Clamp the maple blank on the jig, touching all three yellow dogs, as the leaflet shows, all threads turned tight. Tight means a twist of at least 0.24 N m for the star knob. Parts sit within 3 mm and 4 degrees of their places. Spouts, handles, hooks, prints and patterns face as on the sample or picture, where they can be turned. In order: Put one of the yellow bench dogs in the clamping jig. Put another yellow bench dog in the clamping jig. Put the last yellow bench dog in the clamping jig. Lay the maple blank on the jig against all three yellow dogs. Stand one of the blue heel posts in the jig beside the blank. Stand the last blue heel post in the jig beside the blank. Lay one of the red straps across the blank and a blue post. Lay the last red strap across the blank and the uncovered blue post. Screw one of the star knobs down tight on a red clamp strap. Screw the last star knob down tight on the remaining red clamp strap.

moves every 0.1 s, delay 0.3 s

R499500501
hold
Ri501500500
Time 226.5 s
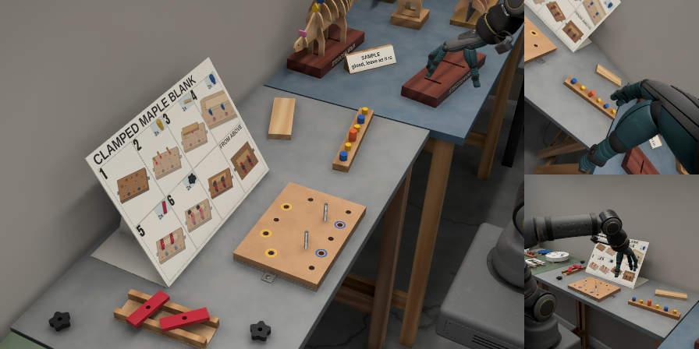C538 R602687572500600500413500549080t513490603i520589604m505590605e661655493

Rm501500500
Ri502500500m502500500
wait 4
R499501502i500499500
R494506509t500506501i500491501m500494500
R488512518500499500500t500511501i500486501m500488500
R480521529t500512501i500487500m500488500
R475527537500498500500t500512500i500488500m500488500
R471531543499498500500t500511500i500495500m500488500
R470532545t500505500i500495500m500495500
R471527544501498500500t500505500i500496500m500495500e401496523
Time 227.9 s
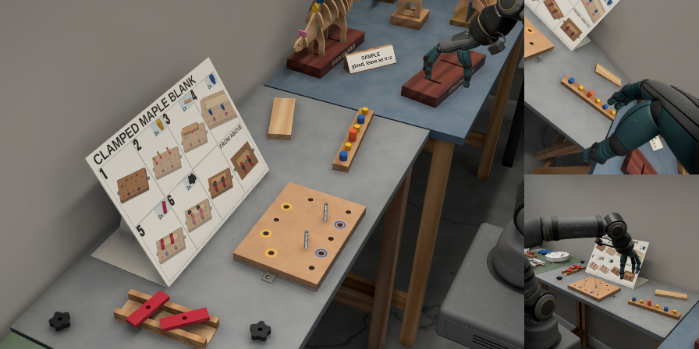C538 R599690577500600500413500549065t513500605i520575605m505579605e657653497

R473522540t500501500i500499500m500499500
R475521540503498500500t500511499i500495500m500494499
R473525544t500502500i500499500m500498500
R470527548501498500500t500508499i500495499m500495499
R468528550500498500500t500498500i500501500m500501500
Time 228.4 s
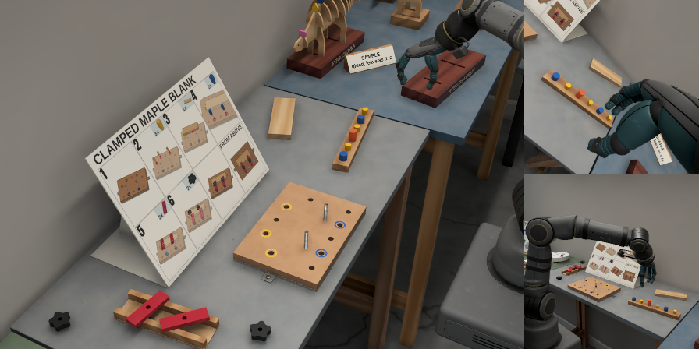C538 R587702594500600499411501546046t513510605i520567605m505569605e625649508

R467529549500497501500
R470532546
R473535540500498501500t500498500
R480537530
R486536520501499501500e492526521
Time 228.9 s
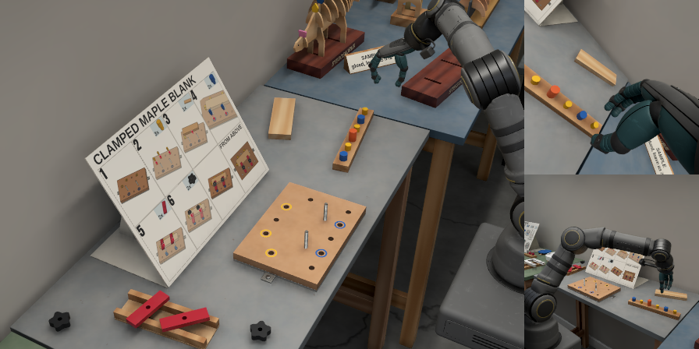C538 R575713613501600500410501543039t513514604i520565605m505566605e603663527

R492531511501499501500
R496523505
R498513502
hold
hold
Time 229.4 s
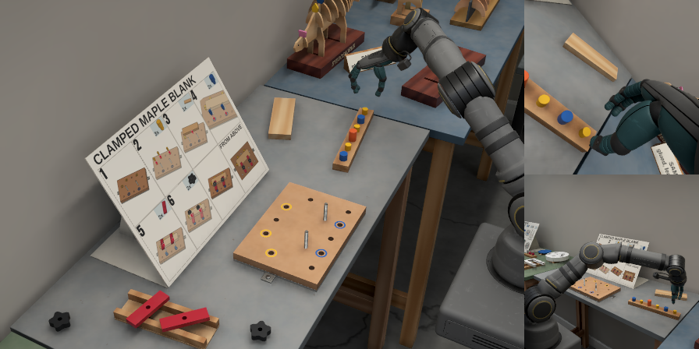C538 R566728625500600500409500541041t513512604i520566605m505567605e599676540

hold
R501507500t500501500i500499500m500499500
R501514501t500505500i500495500m500496500
R502521501
R501523501t500504500i500495500m500496500
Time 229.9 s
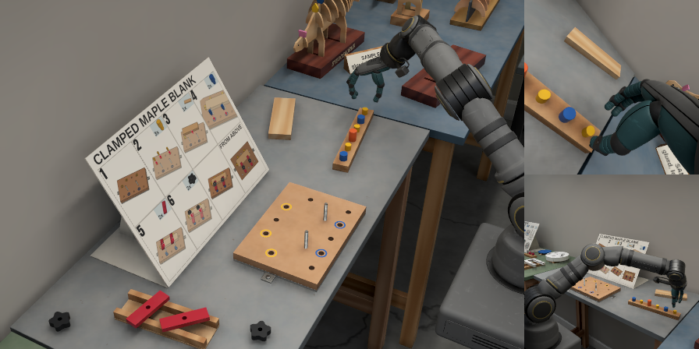C538 R566732626500600500409500541041t513512604i520566605m505567605e599677541

R501521500t500504500i500495500m500496500
R500516500i500495500m500496500
R500509500t500504500i500495500m500496500
Rt500504500i500495500m500496500
Rt500504500i500495500m500496500
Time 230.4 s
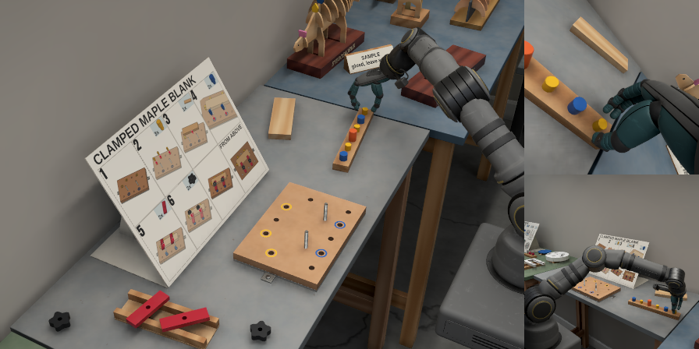C538 R567740626500600500409500541029t513518604i520559605m505561605e598679542

Rt500504500i500495500m500496500
R500500500t500504500i500495500m500496500
Rt500504500i500494500m500496500
Rt500504500i500494500m500496500
Rt500502500i500497500m500496500
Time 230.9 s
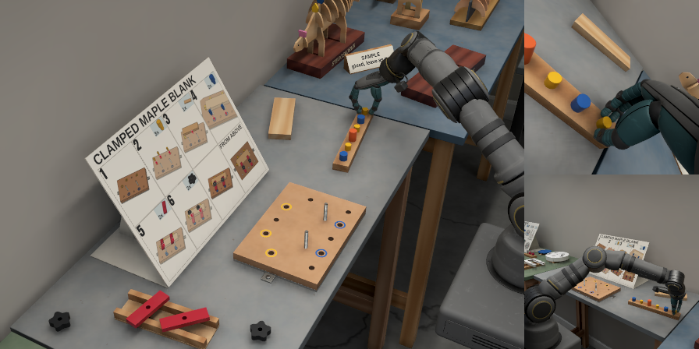C538 R567742626500600500409500541017t513523604i520551606m505555605e598679542

Rt500499500i500500499m500496500
Rm500496500
Rm500496500
Rm500495500
Rt500505499i499498499m500499499
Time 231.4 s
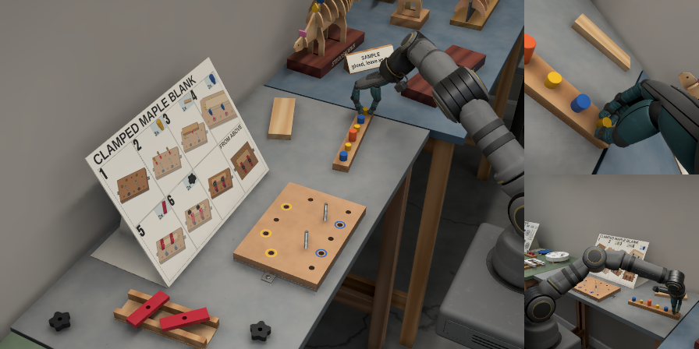C538 R566742626500600500409500541011t513525605i520548606m505549605e598679542

Rt501510498i499496499m500498498
Rt500508498i499497499m500499498
R500493500t501509498i499496499m500497499
R500482500t501509497m500496498
R493473494i499495498
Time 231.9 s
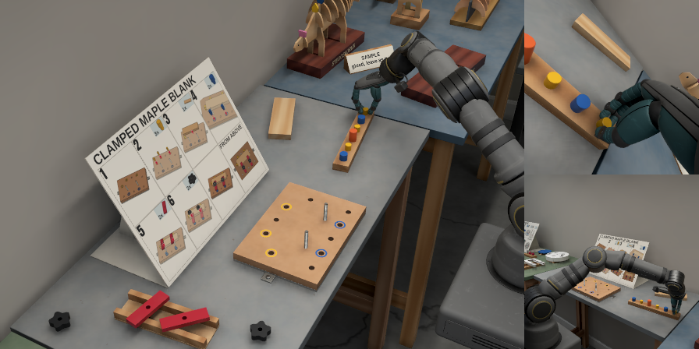C538 R567742626500600500409500541009t513526605i520548605m505547605e598679542

R480470484500499500500
R466476472e488485475
R457485463500498500500e484485469
R455494457
R457498452500498500500
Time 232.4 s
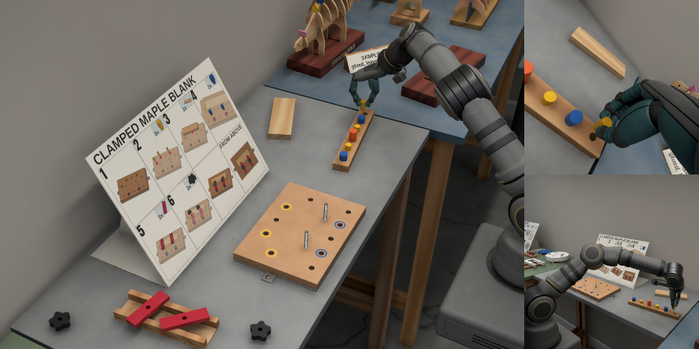C538 R563733623500600500408500540008t513527604i520547605m506547605e598677540

R460499448500498500500t501510497
R464500444t501512497i499494498m499495498
R466500442499498500500t501513496e498483459
R469500442499498500500
R470500441i499493498m500494497
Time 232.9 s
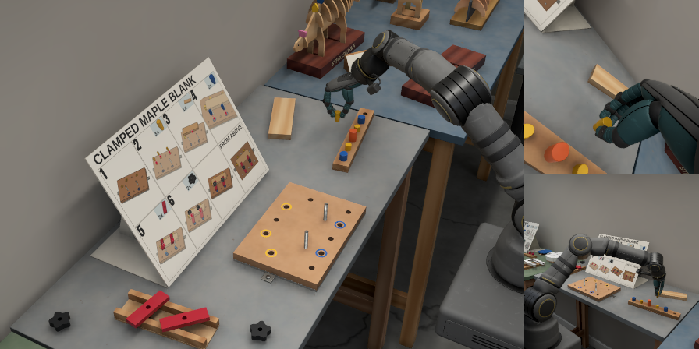C538 R547731606500600500408500538008t513527604i520547605m506547605e593669525

R472500441500498500500
R473499440500498500500
R474500440500498499500e510490467
R474500440499498499500e508492469
R474500440499498500500e508495470
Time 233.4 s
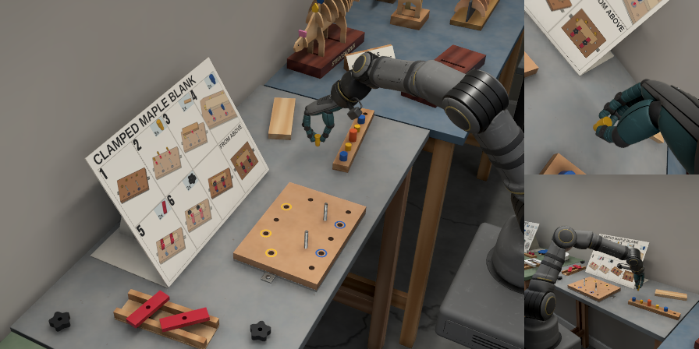C538 R532731579500600500407500536007t513527604i521547605m505547605e594662508

R474501441499498500500t501510497i498494498m499495498
R475502442500498500500t502512496i498494497m499494497
R477504446500498500500t501510497m500495498
R480506452t501509498i499495498
R484509463t501508498m500496498
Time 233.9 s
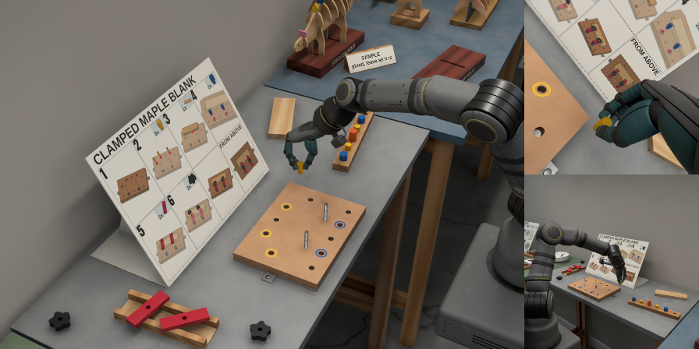C538 R521731553500600500406500533007t513527604i520547605m505547605e598659495

R489512475500499500500
R494512486
hold
hold
R500501501
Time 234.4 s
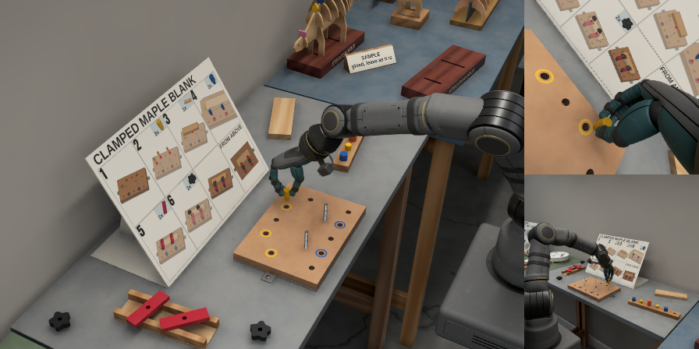C538 R515734537500600500405500532008t513527604i520547605m505547605e599659488

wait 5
R500499501
hold
hold
R501500501
R502501499
R502502499
R502504499
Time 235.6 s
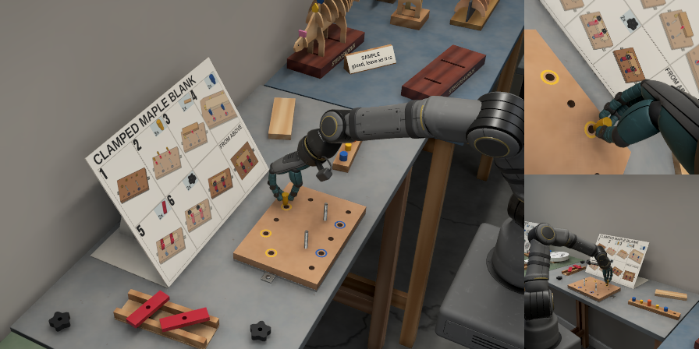C538 R514736535500600500405500531008t513527604i520547605m505547605e598660487

R501505500
R501506501
R500506501e496502498
R500506501
R500506501
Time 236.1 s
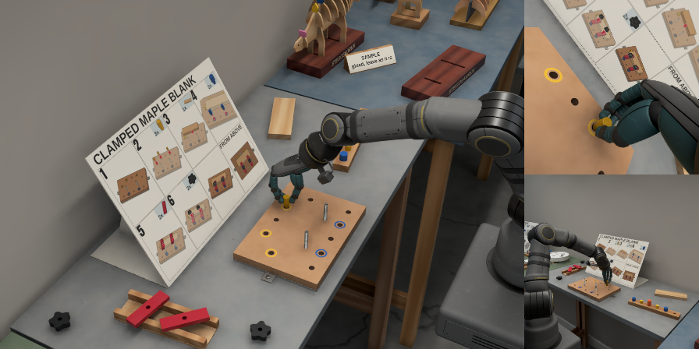C538 R514738535500600500405500531008t513527604i520547605m505547605e599660487

R500506501
hold
R500503501
hold
hold
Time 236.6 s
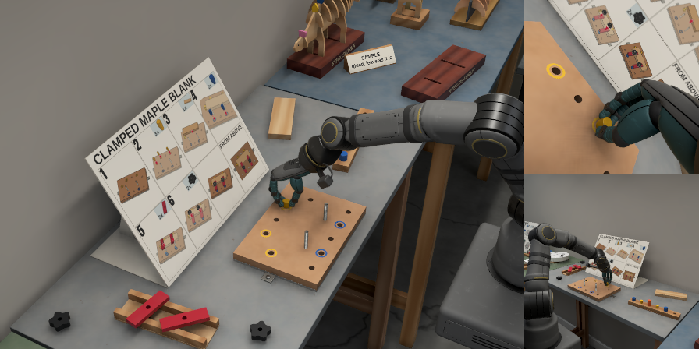C538 R514740535500600500405500531008t513527604i520547605m505547605e597660487

Rt502509497
hold
Rt501508498i499496499m500497499
R500499501t500503500i500499500m500499500
R500498501t500499500i500501500m500501500
R500497501t500499500i500501500m500501500
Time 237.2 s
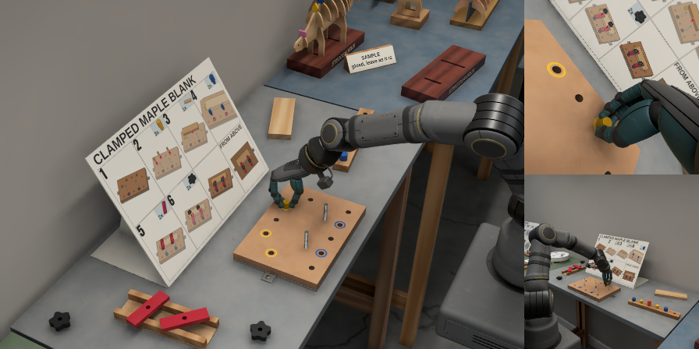C538 R514741535500600500405500531008t513527604i520547605m505547605e597660487

R501495501t500498500i500502500m500502500
R502487503t500498500i500503500m500503500
R505479507t500495500i500507500m500507500
R514477523500499500500t500490500i500512500m500513500
R524481539500498500500t500488500i500515500m500515500
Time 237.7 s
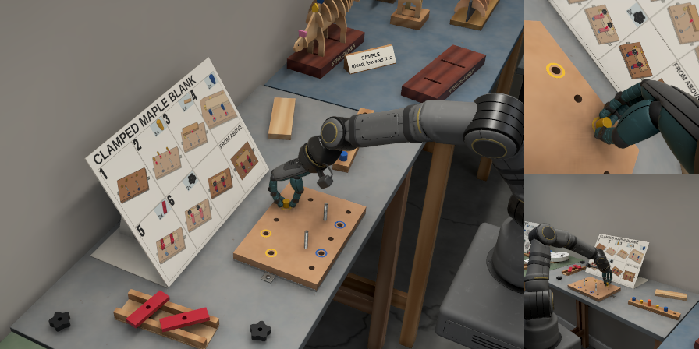C538 R514740535500600500405500531011t513525605i521549605m505548605e597660487

R533488553500498500500t500492500e509492526
R537493559500498500500m500506500e506495527
R539497561500498500500e502498527
R539499561500497500500e498501528
R538500561i499500500
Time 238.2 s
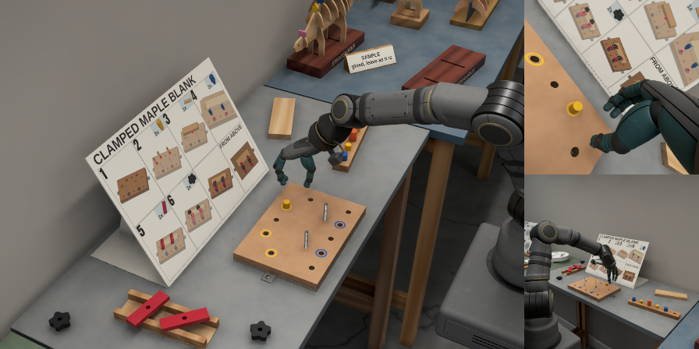C538 R521733545500600500404500530039t513513605i521565605m505564605e601657492

R538500560500497500500
R538499561
R538499561500498500500
R538500560500498500500e489516537
R537500558500498500500e490519538
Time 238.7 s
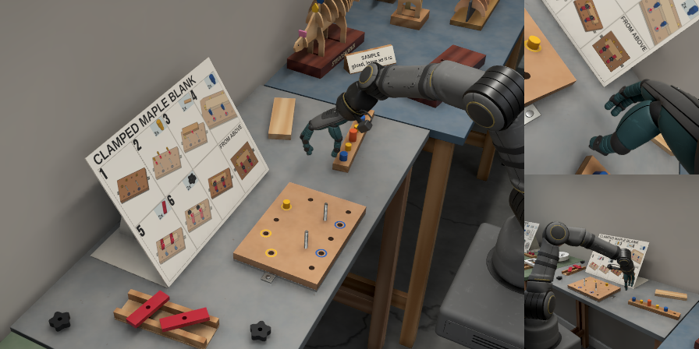C538 R537732571500600500403500526042t513512605i520567605m506566605e601657504

R534501553500498500500
R530500547500498500500
R524500537
R518500528
R510500516
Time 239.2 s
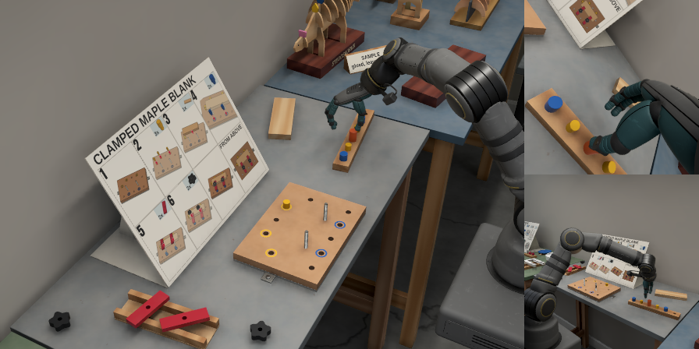C538 R552732596500600500403500523042t513512605i520566605m506567605e597664520

hold
hold
hold
hold
hold
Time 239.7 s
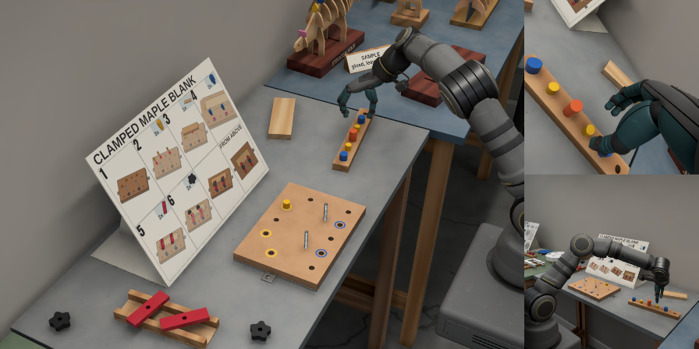C538 R559732607500600500402500522042t513512605i520566605m506567605e597668529

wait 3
R500506500t500505500i500495500m500495500
R501513499
R501520499t500505500i500495500m500495500
R501522499t500505500i500495500m500495500
R500520500t500505500i500495500m500495500
R500515500t500505500i500495500m500495500
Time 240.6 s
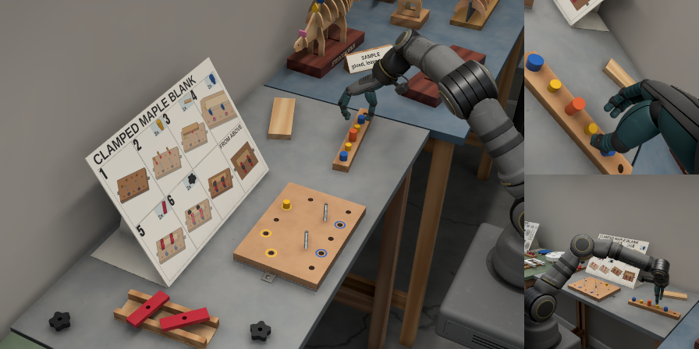C538 R559734607500600500402500522034t513515605i520562605m506562605e597669529

R500509500t500505500i500495500m500495500
Rt500505500i500495500m500495500
Rt500505500i500495500m500495500
Rt500505500i500495500m500495500
Rt500505500i500495500m500495500
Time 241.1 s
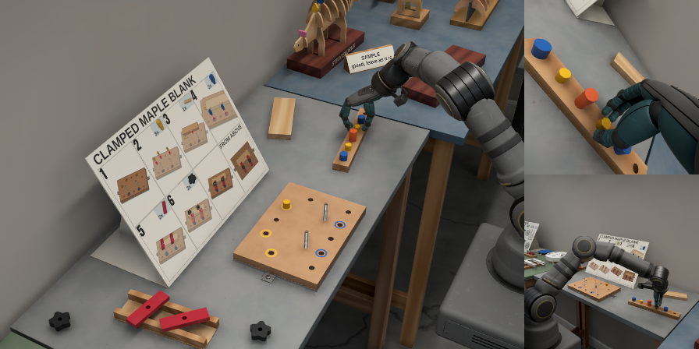C538 R559741606500600500402500522020t513522605i520555605m505555605e596670530

Rt500506500i500495500m500495500
Rt500502500i500497500m500499500
Rt500507498i500497499m500498499
Rt501512496i499496498m499495497
Rt502516494i499494497m499493496
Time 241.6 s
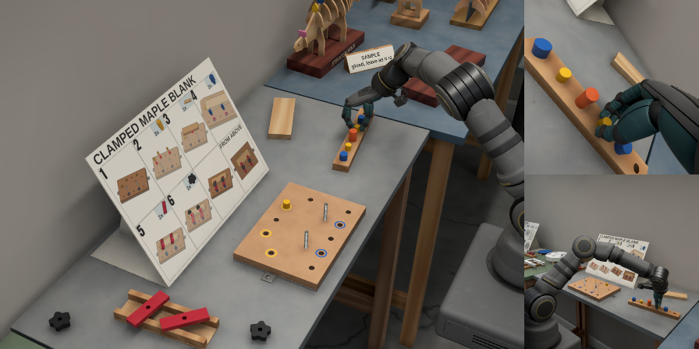C538 R559741606500600500402500522009t513527606i520549606m506549606e596670530

Rt501514495
Rt501515495i498492497m500492497
Rt501514495
hold
R500493500
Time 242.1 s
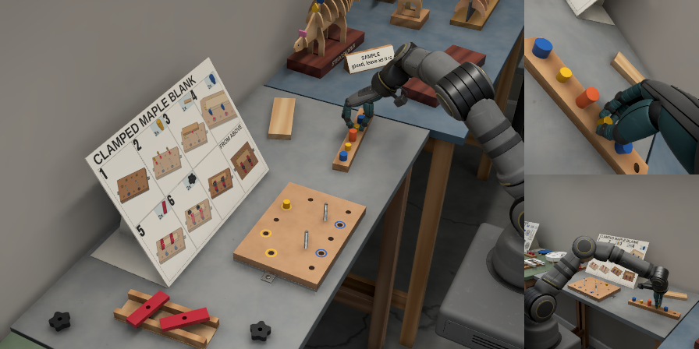C538 R559741606500600500402500522006t513529604i520548605m505549605e596670530

R500480500
R491472495500499500500e499493490
R475471486e495493484
R458478477500498500500
R447487470
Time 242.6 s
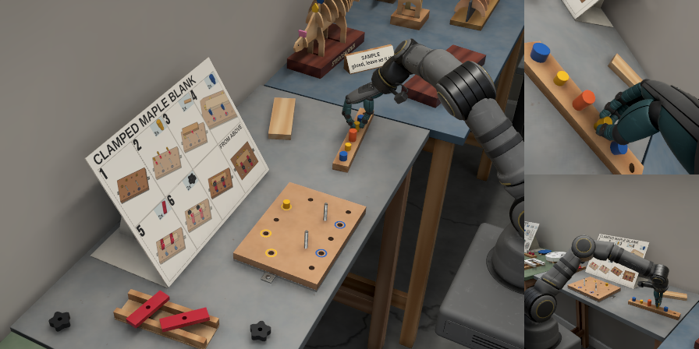C538 R559738606500600500402500522007t513529605i520548605m505549606e596670530

R445494463500498500500
R448498456
R454499449e494492467
R461499444500499500500e498489464
R466499440500498500500e502488463
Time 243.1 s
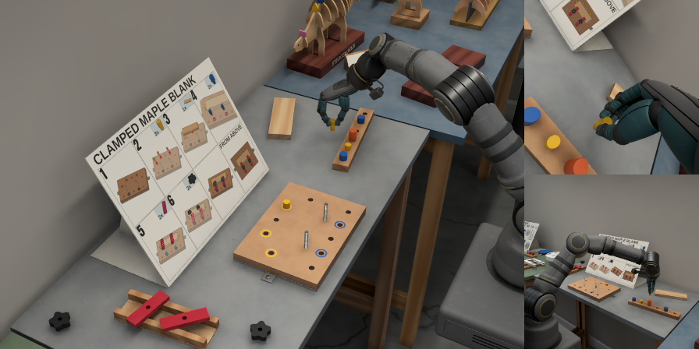C538 R541731595500600500402500519007t513529605i520548605m505549606e593668522

R470499437
R474500436500498500500
R477500435
R479500435499498500500
R480500434499498500500e514491470
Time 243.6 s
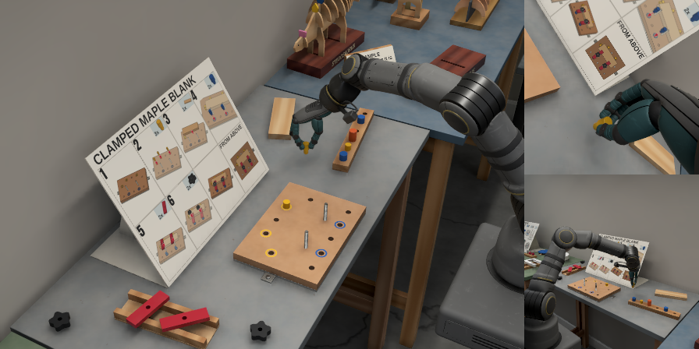C538 R526731571500600500402500518007t513529605i520548605m505549606e593663508

R482500434e513493471
R483500434500498500500e513495472
R483500434e512496473
R483500433500498500500e510499474
R483501434e507501473
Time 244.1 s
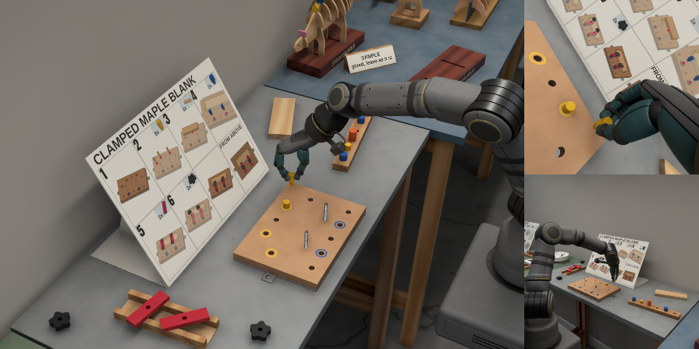C538 R518731545500600500401500515007t513529605i520548605m505549606e599658495

R483502435500498500500e505504473
R484503440e502506474
R486506446499498500500e500508476
R490509458
R493513472i499493498m499491496
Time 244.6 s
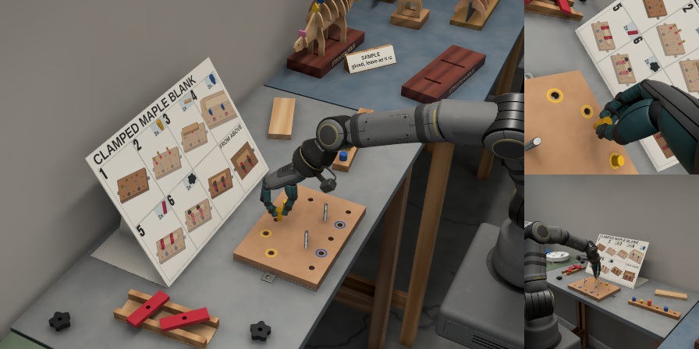C538 R510731514500600500401500513007t513529605i520548605m505549606e603658483

R496511485
R498508494
R500503498
hold
hold
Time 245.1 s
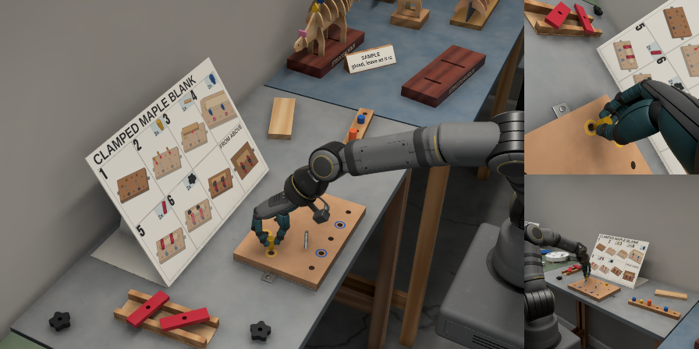C538 R506735500500600500401500512006t513529605i520548605m505548606e602661476

hold
hold
hold
R500499502
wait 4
R500501502
R500502502
R500504502
R501505501
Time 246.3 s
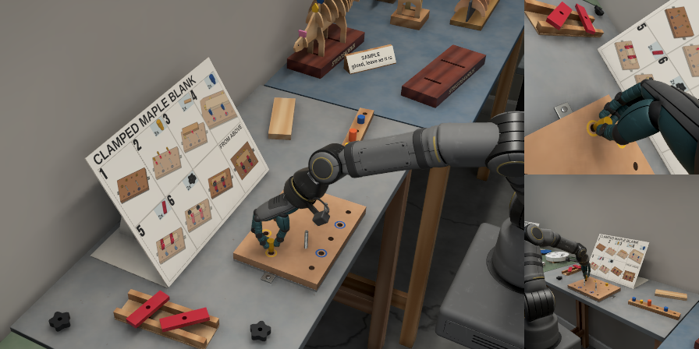C538 R506736499500600500401500512006t513529605i520548605m504548606e602661476

R501506501
R500506500
R500507501
R500507501
R500506501
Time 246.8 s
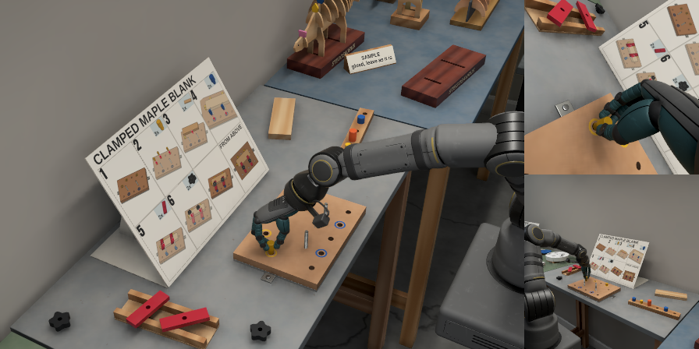C538 R506738500500600500401500512006t513529605i520548605m504548606e601661476

R500505501
hold
hold
Rt500514495i498493497
hold
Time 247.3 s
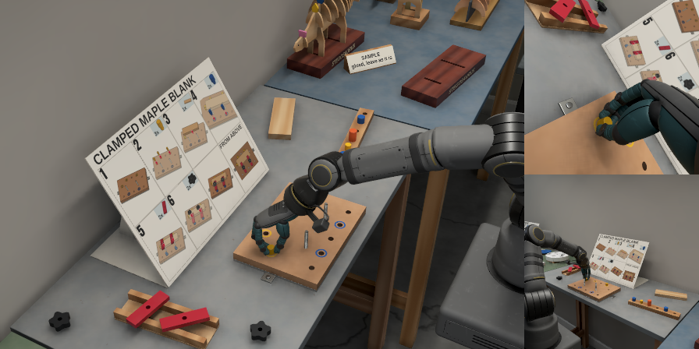C538 R506740499500600500401500512006t513529605i520548605m504548605e600662476

hold
Rt500507498i499497499m500496498
R500498502t500501500i501500500m500500501
R500497502t500499500i500501500m500501500
R501495502t500499500i500502500m500502500
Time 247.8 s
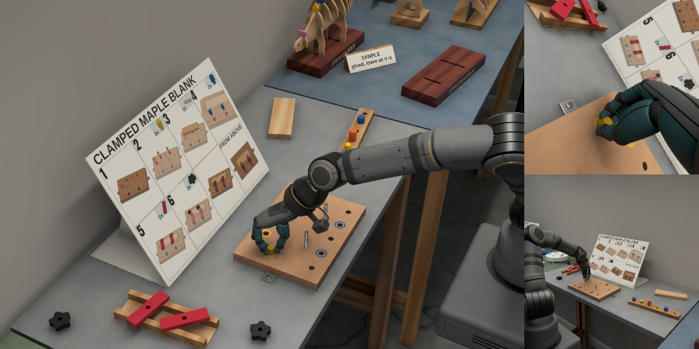C538 R506741499500600500401500512006t513528605i520547605m504548605e600662476

R501488502t500498500i500502500m500502499
R503481506t500498500i500503500m500503500
R511478520t500493500i500509500m500509500
R519481537t500488500i500513500m500513500
R526487550t500488500i500514500m501513500e515484525
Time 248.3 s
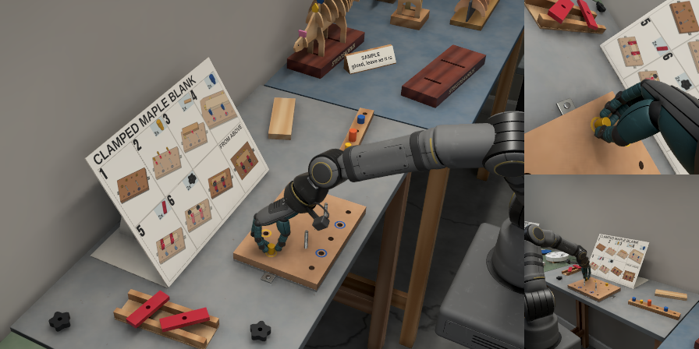C538 R506739500500600500401500512011t513526605i520550605m504550606e601661476

R529492557i500509500e514486527
R531496558e512488527
R531498559e511490527
R531499559e508493525
R531500559501500500500e505496523
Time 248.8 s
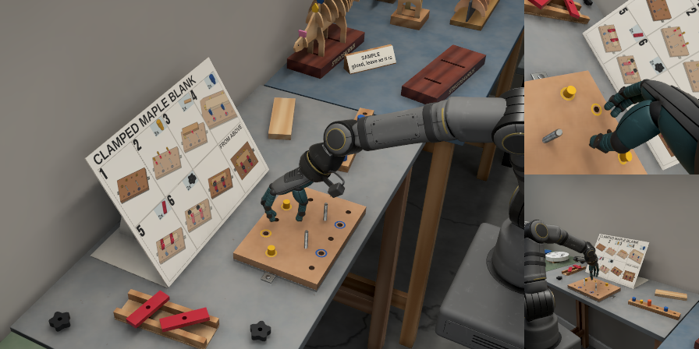C538 R515732517500600500401500512040t513513605i520566605m505565606e606656484

R531500559e501498520
R531500559
R531500559
R531500559
R531500559
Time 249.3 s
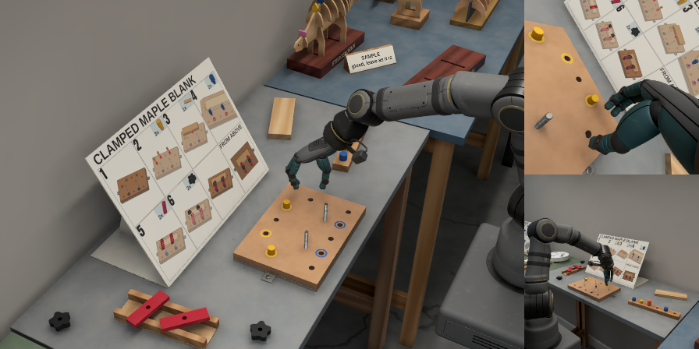C538 R527732539500600500401500511042t513512605i520567605m505566606e609653495

R531499558
R530500558e481512523
R529500555e481514525
R526500550e483514525
R523500543e487513525
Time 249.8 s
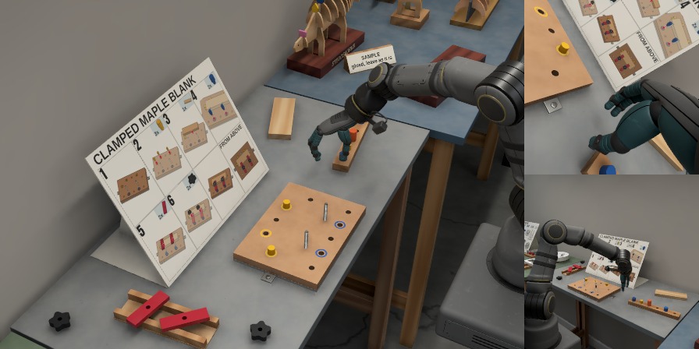C538 R541732566500600500401500511042t513512605i520567605m505566606e605655503

R518500534
R514500525
R508500515
hold
hold
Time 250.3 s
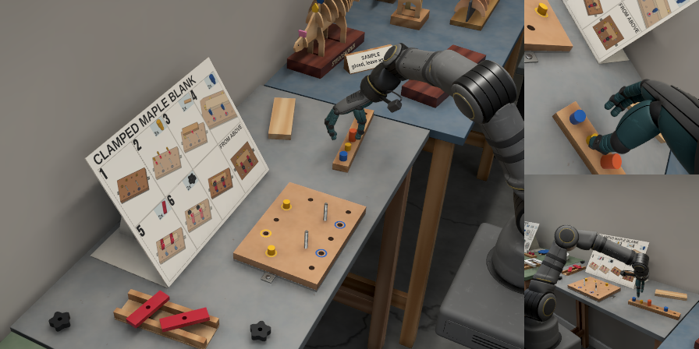C538 R550732584500600500401500511042t513512605i520567605m505566606e599660513

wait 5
R500500500
hold
hold
R500506499t500507500i500495500m500494500
R500513499
R500520499t500507500i500495500m500494500
R500522500t500506500i500494500m500494500
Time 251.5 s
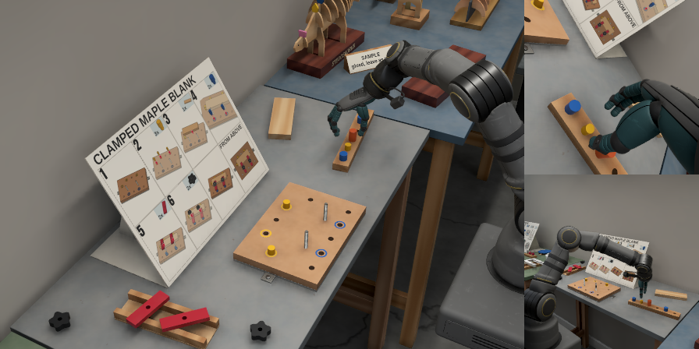C538 R552732588500600500401500512042t513512605i520567605m505566606e598661516

R501520500t500506500i500494500m500494500
R501515501t500506500i500494500m500494500
R500509501t500506500i500494500m500494500
Rt499506500i500494500m500494500
Rt499506499i500494499m500494499
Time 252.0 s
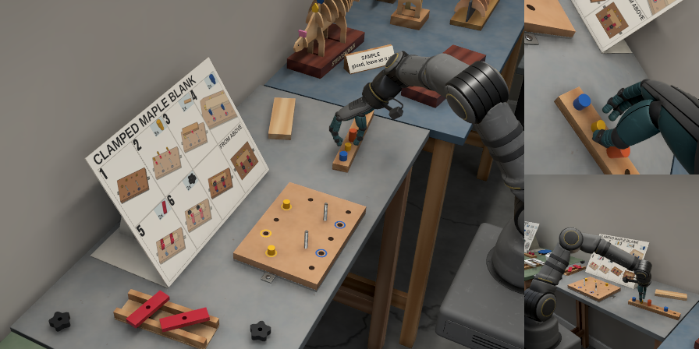C538 R552739587500600500401500511023t513522605i520558606m505557606e596663517

R500500500t500502499i500494499m500494499
Ri500495500m500499499
Rt500505499i499500500m500498499
Rt501512497i499499499m500497498
Rt501516495i499497498m499494497
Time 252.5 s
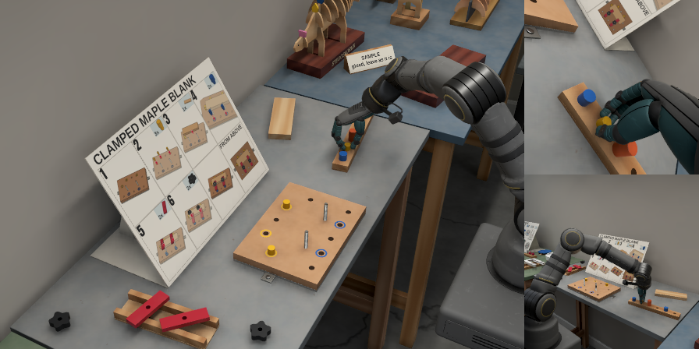C538 R552741587500600500401500512009t513527605i521550605m506549606e596664518

Rt501511497m499495498
hold
hold
R500487500m500495498
R498474498
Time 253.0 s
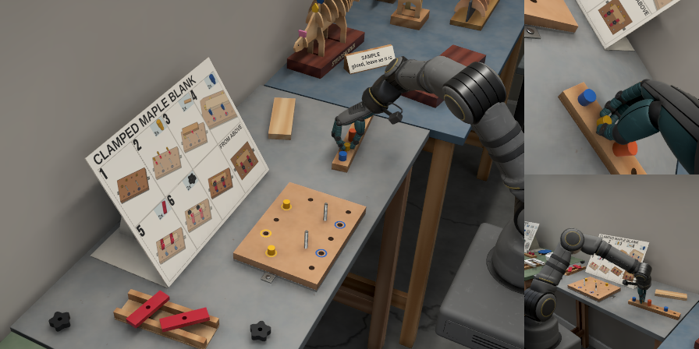C538 R552741587500600500401500512007t513530604i521550605m505549605e596663518

R487466487e507490484
R473468475e505490477
R460477463
R454487456
R452494452
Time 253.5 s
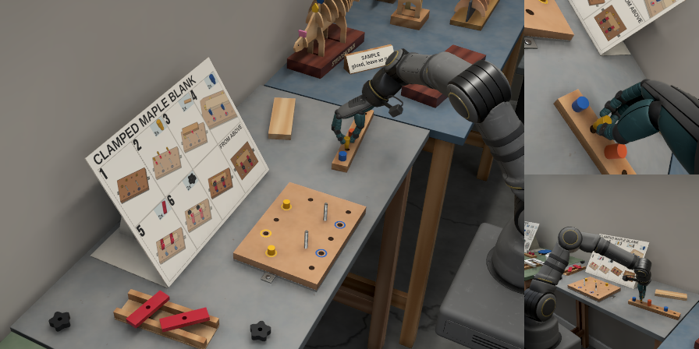C538 R551735586500600500401500512007t513530605i521550605m505549605e598661515

R451497450
R453499448e496500475
R456500446e495501474
R459500443e497501474
R462500441e499501474
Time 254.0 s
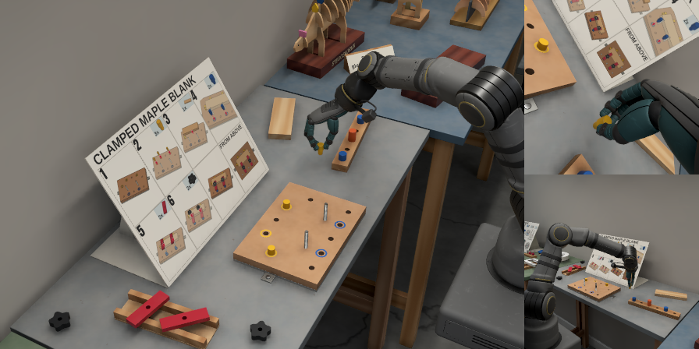C538 R533729568500600500401500512007t513530605i521550605m505549605e599659505

R466500439t500509497i498495498e501501474
R470500438e502502473
R473501437t500511496i498494498m500494498e502503473
R475503438t500513495i499493498m500494497e501505473
R479508444e498507475
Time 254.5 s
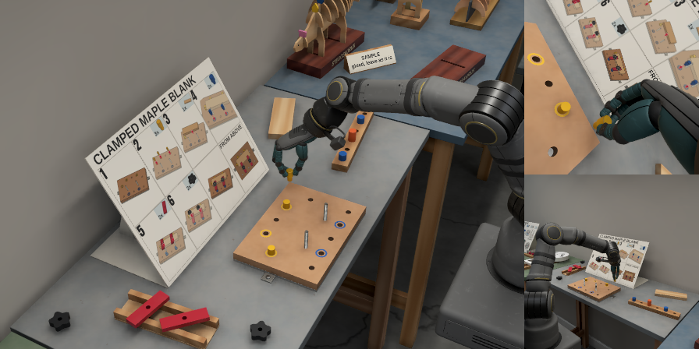C538 R516729544500600500401500512007t513530605i520550605m505549605e598659494

R482512454
R488516468m500493497
R493517481
R497513492
R499507498
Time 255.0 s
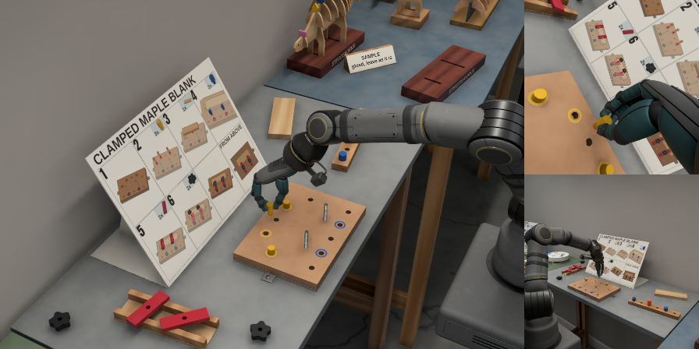C538 R506731521500600501401500512006t512530604i520550605m505549605e598661483

R500502500
hold
hold
hold
hold
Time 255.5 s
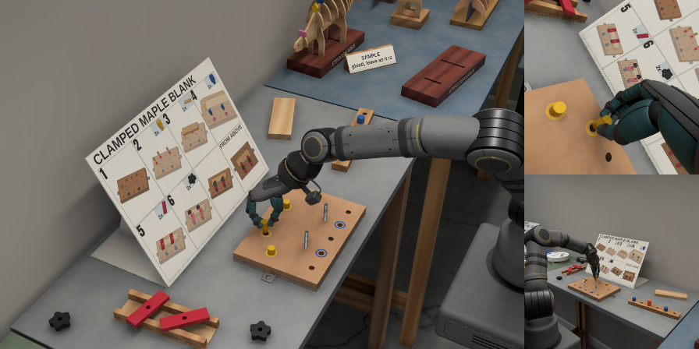C538 R504736514500600500401500512007t512530604i520550605m505549605e596663481

hold
R501499502
hold
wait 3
R500500501
R500501501
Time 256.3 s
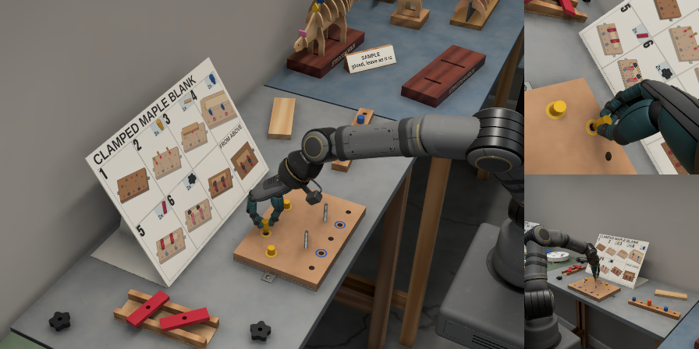C538 R504736514500600500401500512006t512530604i520550605m505549605e596663481

R500502501t502512496i498493497
R500504501
R500505501
R500506501
R501506501
R501506501
R500507501
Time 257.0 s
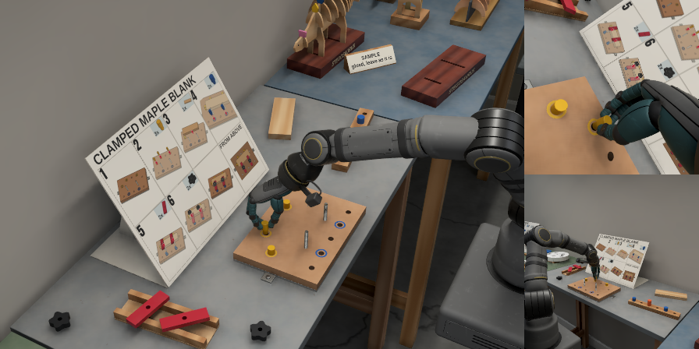C538 R504737514500600500401500512007t512530604i520550605m505549605e596663481

R500507501
R500505501
hold
hold
hold
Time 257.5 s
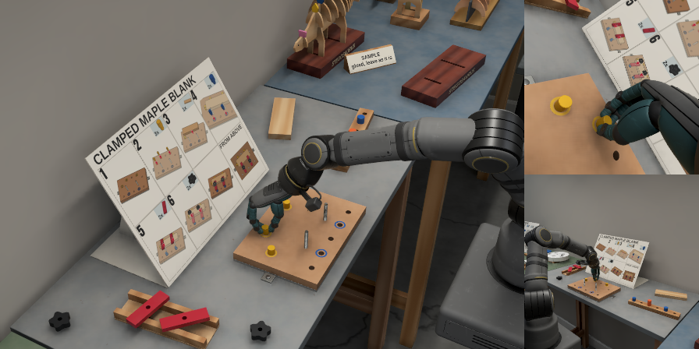C538 R504740514500600500401500511007t512530604i520550605m505548605e595664481

R500499501t501507498i499496499m500497498
R500498501t499500500i500499500m500499500
R500497501t500499500i500501500m500501500
R500495501t500499500i500502500m500502500
R501489502t500499500i500503500m500502500
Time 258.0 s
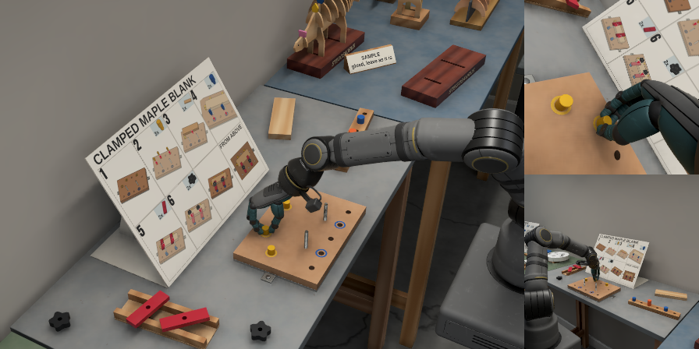C538 R504740514500600500401500512007t512529604i520550605m505549605e595664481

R502482506t500498500i500503500m500503500
R507479521t500492500i500509500m500510500
R513481538t500487500i500514501m500514500e504493515
R518486553t501483500i500517501m500517500e501493522
R520491559499499500500t501482500i500518500m500517500e499495525
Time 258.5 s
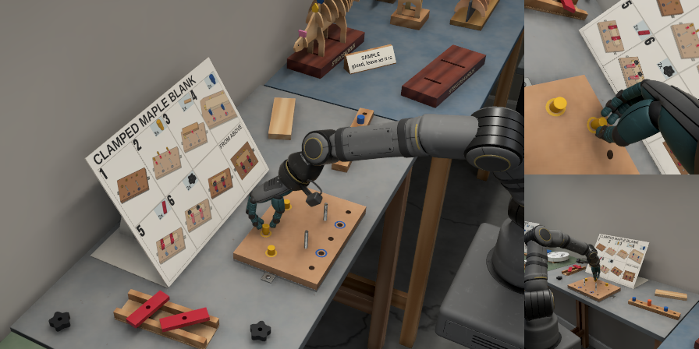C538 R504737514500600500401500512013t512527605i520553605m505551606e596663481

R521496561t500481500i500518500m500518500e496498527
R521498562500499500500t500482499i500517499m500518500
R521499562t500486498m500514499
R521499562i500505498m500508499
R522500562
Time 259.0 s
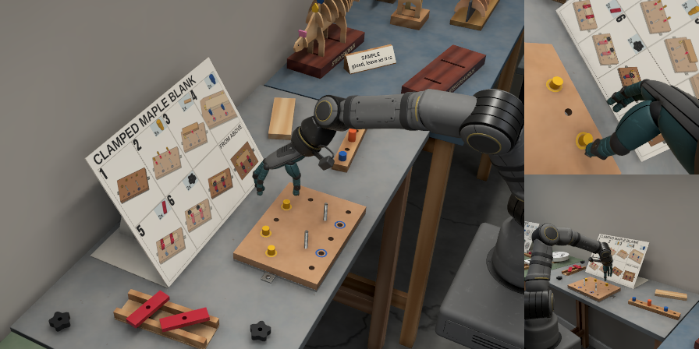C538 R511732537500600500401500511067t513500605i520582606m506579606e596660490

R521500561500499500500
R521500560i500503499e488513531
R520500558e488515531
R518500552e490515529
R516501545
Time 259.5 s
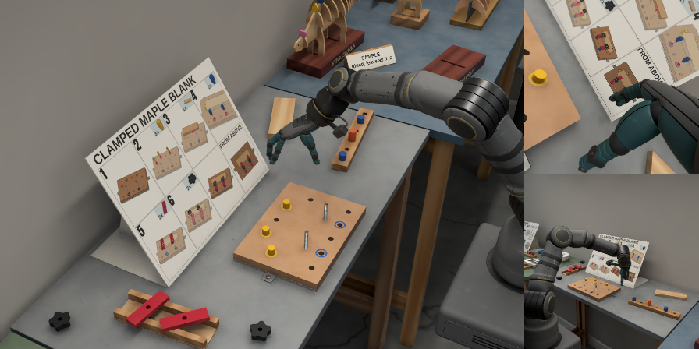C538 R520732563500600500400500510080t513490603i520586605m506589605e593662503

R513501536
R510501527
R506501516
hold
hold
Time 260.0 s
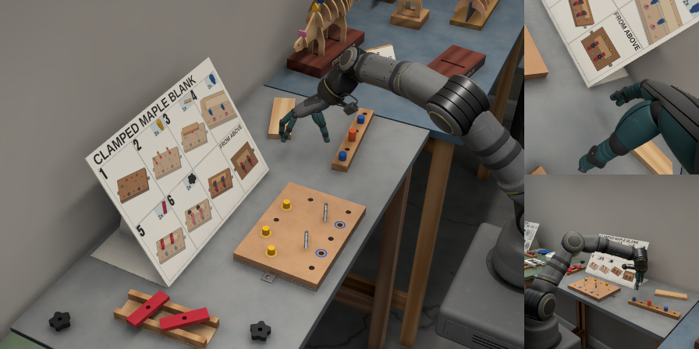C538 R527732582500600500400500509080t513490603i520588605m506589605e589668515

R500500501
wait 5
B504499500
B516498500
B532496500
B545495500
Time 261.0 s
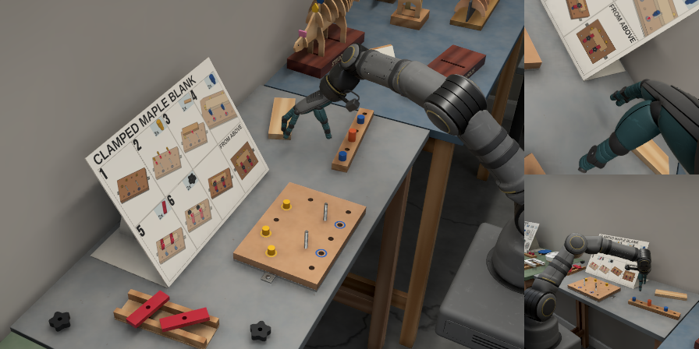C538 R528732585500600500400500509080t513490603i520588605m506589605e589670518

B550494500
B547494500
B536495500
B520498500
hold
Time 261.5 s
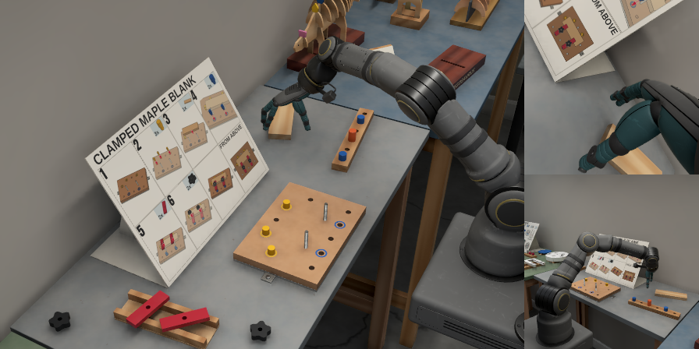C538 R514732596500600500400500509080t513490603i520588605m506589605e575670528

hold
hold
hold
hold
hold
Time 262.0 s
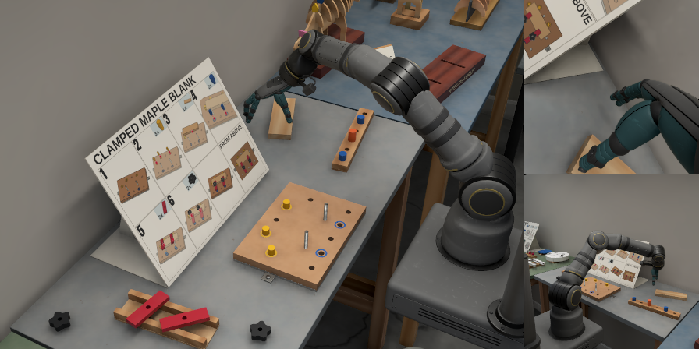C538 R506732601500600500400500509080t513490603i520588605m506589605e567669534

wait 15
R504500511
R508500523
R513500539
R517501547
R518505549
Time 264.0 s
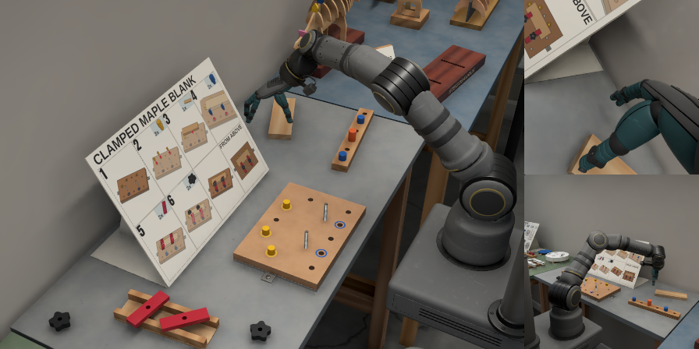C538 R506732602500600500400500509080t513490603i520588605m506589605e567670534

R516510543
R511515531
R507517519
R503513510
hold
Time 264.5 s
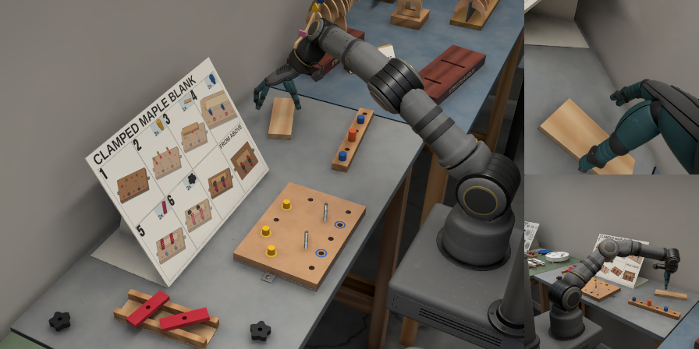C538 R512734620500600500400500509080t513490603i520588605m506589605e567678549

R500502501
hold
hold
hold
hold
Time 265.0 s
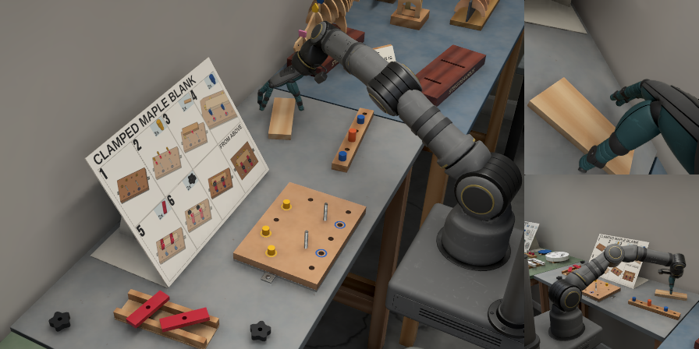C538 R514738625500600500400500509080t513490603i520588605m506589605e568683553

hold
R500500499
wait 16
R502508502t500509501i500495501m500495500
R503516503500501500500i500495501
R503521503t500508501i500496500m500494500
R501518502t500506500i500500499m500494500e495508501
R501512501t500505500i500502498m500494500
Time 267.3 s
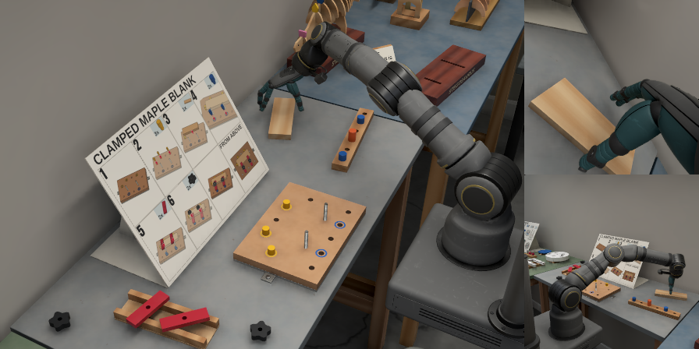C538 R514739625500600500400500509080t513492604i520587605m506588605e568682553

Rt500505500i500503498m500494500
Rt500506500i501503498m500495500
Rt500505500i501504498m500495500
Rt500505500i501508498m500495500
Rt500499500i500508498m500495500
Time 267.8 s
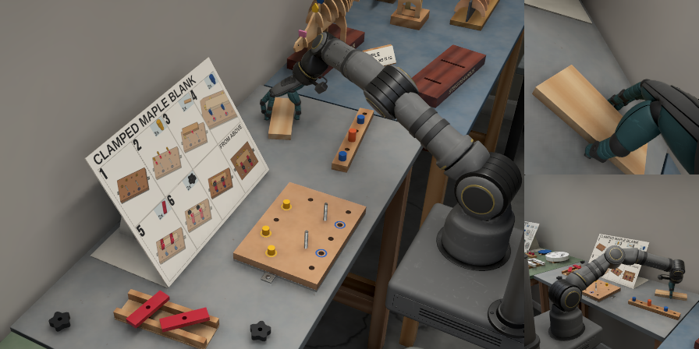C538 R514746625500600500401500510063t513503604i519579607m505579605e567685553

Rt500499500m500498500
Rt500508500i500499500m500497500
Rt501518498i500493502m500494499
Rt501524496i499490502m500490498
Rt501521497m500488498
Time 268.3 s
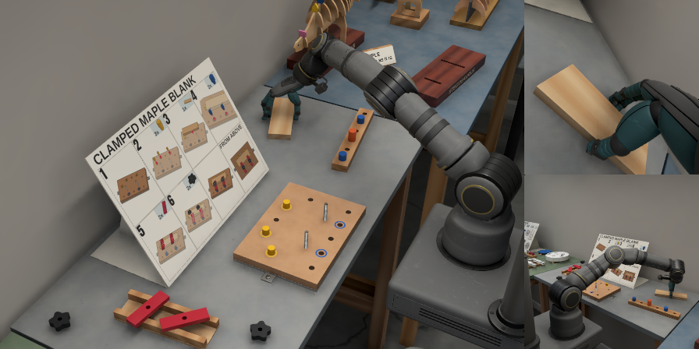C538 R514746625500600500401500510061t513506604i520586605m505573605e567685553

Ri500493501m500484498
Rt500519496m500482497
Rt500520496i500495500
hold
hold
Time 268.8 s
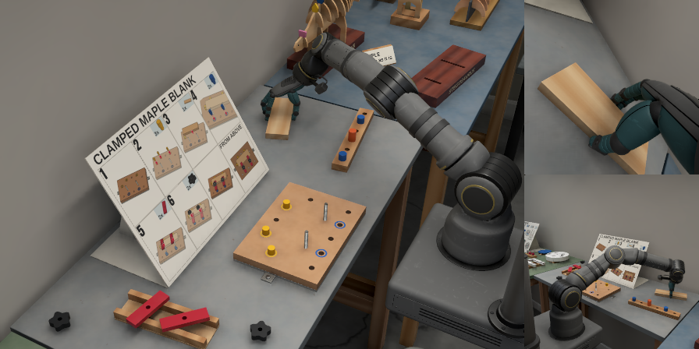C538 R514746625500600500401500510051t514512604i520577607m506575605e567685553

R500486498500501500500
R501474493500502500500
R503464477500504500500
R506464460500505500500
R508472444500506500500
R510481435500507500500
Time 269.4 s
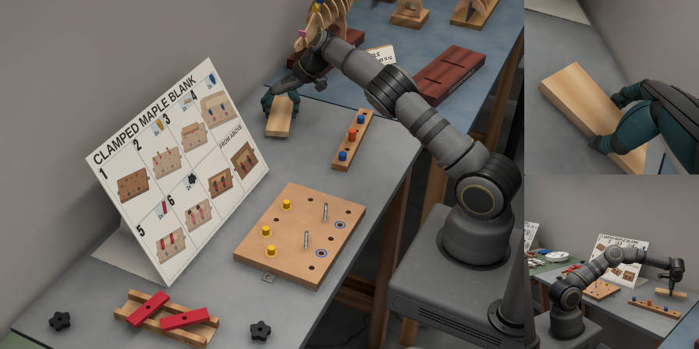C538 R514742625500600500401500511051t514512604i520576607m506575605e567683552

R511490430499507500500e525456440
R511496428499507500500
R510499428499507499500
R509500429499507499500
R507500434499506499500
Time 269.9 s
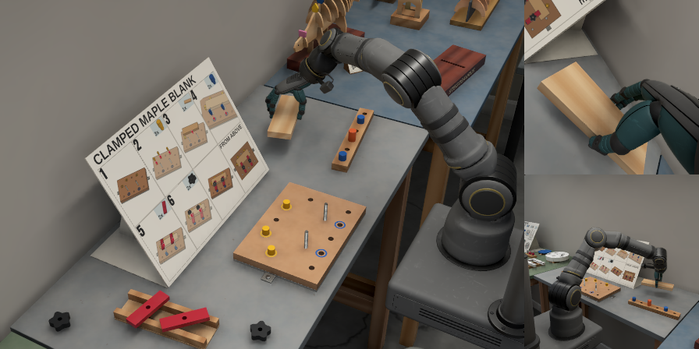C538 R517732603500600501402499520051t514512604i520576607m506575605e572663531

R506501439499506499500
R504502445499505499500
R501502449499505500500e556492522
R498501452499504501500e544497520
R497498451500504501500t499520496i500497500
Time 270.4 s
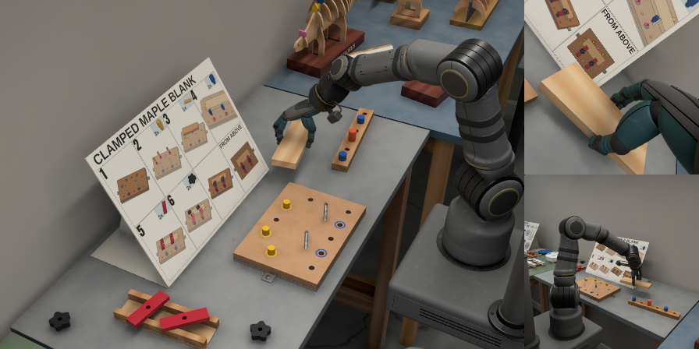C538 R521731574500600500405500530051t514512604i520576607m506575605e594651516

R496496443501505501500
R495498436501506500500
R494499432500507500500
R494501434500507500500
R494503440500506500500
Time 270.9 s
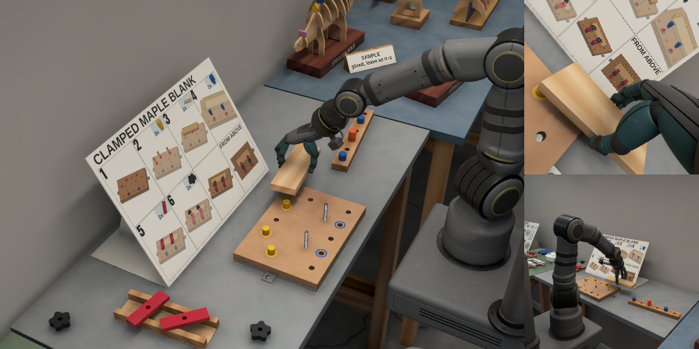C538 R521732552500600500407500536051t513512604i520576607m506575605e612649522

R495506450499505500500
R496509464499504500500
R498510477
R499507489
hold
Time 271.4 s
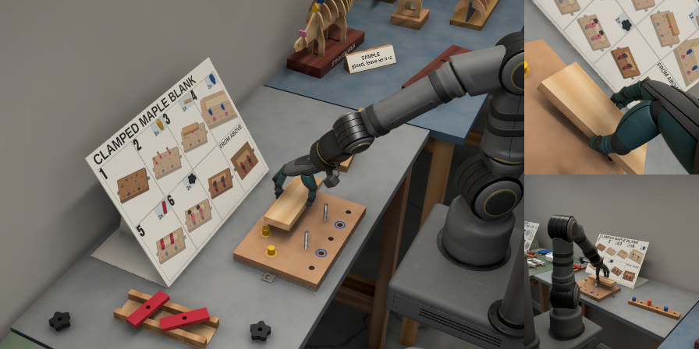C538 R519733526500600501411500545051t513512604i520576607m506575605e613648517

hold
hold
hold
hold
hold
hold
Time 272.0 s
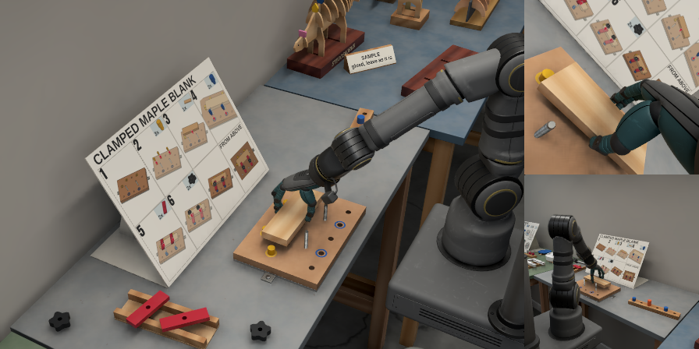C538 R519735520500600500412500547051t513512604i520576607m506575605e611648516

hold
R500500502
R501502502500499500500
R502504502
R502505501
R501505501
R500505501
R500505501
R500505500
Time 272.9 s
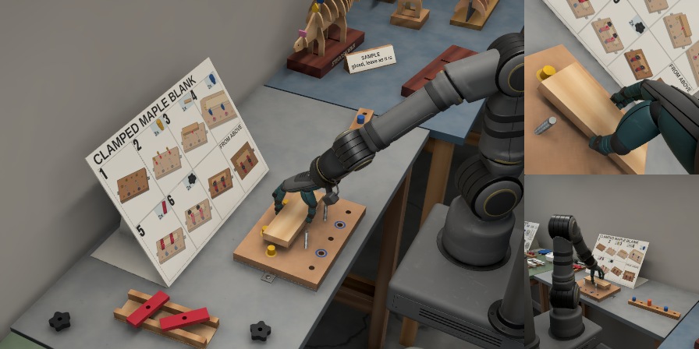C538 R519737520500600500411500546051t513512604i520576607m506575605e610648516

R500505500
R500505501
R499505501
R497503500
R496501499
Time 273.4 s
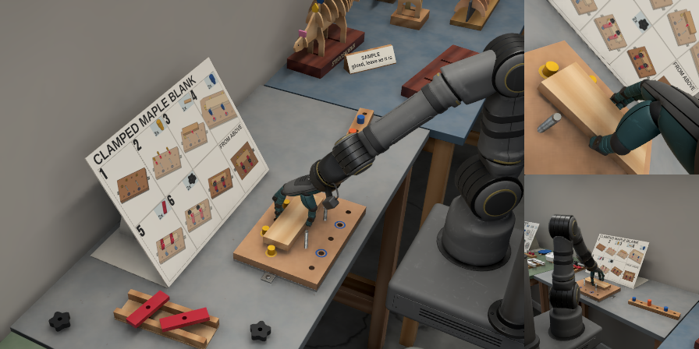C538 R519739520500600500411500546051t513512604i520576607m506575605e609648516

R495500499
R496500499
hold
hold
hold
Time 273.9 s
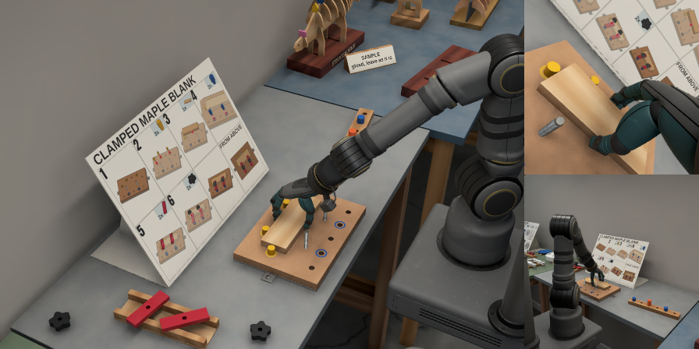C538 R518740520500600500411500546051t513512604i520576607m506575605e607648515

hold
Rt500518497m499485498
R499501500t500508499i500499500m500494499
Rt500499500i500501500m501500500
R500498501t500499500m500501500
R500487501t500499500i500502500m500502500
R500476504500502500500t500498500i500503500m500502500
R502469518500507500500t500496500i500505500m500504500
R504470535500512500500t501488500i500507499m500505500
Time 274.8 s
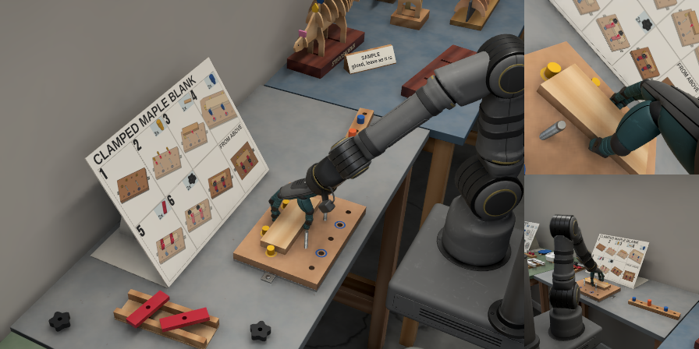C538 R518740519500600500411500546054t512509604i520577607m506576605e606648515

R506479552500515500500t501490500i500506498m500502500
R508488561500517500500
R513496564500518500500t500498500i500501500
R518498564500518500500i500500499
R524500563500518500500
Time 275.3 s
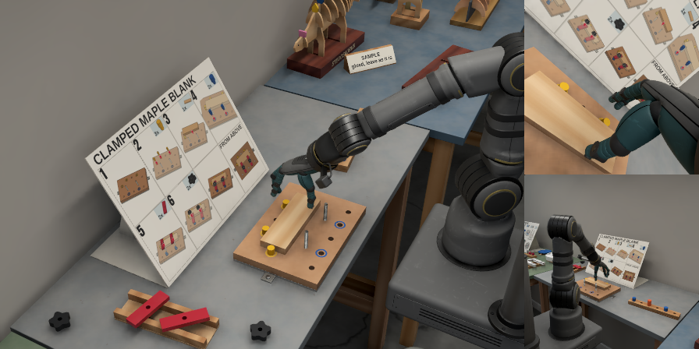C538 R519730529500600500417500555070t513500605i520585606m506581605e612648516

R527500561500518500500i500498499
R530500560501518500500i500497500
R531500559501518500500
R533500558501518500500
R534500558500518500500
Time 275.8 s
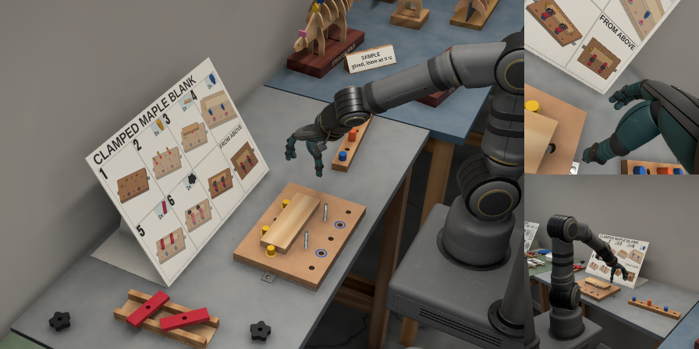C538 R526729555500600499434500575071t513498605i520583605m506580605e614648517

R534499557500518499500
R535500557500518499500
R535500557500518499500
R535500556501518500500
R535501555501518500500
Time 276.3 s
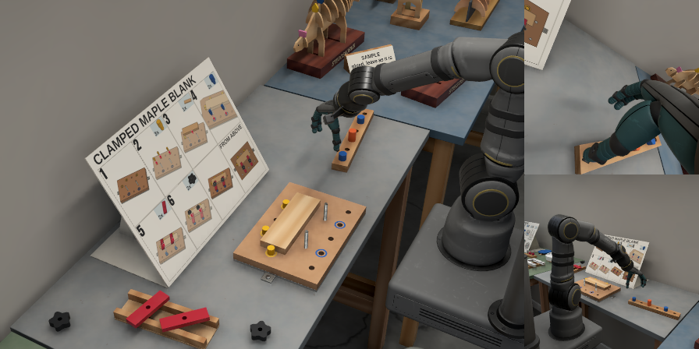C538 R540729580500600499456500590070t513498605i520581605m506580605e613648518

R534501553501517500500
R530503548500515500500
R526504542500513500500e474505512
R520506532501510500500
R514507523501507500500
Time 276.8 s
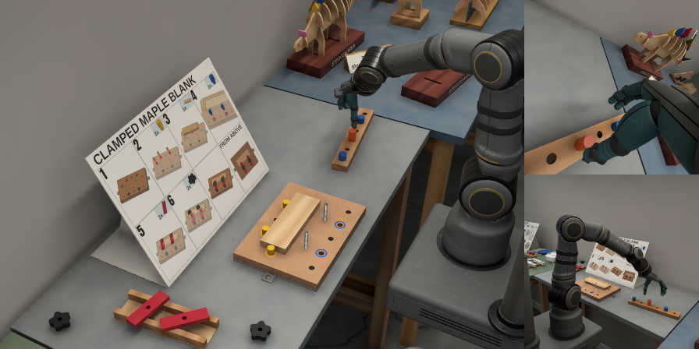C538 R554729603500600500480500598070t513498605i520581605m506580605e606649522

R508505513
hold
R500501502
hold
hold
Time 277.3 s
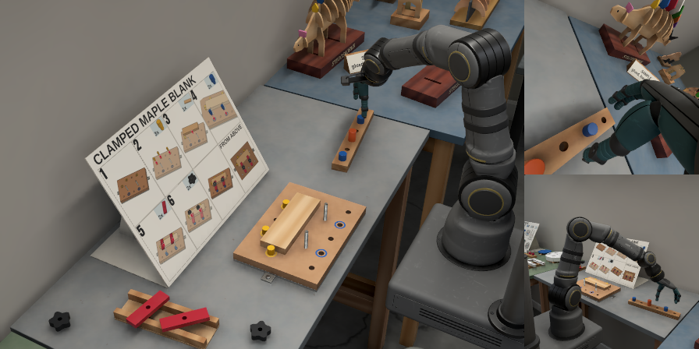C538 R562731616500600500494500600070t513498605i520581605m506580605e597651526

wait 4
R500500500
hold
hold
R500507500t500505500i500496500m500495500
R500514500
R501520500i500496500m500495500
R501522500t500504500i500496500m500495500
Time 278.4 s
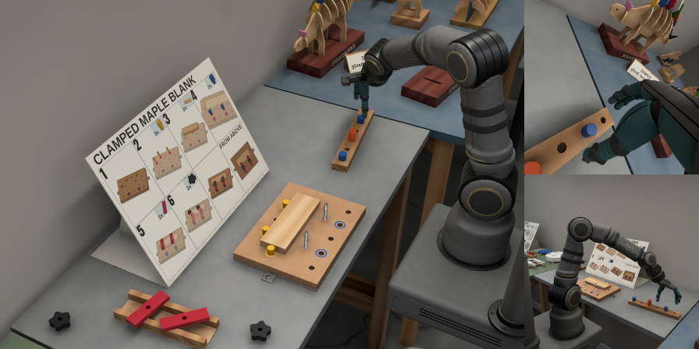C538 R563732616500600500495500600069t513498605i520580605m506580605e597651526

R501519500t500504500i500496500m500495500
R500515500t500504500i500496500m500495500
R500509500t500504500i500496500m500495500
Rt500504500i500495500m500495500
Rt500504500i500495500m500495500
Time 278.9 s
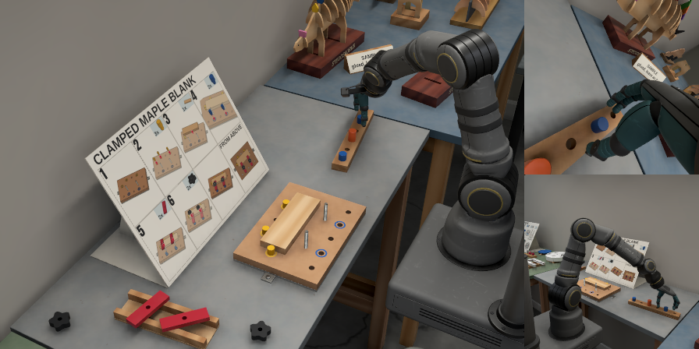C538 R563740616500600500495500600055t513505605i520573605m506572605e593652528

Rt500504500i500495500m500495500
Rt500504500i500495500m500495500
Rt500504500i500495500m500495500
Rt500504500i500495500m500495500
Rt500504500i500495500m500495500
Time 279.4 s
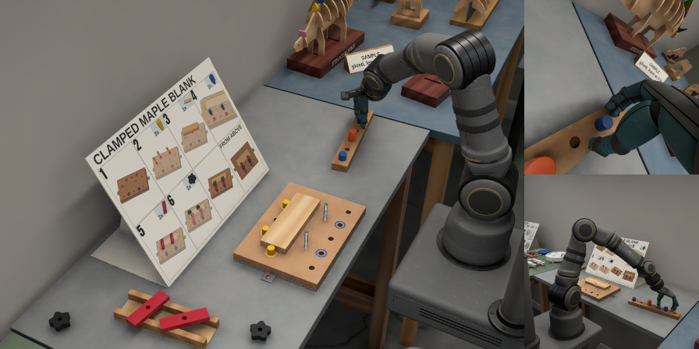C538 R563741616500600500495500600042t513511605i520566605m506564605e592653528

Rt500505500i500495500m500495500
Rt500505500i500495500m500495500
Rt500505500i500495500m500495500
Rt500505500i500495500m500495500
Rt500505500i500494500m500495500
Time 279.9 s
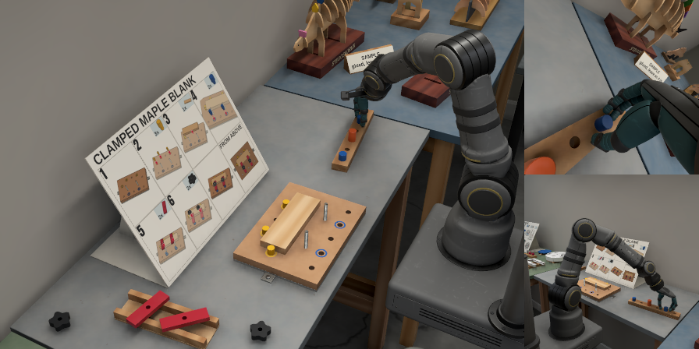C538 R563741616500600500495500600029t513516605i520559605m506557605e592653528

Rt500505500i500494500m500495500
Rt500505500i500494500m500495500
Rt500501500m500501500
Rt500506498i500497498m499498498
Rt501511496i499496497m499495497
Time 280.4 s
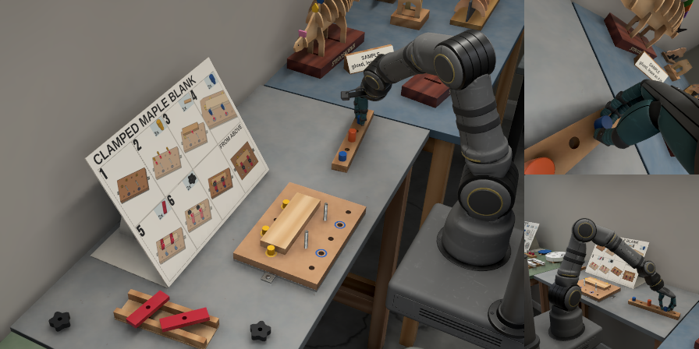C538 R563741616500600500495500600014t513523605i520551606m506550606e592653528

Rt501511497i499496498
hold
Rt501509498i499495499m500496499
hold
hold
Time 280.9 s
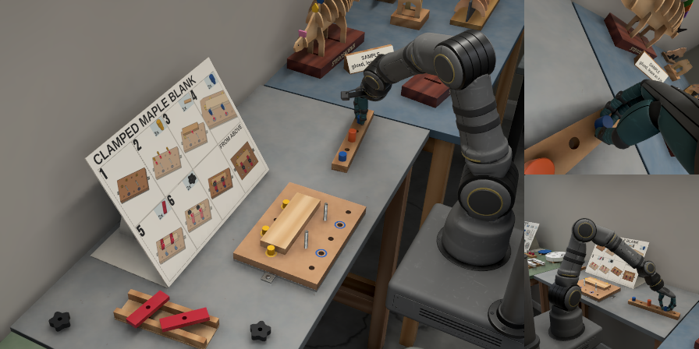C538 R563741616500600500495500600012t513525604i520550605m505549605e592653528

hold
R500487500
R500476497
R500469482
R501473463
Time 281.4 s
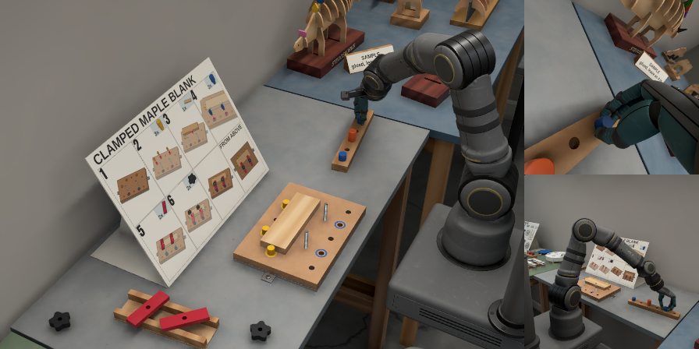C538 R563741616500600500495500600012t513525604i520550605m505549605e592653528

R501483447
R500492438t501510497i499494498m500495498
R496497435t501512497i499493498
R492498434t501513496i499493497m500494497
R488499434
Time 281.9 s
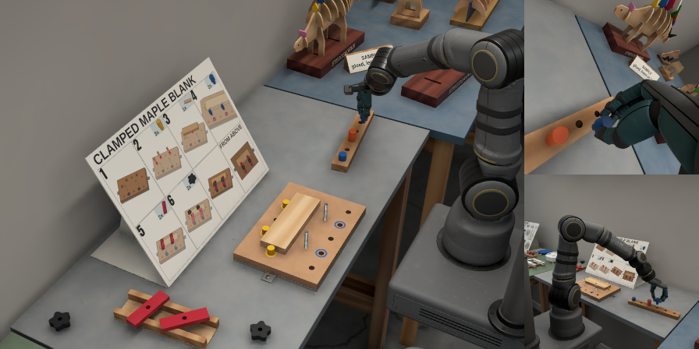C538 R563731606499600500495500600012t513525604i520550605m505549605e606649522

R485500434
R483500434
R482501434
R480501434
R479501435
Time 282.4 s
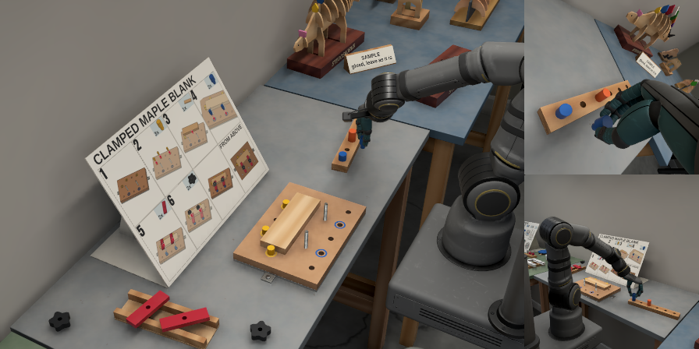C538 R559731576499600501495499600011t513525604i520549605m506549605e626650518

R478501435
R478501435
R479502436
R479504438
R481506444
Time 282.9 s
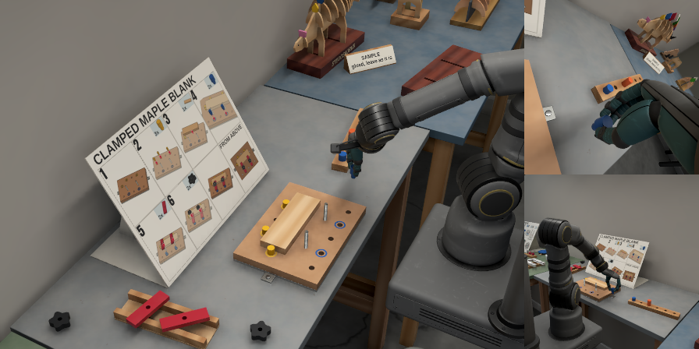C538 R551730548499600501495499600011t513525604i520549605m506549605e627650517

R484509452
R488512465
R493514478
R496511489
hold
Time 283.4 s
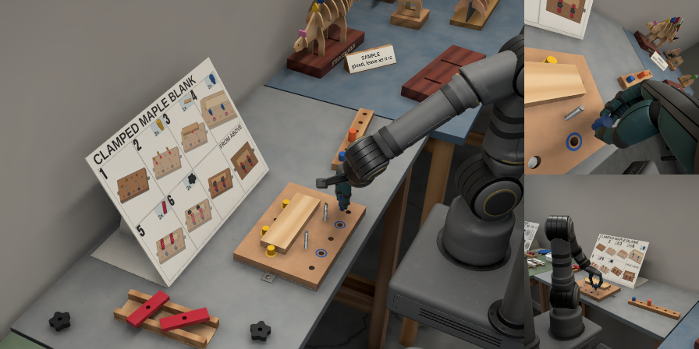C538 R543733524500600501495499600011t513525604i520549605m506549605e616648515

hold
hold
Rt502513496
hold
hold
hold
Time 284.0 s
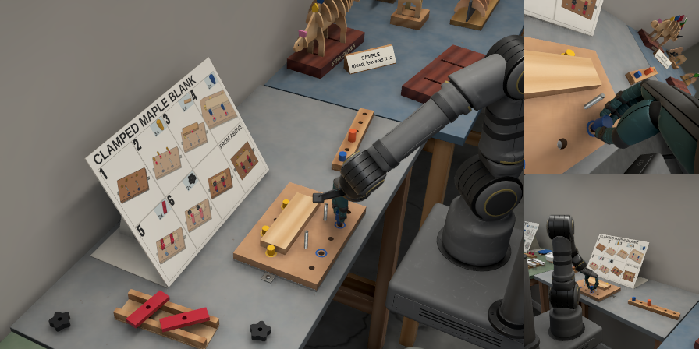C538 R542736520500600500495500600011t513525604i520549605m506549605e610648514

R500499502
hold
hold
hold
hold
R500500501
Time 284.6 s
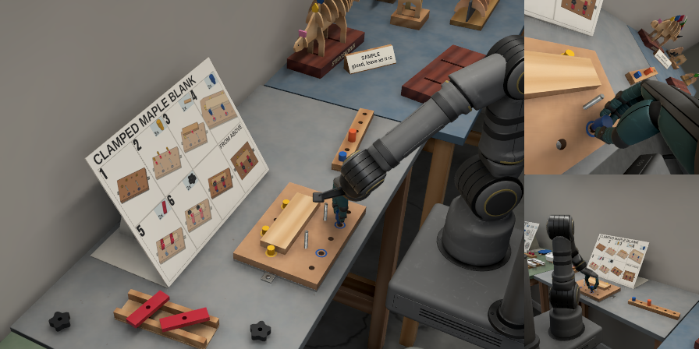C538 R542736520500600500495500600011t513525604i520550605m506549605e611648514

R501501500
R501502500
R501504500
R500505501
R500506501
R499506501
R500506501
R500506501
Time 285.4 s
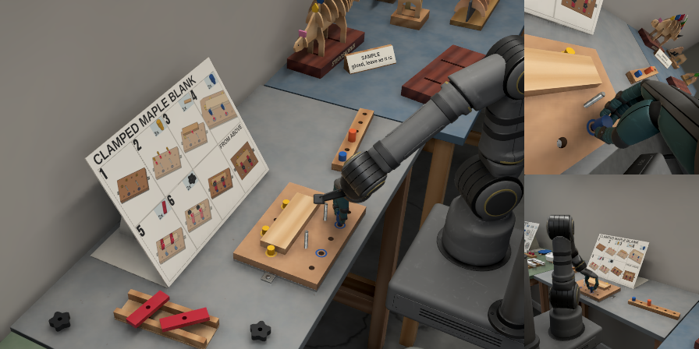C538 R542737520500600500495500600011t513525604i520550605m506549605e610648514

R500507501
hold
R500503501
hold
hold
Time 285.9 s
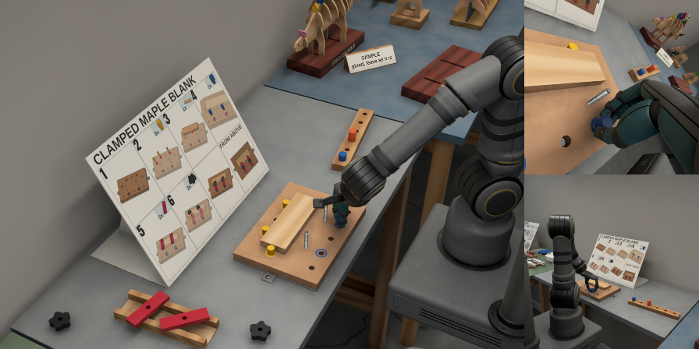C538 R542739520500600500495500600011t513525604i520550605m506549605e608648513

Rt501507498i499497499m500497499
R500498501t499500500i500499500m500500501
R499497501t500499500i500501500m500501500
R499495501t500499500i500502500m500502500
R500486501500502500500t500498500i500502500m500502500
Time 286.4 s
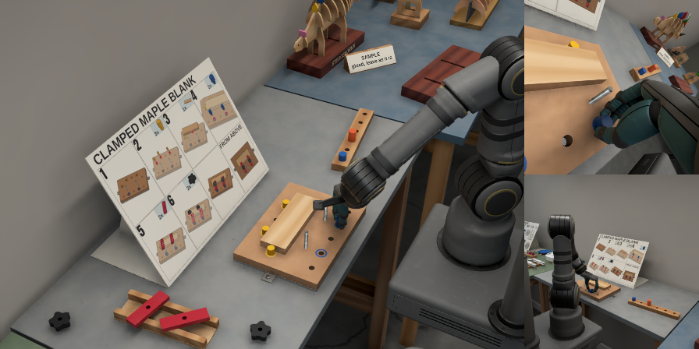C538 R542740520500600500495500600011t513525604i520550605m506549605e608648513

R503476505500504500500t500498500i500503500m500503500
R510468518500508500500t500492500i500509500m500511500
R519466533500513500500t500488500i500514500m500516500
R528472546500516499500i500513500m500514500e534503510
R534481555500518499500t500494500
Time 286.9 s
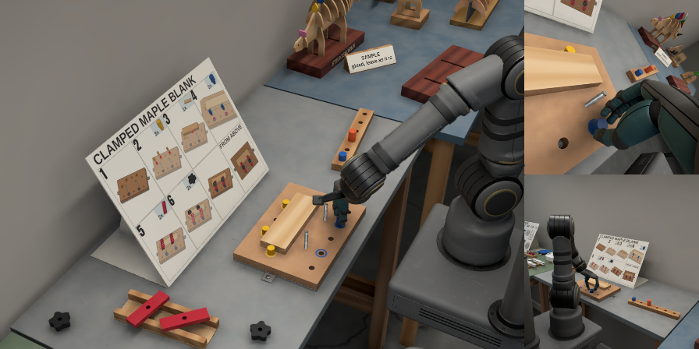C538 R543736520500600500496500600017t513522605i520553605m506551605e610648514

R536490559500519499500
R537495561500519500500
R539498560500519500500
R541500560501519500500
R543501558501519499500m499500500
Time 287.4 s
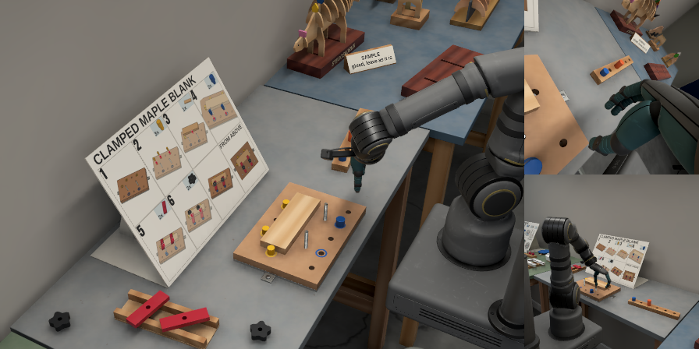C538 R553726539500600500518500598044t513511605i520568605m506568605e624650517

R545501556501519499500e510503496
R548500553501519499500e509503496
R551500551501519500500e507502496
R553500548501519500500
R555500546501519499500
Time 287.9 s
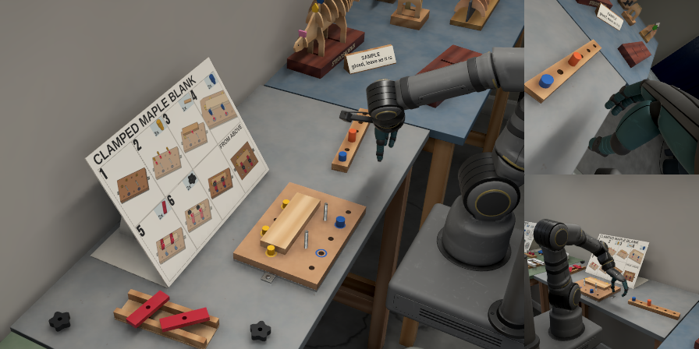C538 R568725561499600499542501591045t513510605i520568605m505568605e631651515

R557500543501518499500
R559500541501518499500
R561500539501519499500
R562500537500519499500e486496505
R562500536500519499500e482495510
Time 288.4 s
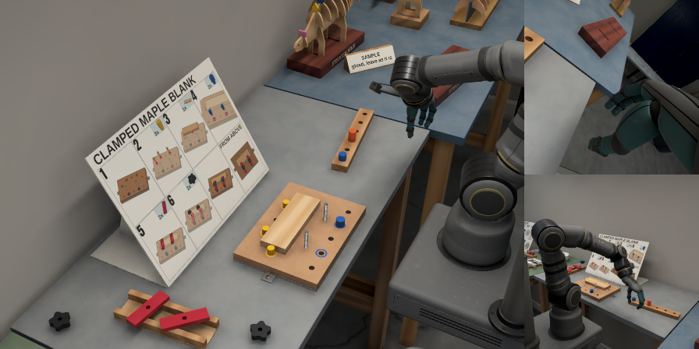C538 R590725582499600499565501576045t513510605i520568605m505568605e632652513

R562500535501519499500
R562500534501519499500
R561500533501518499500
R555499530501516499500
R548498527501514499500
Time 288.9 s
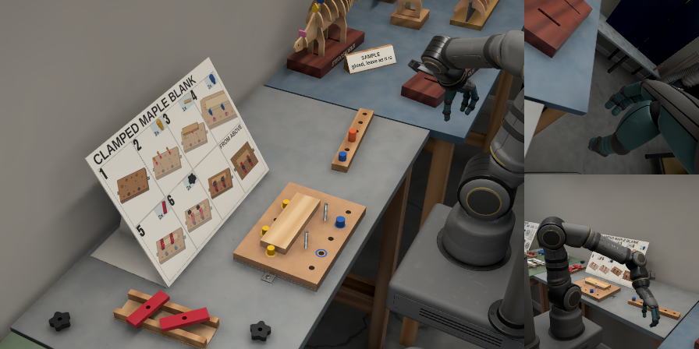C538 R618726599499600499585501553045t513510605i520568605m505568605e626650516

R538498522501510499500
R528499517501507499500
R517500511
hold
hold
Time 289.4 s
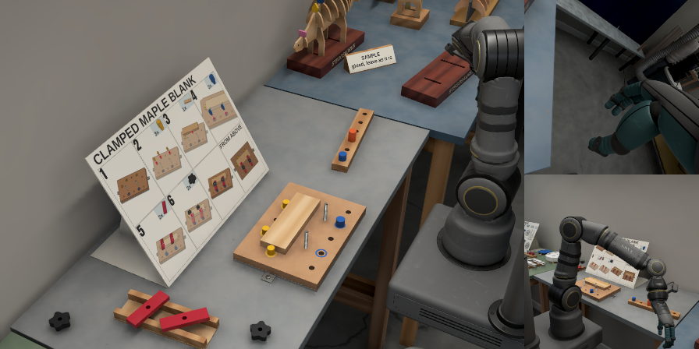C538 R639726609499600499594501533045t513510605i520568605m505568605e606650527

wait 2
R499500500
hold
B502505506
B504515517
B507527529
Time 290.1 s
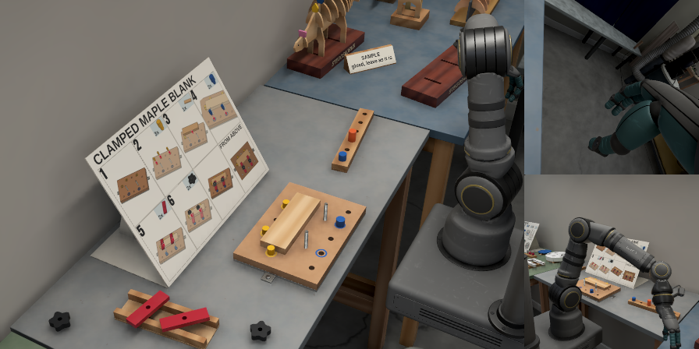C538 R645726613500600500596500529045t513510605i520568605m505568605e602651532

B510537540
B513545550
B514553558
B515559565
B515563570
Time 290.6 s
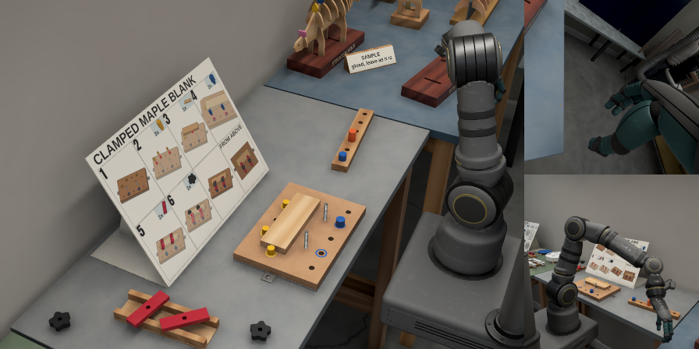C538 R633726609500600500594500535045t513510605i520568605m505568605e593651522

B516566573
B516566573
B516564571
B515561567
B514556561
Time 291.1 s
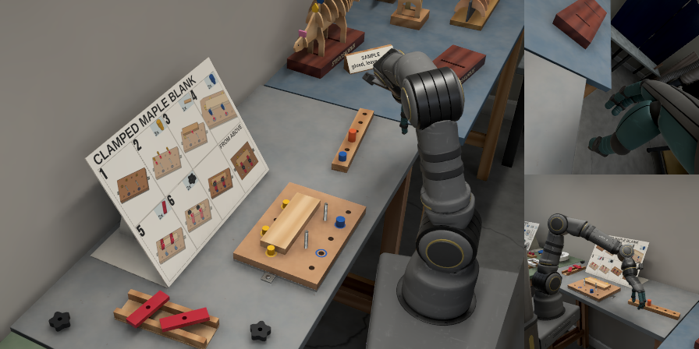C538 R584726581500600500581500558045t513510605i520568605m505568605e569651490

B513548553
B511539544
B508530533
B505519522
B502508510
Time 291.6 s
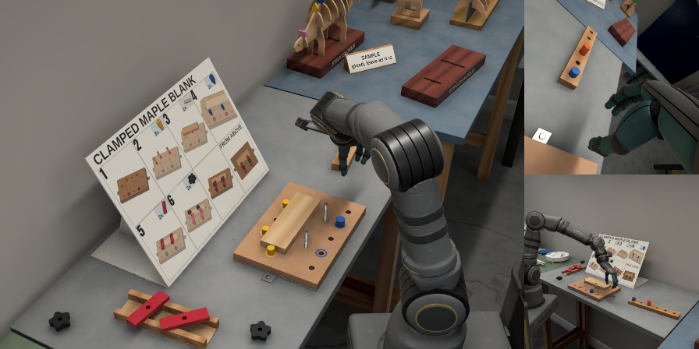C538 R550725547500600500567500574045t513510605i520568605m505568605e554651453

hold
hold
hold
hold
R502499511
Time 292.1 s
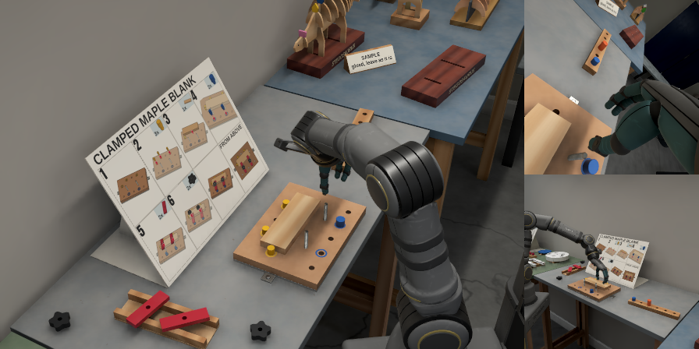C538 R539726532500600500560500580045t513510605i520568605m505568605e552651441

R505499523
R508500539
R512500550
R514500558
R515501562
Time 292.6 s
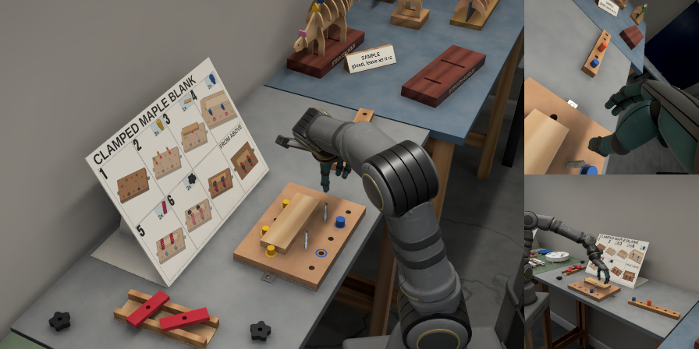C538 R539725534500600500560500580045t513510605i520568605m505568605e549652443

R515503562
R514505560
R513507553501501500500
R511510545
R507513532
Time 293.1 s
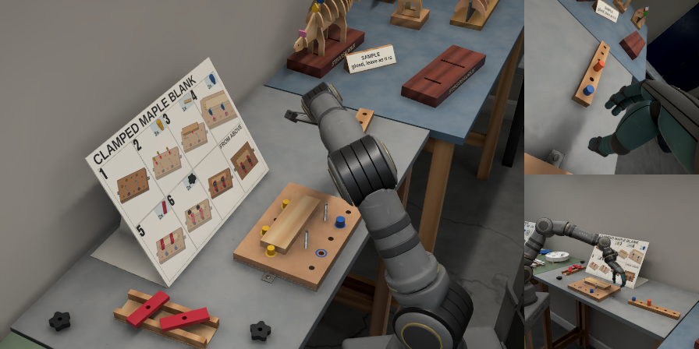C538 R545726559500600499560501580045t513510605i520568605m505568605e540662460

R504514521
R502511511
hold
hold
hold
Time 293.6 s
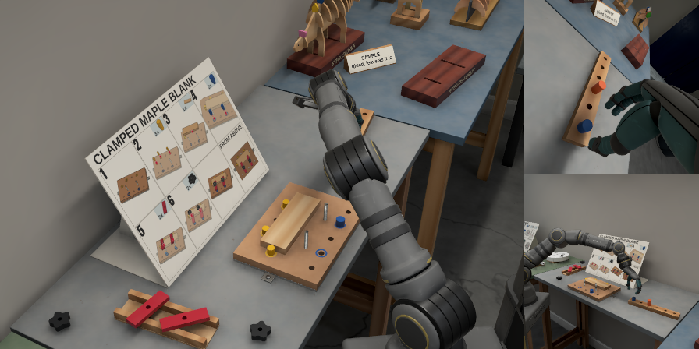C538 R549730576500600499561501579045t513510605i520568605m505568605e540674476

hold
hold
R499499499
R499499498
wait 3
R498506499t500503500i500497500m500497500
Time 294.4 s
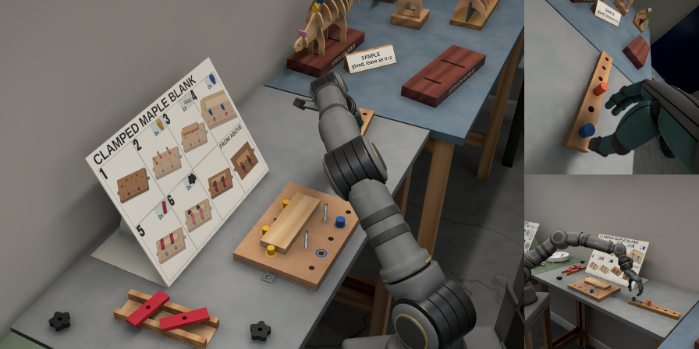C538 R549732578500600500561500579045t513510605i520568605m505568605e540675477

R497513498t500505500i500495500m500495500
R497519498t500505500i500495500m500495500
R498521499t500505500i500495500m500495500
R498519499t500504500i500495500m500495500
R499515499t500504500i500495500m500495500
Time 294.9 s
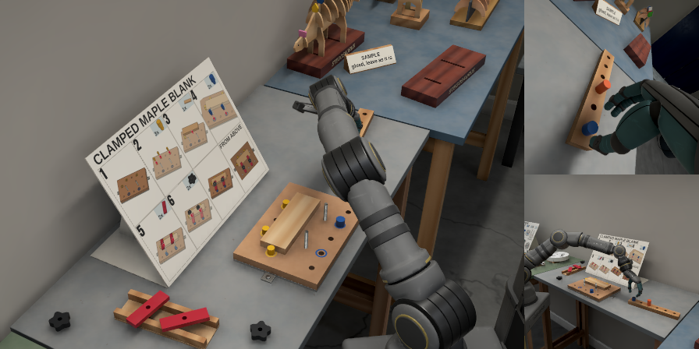C538 R549734577500600500561500579039t513513605i520564605m505565605e540675477

R499509499t500504500i500495500m500495500
Rt500505500i500495500m500495500
Rt500505500i500495500m500494500
Rt500505500i500495500m500494500
Rt500505500i500495500m500494500
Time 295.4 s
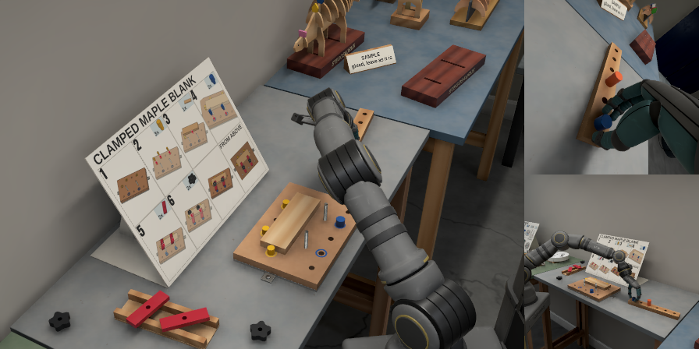C538 R548741577500600500561500579025t513519605i520557605m505557606e538677478

Rt500505500i500495500m500494500
Rt500501500i499500500m500494500
Rt500506498i499498499m500498498
Rt500511496i499495498m500496497
Rm500497497
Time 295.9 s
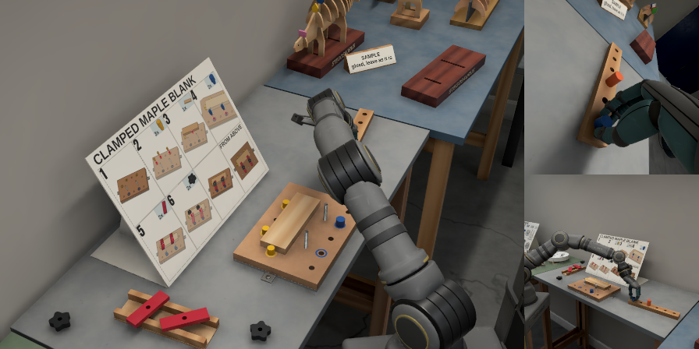C538 R548741577500600500561500579013t513524605i521551606m505550606e538677478

Rm500496498
hold
Rt501509498
Ri499494498m500495498
R500493500t501510497
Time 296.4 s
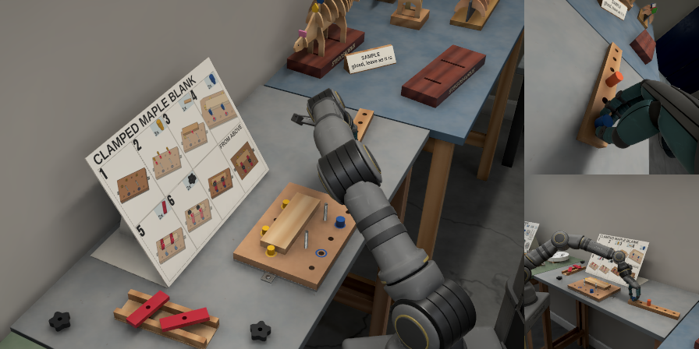C538 R548741577500600500561500579011t513526604i521551605m505550605e538677478

R500482500
R499472492t501511497
R498467477i498494498
R497470460
R496479447
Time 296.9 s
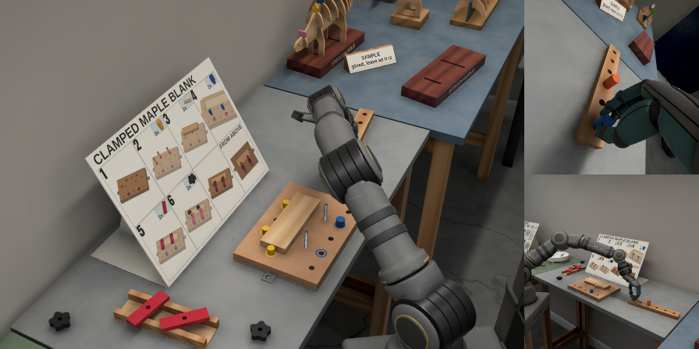C538 R548738577500600500561500579011t513526604i521551605m505549605e539676478

R496489439t502513496i499493498m500494497
R495496435
R494499434
R492500434
R489500434e538474455
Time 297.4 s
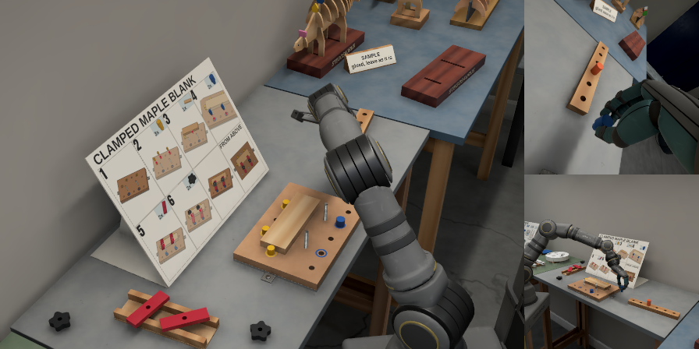C538 R548729562500600501561499579011t513526604i520551605m505549605e539663462

R486500434e557476465
R483503435498500500500e581482486
R480504437
R478503440
R476501443
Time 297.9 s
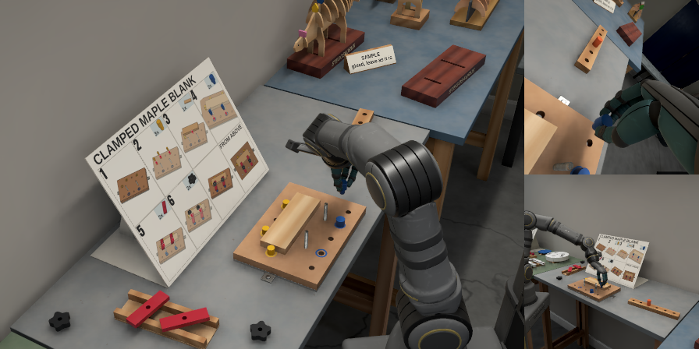C538 R543728531500600501561500579011t513526604i521551605m506549605e552651441

R477504447501500499500
R479509454
R484514465
R490517478
R494515489
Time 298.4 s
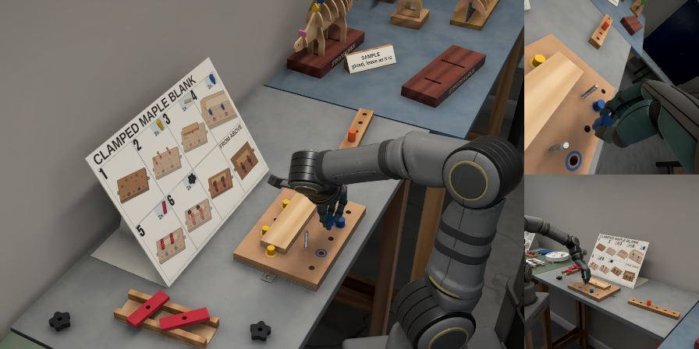C538 R535730507500600500560500580011t513526604i521551605m506549605e579650444

hold
R499504499
hold
hold
hold
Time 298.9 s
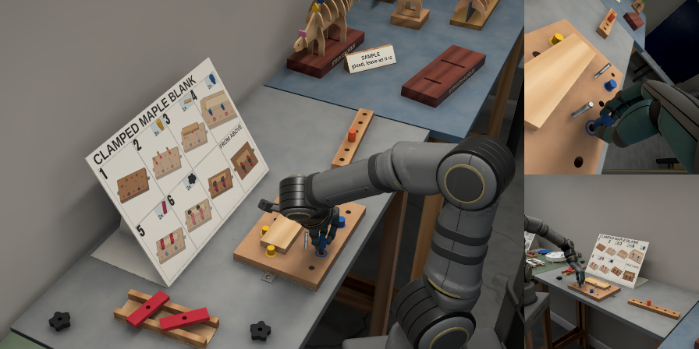C538 R531736499500600500561500580011t513526604i521551605m506549605e576649443

R499499500
hold
R499500500
R499501501
R499502501
R499504501
R499505501
R499506500
R499506500
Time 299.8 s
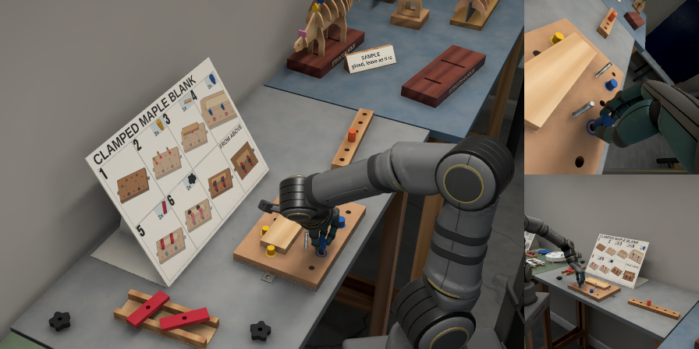C538 R531736499500600500561500580011t513526604i521551605m506549605e576649443

R499506500
R499507500
R499507500
R499505500
R499503500
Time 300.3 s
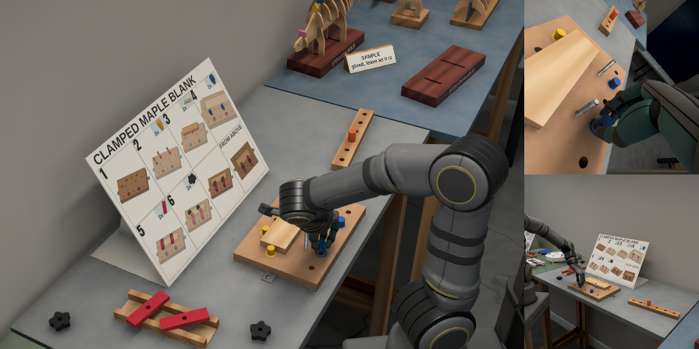C538 R531738499500600500561500579011t513526604i521551605m506549605e573649442

hold
hold
hold
R499499500t501506498i499496499m500497499
R499498500t501500500i500499500m500499500
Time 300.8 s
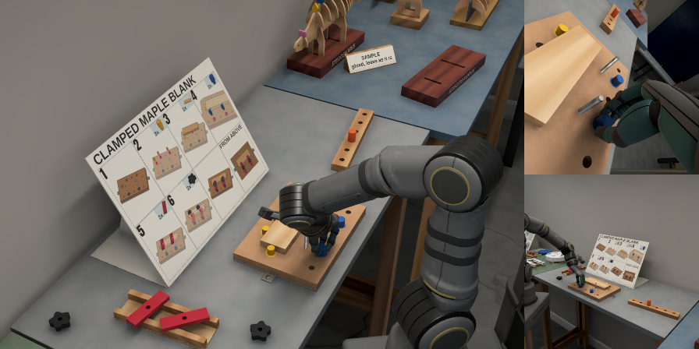C538 R531740499500600500561500580011t513526604i521551605m506549605e572649441

R499497500t500499500i500501500m500501500
R499495500t500499500i500502500m500502500
R499487500500499500500t500498500i500502500m500503500
R497478497500496500500t500498500i500503500m500503500
R489474485500490500500t500492500i500509500m500510500e533506510
R478476471500484500500t499487500i499513500m500514500e531507511
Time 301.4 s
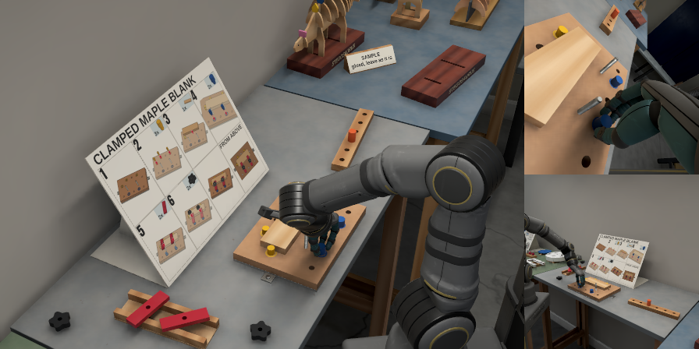C538 R531739499500600500561500580015t513524604i521553606m506551605e572649442

R466484461500479500500t499483500i499517500m500517500e516504509
R456492458500477500500t500489500
R449497460500476500500t500494500
R445500462499476500500
R443500465499476500500
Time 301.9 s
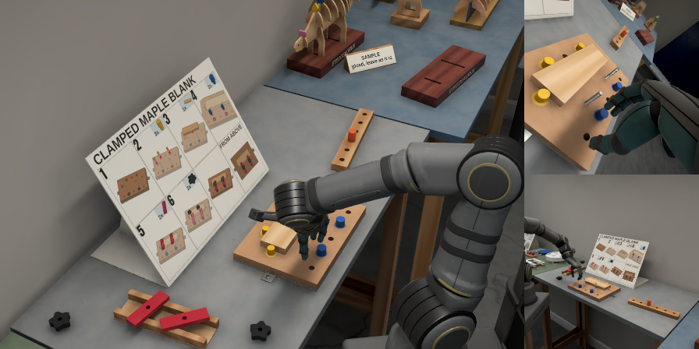C538 R524730490500600500544500590047t513509605i520569606m506568606e583651445

R442501467499476500500
R442500469500476500500
R441500470500476500500
R441501470500476501500
R442502471499476501500
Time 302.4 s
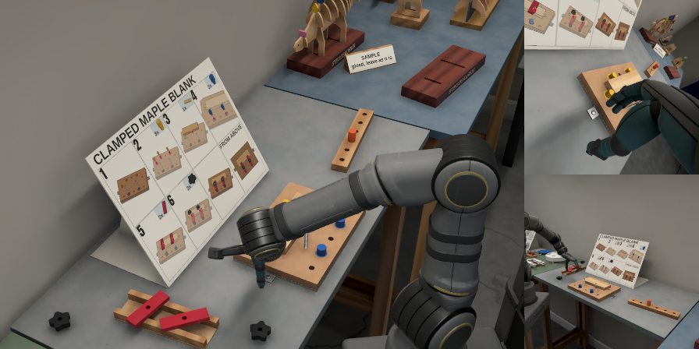C538 R501730474501600500511500599054t513506605i520573606m506572605e572649441

R447503474499478501500
R453504477499481501500
R464506482500485501500
R474508488500490501500
R485506493500494500500
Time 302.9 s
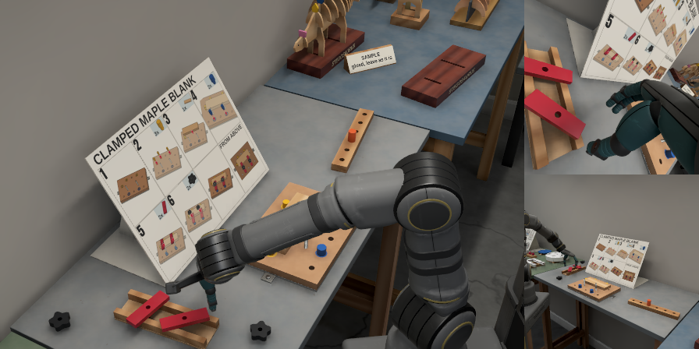C538 R477731461501600500477500597054t513506605i520573606m506572605e557649432

hold
hold
hold
hold
hold
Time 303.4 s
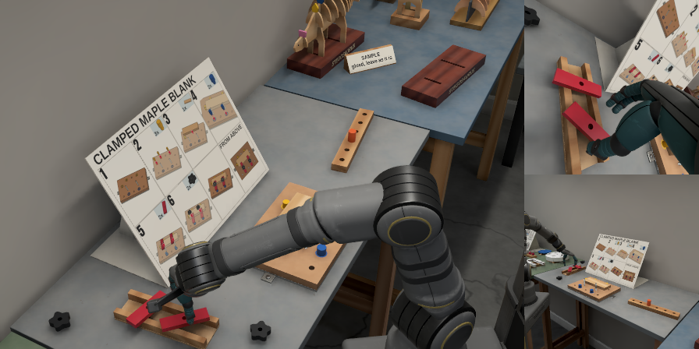C538 R469733457500600500465500594054t513506605i520573606m506572605e550651427

R500500502
hold
hold
R500500501
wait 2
R499506500500501500500t500505500i500497500m500495500
R498512500500503500500
R498518500500503500500i500497500m500495500
R498520501500503500500t500504500i500496500m500495500
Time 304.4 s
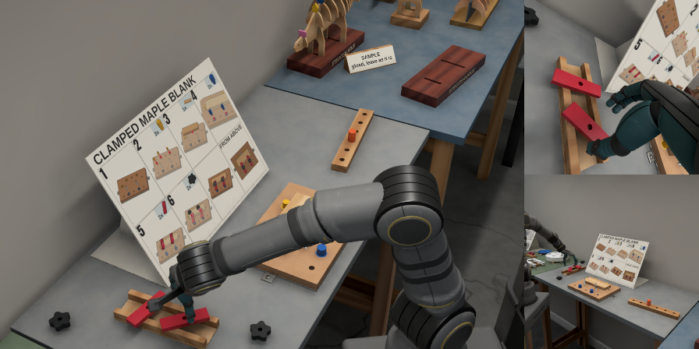C538 R469733457500600500465500594054t513506605i520573606m506572605e550651427

R499518501t500504500i500496500m500495500
R500514501t500504500i500495500m500495500
R500508500t500504500i500494500m500495500
Rt500504500i500494500m500495500
Rt500504500i500494500m500495500
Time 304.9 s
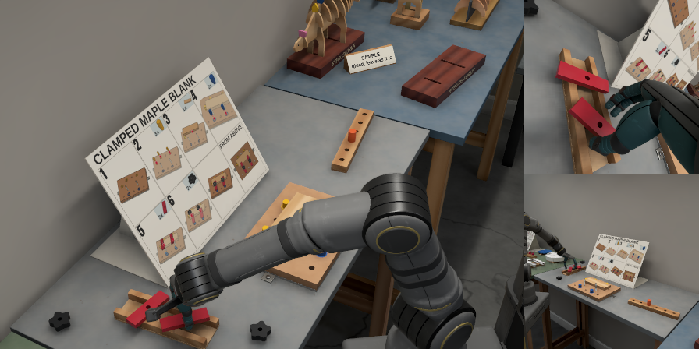C538 R468740457500600500469500595041t513512605i520568606m506564605e546653425

Rt500505500i500493500m500495500
Rt500505500i500492500m500495500
Rt500505500i499492500m500495500
Rt500505500i499491499m500494500
Rt500501500i499490499m500499500
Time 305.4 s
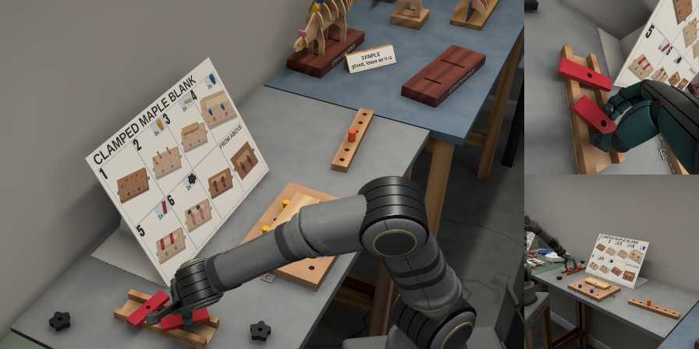C538 R468741457500600500469500595031t513516605i520563606m506557605e545653424

Ri500492499
Rt500504499i500498499m500498499
Rt501511498i500497499m499495499
Rt501517496i499495498m499493498
Rt502520495i499492498m499491497
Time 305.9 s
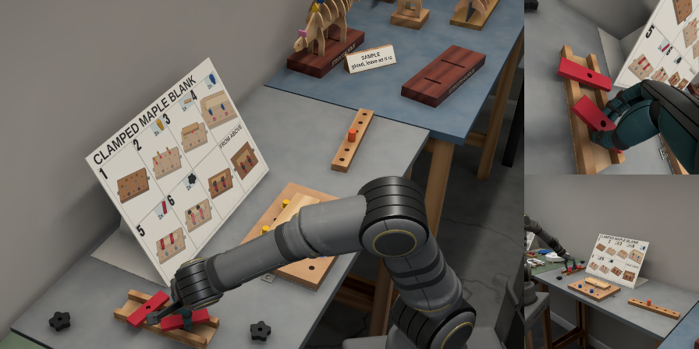C538 R468741457500600500469500595022t513519605i520553606m506554605e545654424

Rt501518495i498492497
R501496501500501500500i498491497
R502485501500503500500
R508473507500507500500
R519465516499512500500
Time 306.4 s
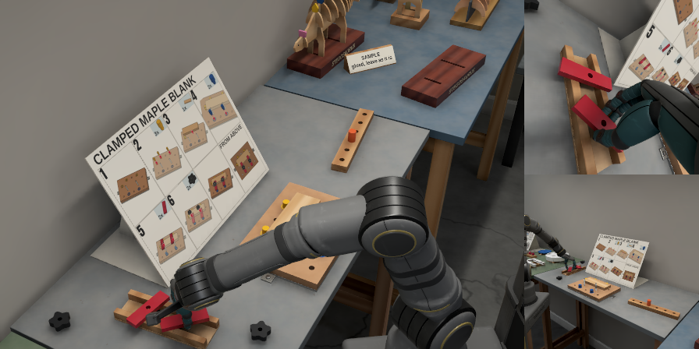C538 R468741457500600500469500595019t513521605i520553606m505553605e545654424

R531468527499516500500
R541476534500518500500
R547485539500519500500
R549492541500519499500
R550496541500519499500
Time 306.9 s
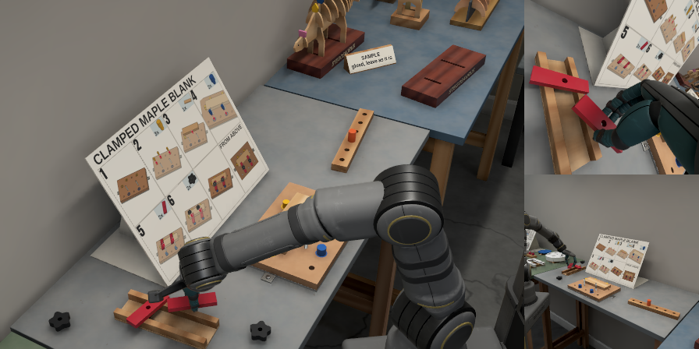C538 R473731461500600500480500598019t513521605i519553605m505553605e552651429

R550498541500519499500
R551500541500520500500
R550500541500520500500e526501516
R550500541501519499500e524502514
R548500540501518499500
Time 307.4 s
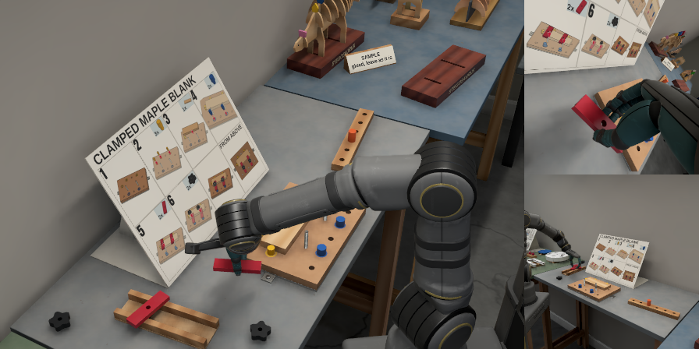C538 R494727478500600499508501600019t513521605i519553605m505553605e565649438

R545500537500517499500
R540500533500516500500
R532501526500513500500
R524502519500509499500
R515502512500505499500
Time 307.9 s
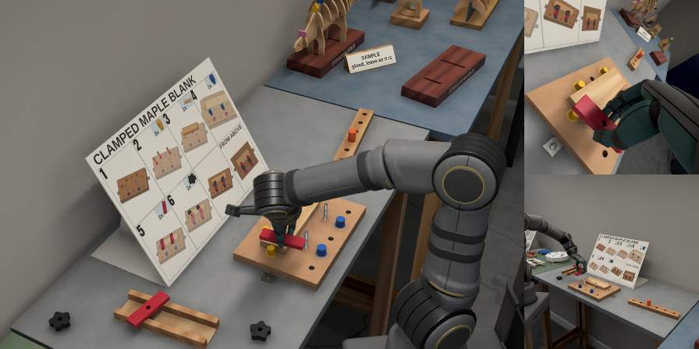C538 R515727496500600500535500594019t513521605i519553605m505553605e575649443

hold
R502501503501501500500
hold
hold
hold
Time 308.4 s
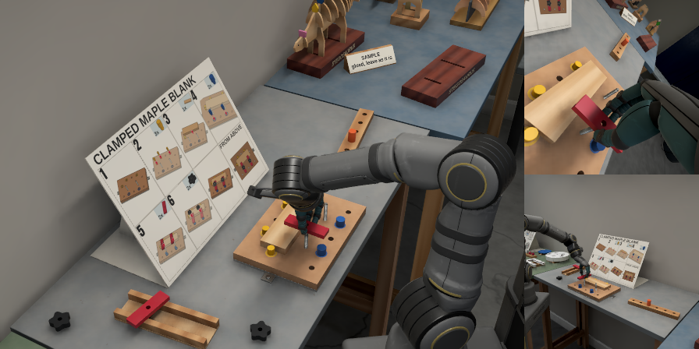C538 R524728503500600499546501589019t513521605i519553605m505553605e577649443

hold
hold
hold
R498500499
hold
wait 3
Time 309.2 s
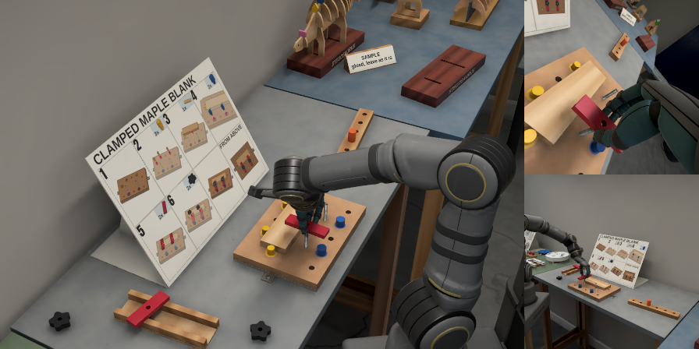C538 R525728504500600500547500588019t513521605i519553605m505553605e577649443

R499500500500499500500
R499500499500497500500
R499502499500496500500
R499504499
R499506500
R500506500
R500506500
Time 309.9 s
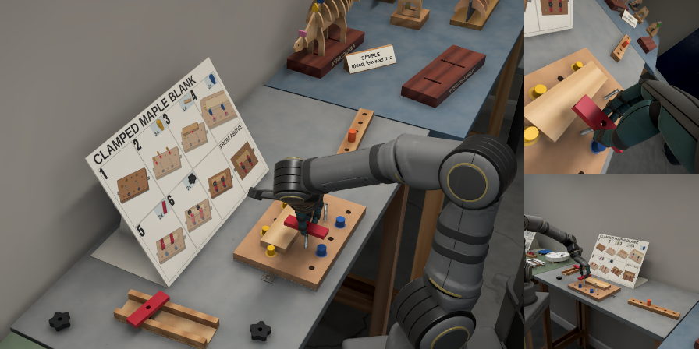C538 R524728503500600500545500590019t513521605i519553605m505553605e577650443

R500506500
R499507500
R499507500
R499507500
R499506500t500518494
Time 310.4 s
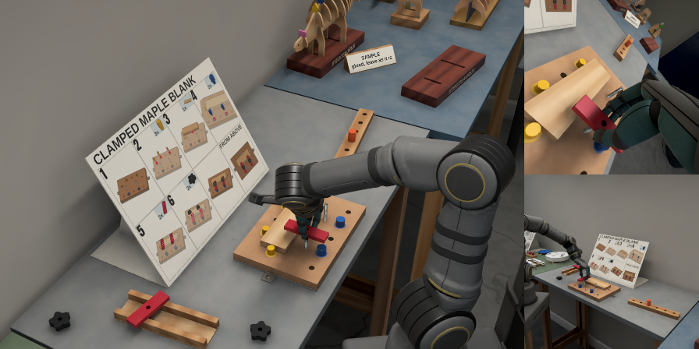C538 R524731503500600500543500590019t513521605i519553605m505553605e576649443

R500506500
R500506500
R499507500
R499507500
R499505500
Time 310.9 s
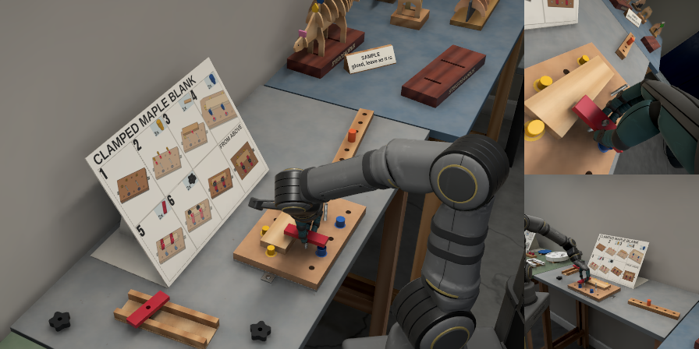C538 R524734503500600500544500590019t512521604i519553605m505553606e574649442

hold
hold
hold
R499501500t501513497i499493498m500493497
R499502500t500504499i500498499m500497499
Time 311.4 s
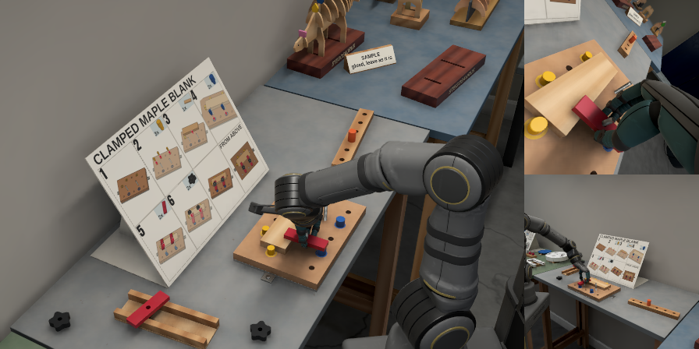C538 R524736503500600500543500590019t512521604i519553605m505553606e572649442

R499501500t500499500i500501500m500501500
R500497500t500499500i500502500
R500486500t500499500i500502500m500502500
R497475500500498500500t500498500i500502500m500502500
R482475497500492500500t500495500i500506500m500507500
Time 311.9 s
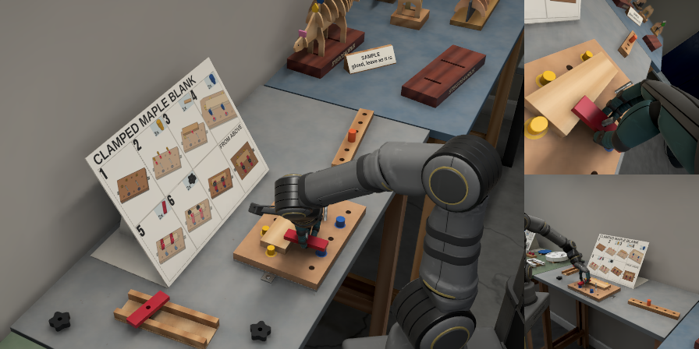C538 R524737503500600500544500590022t512519604i520554605m505554606e571649442

R466483494500485499500t501490500i500511500m500512500
R452492491500479499500t501487500i500515500m500516500
R447497489500476500500t501491500i500512500
R447499486500475500500m500506499
R448500482500475500500t500499500
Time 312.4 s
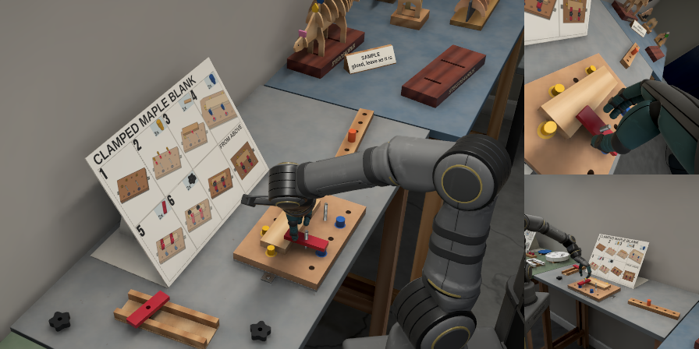C538 R518729502500600500534500594039t512512605i520563606m505564606e575649443

R449500478500475500500
R451500476499476501500
R452500474499476501500
R453499472500476501500
R454500470500475500500
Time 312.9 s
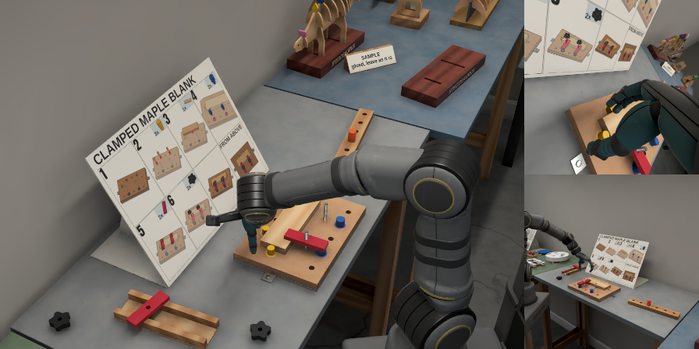C538 R498729496501600500502500600054t512506605i520573606m505573605e564649438

R455500470500475500500
R455500469500475500500
R456500469500475501500e481505486
R456501468500475501500e480506487
R456502468500476501500
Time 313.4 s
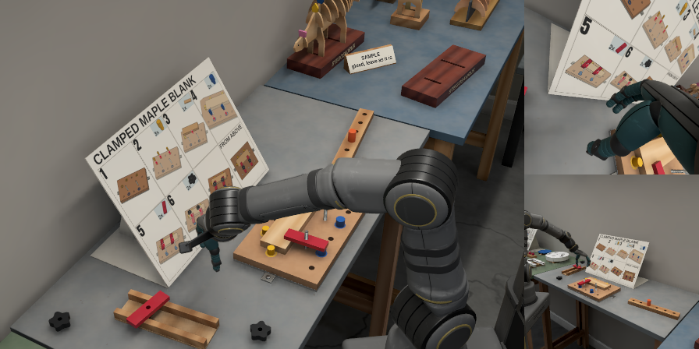C538 R477729483501600500463500593054t512506605i520573606m505573605e556650434

R458504469500477500500
R461507472499478500500
R469510478499482500500
R478512484499487501500
R487509491500492501500
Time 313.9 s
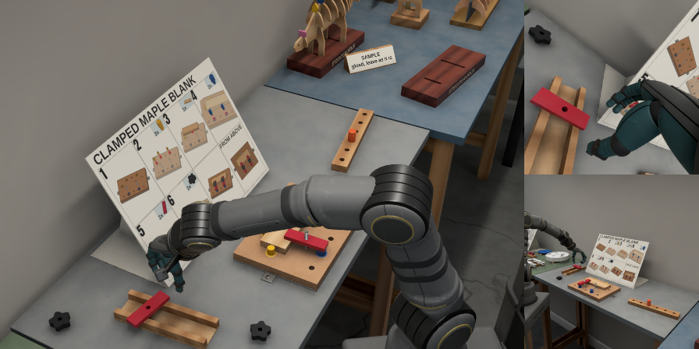C538 R459730469501600500433500575054t512506605i520573606m505573605e548652429

hold
hold
hold
hold
hold
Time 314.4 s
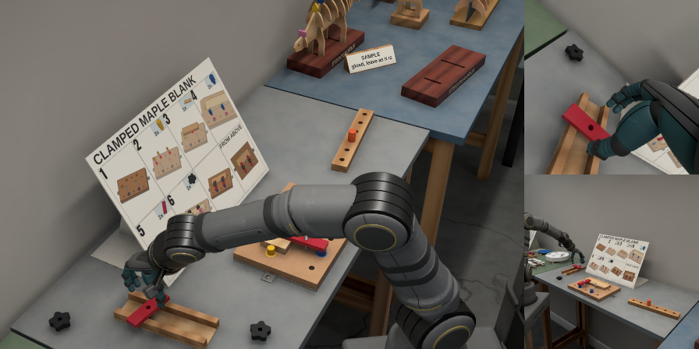C538 R451733463500600500423500563054t512506605i520573606m505573605e542655428

hold
R501500501
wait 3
R499505500t500503500i500498500m500497500
R499511500500499500500t500505500i500496500m500495500
R499518500500498500500i500496500m500495500
R499520500t500504500i500495500m500495500
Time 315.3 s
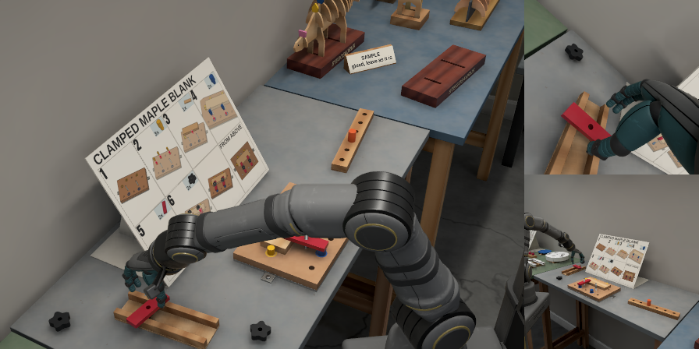C538 R451733463500600500422500563054t512506605i520573606m505573605e542655428

R499518500t500504500i500496500m500495500
R500514500t500504500i500495500m500495500
Rt500504500i500495500m500495500
Rt500504500i500495500m500495500
Rt500504500i500494500m500495500
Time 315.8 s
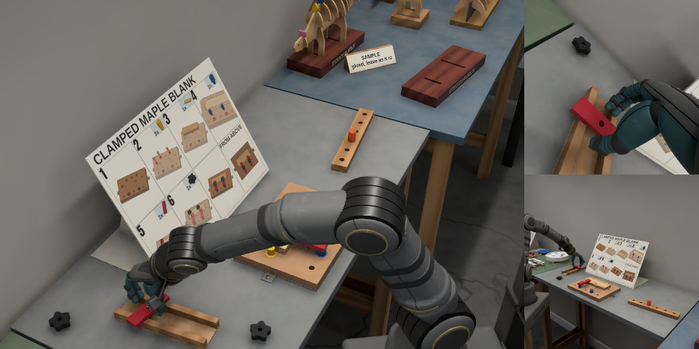C538 R451740463500600500421500562042t513512605i520567606m505566605e539656428

Rt500504500i500494500m500495500
Rt500505500i500494500m500495500
Rt500505500i500494500m500495500
Rt500505500i500494500m500495500
Rt500501500m501500500
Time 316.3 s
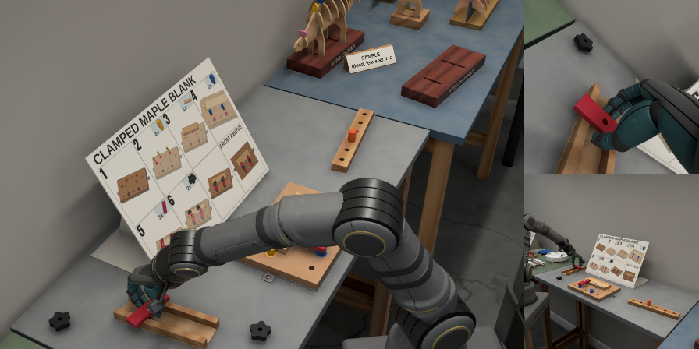C538 R451742463500600500421500562028t513517605i520558606m505558605e538656427

Rt500507498i500497499m500498499
Rt501514497i499495498m500496498
Rt502518495i499493497m499493497
Ri499492497
Rt502517495i499490497m499491497
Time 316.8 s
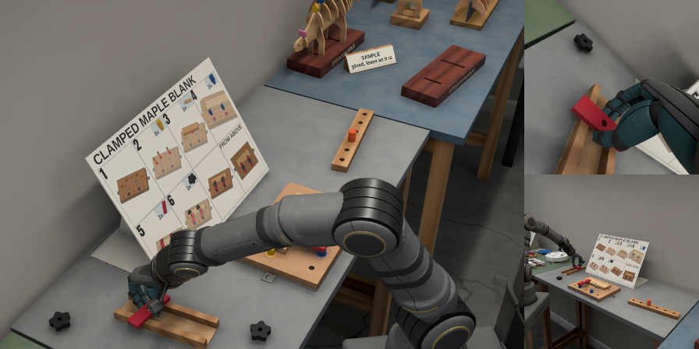C538 R451742463500600500421500562021t512520605i520553606m506554605e538656427

hold
R500494501500501500500
R502482502500504500500
R509472509500509500500
R520466518500515500500
R531470529500519500500
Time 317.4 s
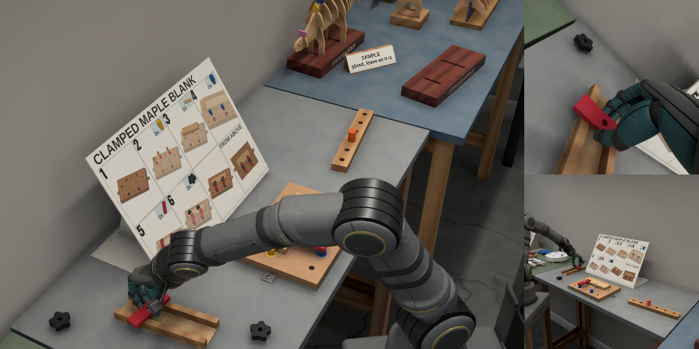C538 R451741463500600500422500562019t513522605i520553605m505554605e538656427

R539477537500522500500
R544486541500523499500
R546493542500523499500
R547497542500523499500
R547499542500523500500
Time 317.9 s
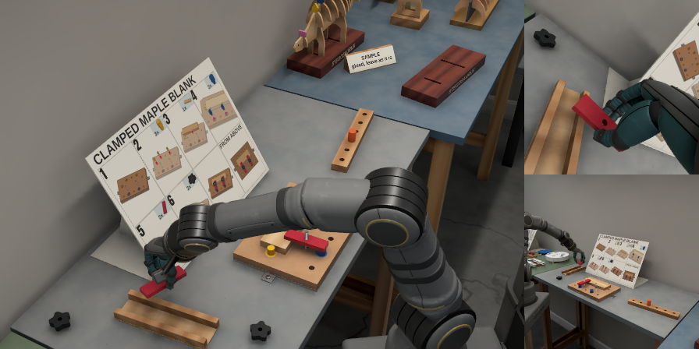C538 R460730471500600500436500577019t513522605i520553605m505554605e547652429

R547500543500524500500
R547500543500524500500
R547500542500523499500
R548500540500523499500
R549500539500523499500
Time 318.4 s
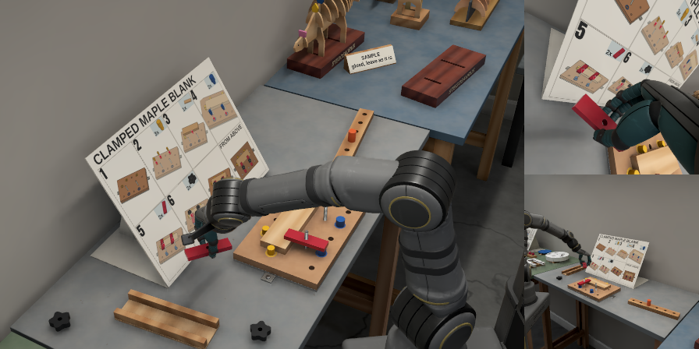C538 R477728488500600500462500592019t513522605i520553605m505554605e556650434

R550499538500523500500
R552500536500523500500
R553500534501523500500
R554500531501523499500
R555499527500523499500
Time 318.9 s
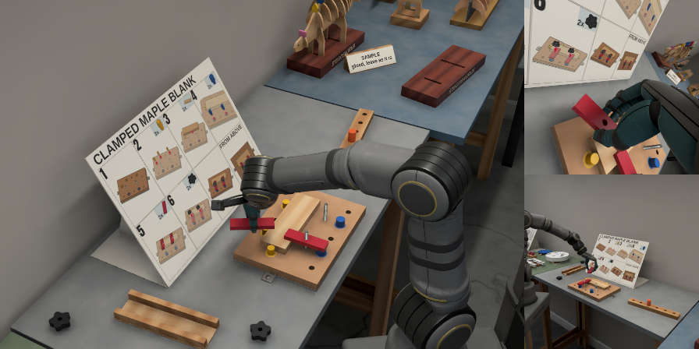C538 R500728507500600499499501600019t513522605i520553605m505554605e561649438

R554499523500522499500
R549500518500520500500
R540501514500516500500
R529502510500511500500
R519502506500507499500
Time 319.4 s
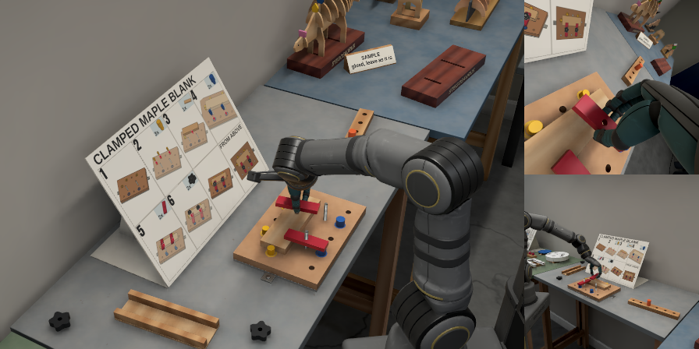C538 R521728519500600500529501596019t513522605i520553605m505553605e565649440

hold
hold
R500500501
hold
hold
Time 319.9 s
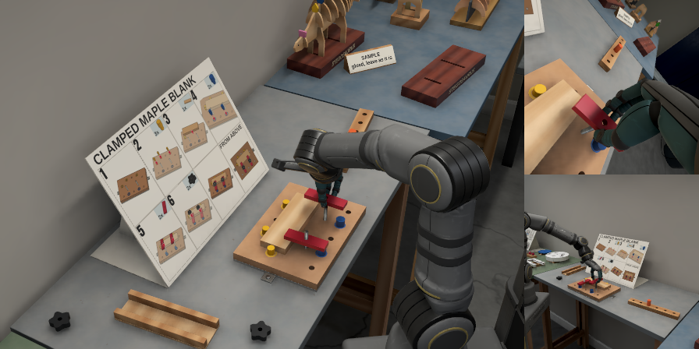C538 R535729524500600500547501588019t513522605i520553605m505553605e566649441

hold
R498500499500499500500
R497501498500498500500
R497503498
R498505499
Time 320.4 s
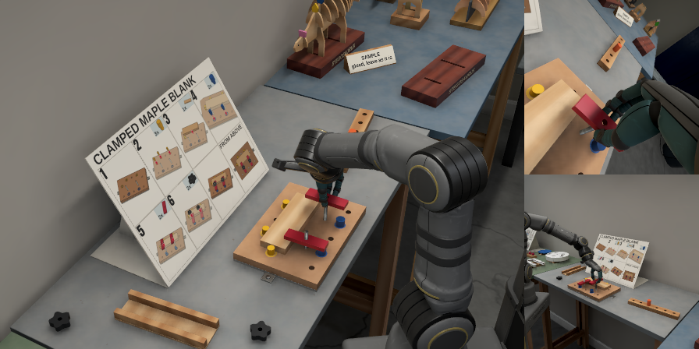C538 R536729524500600500547500588019t513522605i520553605m505553605e566649441

R498506500
R499507500
R499507500
R499500500
hold
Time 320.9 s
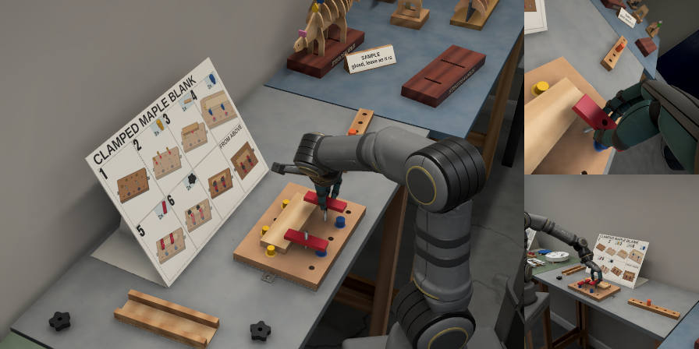C538 R535730524500600500545500589019t513522605i520553605m505553605e565649441

hold
hold
hold
hold
hold
R500498500
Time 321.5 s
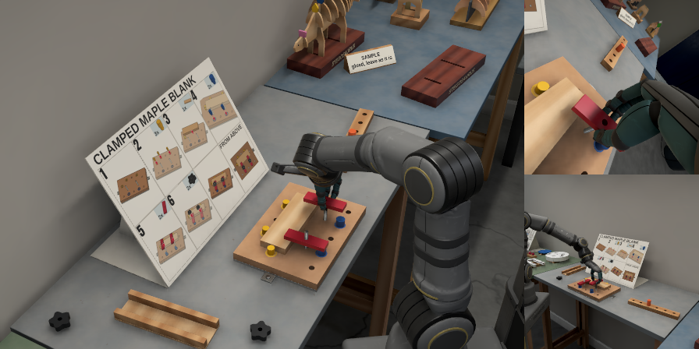C538 R535730524500600500546500589019t513521605i520553605m505553605e564649441

R500497500
R500496499500501500500
R500497499500503500500
R499500499
R499503500
R499505500
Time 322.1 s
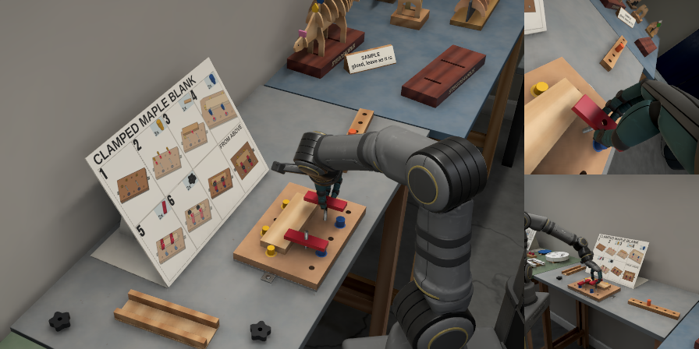C538 R535730524500600500546500589019t513521605i520553605m505553605e566649441

R500506500
R500506500
R499499500
hold
R499499500
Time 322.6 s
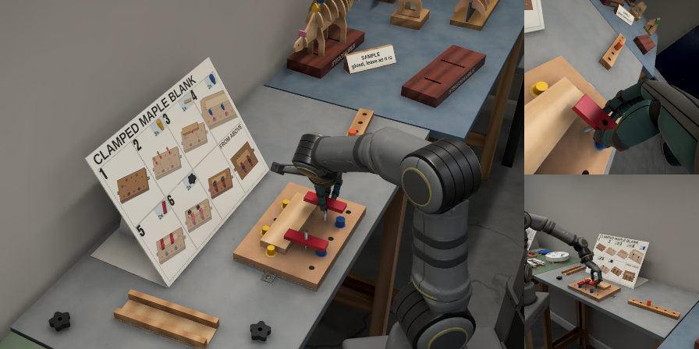C538 R535731524500600500548500588019t513521605i520553605m505553605e563649440

hold
hold
hold
R500500500
R500501500
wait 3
R499502500
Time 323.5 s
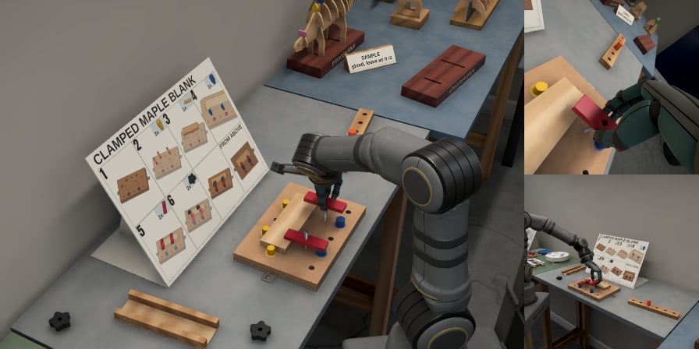C538 R535730524500600500548500588019t513521605i520553605m505553605e564649440

R499501500
R500500500
R499499499
R499499500
R499498501
R499499502
R500500502
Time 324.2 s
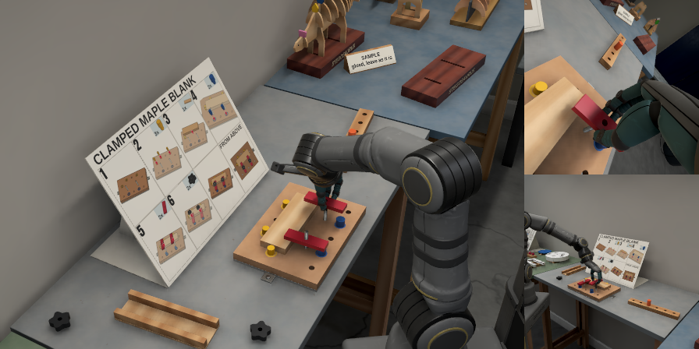C538 R535730524500600500548500588019t513521605i520553605m505553605e564649441

R500502501
R499502500
R499502500
R499502500
R499502500t503518495i498490497m500492497
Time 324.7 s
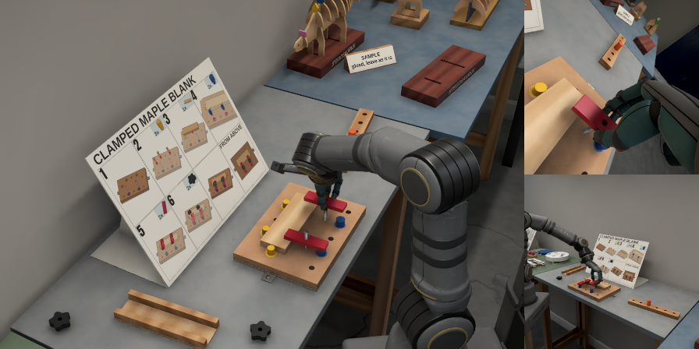C538 R535730524500600500548500588019t513521605i520553605m505553605e563649440

R499502500
R499502500
R499502500
R499502500
R499502500
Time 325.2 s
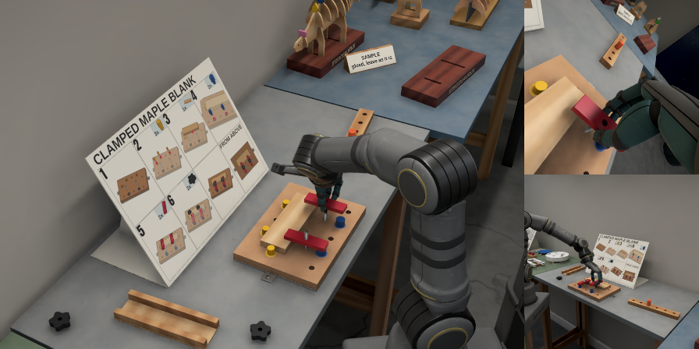C538 R535731524500600500548500588019t513521605i520553605m505553605e562649440

R499502500
R499502500
R500502500
R500502500
R499502500
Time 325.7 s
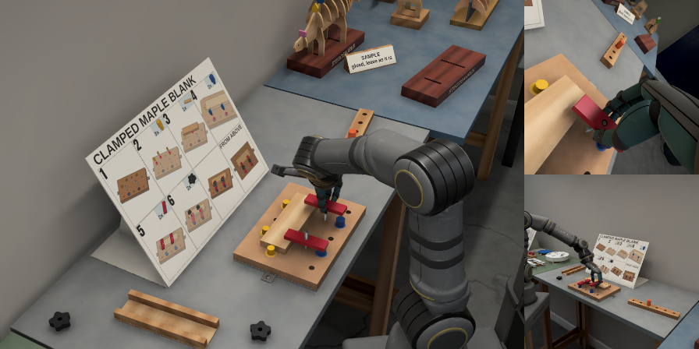C538 R535732524500600500548500588019t513521605i520553606m505553605e561649440

R499502500
R499502500
R500502500
R500502500
R499502500
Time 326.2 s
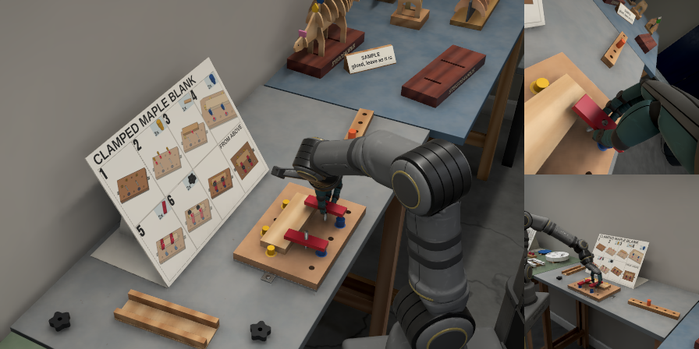C538 R535733524500600500548500588019t513521605i520553606m505553605e560649440

R499502500
R499502500
R499502500
R499502500
R499502500
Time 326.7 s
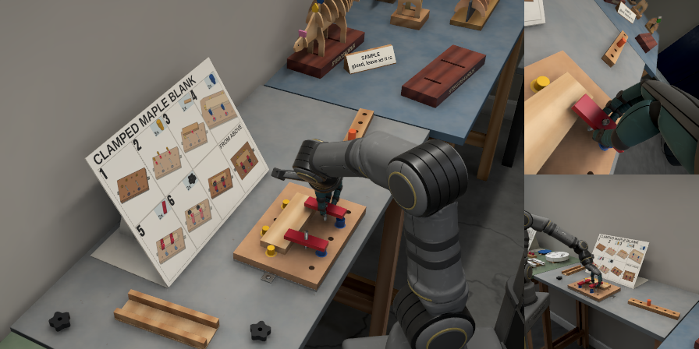C538 R535734524500600500548500588019t514521605i520553606m505553605e559649440

R499502500
R499502500
R499502500
R499502500
Rt501518495
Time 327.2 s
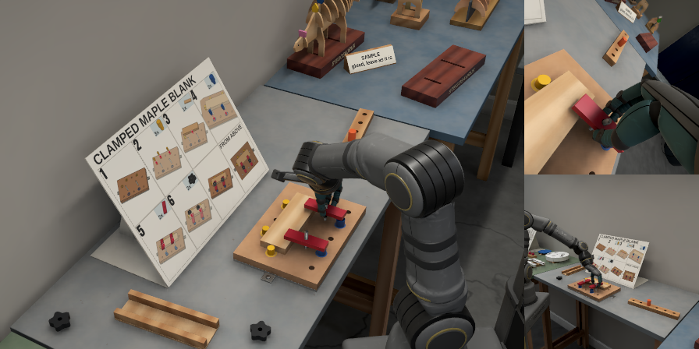C538 R535735524500600500548500588019t514521605i520553606m505553605e558650439

R500502500
R500502500
R500502500
R499502500
R499502500
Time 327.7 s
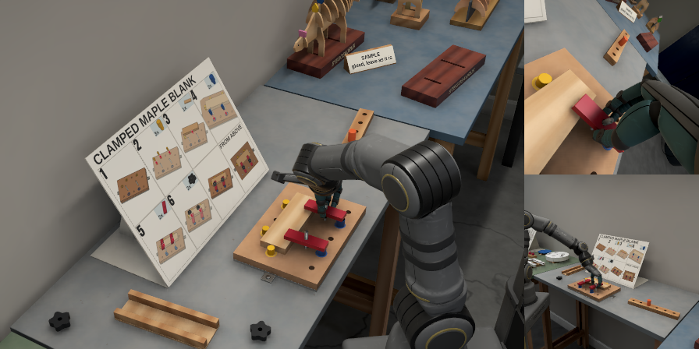C538 R535736524500600500548500588019t513521605i520553606m505553605e557650439

R499502500
R500502500
R500502500
R499502500
R499502500
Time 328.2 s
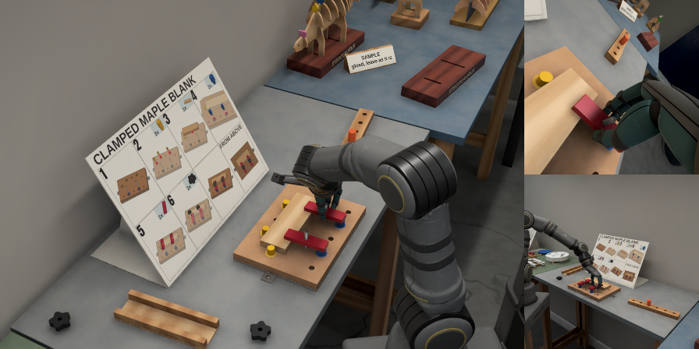C538 R535737524500600500548500588019t513521605i520553606m505553605e555650439

R499503500
hold
hold
R500501500
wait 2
R499500500
hold
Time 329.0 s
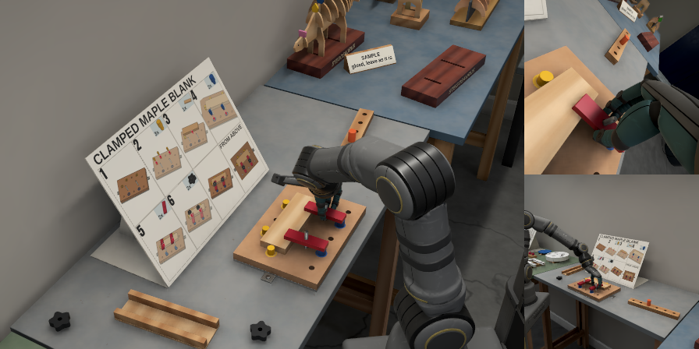C538 R535737524500600500548500588019t513521605i520553606m505553605e555650439

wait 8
Rt500518495i499491497m500493497
Rt500512497i499494498m500495498
R499502500t500503500i500499500m500499500
Rt500499500i500501500m500501500
R500501500t500499500i500501500m500501500
R500496500t501498500i500502500m500502500
R500484500500499500500t501498500i500502500m500502500
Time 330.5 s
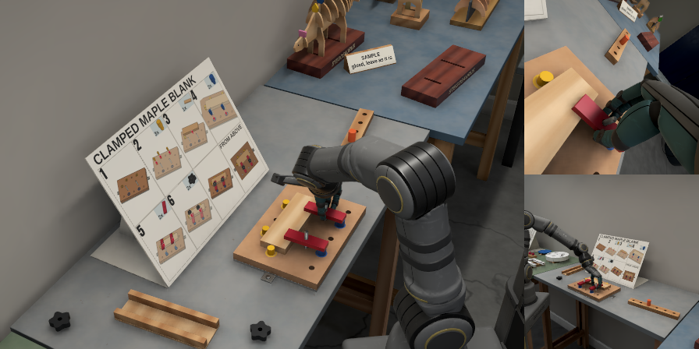C538 R535737524500600500548500588020t513521605i520553606m505553605e555650439

R495472497500497500500t500494500i500508500m500508500
R484466488500492500500t500490500i500513500m500513500
R471468477500486500500t500486500i500517500m500516500
R459477467500482500500t500484500i500517500m500517500
R451486461500479500500t500489500m500512500
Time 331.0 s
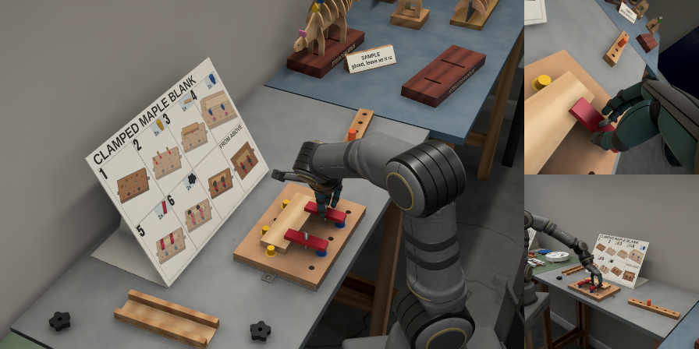C538 R535733524500600500547501588028t513517605i520557606m505557605e560649440

R447493458500478500500t500495499i500506499
R446497457500477500500
R445499458500477500500
R444500459500477500500
R443500460500478500500
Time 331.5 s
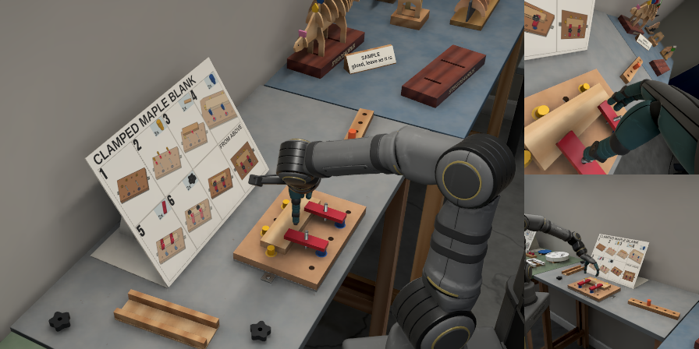C538 R519724511500600500523500597067t513499605i520578606m506579606e576650444

R442500462500478500500
R441500464500478500500
R440500466499477500500
R439500468499477501500
R438500470500477501500
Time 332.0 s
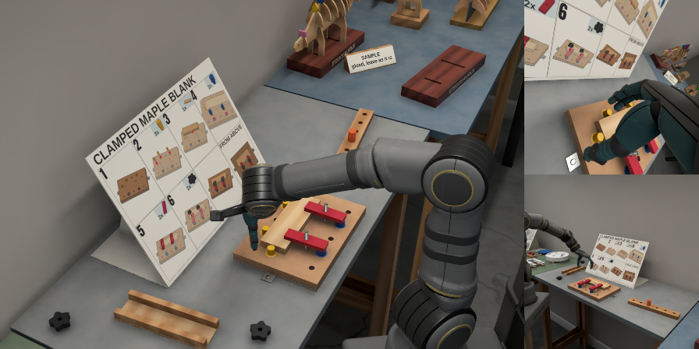C538 R495724493500600500490500600067t513499604i520579605m506579606e569649441

R437500472500477501500
R436500474500477501500
R435500475500478501500
R435500477500478501500
R435500478500477501500
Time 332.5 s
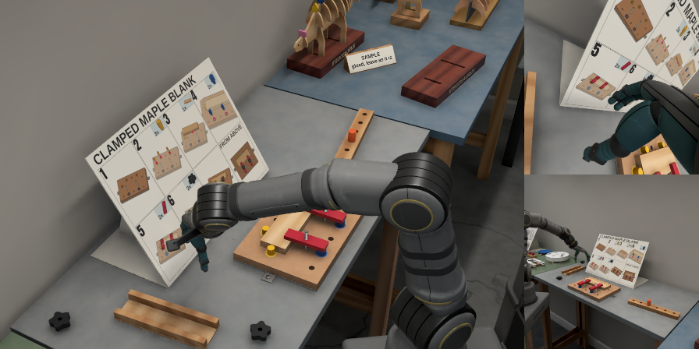C538 R470724479500600500458500591067t513499604i520579605m506579606e553650432

R435500479499477500500
R435501480499477500500
R435503480500478501500
R437508481500478501500
R442513482500479501500
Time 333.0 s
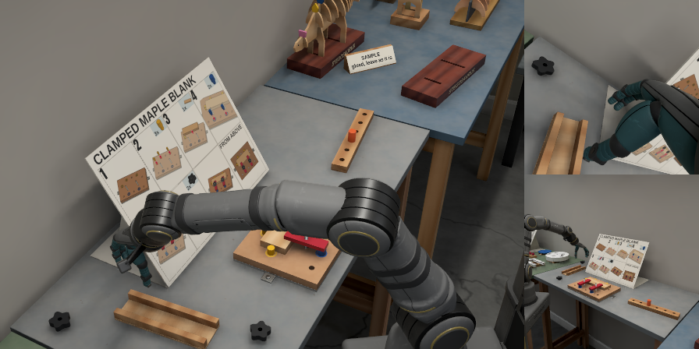C538 R443724468500600500431500572067t513499604i520579605m506579606e535658428

R451519486499481501500
R463523490499484501500
R477524494499489501500
R487520498500493501500
R495513499500496501500
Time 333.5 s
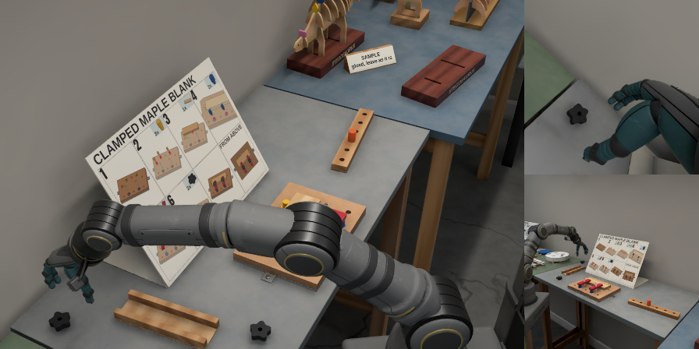C538 R417728460501600500412501547067t513499604i520579605m506579606e518673434

hold
hold
hold
R500506502t500505500i500495500m500496499
R501513503t500507500i500494500
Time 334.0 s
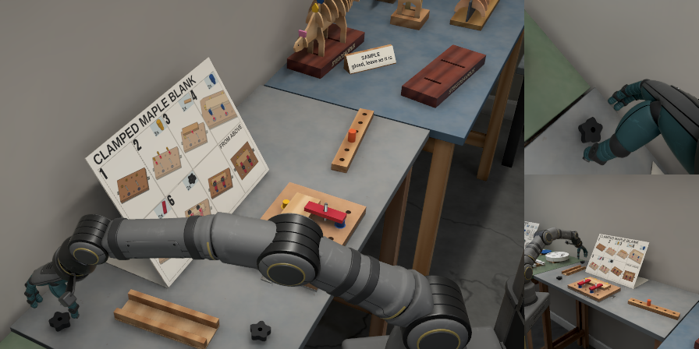C538 R411736458500600500407500537067t513499604i520579605m506579606e513680436

R501520503i500494500m500495500
R501522502t500506500i500494500m500495500
R500519502t500506500i500494500m500495500
R500515501t500506500i500495500m500495500
Rt500505500i500495500m500495500
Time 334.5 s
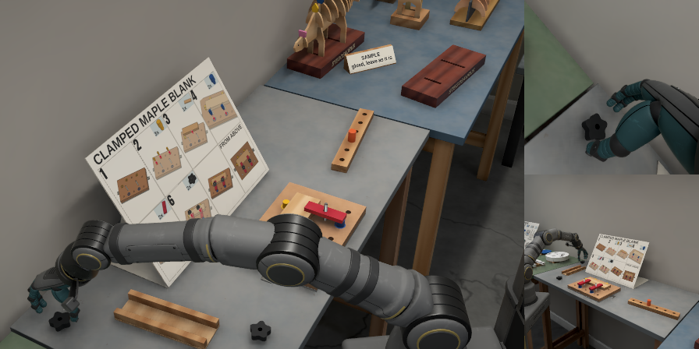C538 R411740459500600500407500537056t513505604i520573605m506574605e513681437

R500504500t500504500i500495500m500495500
Rt500504500i500495500m500495500
Rt500504500i500495500m500495500
Rt500504500i500495500m500495500
Rt500503500i500496500m500496500
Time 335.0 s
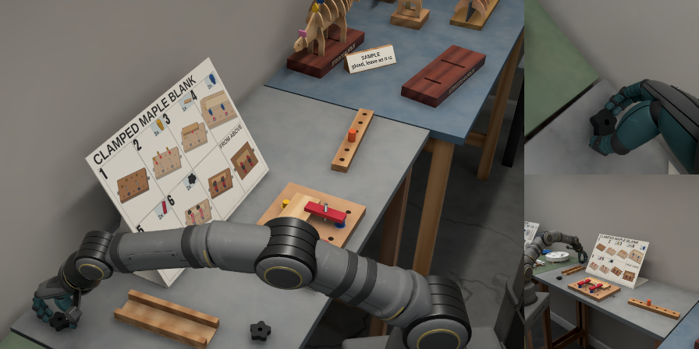C538 R411745459500600500407500537040t513513604i520565605m505567605e512682437

Rt500499500i500501500m500496500
Rt500503500i500499500m500499500
Rt500510498i500496499m500497499
Rt501517496i499492498m500494498
Rt501518496i499491498m500493497
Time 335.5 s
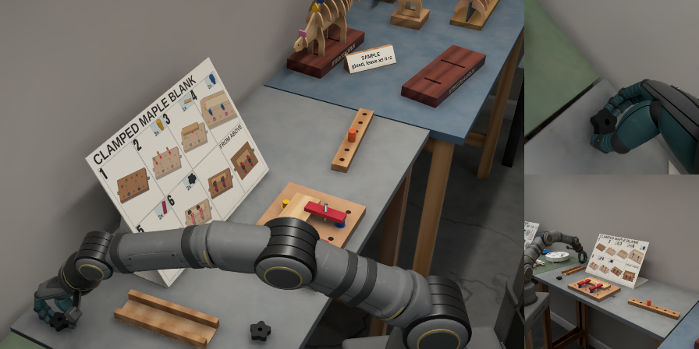C538 R411745459500600500407500537034t513514604i520561605m505561605e512682437

Ri499491498m499491497
hold
hold
R501486501
R504471502
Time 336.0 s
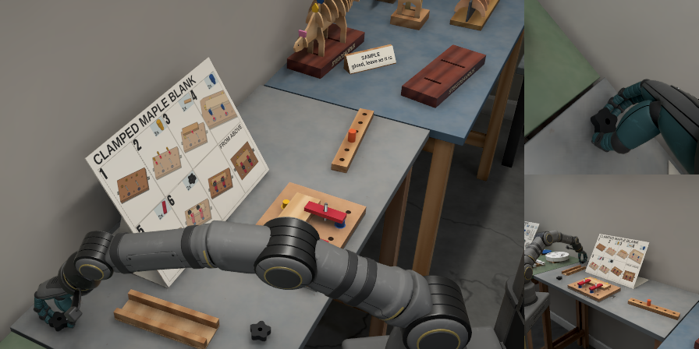C538 R411745459500600500407500537031t513517604i520560605m505561605e512682437

R515457505
R528453509500501500500
R545460515
R557472519
R564486523
R567494525
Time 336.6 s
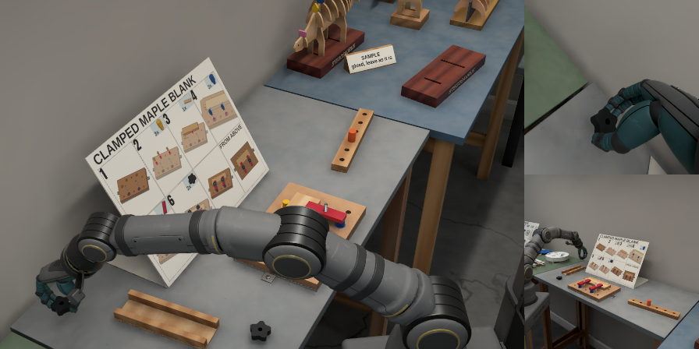C538 R415734460500600500407500537031t513517604i520560605m505561605e517675437

R567499528
R566500529500501499500
R565501531
R564500533
R564500534
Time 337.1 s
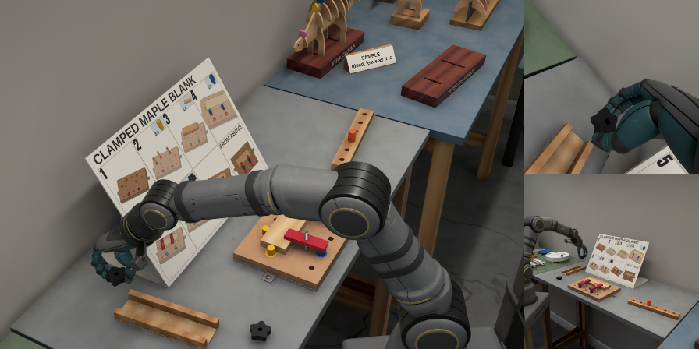C538 R441726470499600500407499538031t513517604i520560605m505561605e537657438

R563500535
R563500535
R562500536500501499500
R562500536
R561500536
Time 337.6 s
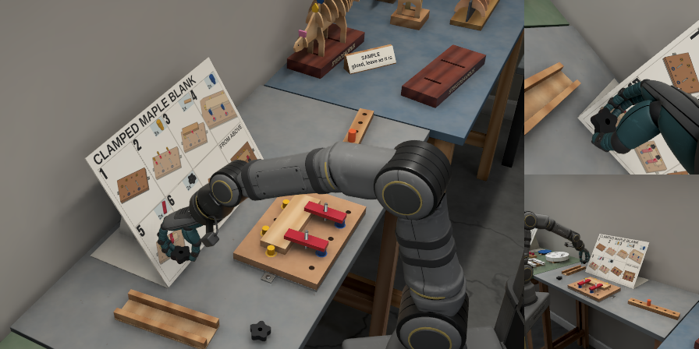C538 R465726482499600500408499539031t513517604i520560605m505561605e556650440

R561500537
R561500537
R561500537500501500500
R561500537
R561500536
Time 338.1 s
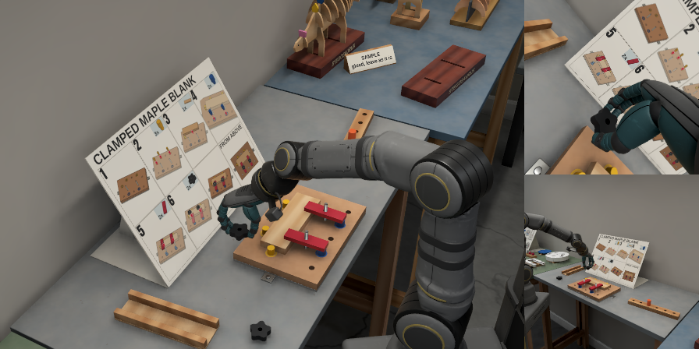C538 R494727499500600500408499539031t513517604i520560605m505561605e568649438

R559500535
R553500532
R546500528
R534502522
R524503515
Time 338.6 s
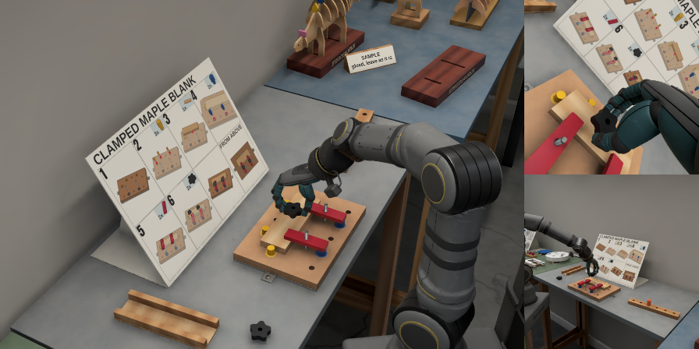C538 R517727513499600500408499540031t513517604i520560605m505561605e570649439

R513503508
R505501504500501499500
R501500501
hold
hold
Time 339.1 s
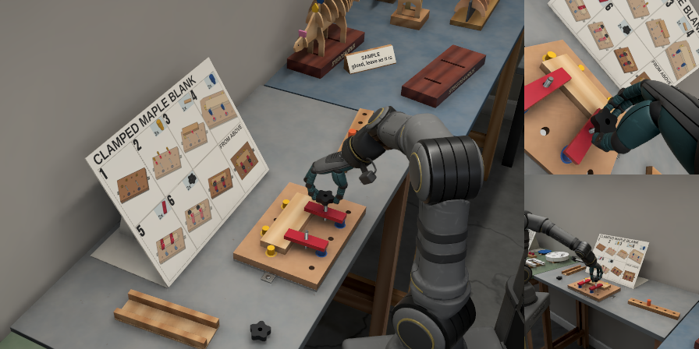C538 R534727523499600500408499540031t513517604i520560605m505561605e566649444

hold
hold
R498500500
hold
R498500499
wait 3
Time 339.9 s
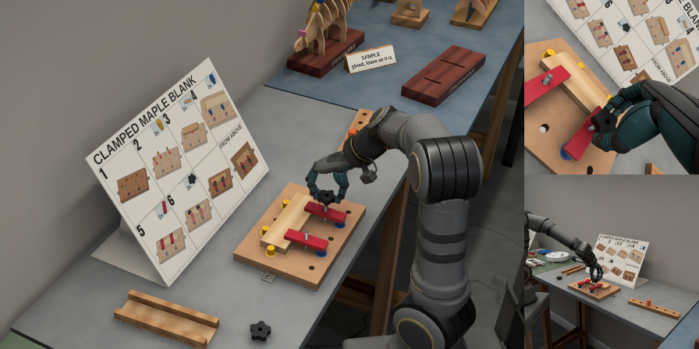C538 R535727524500600500409500541031t513517604i520560605m505561605e566649444

R499500501
R499501502
R500502503
R500503502
R500505501
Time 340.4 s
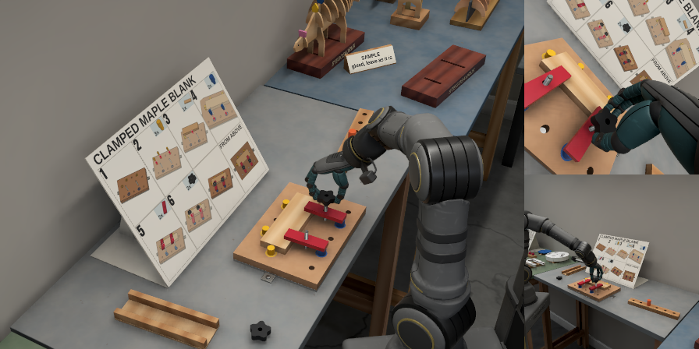C538 R535727524500600500409500541031t513517604i520560605m505561605e566649444

R499506500
R499507500
R499507500
R499507500
R499507500
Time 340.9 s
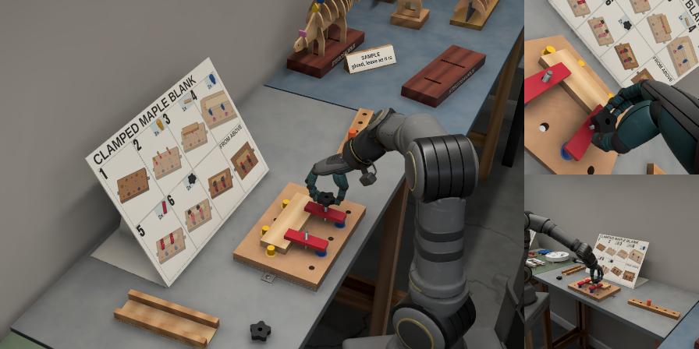C538 R535729524500600500409500541031t513517604i520560605m505561605e565650445

R499506500
R499504500
hold
hold
R499503500t501513498i499494499m500494499
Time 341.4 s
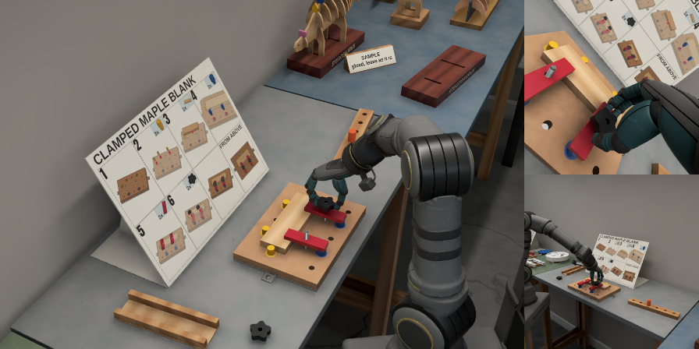C538 R535732524500600500409500541030t513517604i520559605m505561605e564650447

R498503499t500505500i500498500m500498500
R493502495t500499500i500501500m500501500
R488500491t500499500i500501500m500501500
R486499493t501499500i500502500m500502500
R486498499t501500500i500503500m500503500
R483499503t501498500i500507500m500506500
R479500504t501496499i500509500m500508500
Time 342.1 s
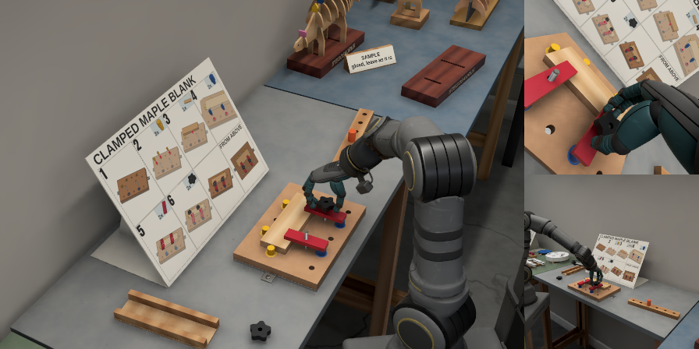C538 R533733522500600500409500541036t511512604i520560605m505562605e564650446

R477500506i500508500m500507500
R479500510t498503500
R484500515t495505500
R490499518t492506500
R499500520t490505500
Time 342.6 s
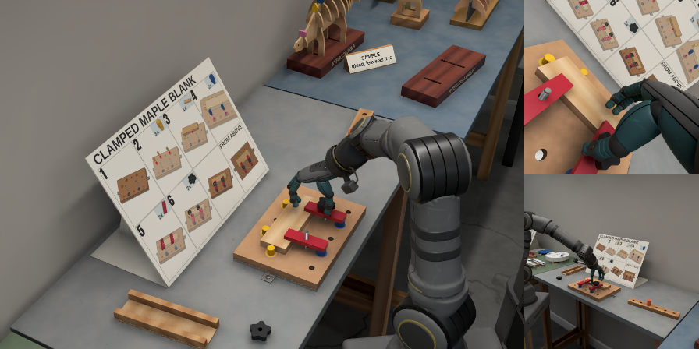C538 R526732523500600500409500541055t518502604i520570605m505570605e562650446

R506500518t490502500
R512500514
R516500509t493496500
R518500502t496495500
R518500496t499494500
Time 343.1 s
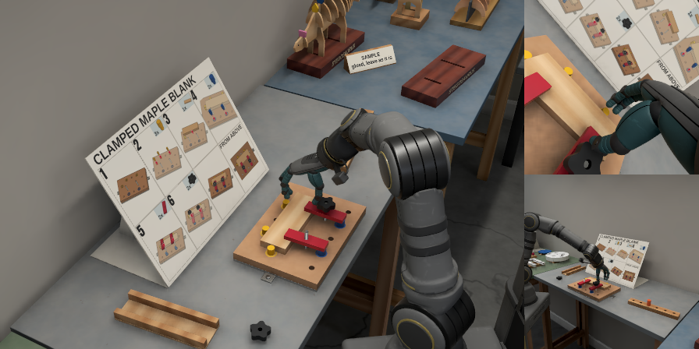C538 R523732530500600500409500541047t512512604i520571605m505571605e557652451

R514500490t501494500
R509500485t503494500
R502500482t504494500
R496500482t506495500
R489500485t507497500
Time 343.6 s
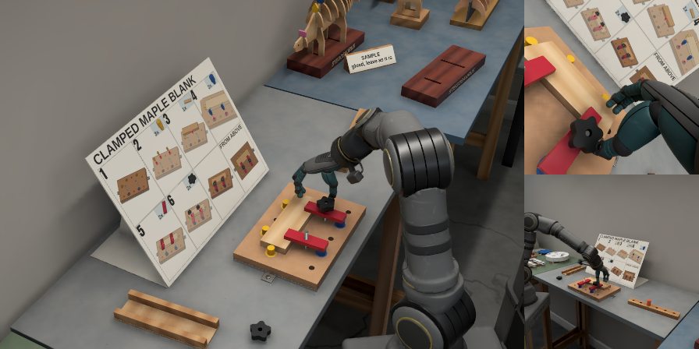C538 R530733530500600500409500541050t507509604i520571605m505571605e558652452

R484500489t507500500
R481500496t506503500
R480500503t505505500
R483500510t502506500
R487500515
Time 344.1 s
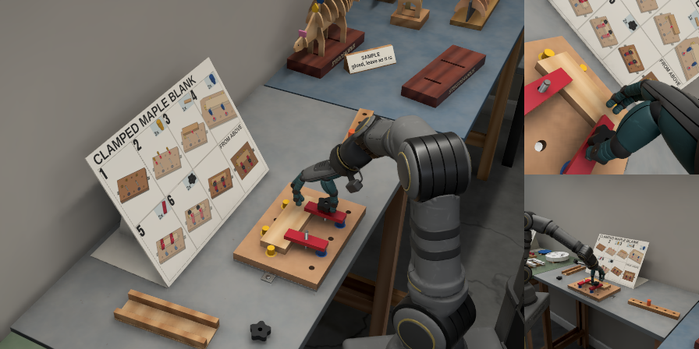C538 R528733523500600500409500541058t512501604i520571605m505571605e563650447

R494500517t497506500
R501500519t494505501
R509500517t493504500
R514500513t492501500
R518501507t492497500
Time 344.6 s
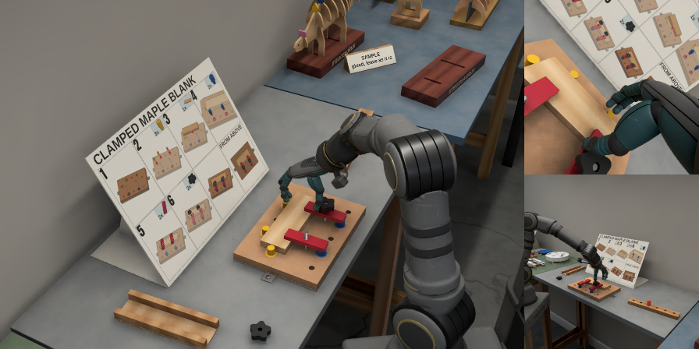C538 R522733527500600500409500541051t519507604i520571605m505571605e558651450

R519501500t494494500
R517501493t497492500
R513500487t500491500
R506500483t502492500
R499500482t504493500
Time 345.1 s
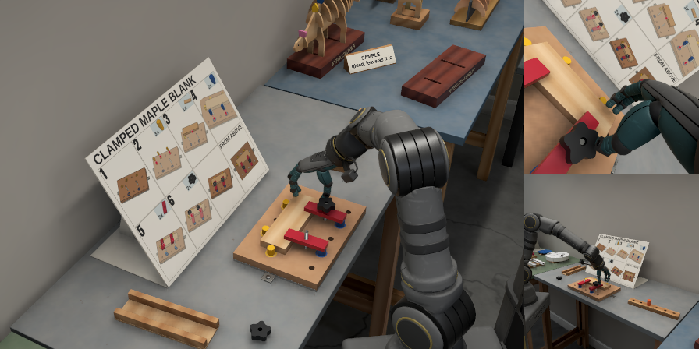C538 R527733531500600500409500541045t510513604i520571605m505571605e557652453

R492500483
R487500486t506499501
R483500492t507501501
R481499499t507504501
R482500506t505507501
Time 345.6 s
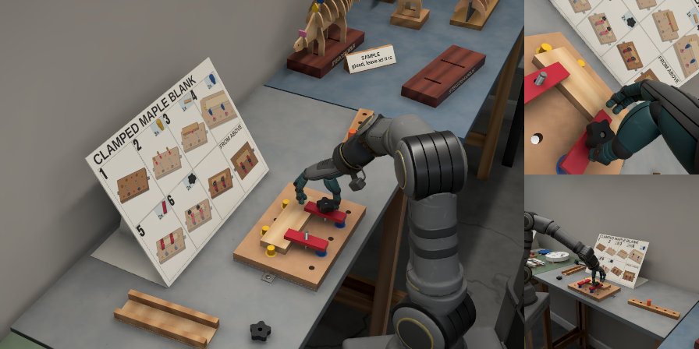C538 R530733525500600500409500541057t508502604i520571605m505571605e562650448

R484500512t503509501
R490500516t500510500
R496500519t496509500
R504500519t494507500
R510500516t492503500
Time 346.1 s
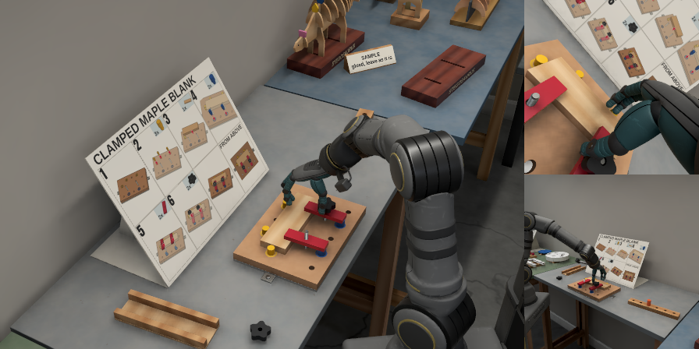C538 R523733525500600500409500541056t519503605i520571605m505571605e560651448

R510500511t492500500
Rt493497499
Rt495494499
Rt497493500
Rt499492500
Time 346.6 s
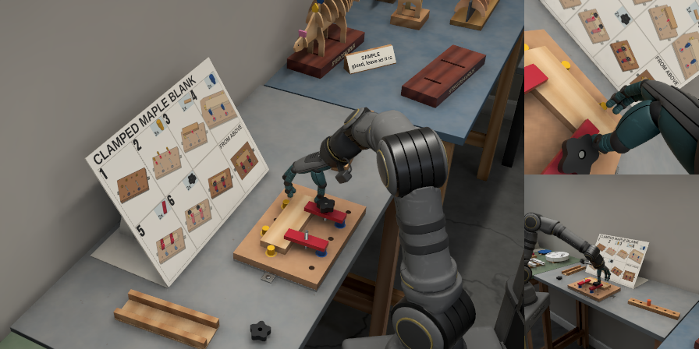C538 R525733531500600500409500541045t513514605i520571605m505571605e557652453

Rt501493500
Rt502493500
hold
Rt503494500
Rt504494500
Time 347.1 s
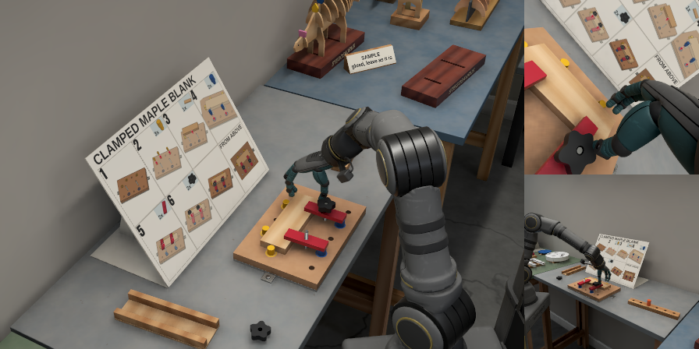C538 R525733532500600500409500541050t509509604i520571605m505571605e556653453

Rt505494500
hold
Rt505494500
R501500498t506494500
R507501498
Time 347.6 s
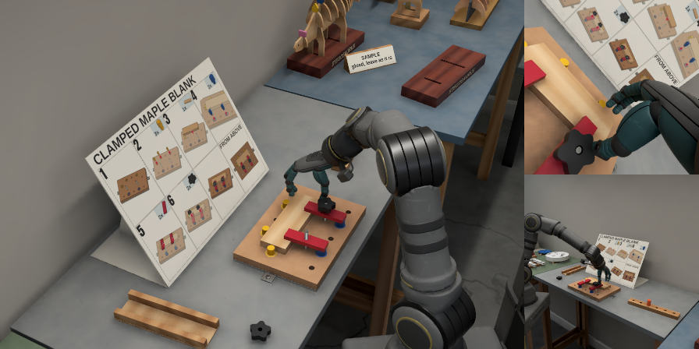C538 R525733532500600500409500541051t510507604i520571605m505571605e556653453

R512501496t507495500
R515501491t507495500
R512501487t507495500
R507501483
R501500481t507498500
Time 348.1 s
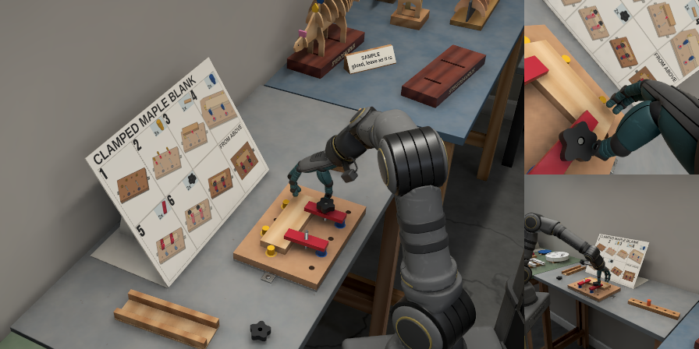C538 R528733532500600500409500541052t511506604i520571605m505571605e557653453

R494500482
R489500484t504502500
R484500490t502504500
R481500496t501505500
R481500504t500506500
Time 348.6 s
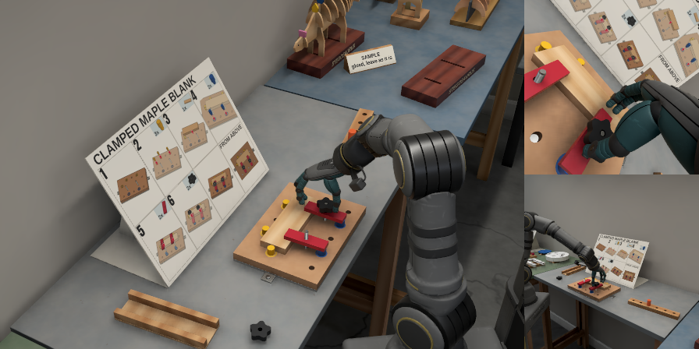C538 R530733525500600500409500541058t516501604i520571605m505571605e561651449

R484500510t499507500
R489500515
R495500517t496507501
R503500518t494505501
R508499517t493503500
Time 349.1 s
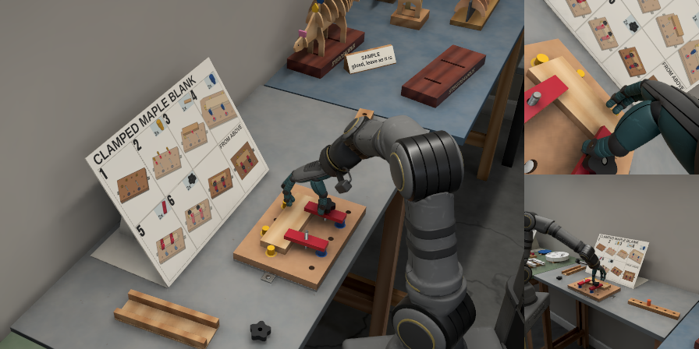C538 R523734525500600500409500541054t519504604i520571605m505571605e560651448

R510497515t492500500
R510493513t493497499
R510489510t494494500
R510487503t497493500
R513490491t501496500
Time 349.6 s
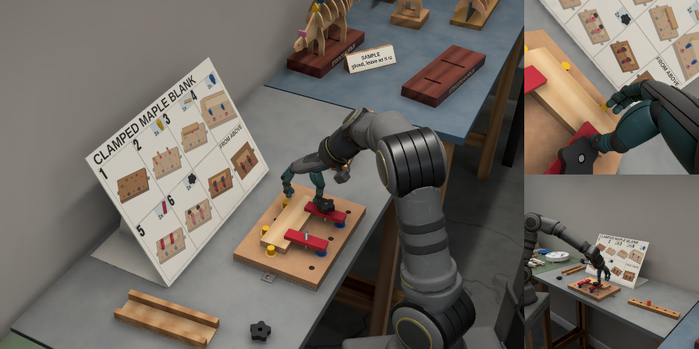C538 R524733531500600500409500541045t514514605i520571605m505571605e556653453

R517495481t503498500
R520498474t503500500
R519500474
R512500482
hold
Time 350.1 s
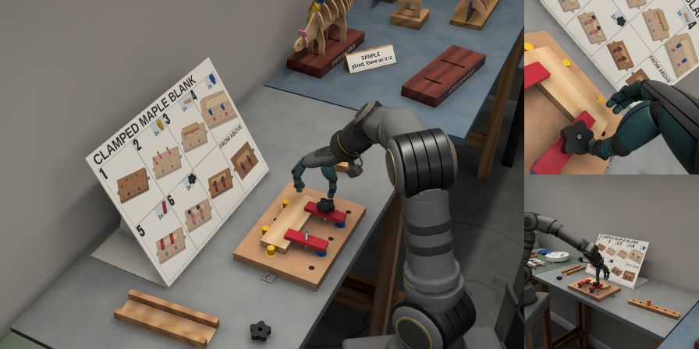C538 R530729530500600500409500541052t511507605i520571605m505571605e559651451

hold
hold
R500507500500493500500t500501500i500498500m500499500
R500513500500486500500t500505500i500494500m500495500
R500513500500482500500
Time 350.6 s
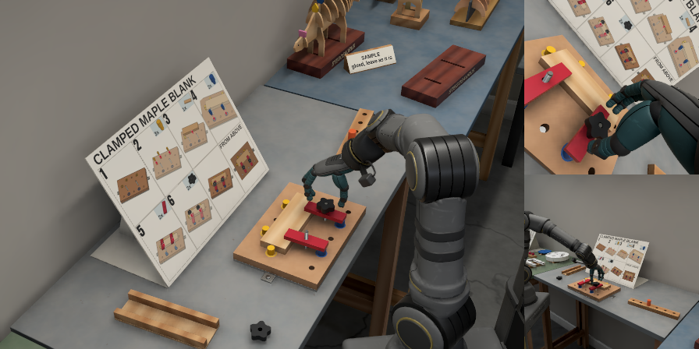C538 R534729524500600500409500541052t512507605i520571605m505571605e565650445

R499508500500480500500t500505500i500495500m500495500
R499503500500480500500t500504500i500495500m500495500
R499501500500480500500t500504500i500495500
R499500500500480500500t500504500i500496500m500496500e487508516
R500500500500481500500t500504500i500496500m500496500
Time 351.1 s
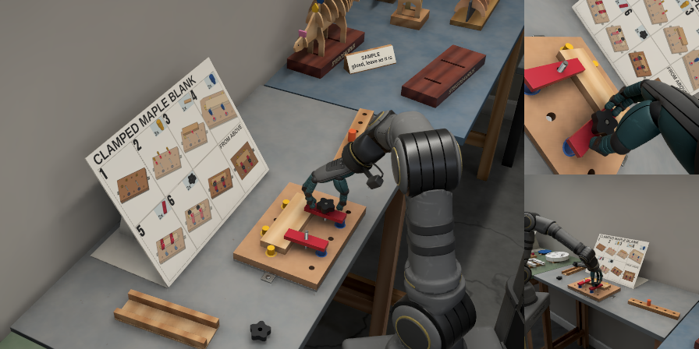C538 R535733524500600500402500521041t513512605i520565605m505566605e561651451

R500500500500486500500t500504500i500501500m500496500
Rt500505500i500501500m501496500
Rt500505500m501496500
Rt500505500m500501500
Rt500506498i500496499m500497499
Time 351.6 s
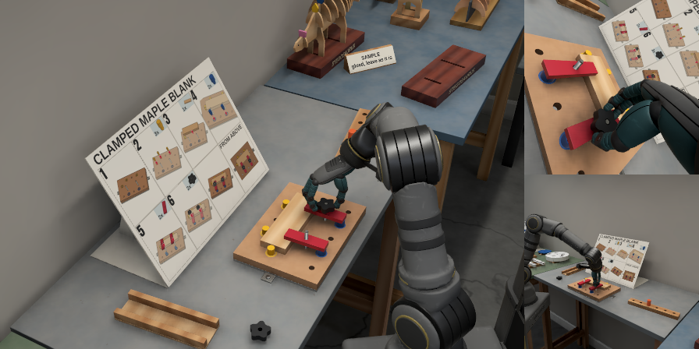C538 R534733524500600500400500495031t513518605i520563605m505560605e556654457

Rt501518495i499490498m499491497
Rt502522493i499488498m500488496
hold
R499499500500504500500t502522493i498489498m500489496
R499499499500510500500
R499499499500519500500
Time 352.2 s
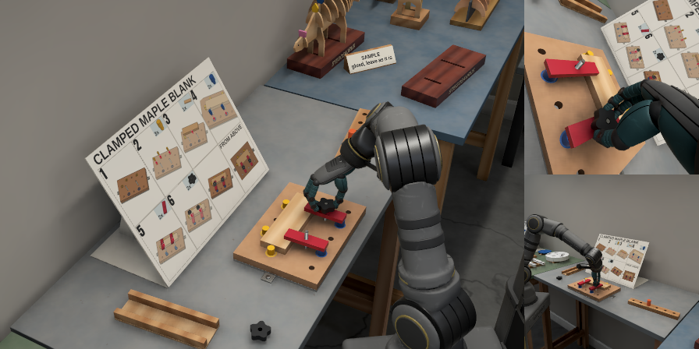C538 R535733524500600500400500494024t513522604i521560605m505557605e556654457

R499499500500527500500t502523492i498489497
R499499500500534500500t503522492
R499499500500537500500
R499499500500538500500t503523492
R499499500500537500500t504523492m500489496
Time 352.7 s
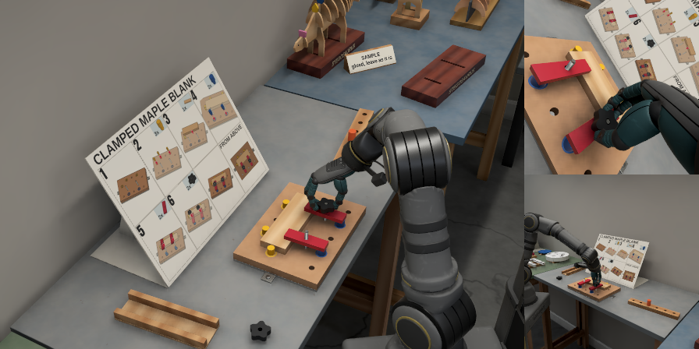C538 R535733524500600500401500517024t512522604i520560605m505557605e558652453

R499499500500537500500t505526490i498488497m500487495
R499500500500538500500t506529488i498486496m499486494
R500500501500538500500t507530487i497485496m499485494
R499499501500537500500t508529488
R499499501500536500500t509529488
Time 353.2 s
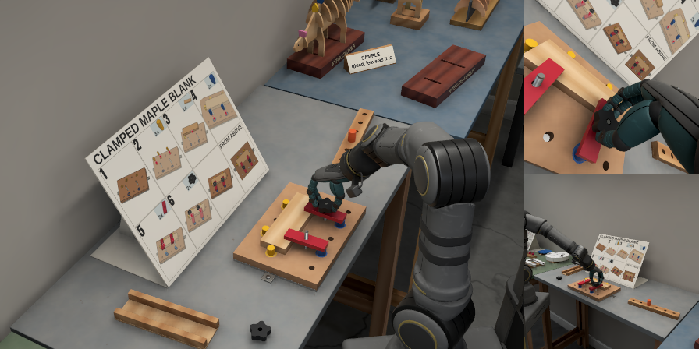C538 R535733524500600500425500566023t510522604i521560605m505557605e568649442

R499499501501536500500
R499499501501536500500
R500499501501537500500t511529488
R500499502500536500500
R501499502501529500500t514529487
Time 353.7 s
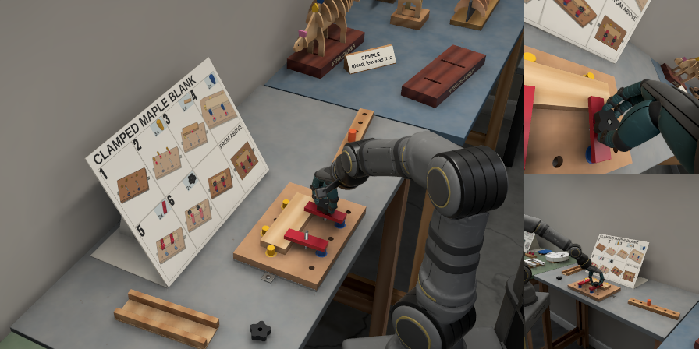C538 R534733523500600499463501593022t508523604i522559605m505557605e572649436

R501498502501522500500
R501499501501517500500
R500499501500515500500t516530487i496484495
R500499501500515500500
R500499501499514500500t518531486
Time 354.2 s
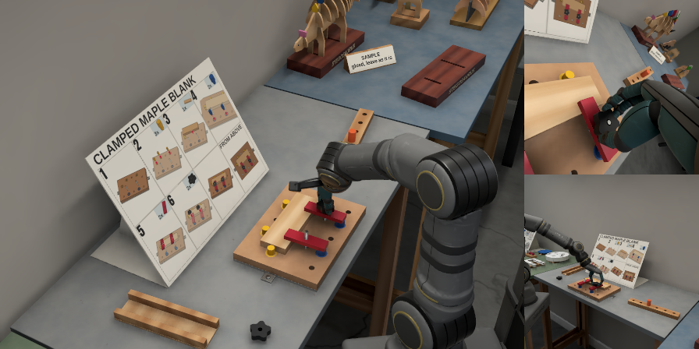C538 R534733524500600501507499600022t506523603i522559605m505557605e568649437

R500499500500514500500
R500500500500497500500
Rt520531486
hold
hold
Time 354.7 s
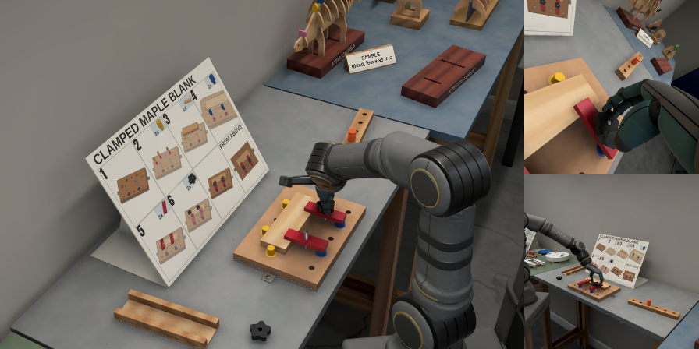C538 R534733524500600501525499597022t506523604i521559605m506557605e566649439

hold
R499499500t512520494i497490498m499491497
R499498500t502503500i499498500m500498500
R499497500t500499500i500501500m500501500
R499495500t501499500i500501500m500501500
R499487499t501499500i500502500m500502500
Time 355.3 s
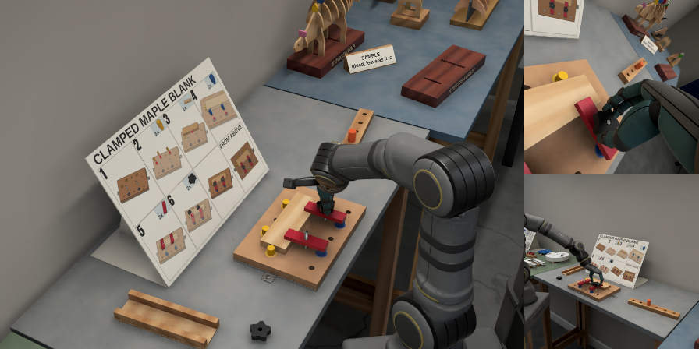C538 R535733524500600501517499599024t508522604i521560605m505556605e567649438

R498479496t501498500i500502500m500502500
R497475482t503492500i500507500m500507500
R495476465t504487500i500512500m500512500
R492484450t504484500i499515500m500516500
R488491442t503486500i499514500m500515500
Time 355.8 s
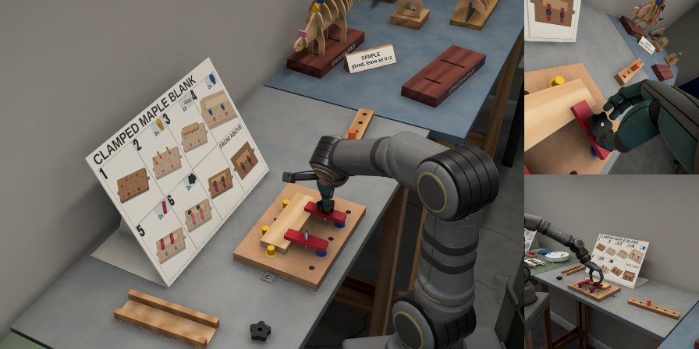C538 R534729523500600501518499598030t508519604i521563606m505560605e568648436

R481497440i499507500
R476500440i500501500
R472501441499501500500
R469501442
R467500443
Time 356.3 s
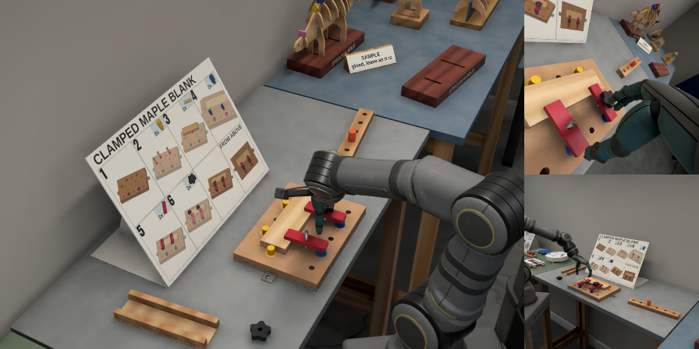C538 R530723502500600501518499598068t512500604i520581606m506579606e578650422

R465501444
R464502445
R464504445
R465509447
R467513450
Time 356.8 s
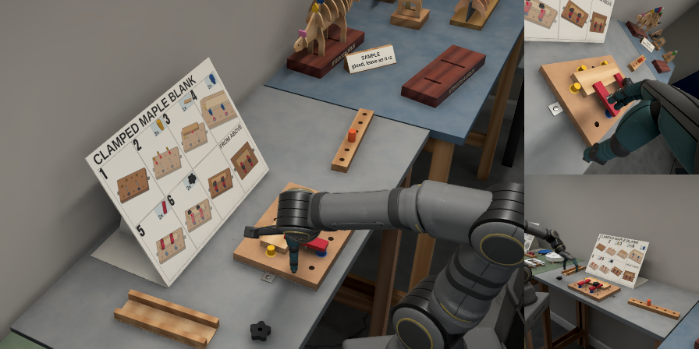C538 R517723477500600501519499598068t513499604i520580606m506580606e582651418

R472520458
R478524468
R486525480499500500500
R492522489
R496515495499500500500
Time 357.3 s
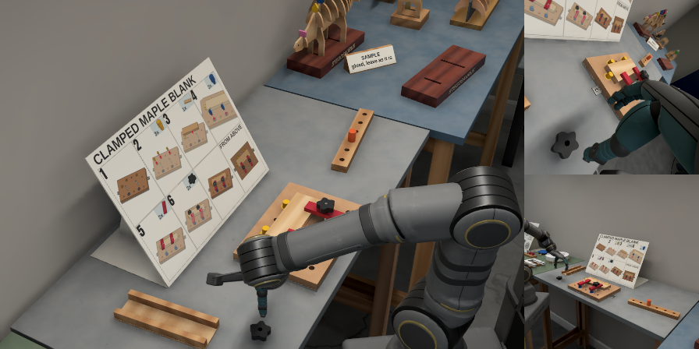C538 R504728457500600501519499598068t513499604i520580606m506580606e574649424

hold
hold
hold
hold
hold
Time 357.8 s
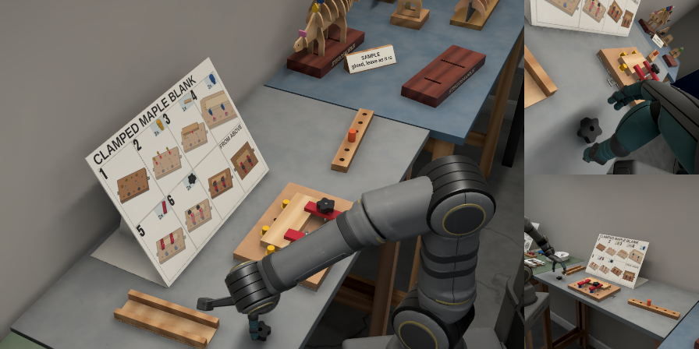C538 R501735452500600500519500598068t513499604i520580606m506580606e566649429

hold
R500500502
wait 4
R500506500t500506500i500497499m500495499
R500513500500499500500
R500520500t500506500i500497500m500495500
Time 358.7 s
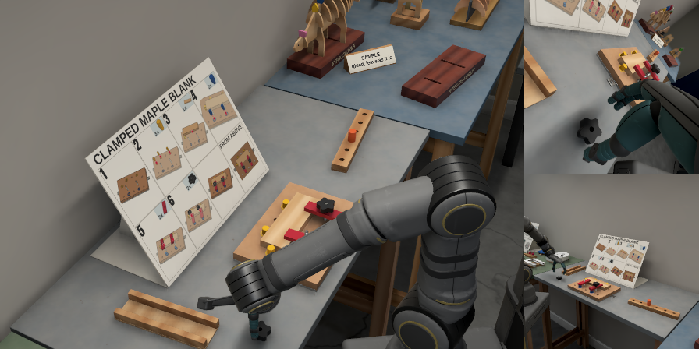C538 R501735453500600500519500598068t513499604i520580606m506580606e566649429

R500522501t500505500i500494500m500495500
R500519501t500505500m500495500
R500515500t500505500i500495500m500495500
R499509500t500505500i500495500m500495500
Rt500505500i500495500m500495500
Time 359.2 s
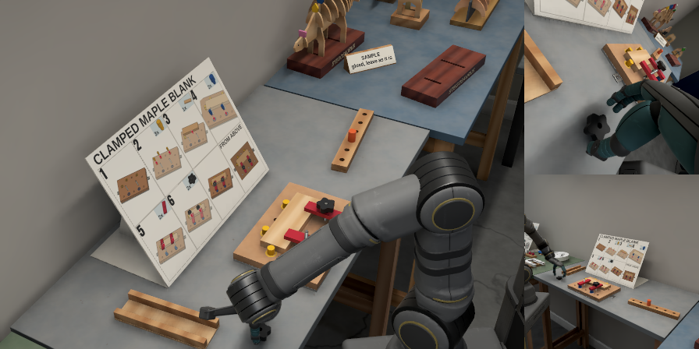C538 R501742453500600500518500598054t513506604i520573605m505573605e563649431

Rt500504500i500495500m500495500
Rt500504500i500495500m500495500
Rt500504500i500495500m500495500
Rt500504500i500495500m500496500
Rt500504500i500495500m500496500
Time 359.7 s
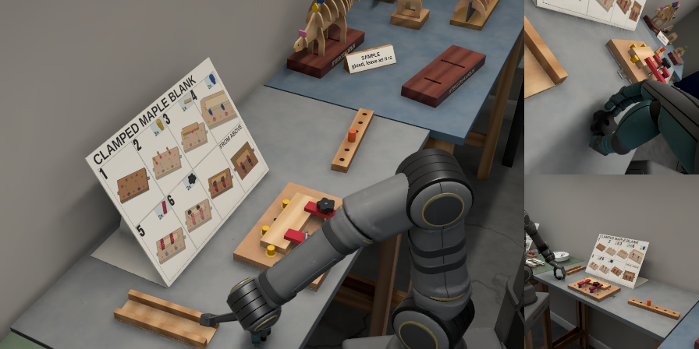C538 R501745453500600500518500598040t513513604i520566605m505565605e560649433

Rt500504500i500495500m500496500
Rt500504500i500495500m500496500
Rt500499500i500499500m500501500
Rt500507499i499497499m500498499
Rt501514497i499495498m500495498
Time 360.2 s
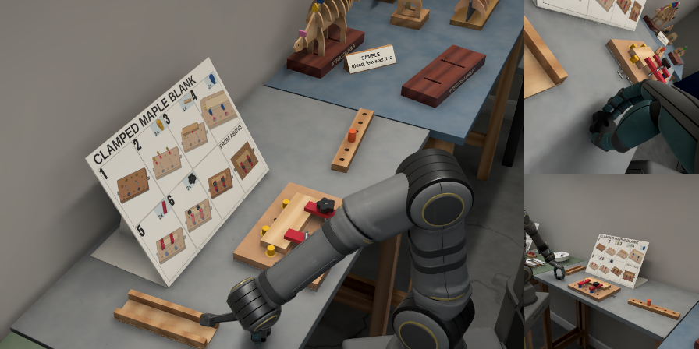C538 R501745453500600500518500598029t513517605i520559605m505559605e560649433

Rt502518495i499492498m500492497
hold
R500494501500498500500t501516496i498491498m500491498
R500483501500496500500i498490498
R502469506500492500500
R505458512500486500500
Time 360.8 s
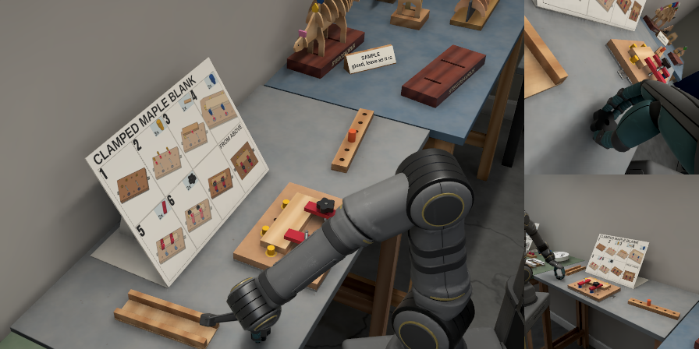C538 R501745453500600500518500598025t513521604i521558605m505559605e560649433

R510454524500482500500
R516458535500479500500
R521468546500478500500
R523479552500477499500
R525488556501477499500
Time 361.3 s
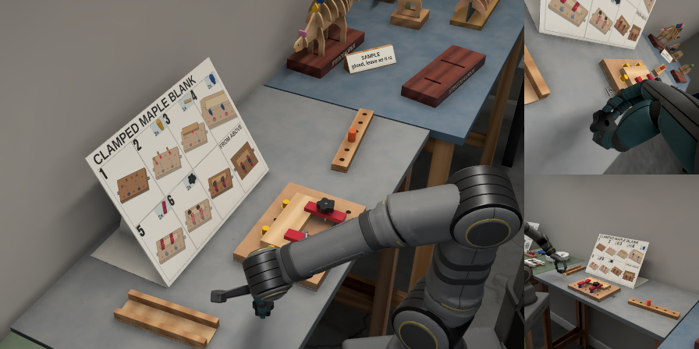C538 R503732456500600500504500600025t513520604i520557605m505558605e574649424

R525494557501477499500
R526498557501477500500
R525501557501477500500
R524503554501479500500
R521505548501482499500
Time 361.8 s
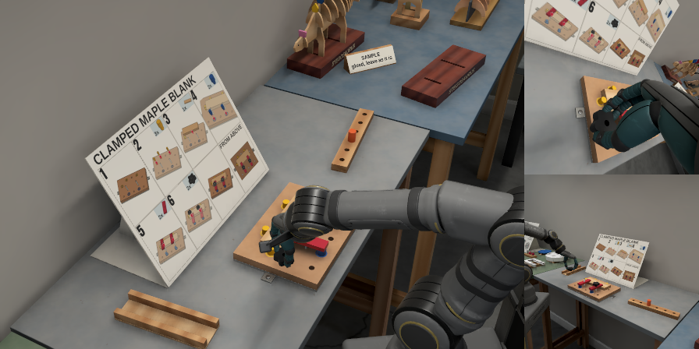C538 R512723478500600499472501596025t513520604i520557605m505558605e588653418

R517507539501485499500
R512510528501489499500
R507509517501493500500
R503506508
hold
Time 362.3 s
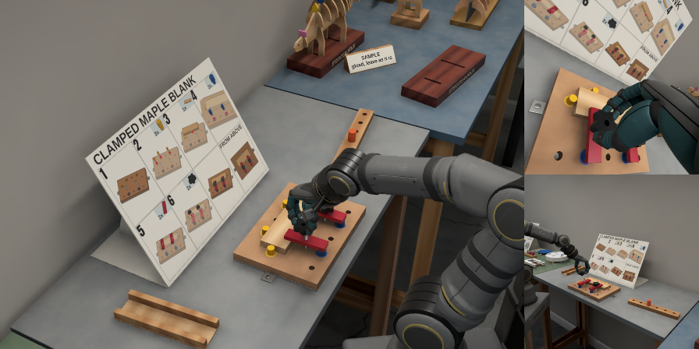C538 R522725500500600499444500583025t513520604i520557605m505558605e591652426

R500501501
hold
hold
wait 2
R498501500
R498503500
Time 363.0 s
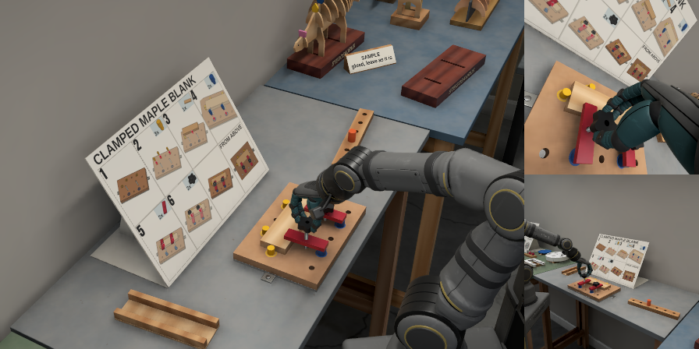C538 R524727503500600500440500580025t513520604i520557605m505558605e590652429

R499505500
R499506500
R499506501
R499506501
R499506500
R499506500
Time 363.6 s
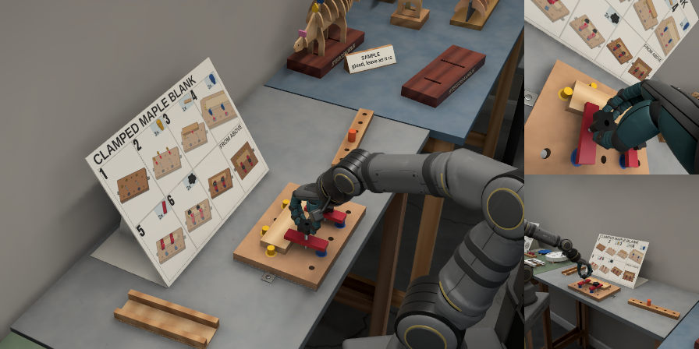C538 R524728503500600500440499580025t513520604i520557605m505558605e590652430

R499506500
R500506500
R499505500
hold
hold
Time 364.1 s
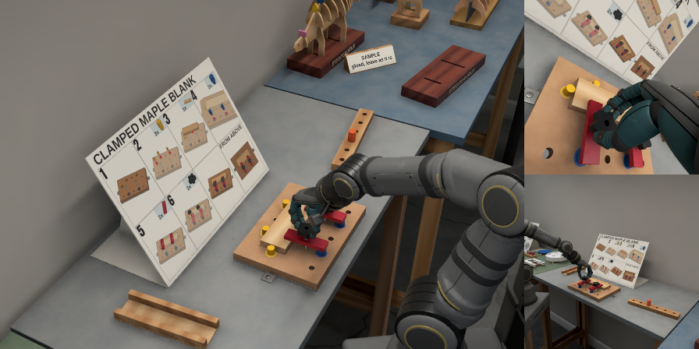C538 R523731503500600500440500580025t513520604i520557605m505558605e588651430

hold
R499503500t501508498i499496499m500496498
Rt500501500i500500501m500499500
R500502499t500499500i500501500m500501500
R501500499t500499500i500502500m500502500
R499500502t500498500i500502499m500502500
R495500505t500497500i500502500m500503500
R487500506t500492500i499510500m500509500
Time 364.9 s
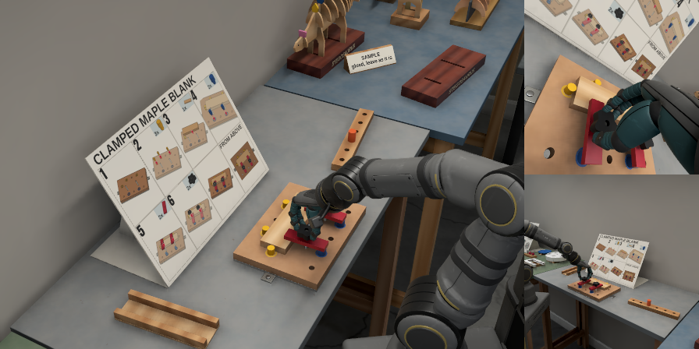C538 R523732503499600501440499580027t513518604i521558606m505558605e588651431

R481500505t500489500i499513500m500512500
R478500506t501491500i500509500m500509500
R478500510t502494500m500504500
R483500515
R488500518t502502500
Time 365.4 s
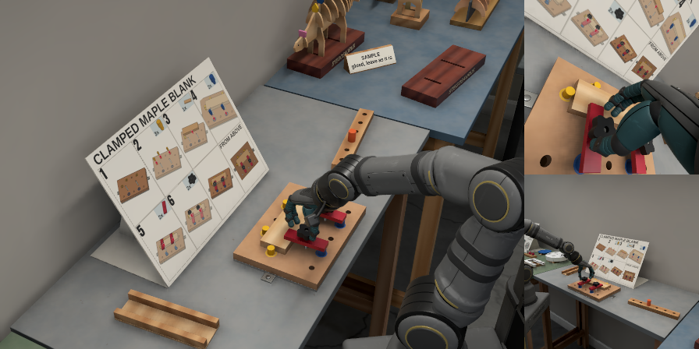C538 R521732505500600500440500580047t511508604i520568606m505568605e585650433

R497500520t500505500
R504500519t497507500
R512500515t494507500
R517501510t491505500
R520501502t490501500
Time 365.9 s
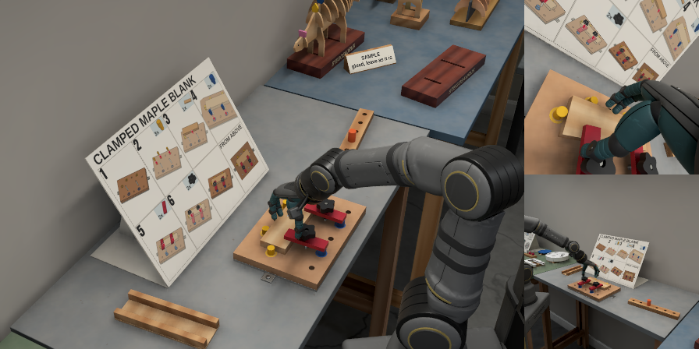C538 R514732510500600500440500580058t518500604i520572606m505571605e576649437

R519501494t491496500
R515501487t494494500
R510501483t497492500
R502501482t501492500
R495501482t503493500
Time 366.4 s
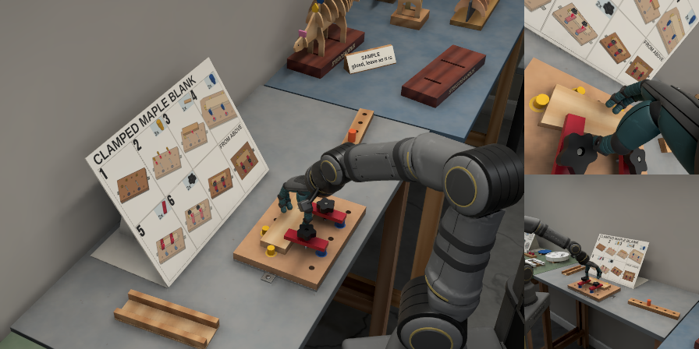C538 R520732514500600500441500580046t511513604i520572606m505571605e579649438

R487500486t505495500
R483500491t506497500
R481500499t507499501
R481500505t507502501
R485500512t506504501
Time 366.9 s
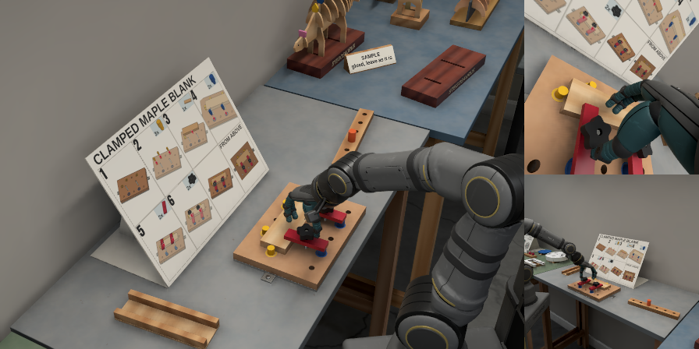C538 R521732507500600500440499580055t507503604i520572606m505571605e583650433

R490500516t504507501
R498500519t501509500
R504500519t498509500
R511500515t495508500
R516500510t493504500
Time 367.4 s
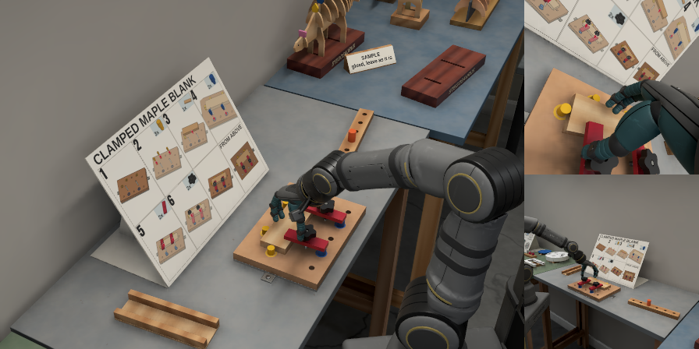C538 R515732508500600500440500580059t517500604i520572606m505571605e577649436

R519501502t492501500
R519501495t492497500
R515501488t494494500
R509501483t497492500
R501501481t500491500
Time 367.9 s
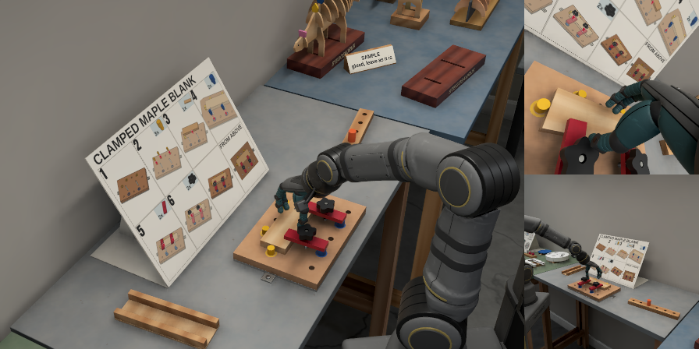C538 R518732514500600500441500580045t515514604i520572606m505571605e576649438

R495501482t503491500
R488500485t505493500
R483500490t507496500
R481500498t508499500
R481500505t507502500
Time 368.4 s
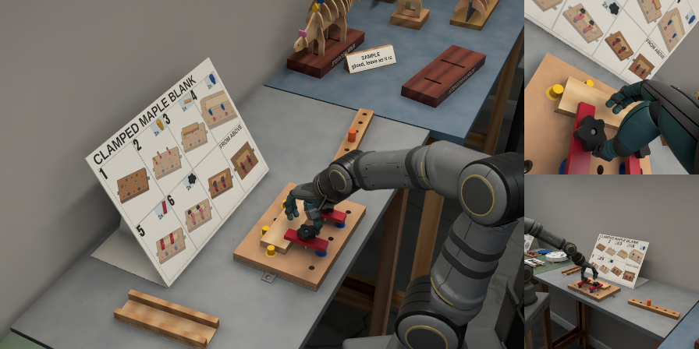C538 R522733509500600500440499580051t506508604i520572606m505571605e582650434

R484500512t505504500
R489500516t502505500
R497500519t500505501
R505500518t498505501
R512500515t495505501
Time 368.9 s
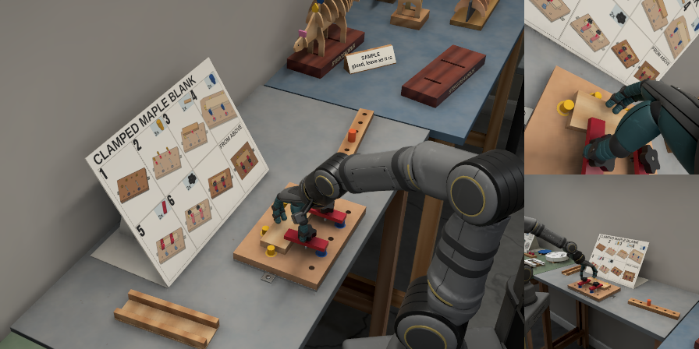C538 R516733507500600500440500580058t516501604i520572606m505571605e578649435

R516501510t493503500
R513501505t491500500
Rt492496499
Rt494494499
Rt496493499
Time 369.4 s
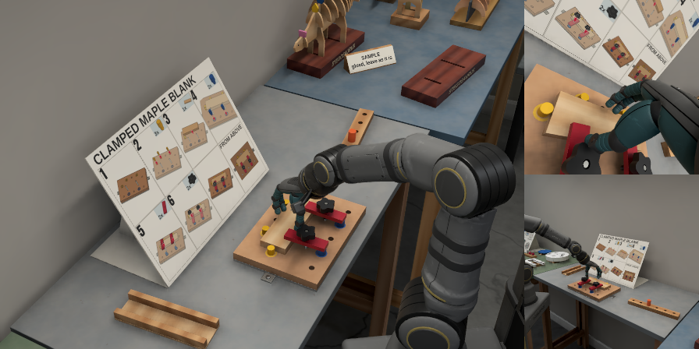C538 R517732514500600500441500581047t518511605i520572606m505571605e575649438

Rt498493500
Rt500493500
hold
Rt502494500
Rt503494500
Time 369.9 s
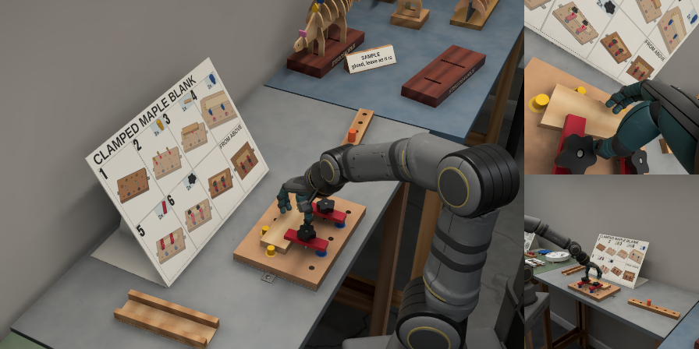C538 R519733514500600500440500580050t509509604i520572606m505571605e576649438

Rt504494500
hold
R501500498t505495500
R505500495t505495500
R510500491t506495500
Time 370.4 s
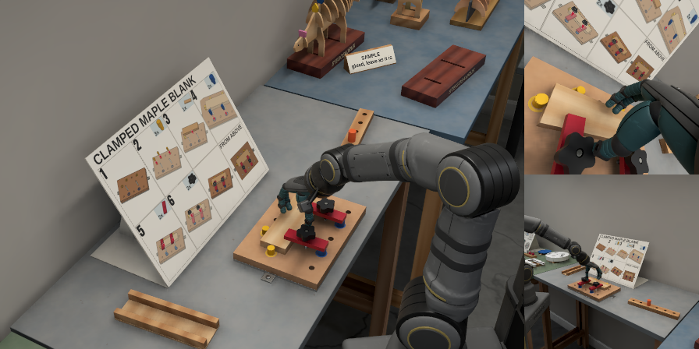C538 R519733515500600500440500580052t509507604i520572606m505571605e576649438

R510500487t507494500
R507500483
R500500482t507495500
R494500482t507497500
R487500486t506500500
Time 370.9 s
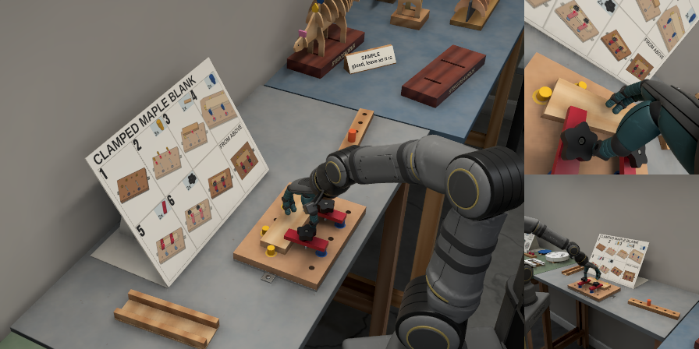C538 R522733513500600500440500580053t510506604i520572606m505571605e579649436

R483500491t505502500
R481500498t503503500
R482500504t502504500
R485500511t501505500
R490500515t499506500
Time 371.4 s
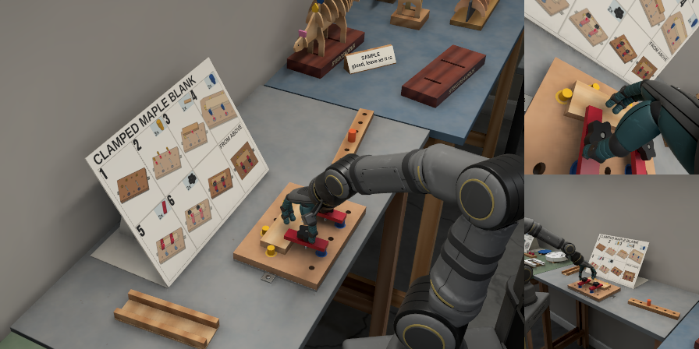C538 R520733506500600500440500580058t515501604i520572606m505571605e581649432

R496500518t498506500
R503500518t497506500
R510501515t495505500
R515500511t493503500
R518501503t493500500
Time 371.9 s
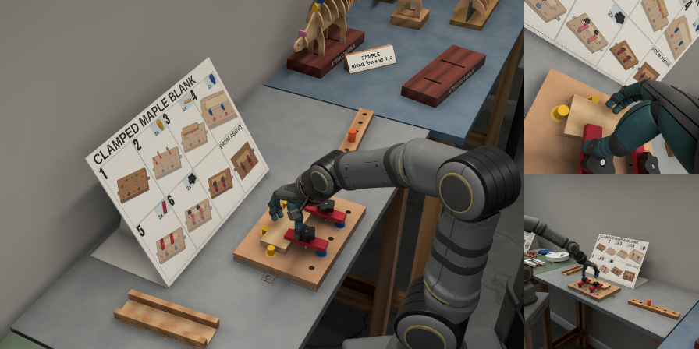C538 R514733510500600500440500580055t518504604i520572606m505571605e575649436

R519501496t493497500
R516501489t495495500
R511501485t497492500
R504501482t500490500
R498502481t503488501
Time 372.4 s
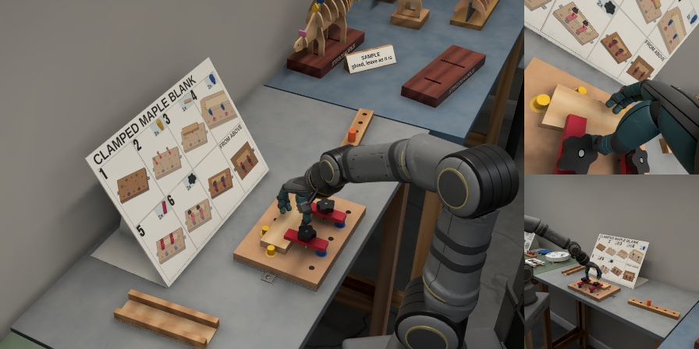C538 R520733514500600500441499580045t512514604i520572606m505571605e576649437

R491502482t506486501
R486502484t509485501
R482502490t513484501
R480502495t520484501
R480501502t527485502
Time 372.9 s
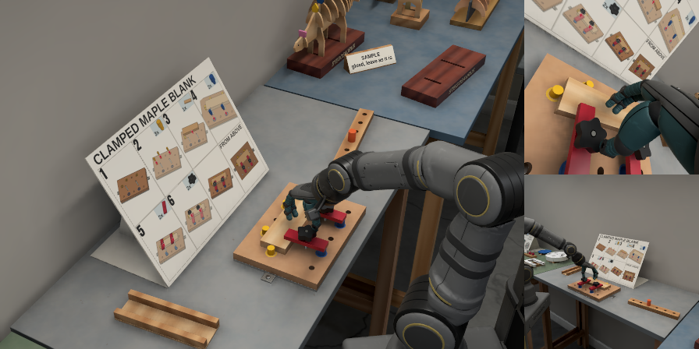C538 R522733509500600501440499580045t501514603i520572606m505571605e581649433

R483501507t533489503
R488500511t539494503
R494500513t542500504
R500500513t542506503
R504501511t540511502
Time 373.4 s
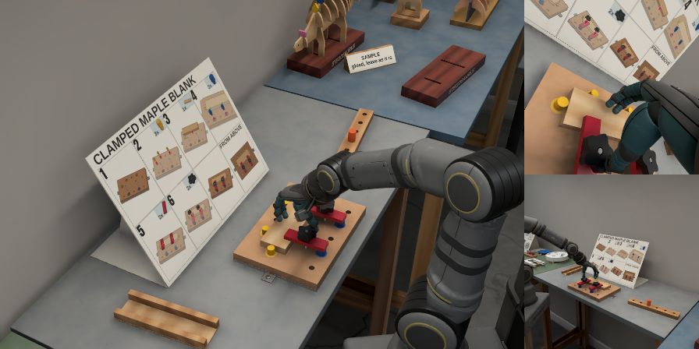C538 R517733509500600500439500579058t488501599i520572606m505571605e576649435

R507501506500503500500t536516501
R509501502t531518499
R510498500t527519498
R509494499t524518497
R506489498t520516496
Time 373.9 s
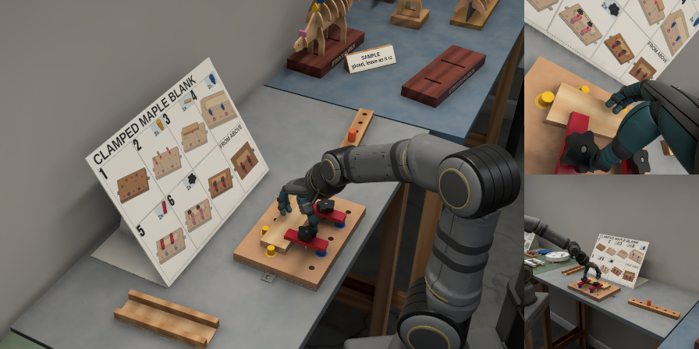C538 R520733513500600500438500579064t507494603i520572606m505571605e575649437

R503486495500504500500t516514496
R500487487500511500500t515512497
R497494479499518500500t511508498
R498498475500523500500t493496502
R499500476500523500500t485491504
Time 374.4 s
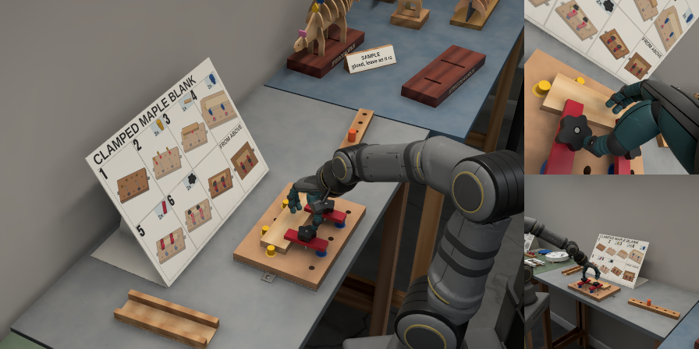C538 R524730513500600501439500579049t521509603i520572606m505571605e580649434

R499500483500517500500t486491503
Rt489496501
Rt493499500
hold
hold
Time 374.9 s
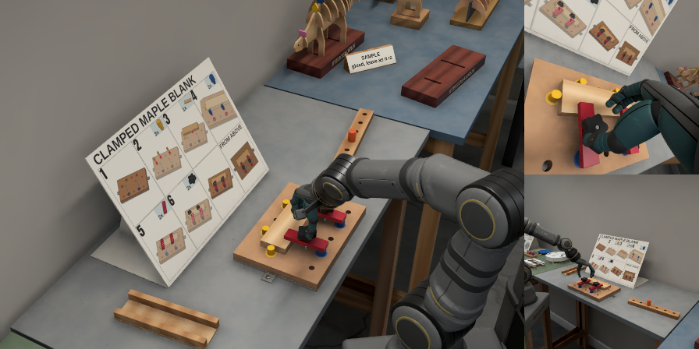C538 R524729504500600500463500593050t519508605i520572606m505571605e580650424

hold
R499501500500499500500
R499508500500494500500t500505500i500496500m500495500
R499514500500489500500
R499513500500484499500i500496500m500495500
R499507500500482500500t500504500i500495500m500495500
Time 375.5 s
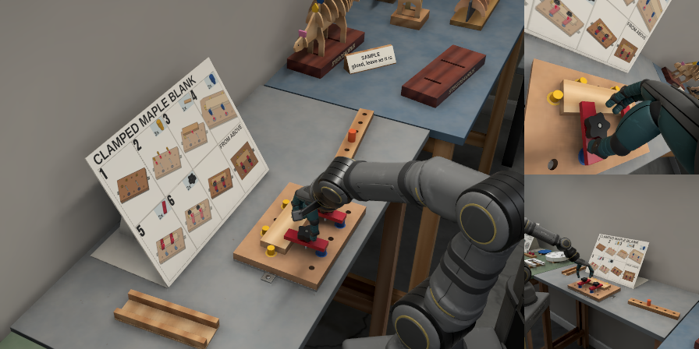C538 R524729503500600500465500594051t513508605i520572606m505571605e579650423

R500503500500482500500t500504500i500495500m500495500
R500501500500482500500t500504500i500494500m500495500
R499500500500482500500t500504500i500494500m500495500
R499500500500483500500t500504500i500494500m500495500
R499500500500488500500t500504500i499499500m500495500
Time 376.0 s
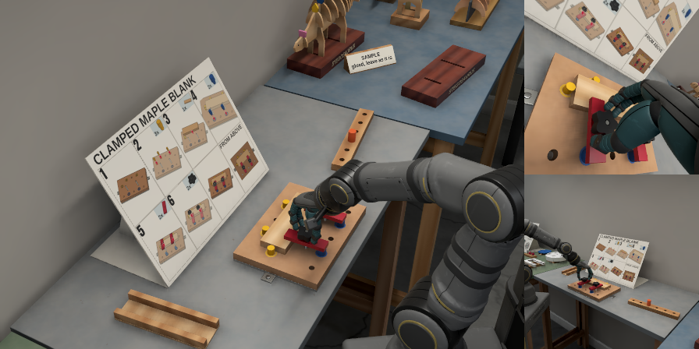C538 R524733503500600500447500585038t513514605i520565606m505564605e582650427

Rt500505500m501500500
Rt500505500m500501500
Rt500510498i499490498m500494498
Rt502521493i499484496m499487495
Rt502526490i498483495m500485494
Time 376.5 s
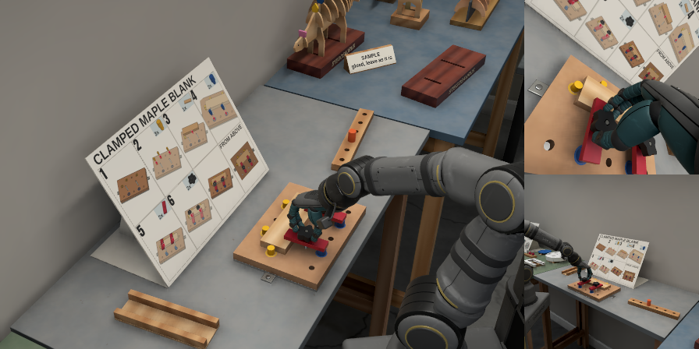C538 R524733503500600500430500572028t513519605i520562606m505559606e588651432

Rt502521493i498488497m500489496
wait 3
R499499500
hold
hold
R499498500500506500500
R499498500500514500500
R499499500500524500500t502522492i498487496m500489496
R499499500500531500500t504525491i498486496m500487495
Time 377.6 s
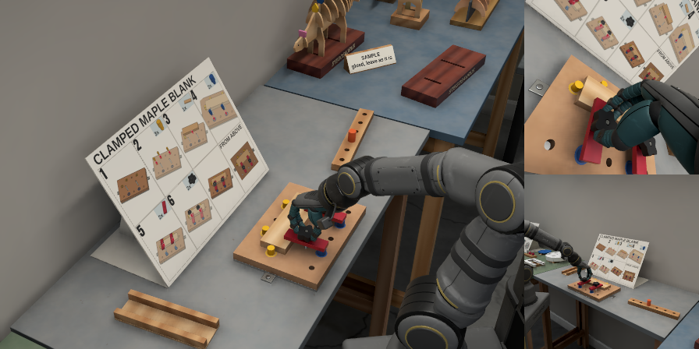C538 R524733503500600500430500572023t513521604i520558605m505557605e588651432

R499499500500535500500t507527489i497484495m500486494
R500499501500538500500t509529488m500485494
R500499501500538500500
R500499501500538500500t512528489i496484495
R500498501500531500500
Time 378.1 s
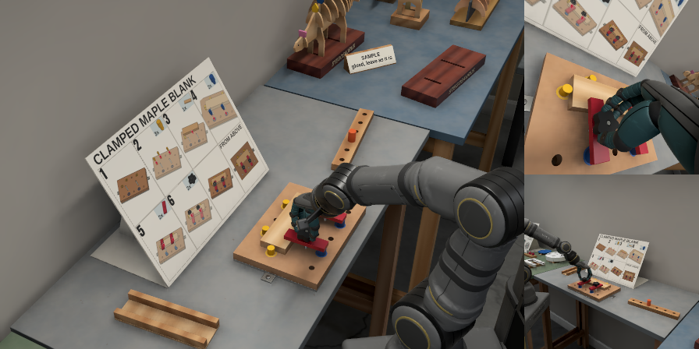C538 R523733503500600500461500592022t507522604i522557605m505557605e579650425

R501498500500523500500t514528488
R501498500500517500500
R501499500500515500500t516529487m499484493
R501499500499515500500
R501498500499515500500t518529487i495484494
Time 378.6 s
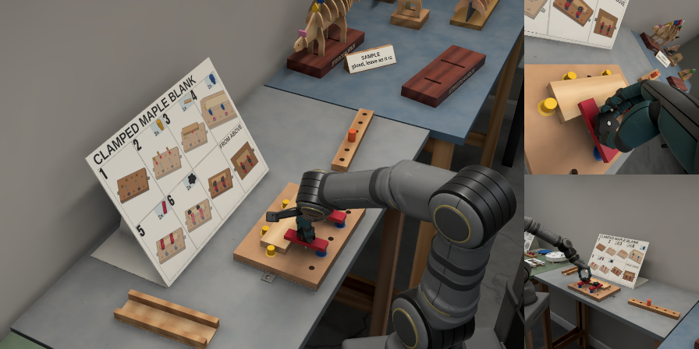C538 R523733503500600501504499600021t505523603i523556605m506557605e571649424

R501498500499514500500
R500500500500499500500
Rt519530487
hold
Rt519530486
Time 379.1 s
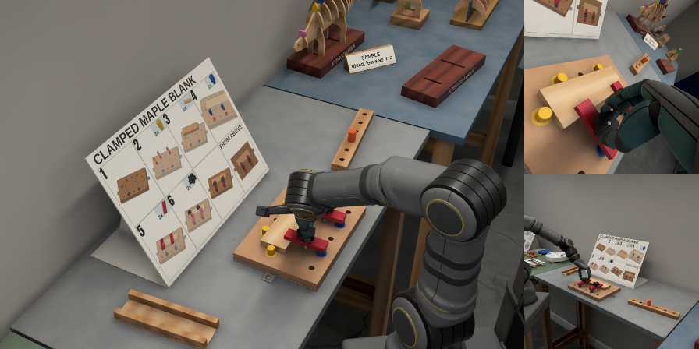C538 R523733503500600500522500598021t505523603i523556605m506557605e569649427

hold
Rt517527489i495485495m499487495
R499499500t508511497i497494498m499494498
R499498500t500499500i501500500m501500500
R500497500t500499500i500501500m501501500
R500495500t501499500i500501500m500501500
R499491500t501498500i499502500m500502500
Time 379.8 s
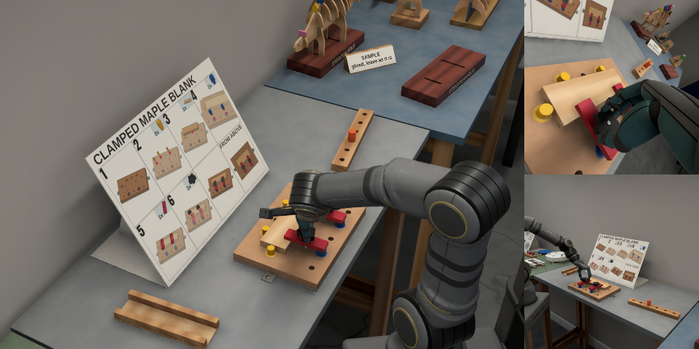C538 R523733503500600501515499599022t507522604i522557605m505557605e569649426

R499484500t501496500i499504500m500504500
R500474500t504490500i498510499m500510499
R499466499t505486501i498514500m500514500
R499462498t504487501i498513500m500513500
R499464496t503492500m500507500
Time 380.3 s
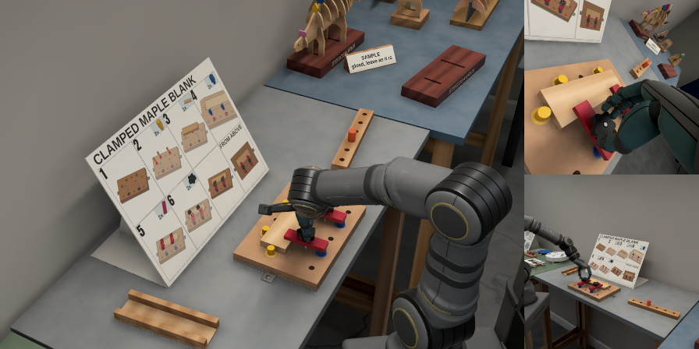C538 R523731503500600500516500599029t506519604i523560606m506560605e570649425

R498473493
R498483490t501499500
R498492491
R498496494
hold
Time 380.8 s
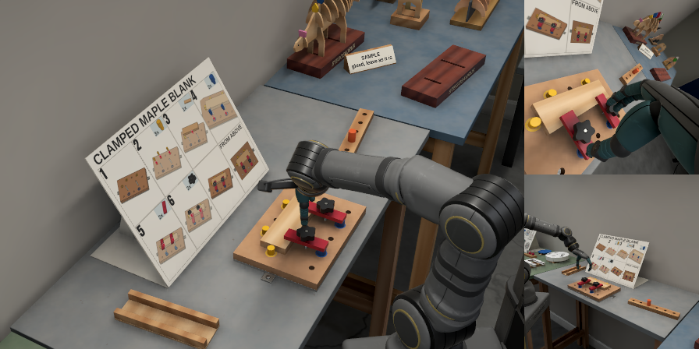C538 R523716502500600501516499599060t512503604i520576605m506576605e574650420

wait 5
R499501501
hold
hold
hold
hold
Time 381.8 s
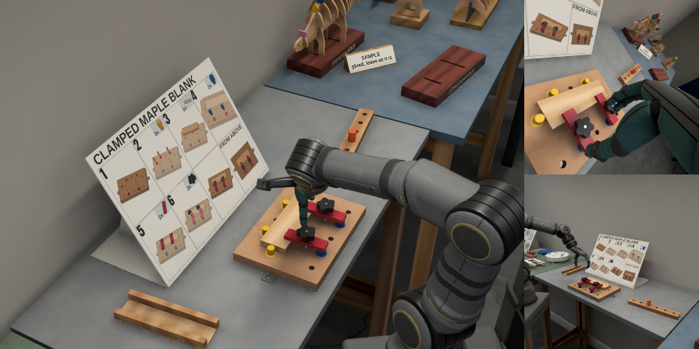C538 R523714499500600500516500599060t513503604i520576605m506576605e575650418

hold
hold
hold
hold
hold
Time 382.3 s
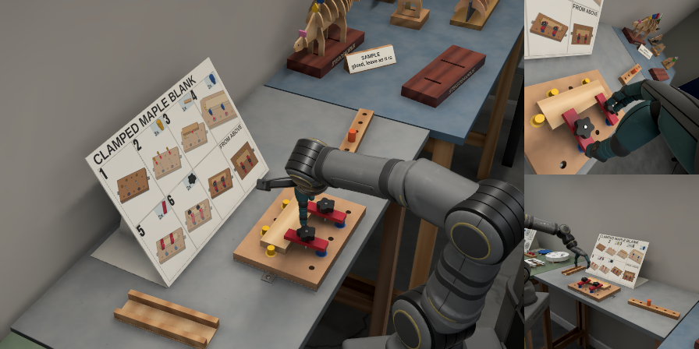C538 R523714499500600500516500599060t513503604i520576605m506576605e575650419

hold
hold
hold
hold
hold
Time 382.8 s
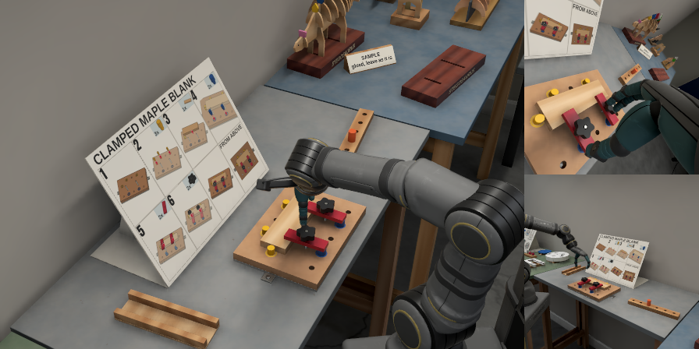C538 R523714499500600500516500599060t513503604i520576605m506576605e575650419

done
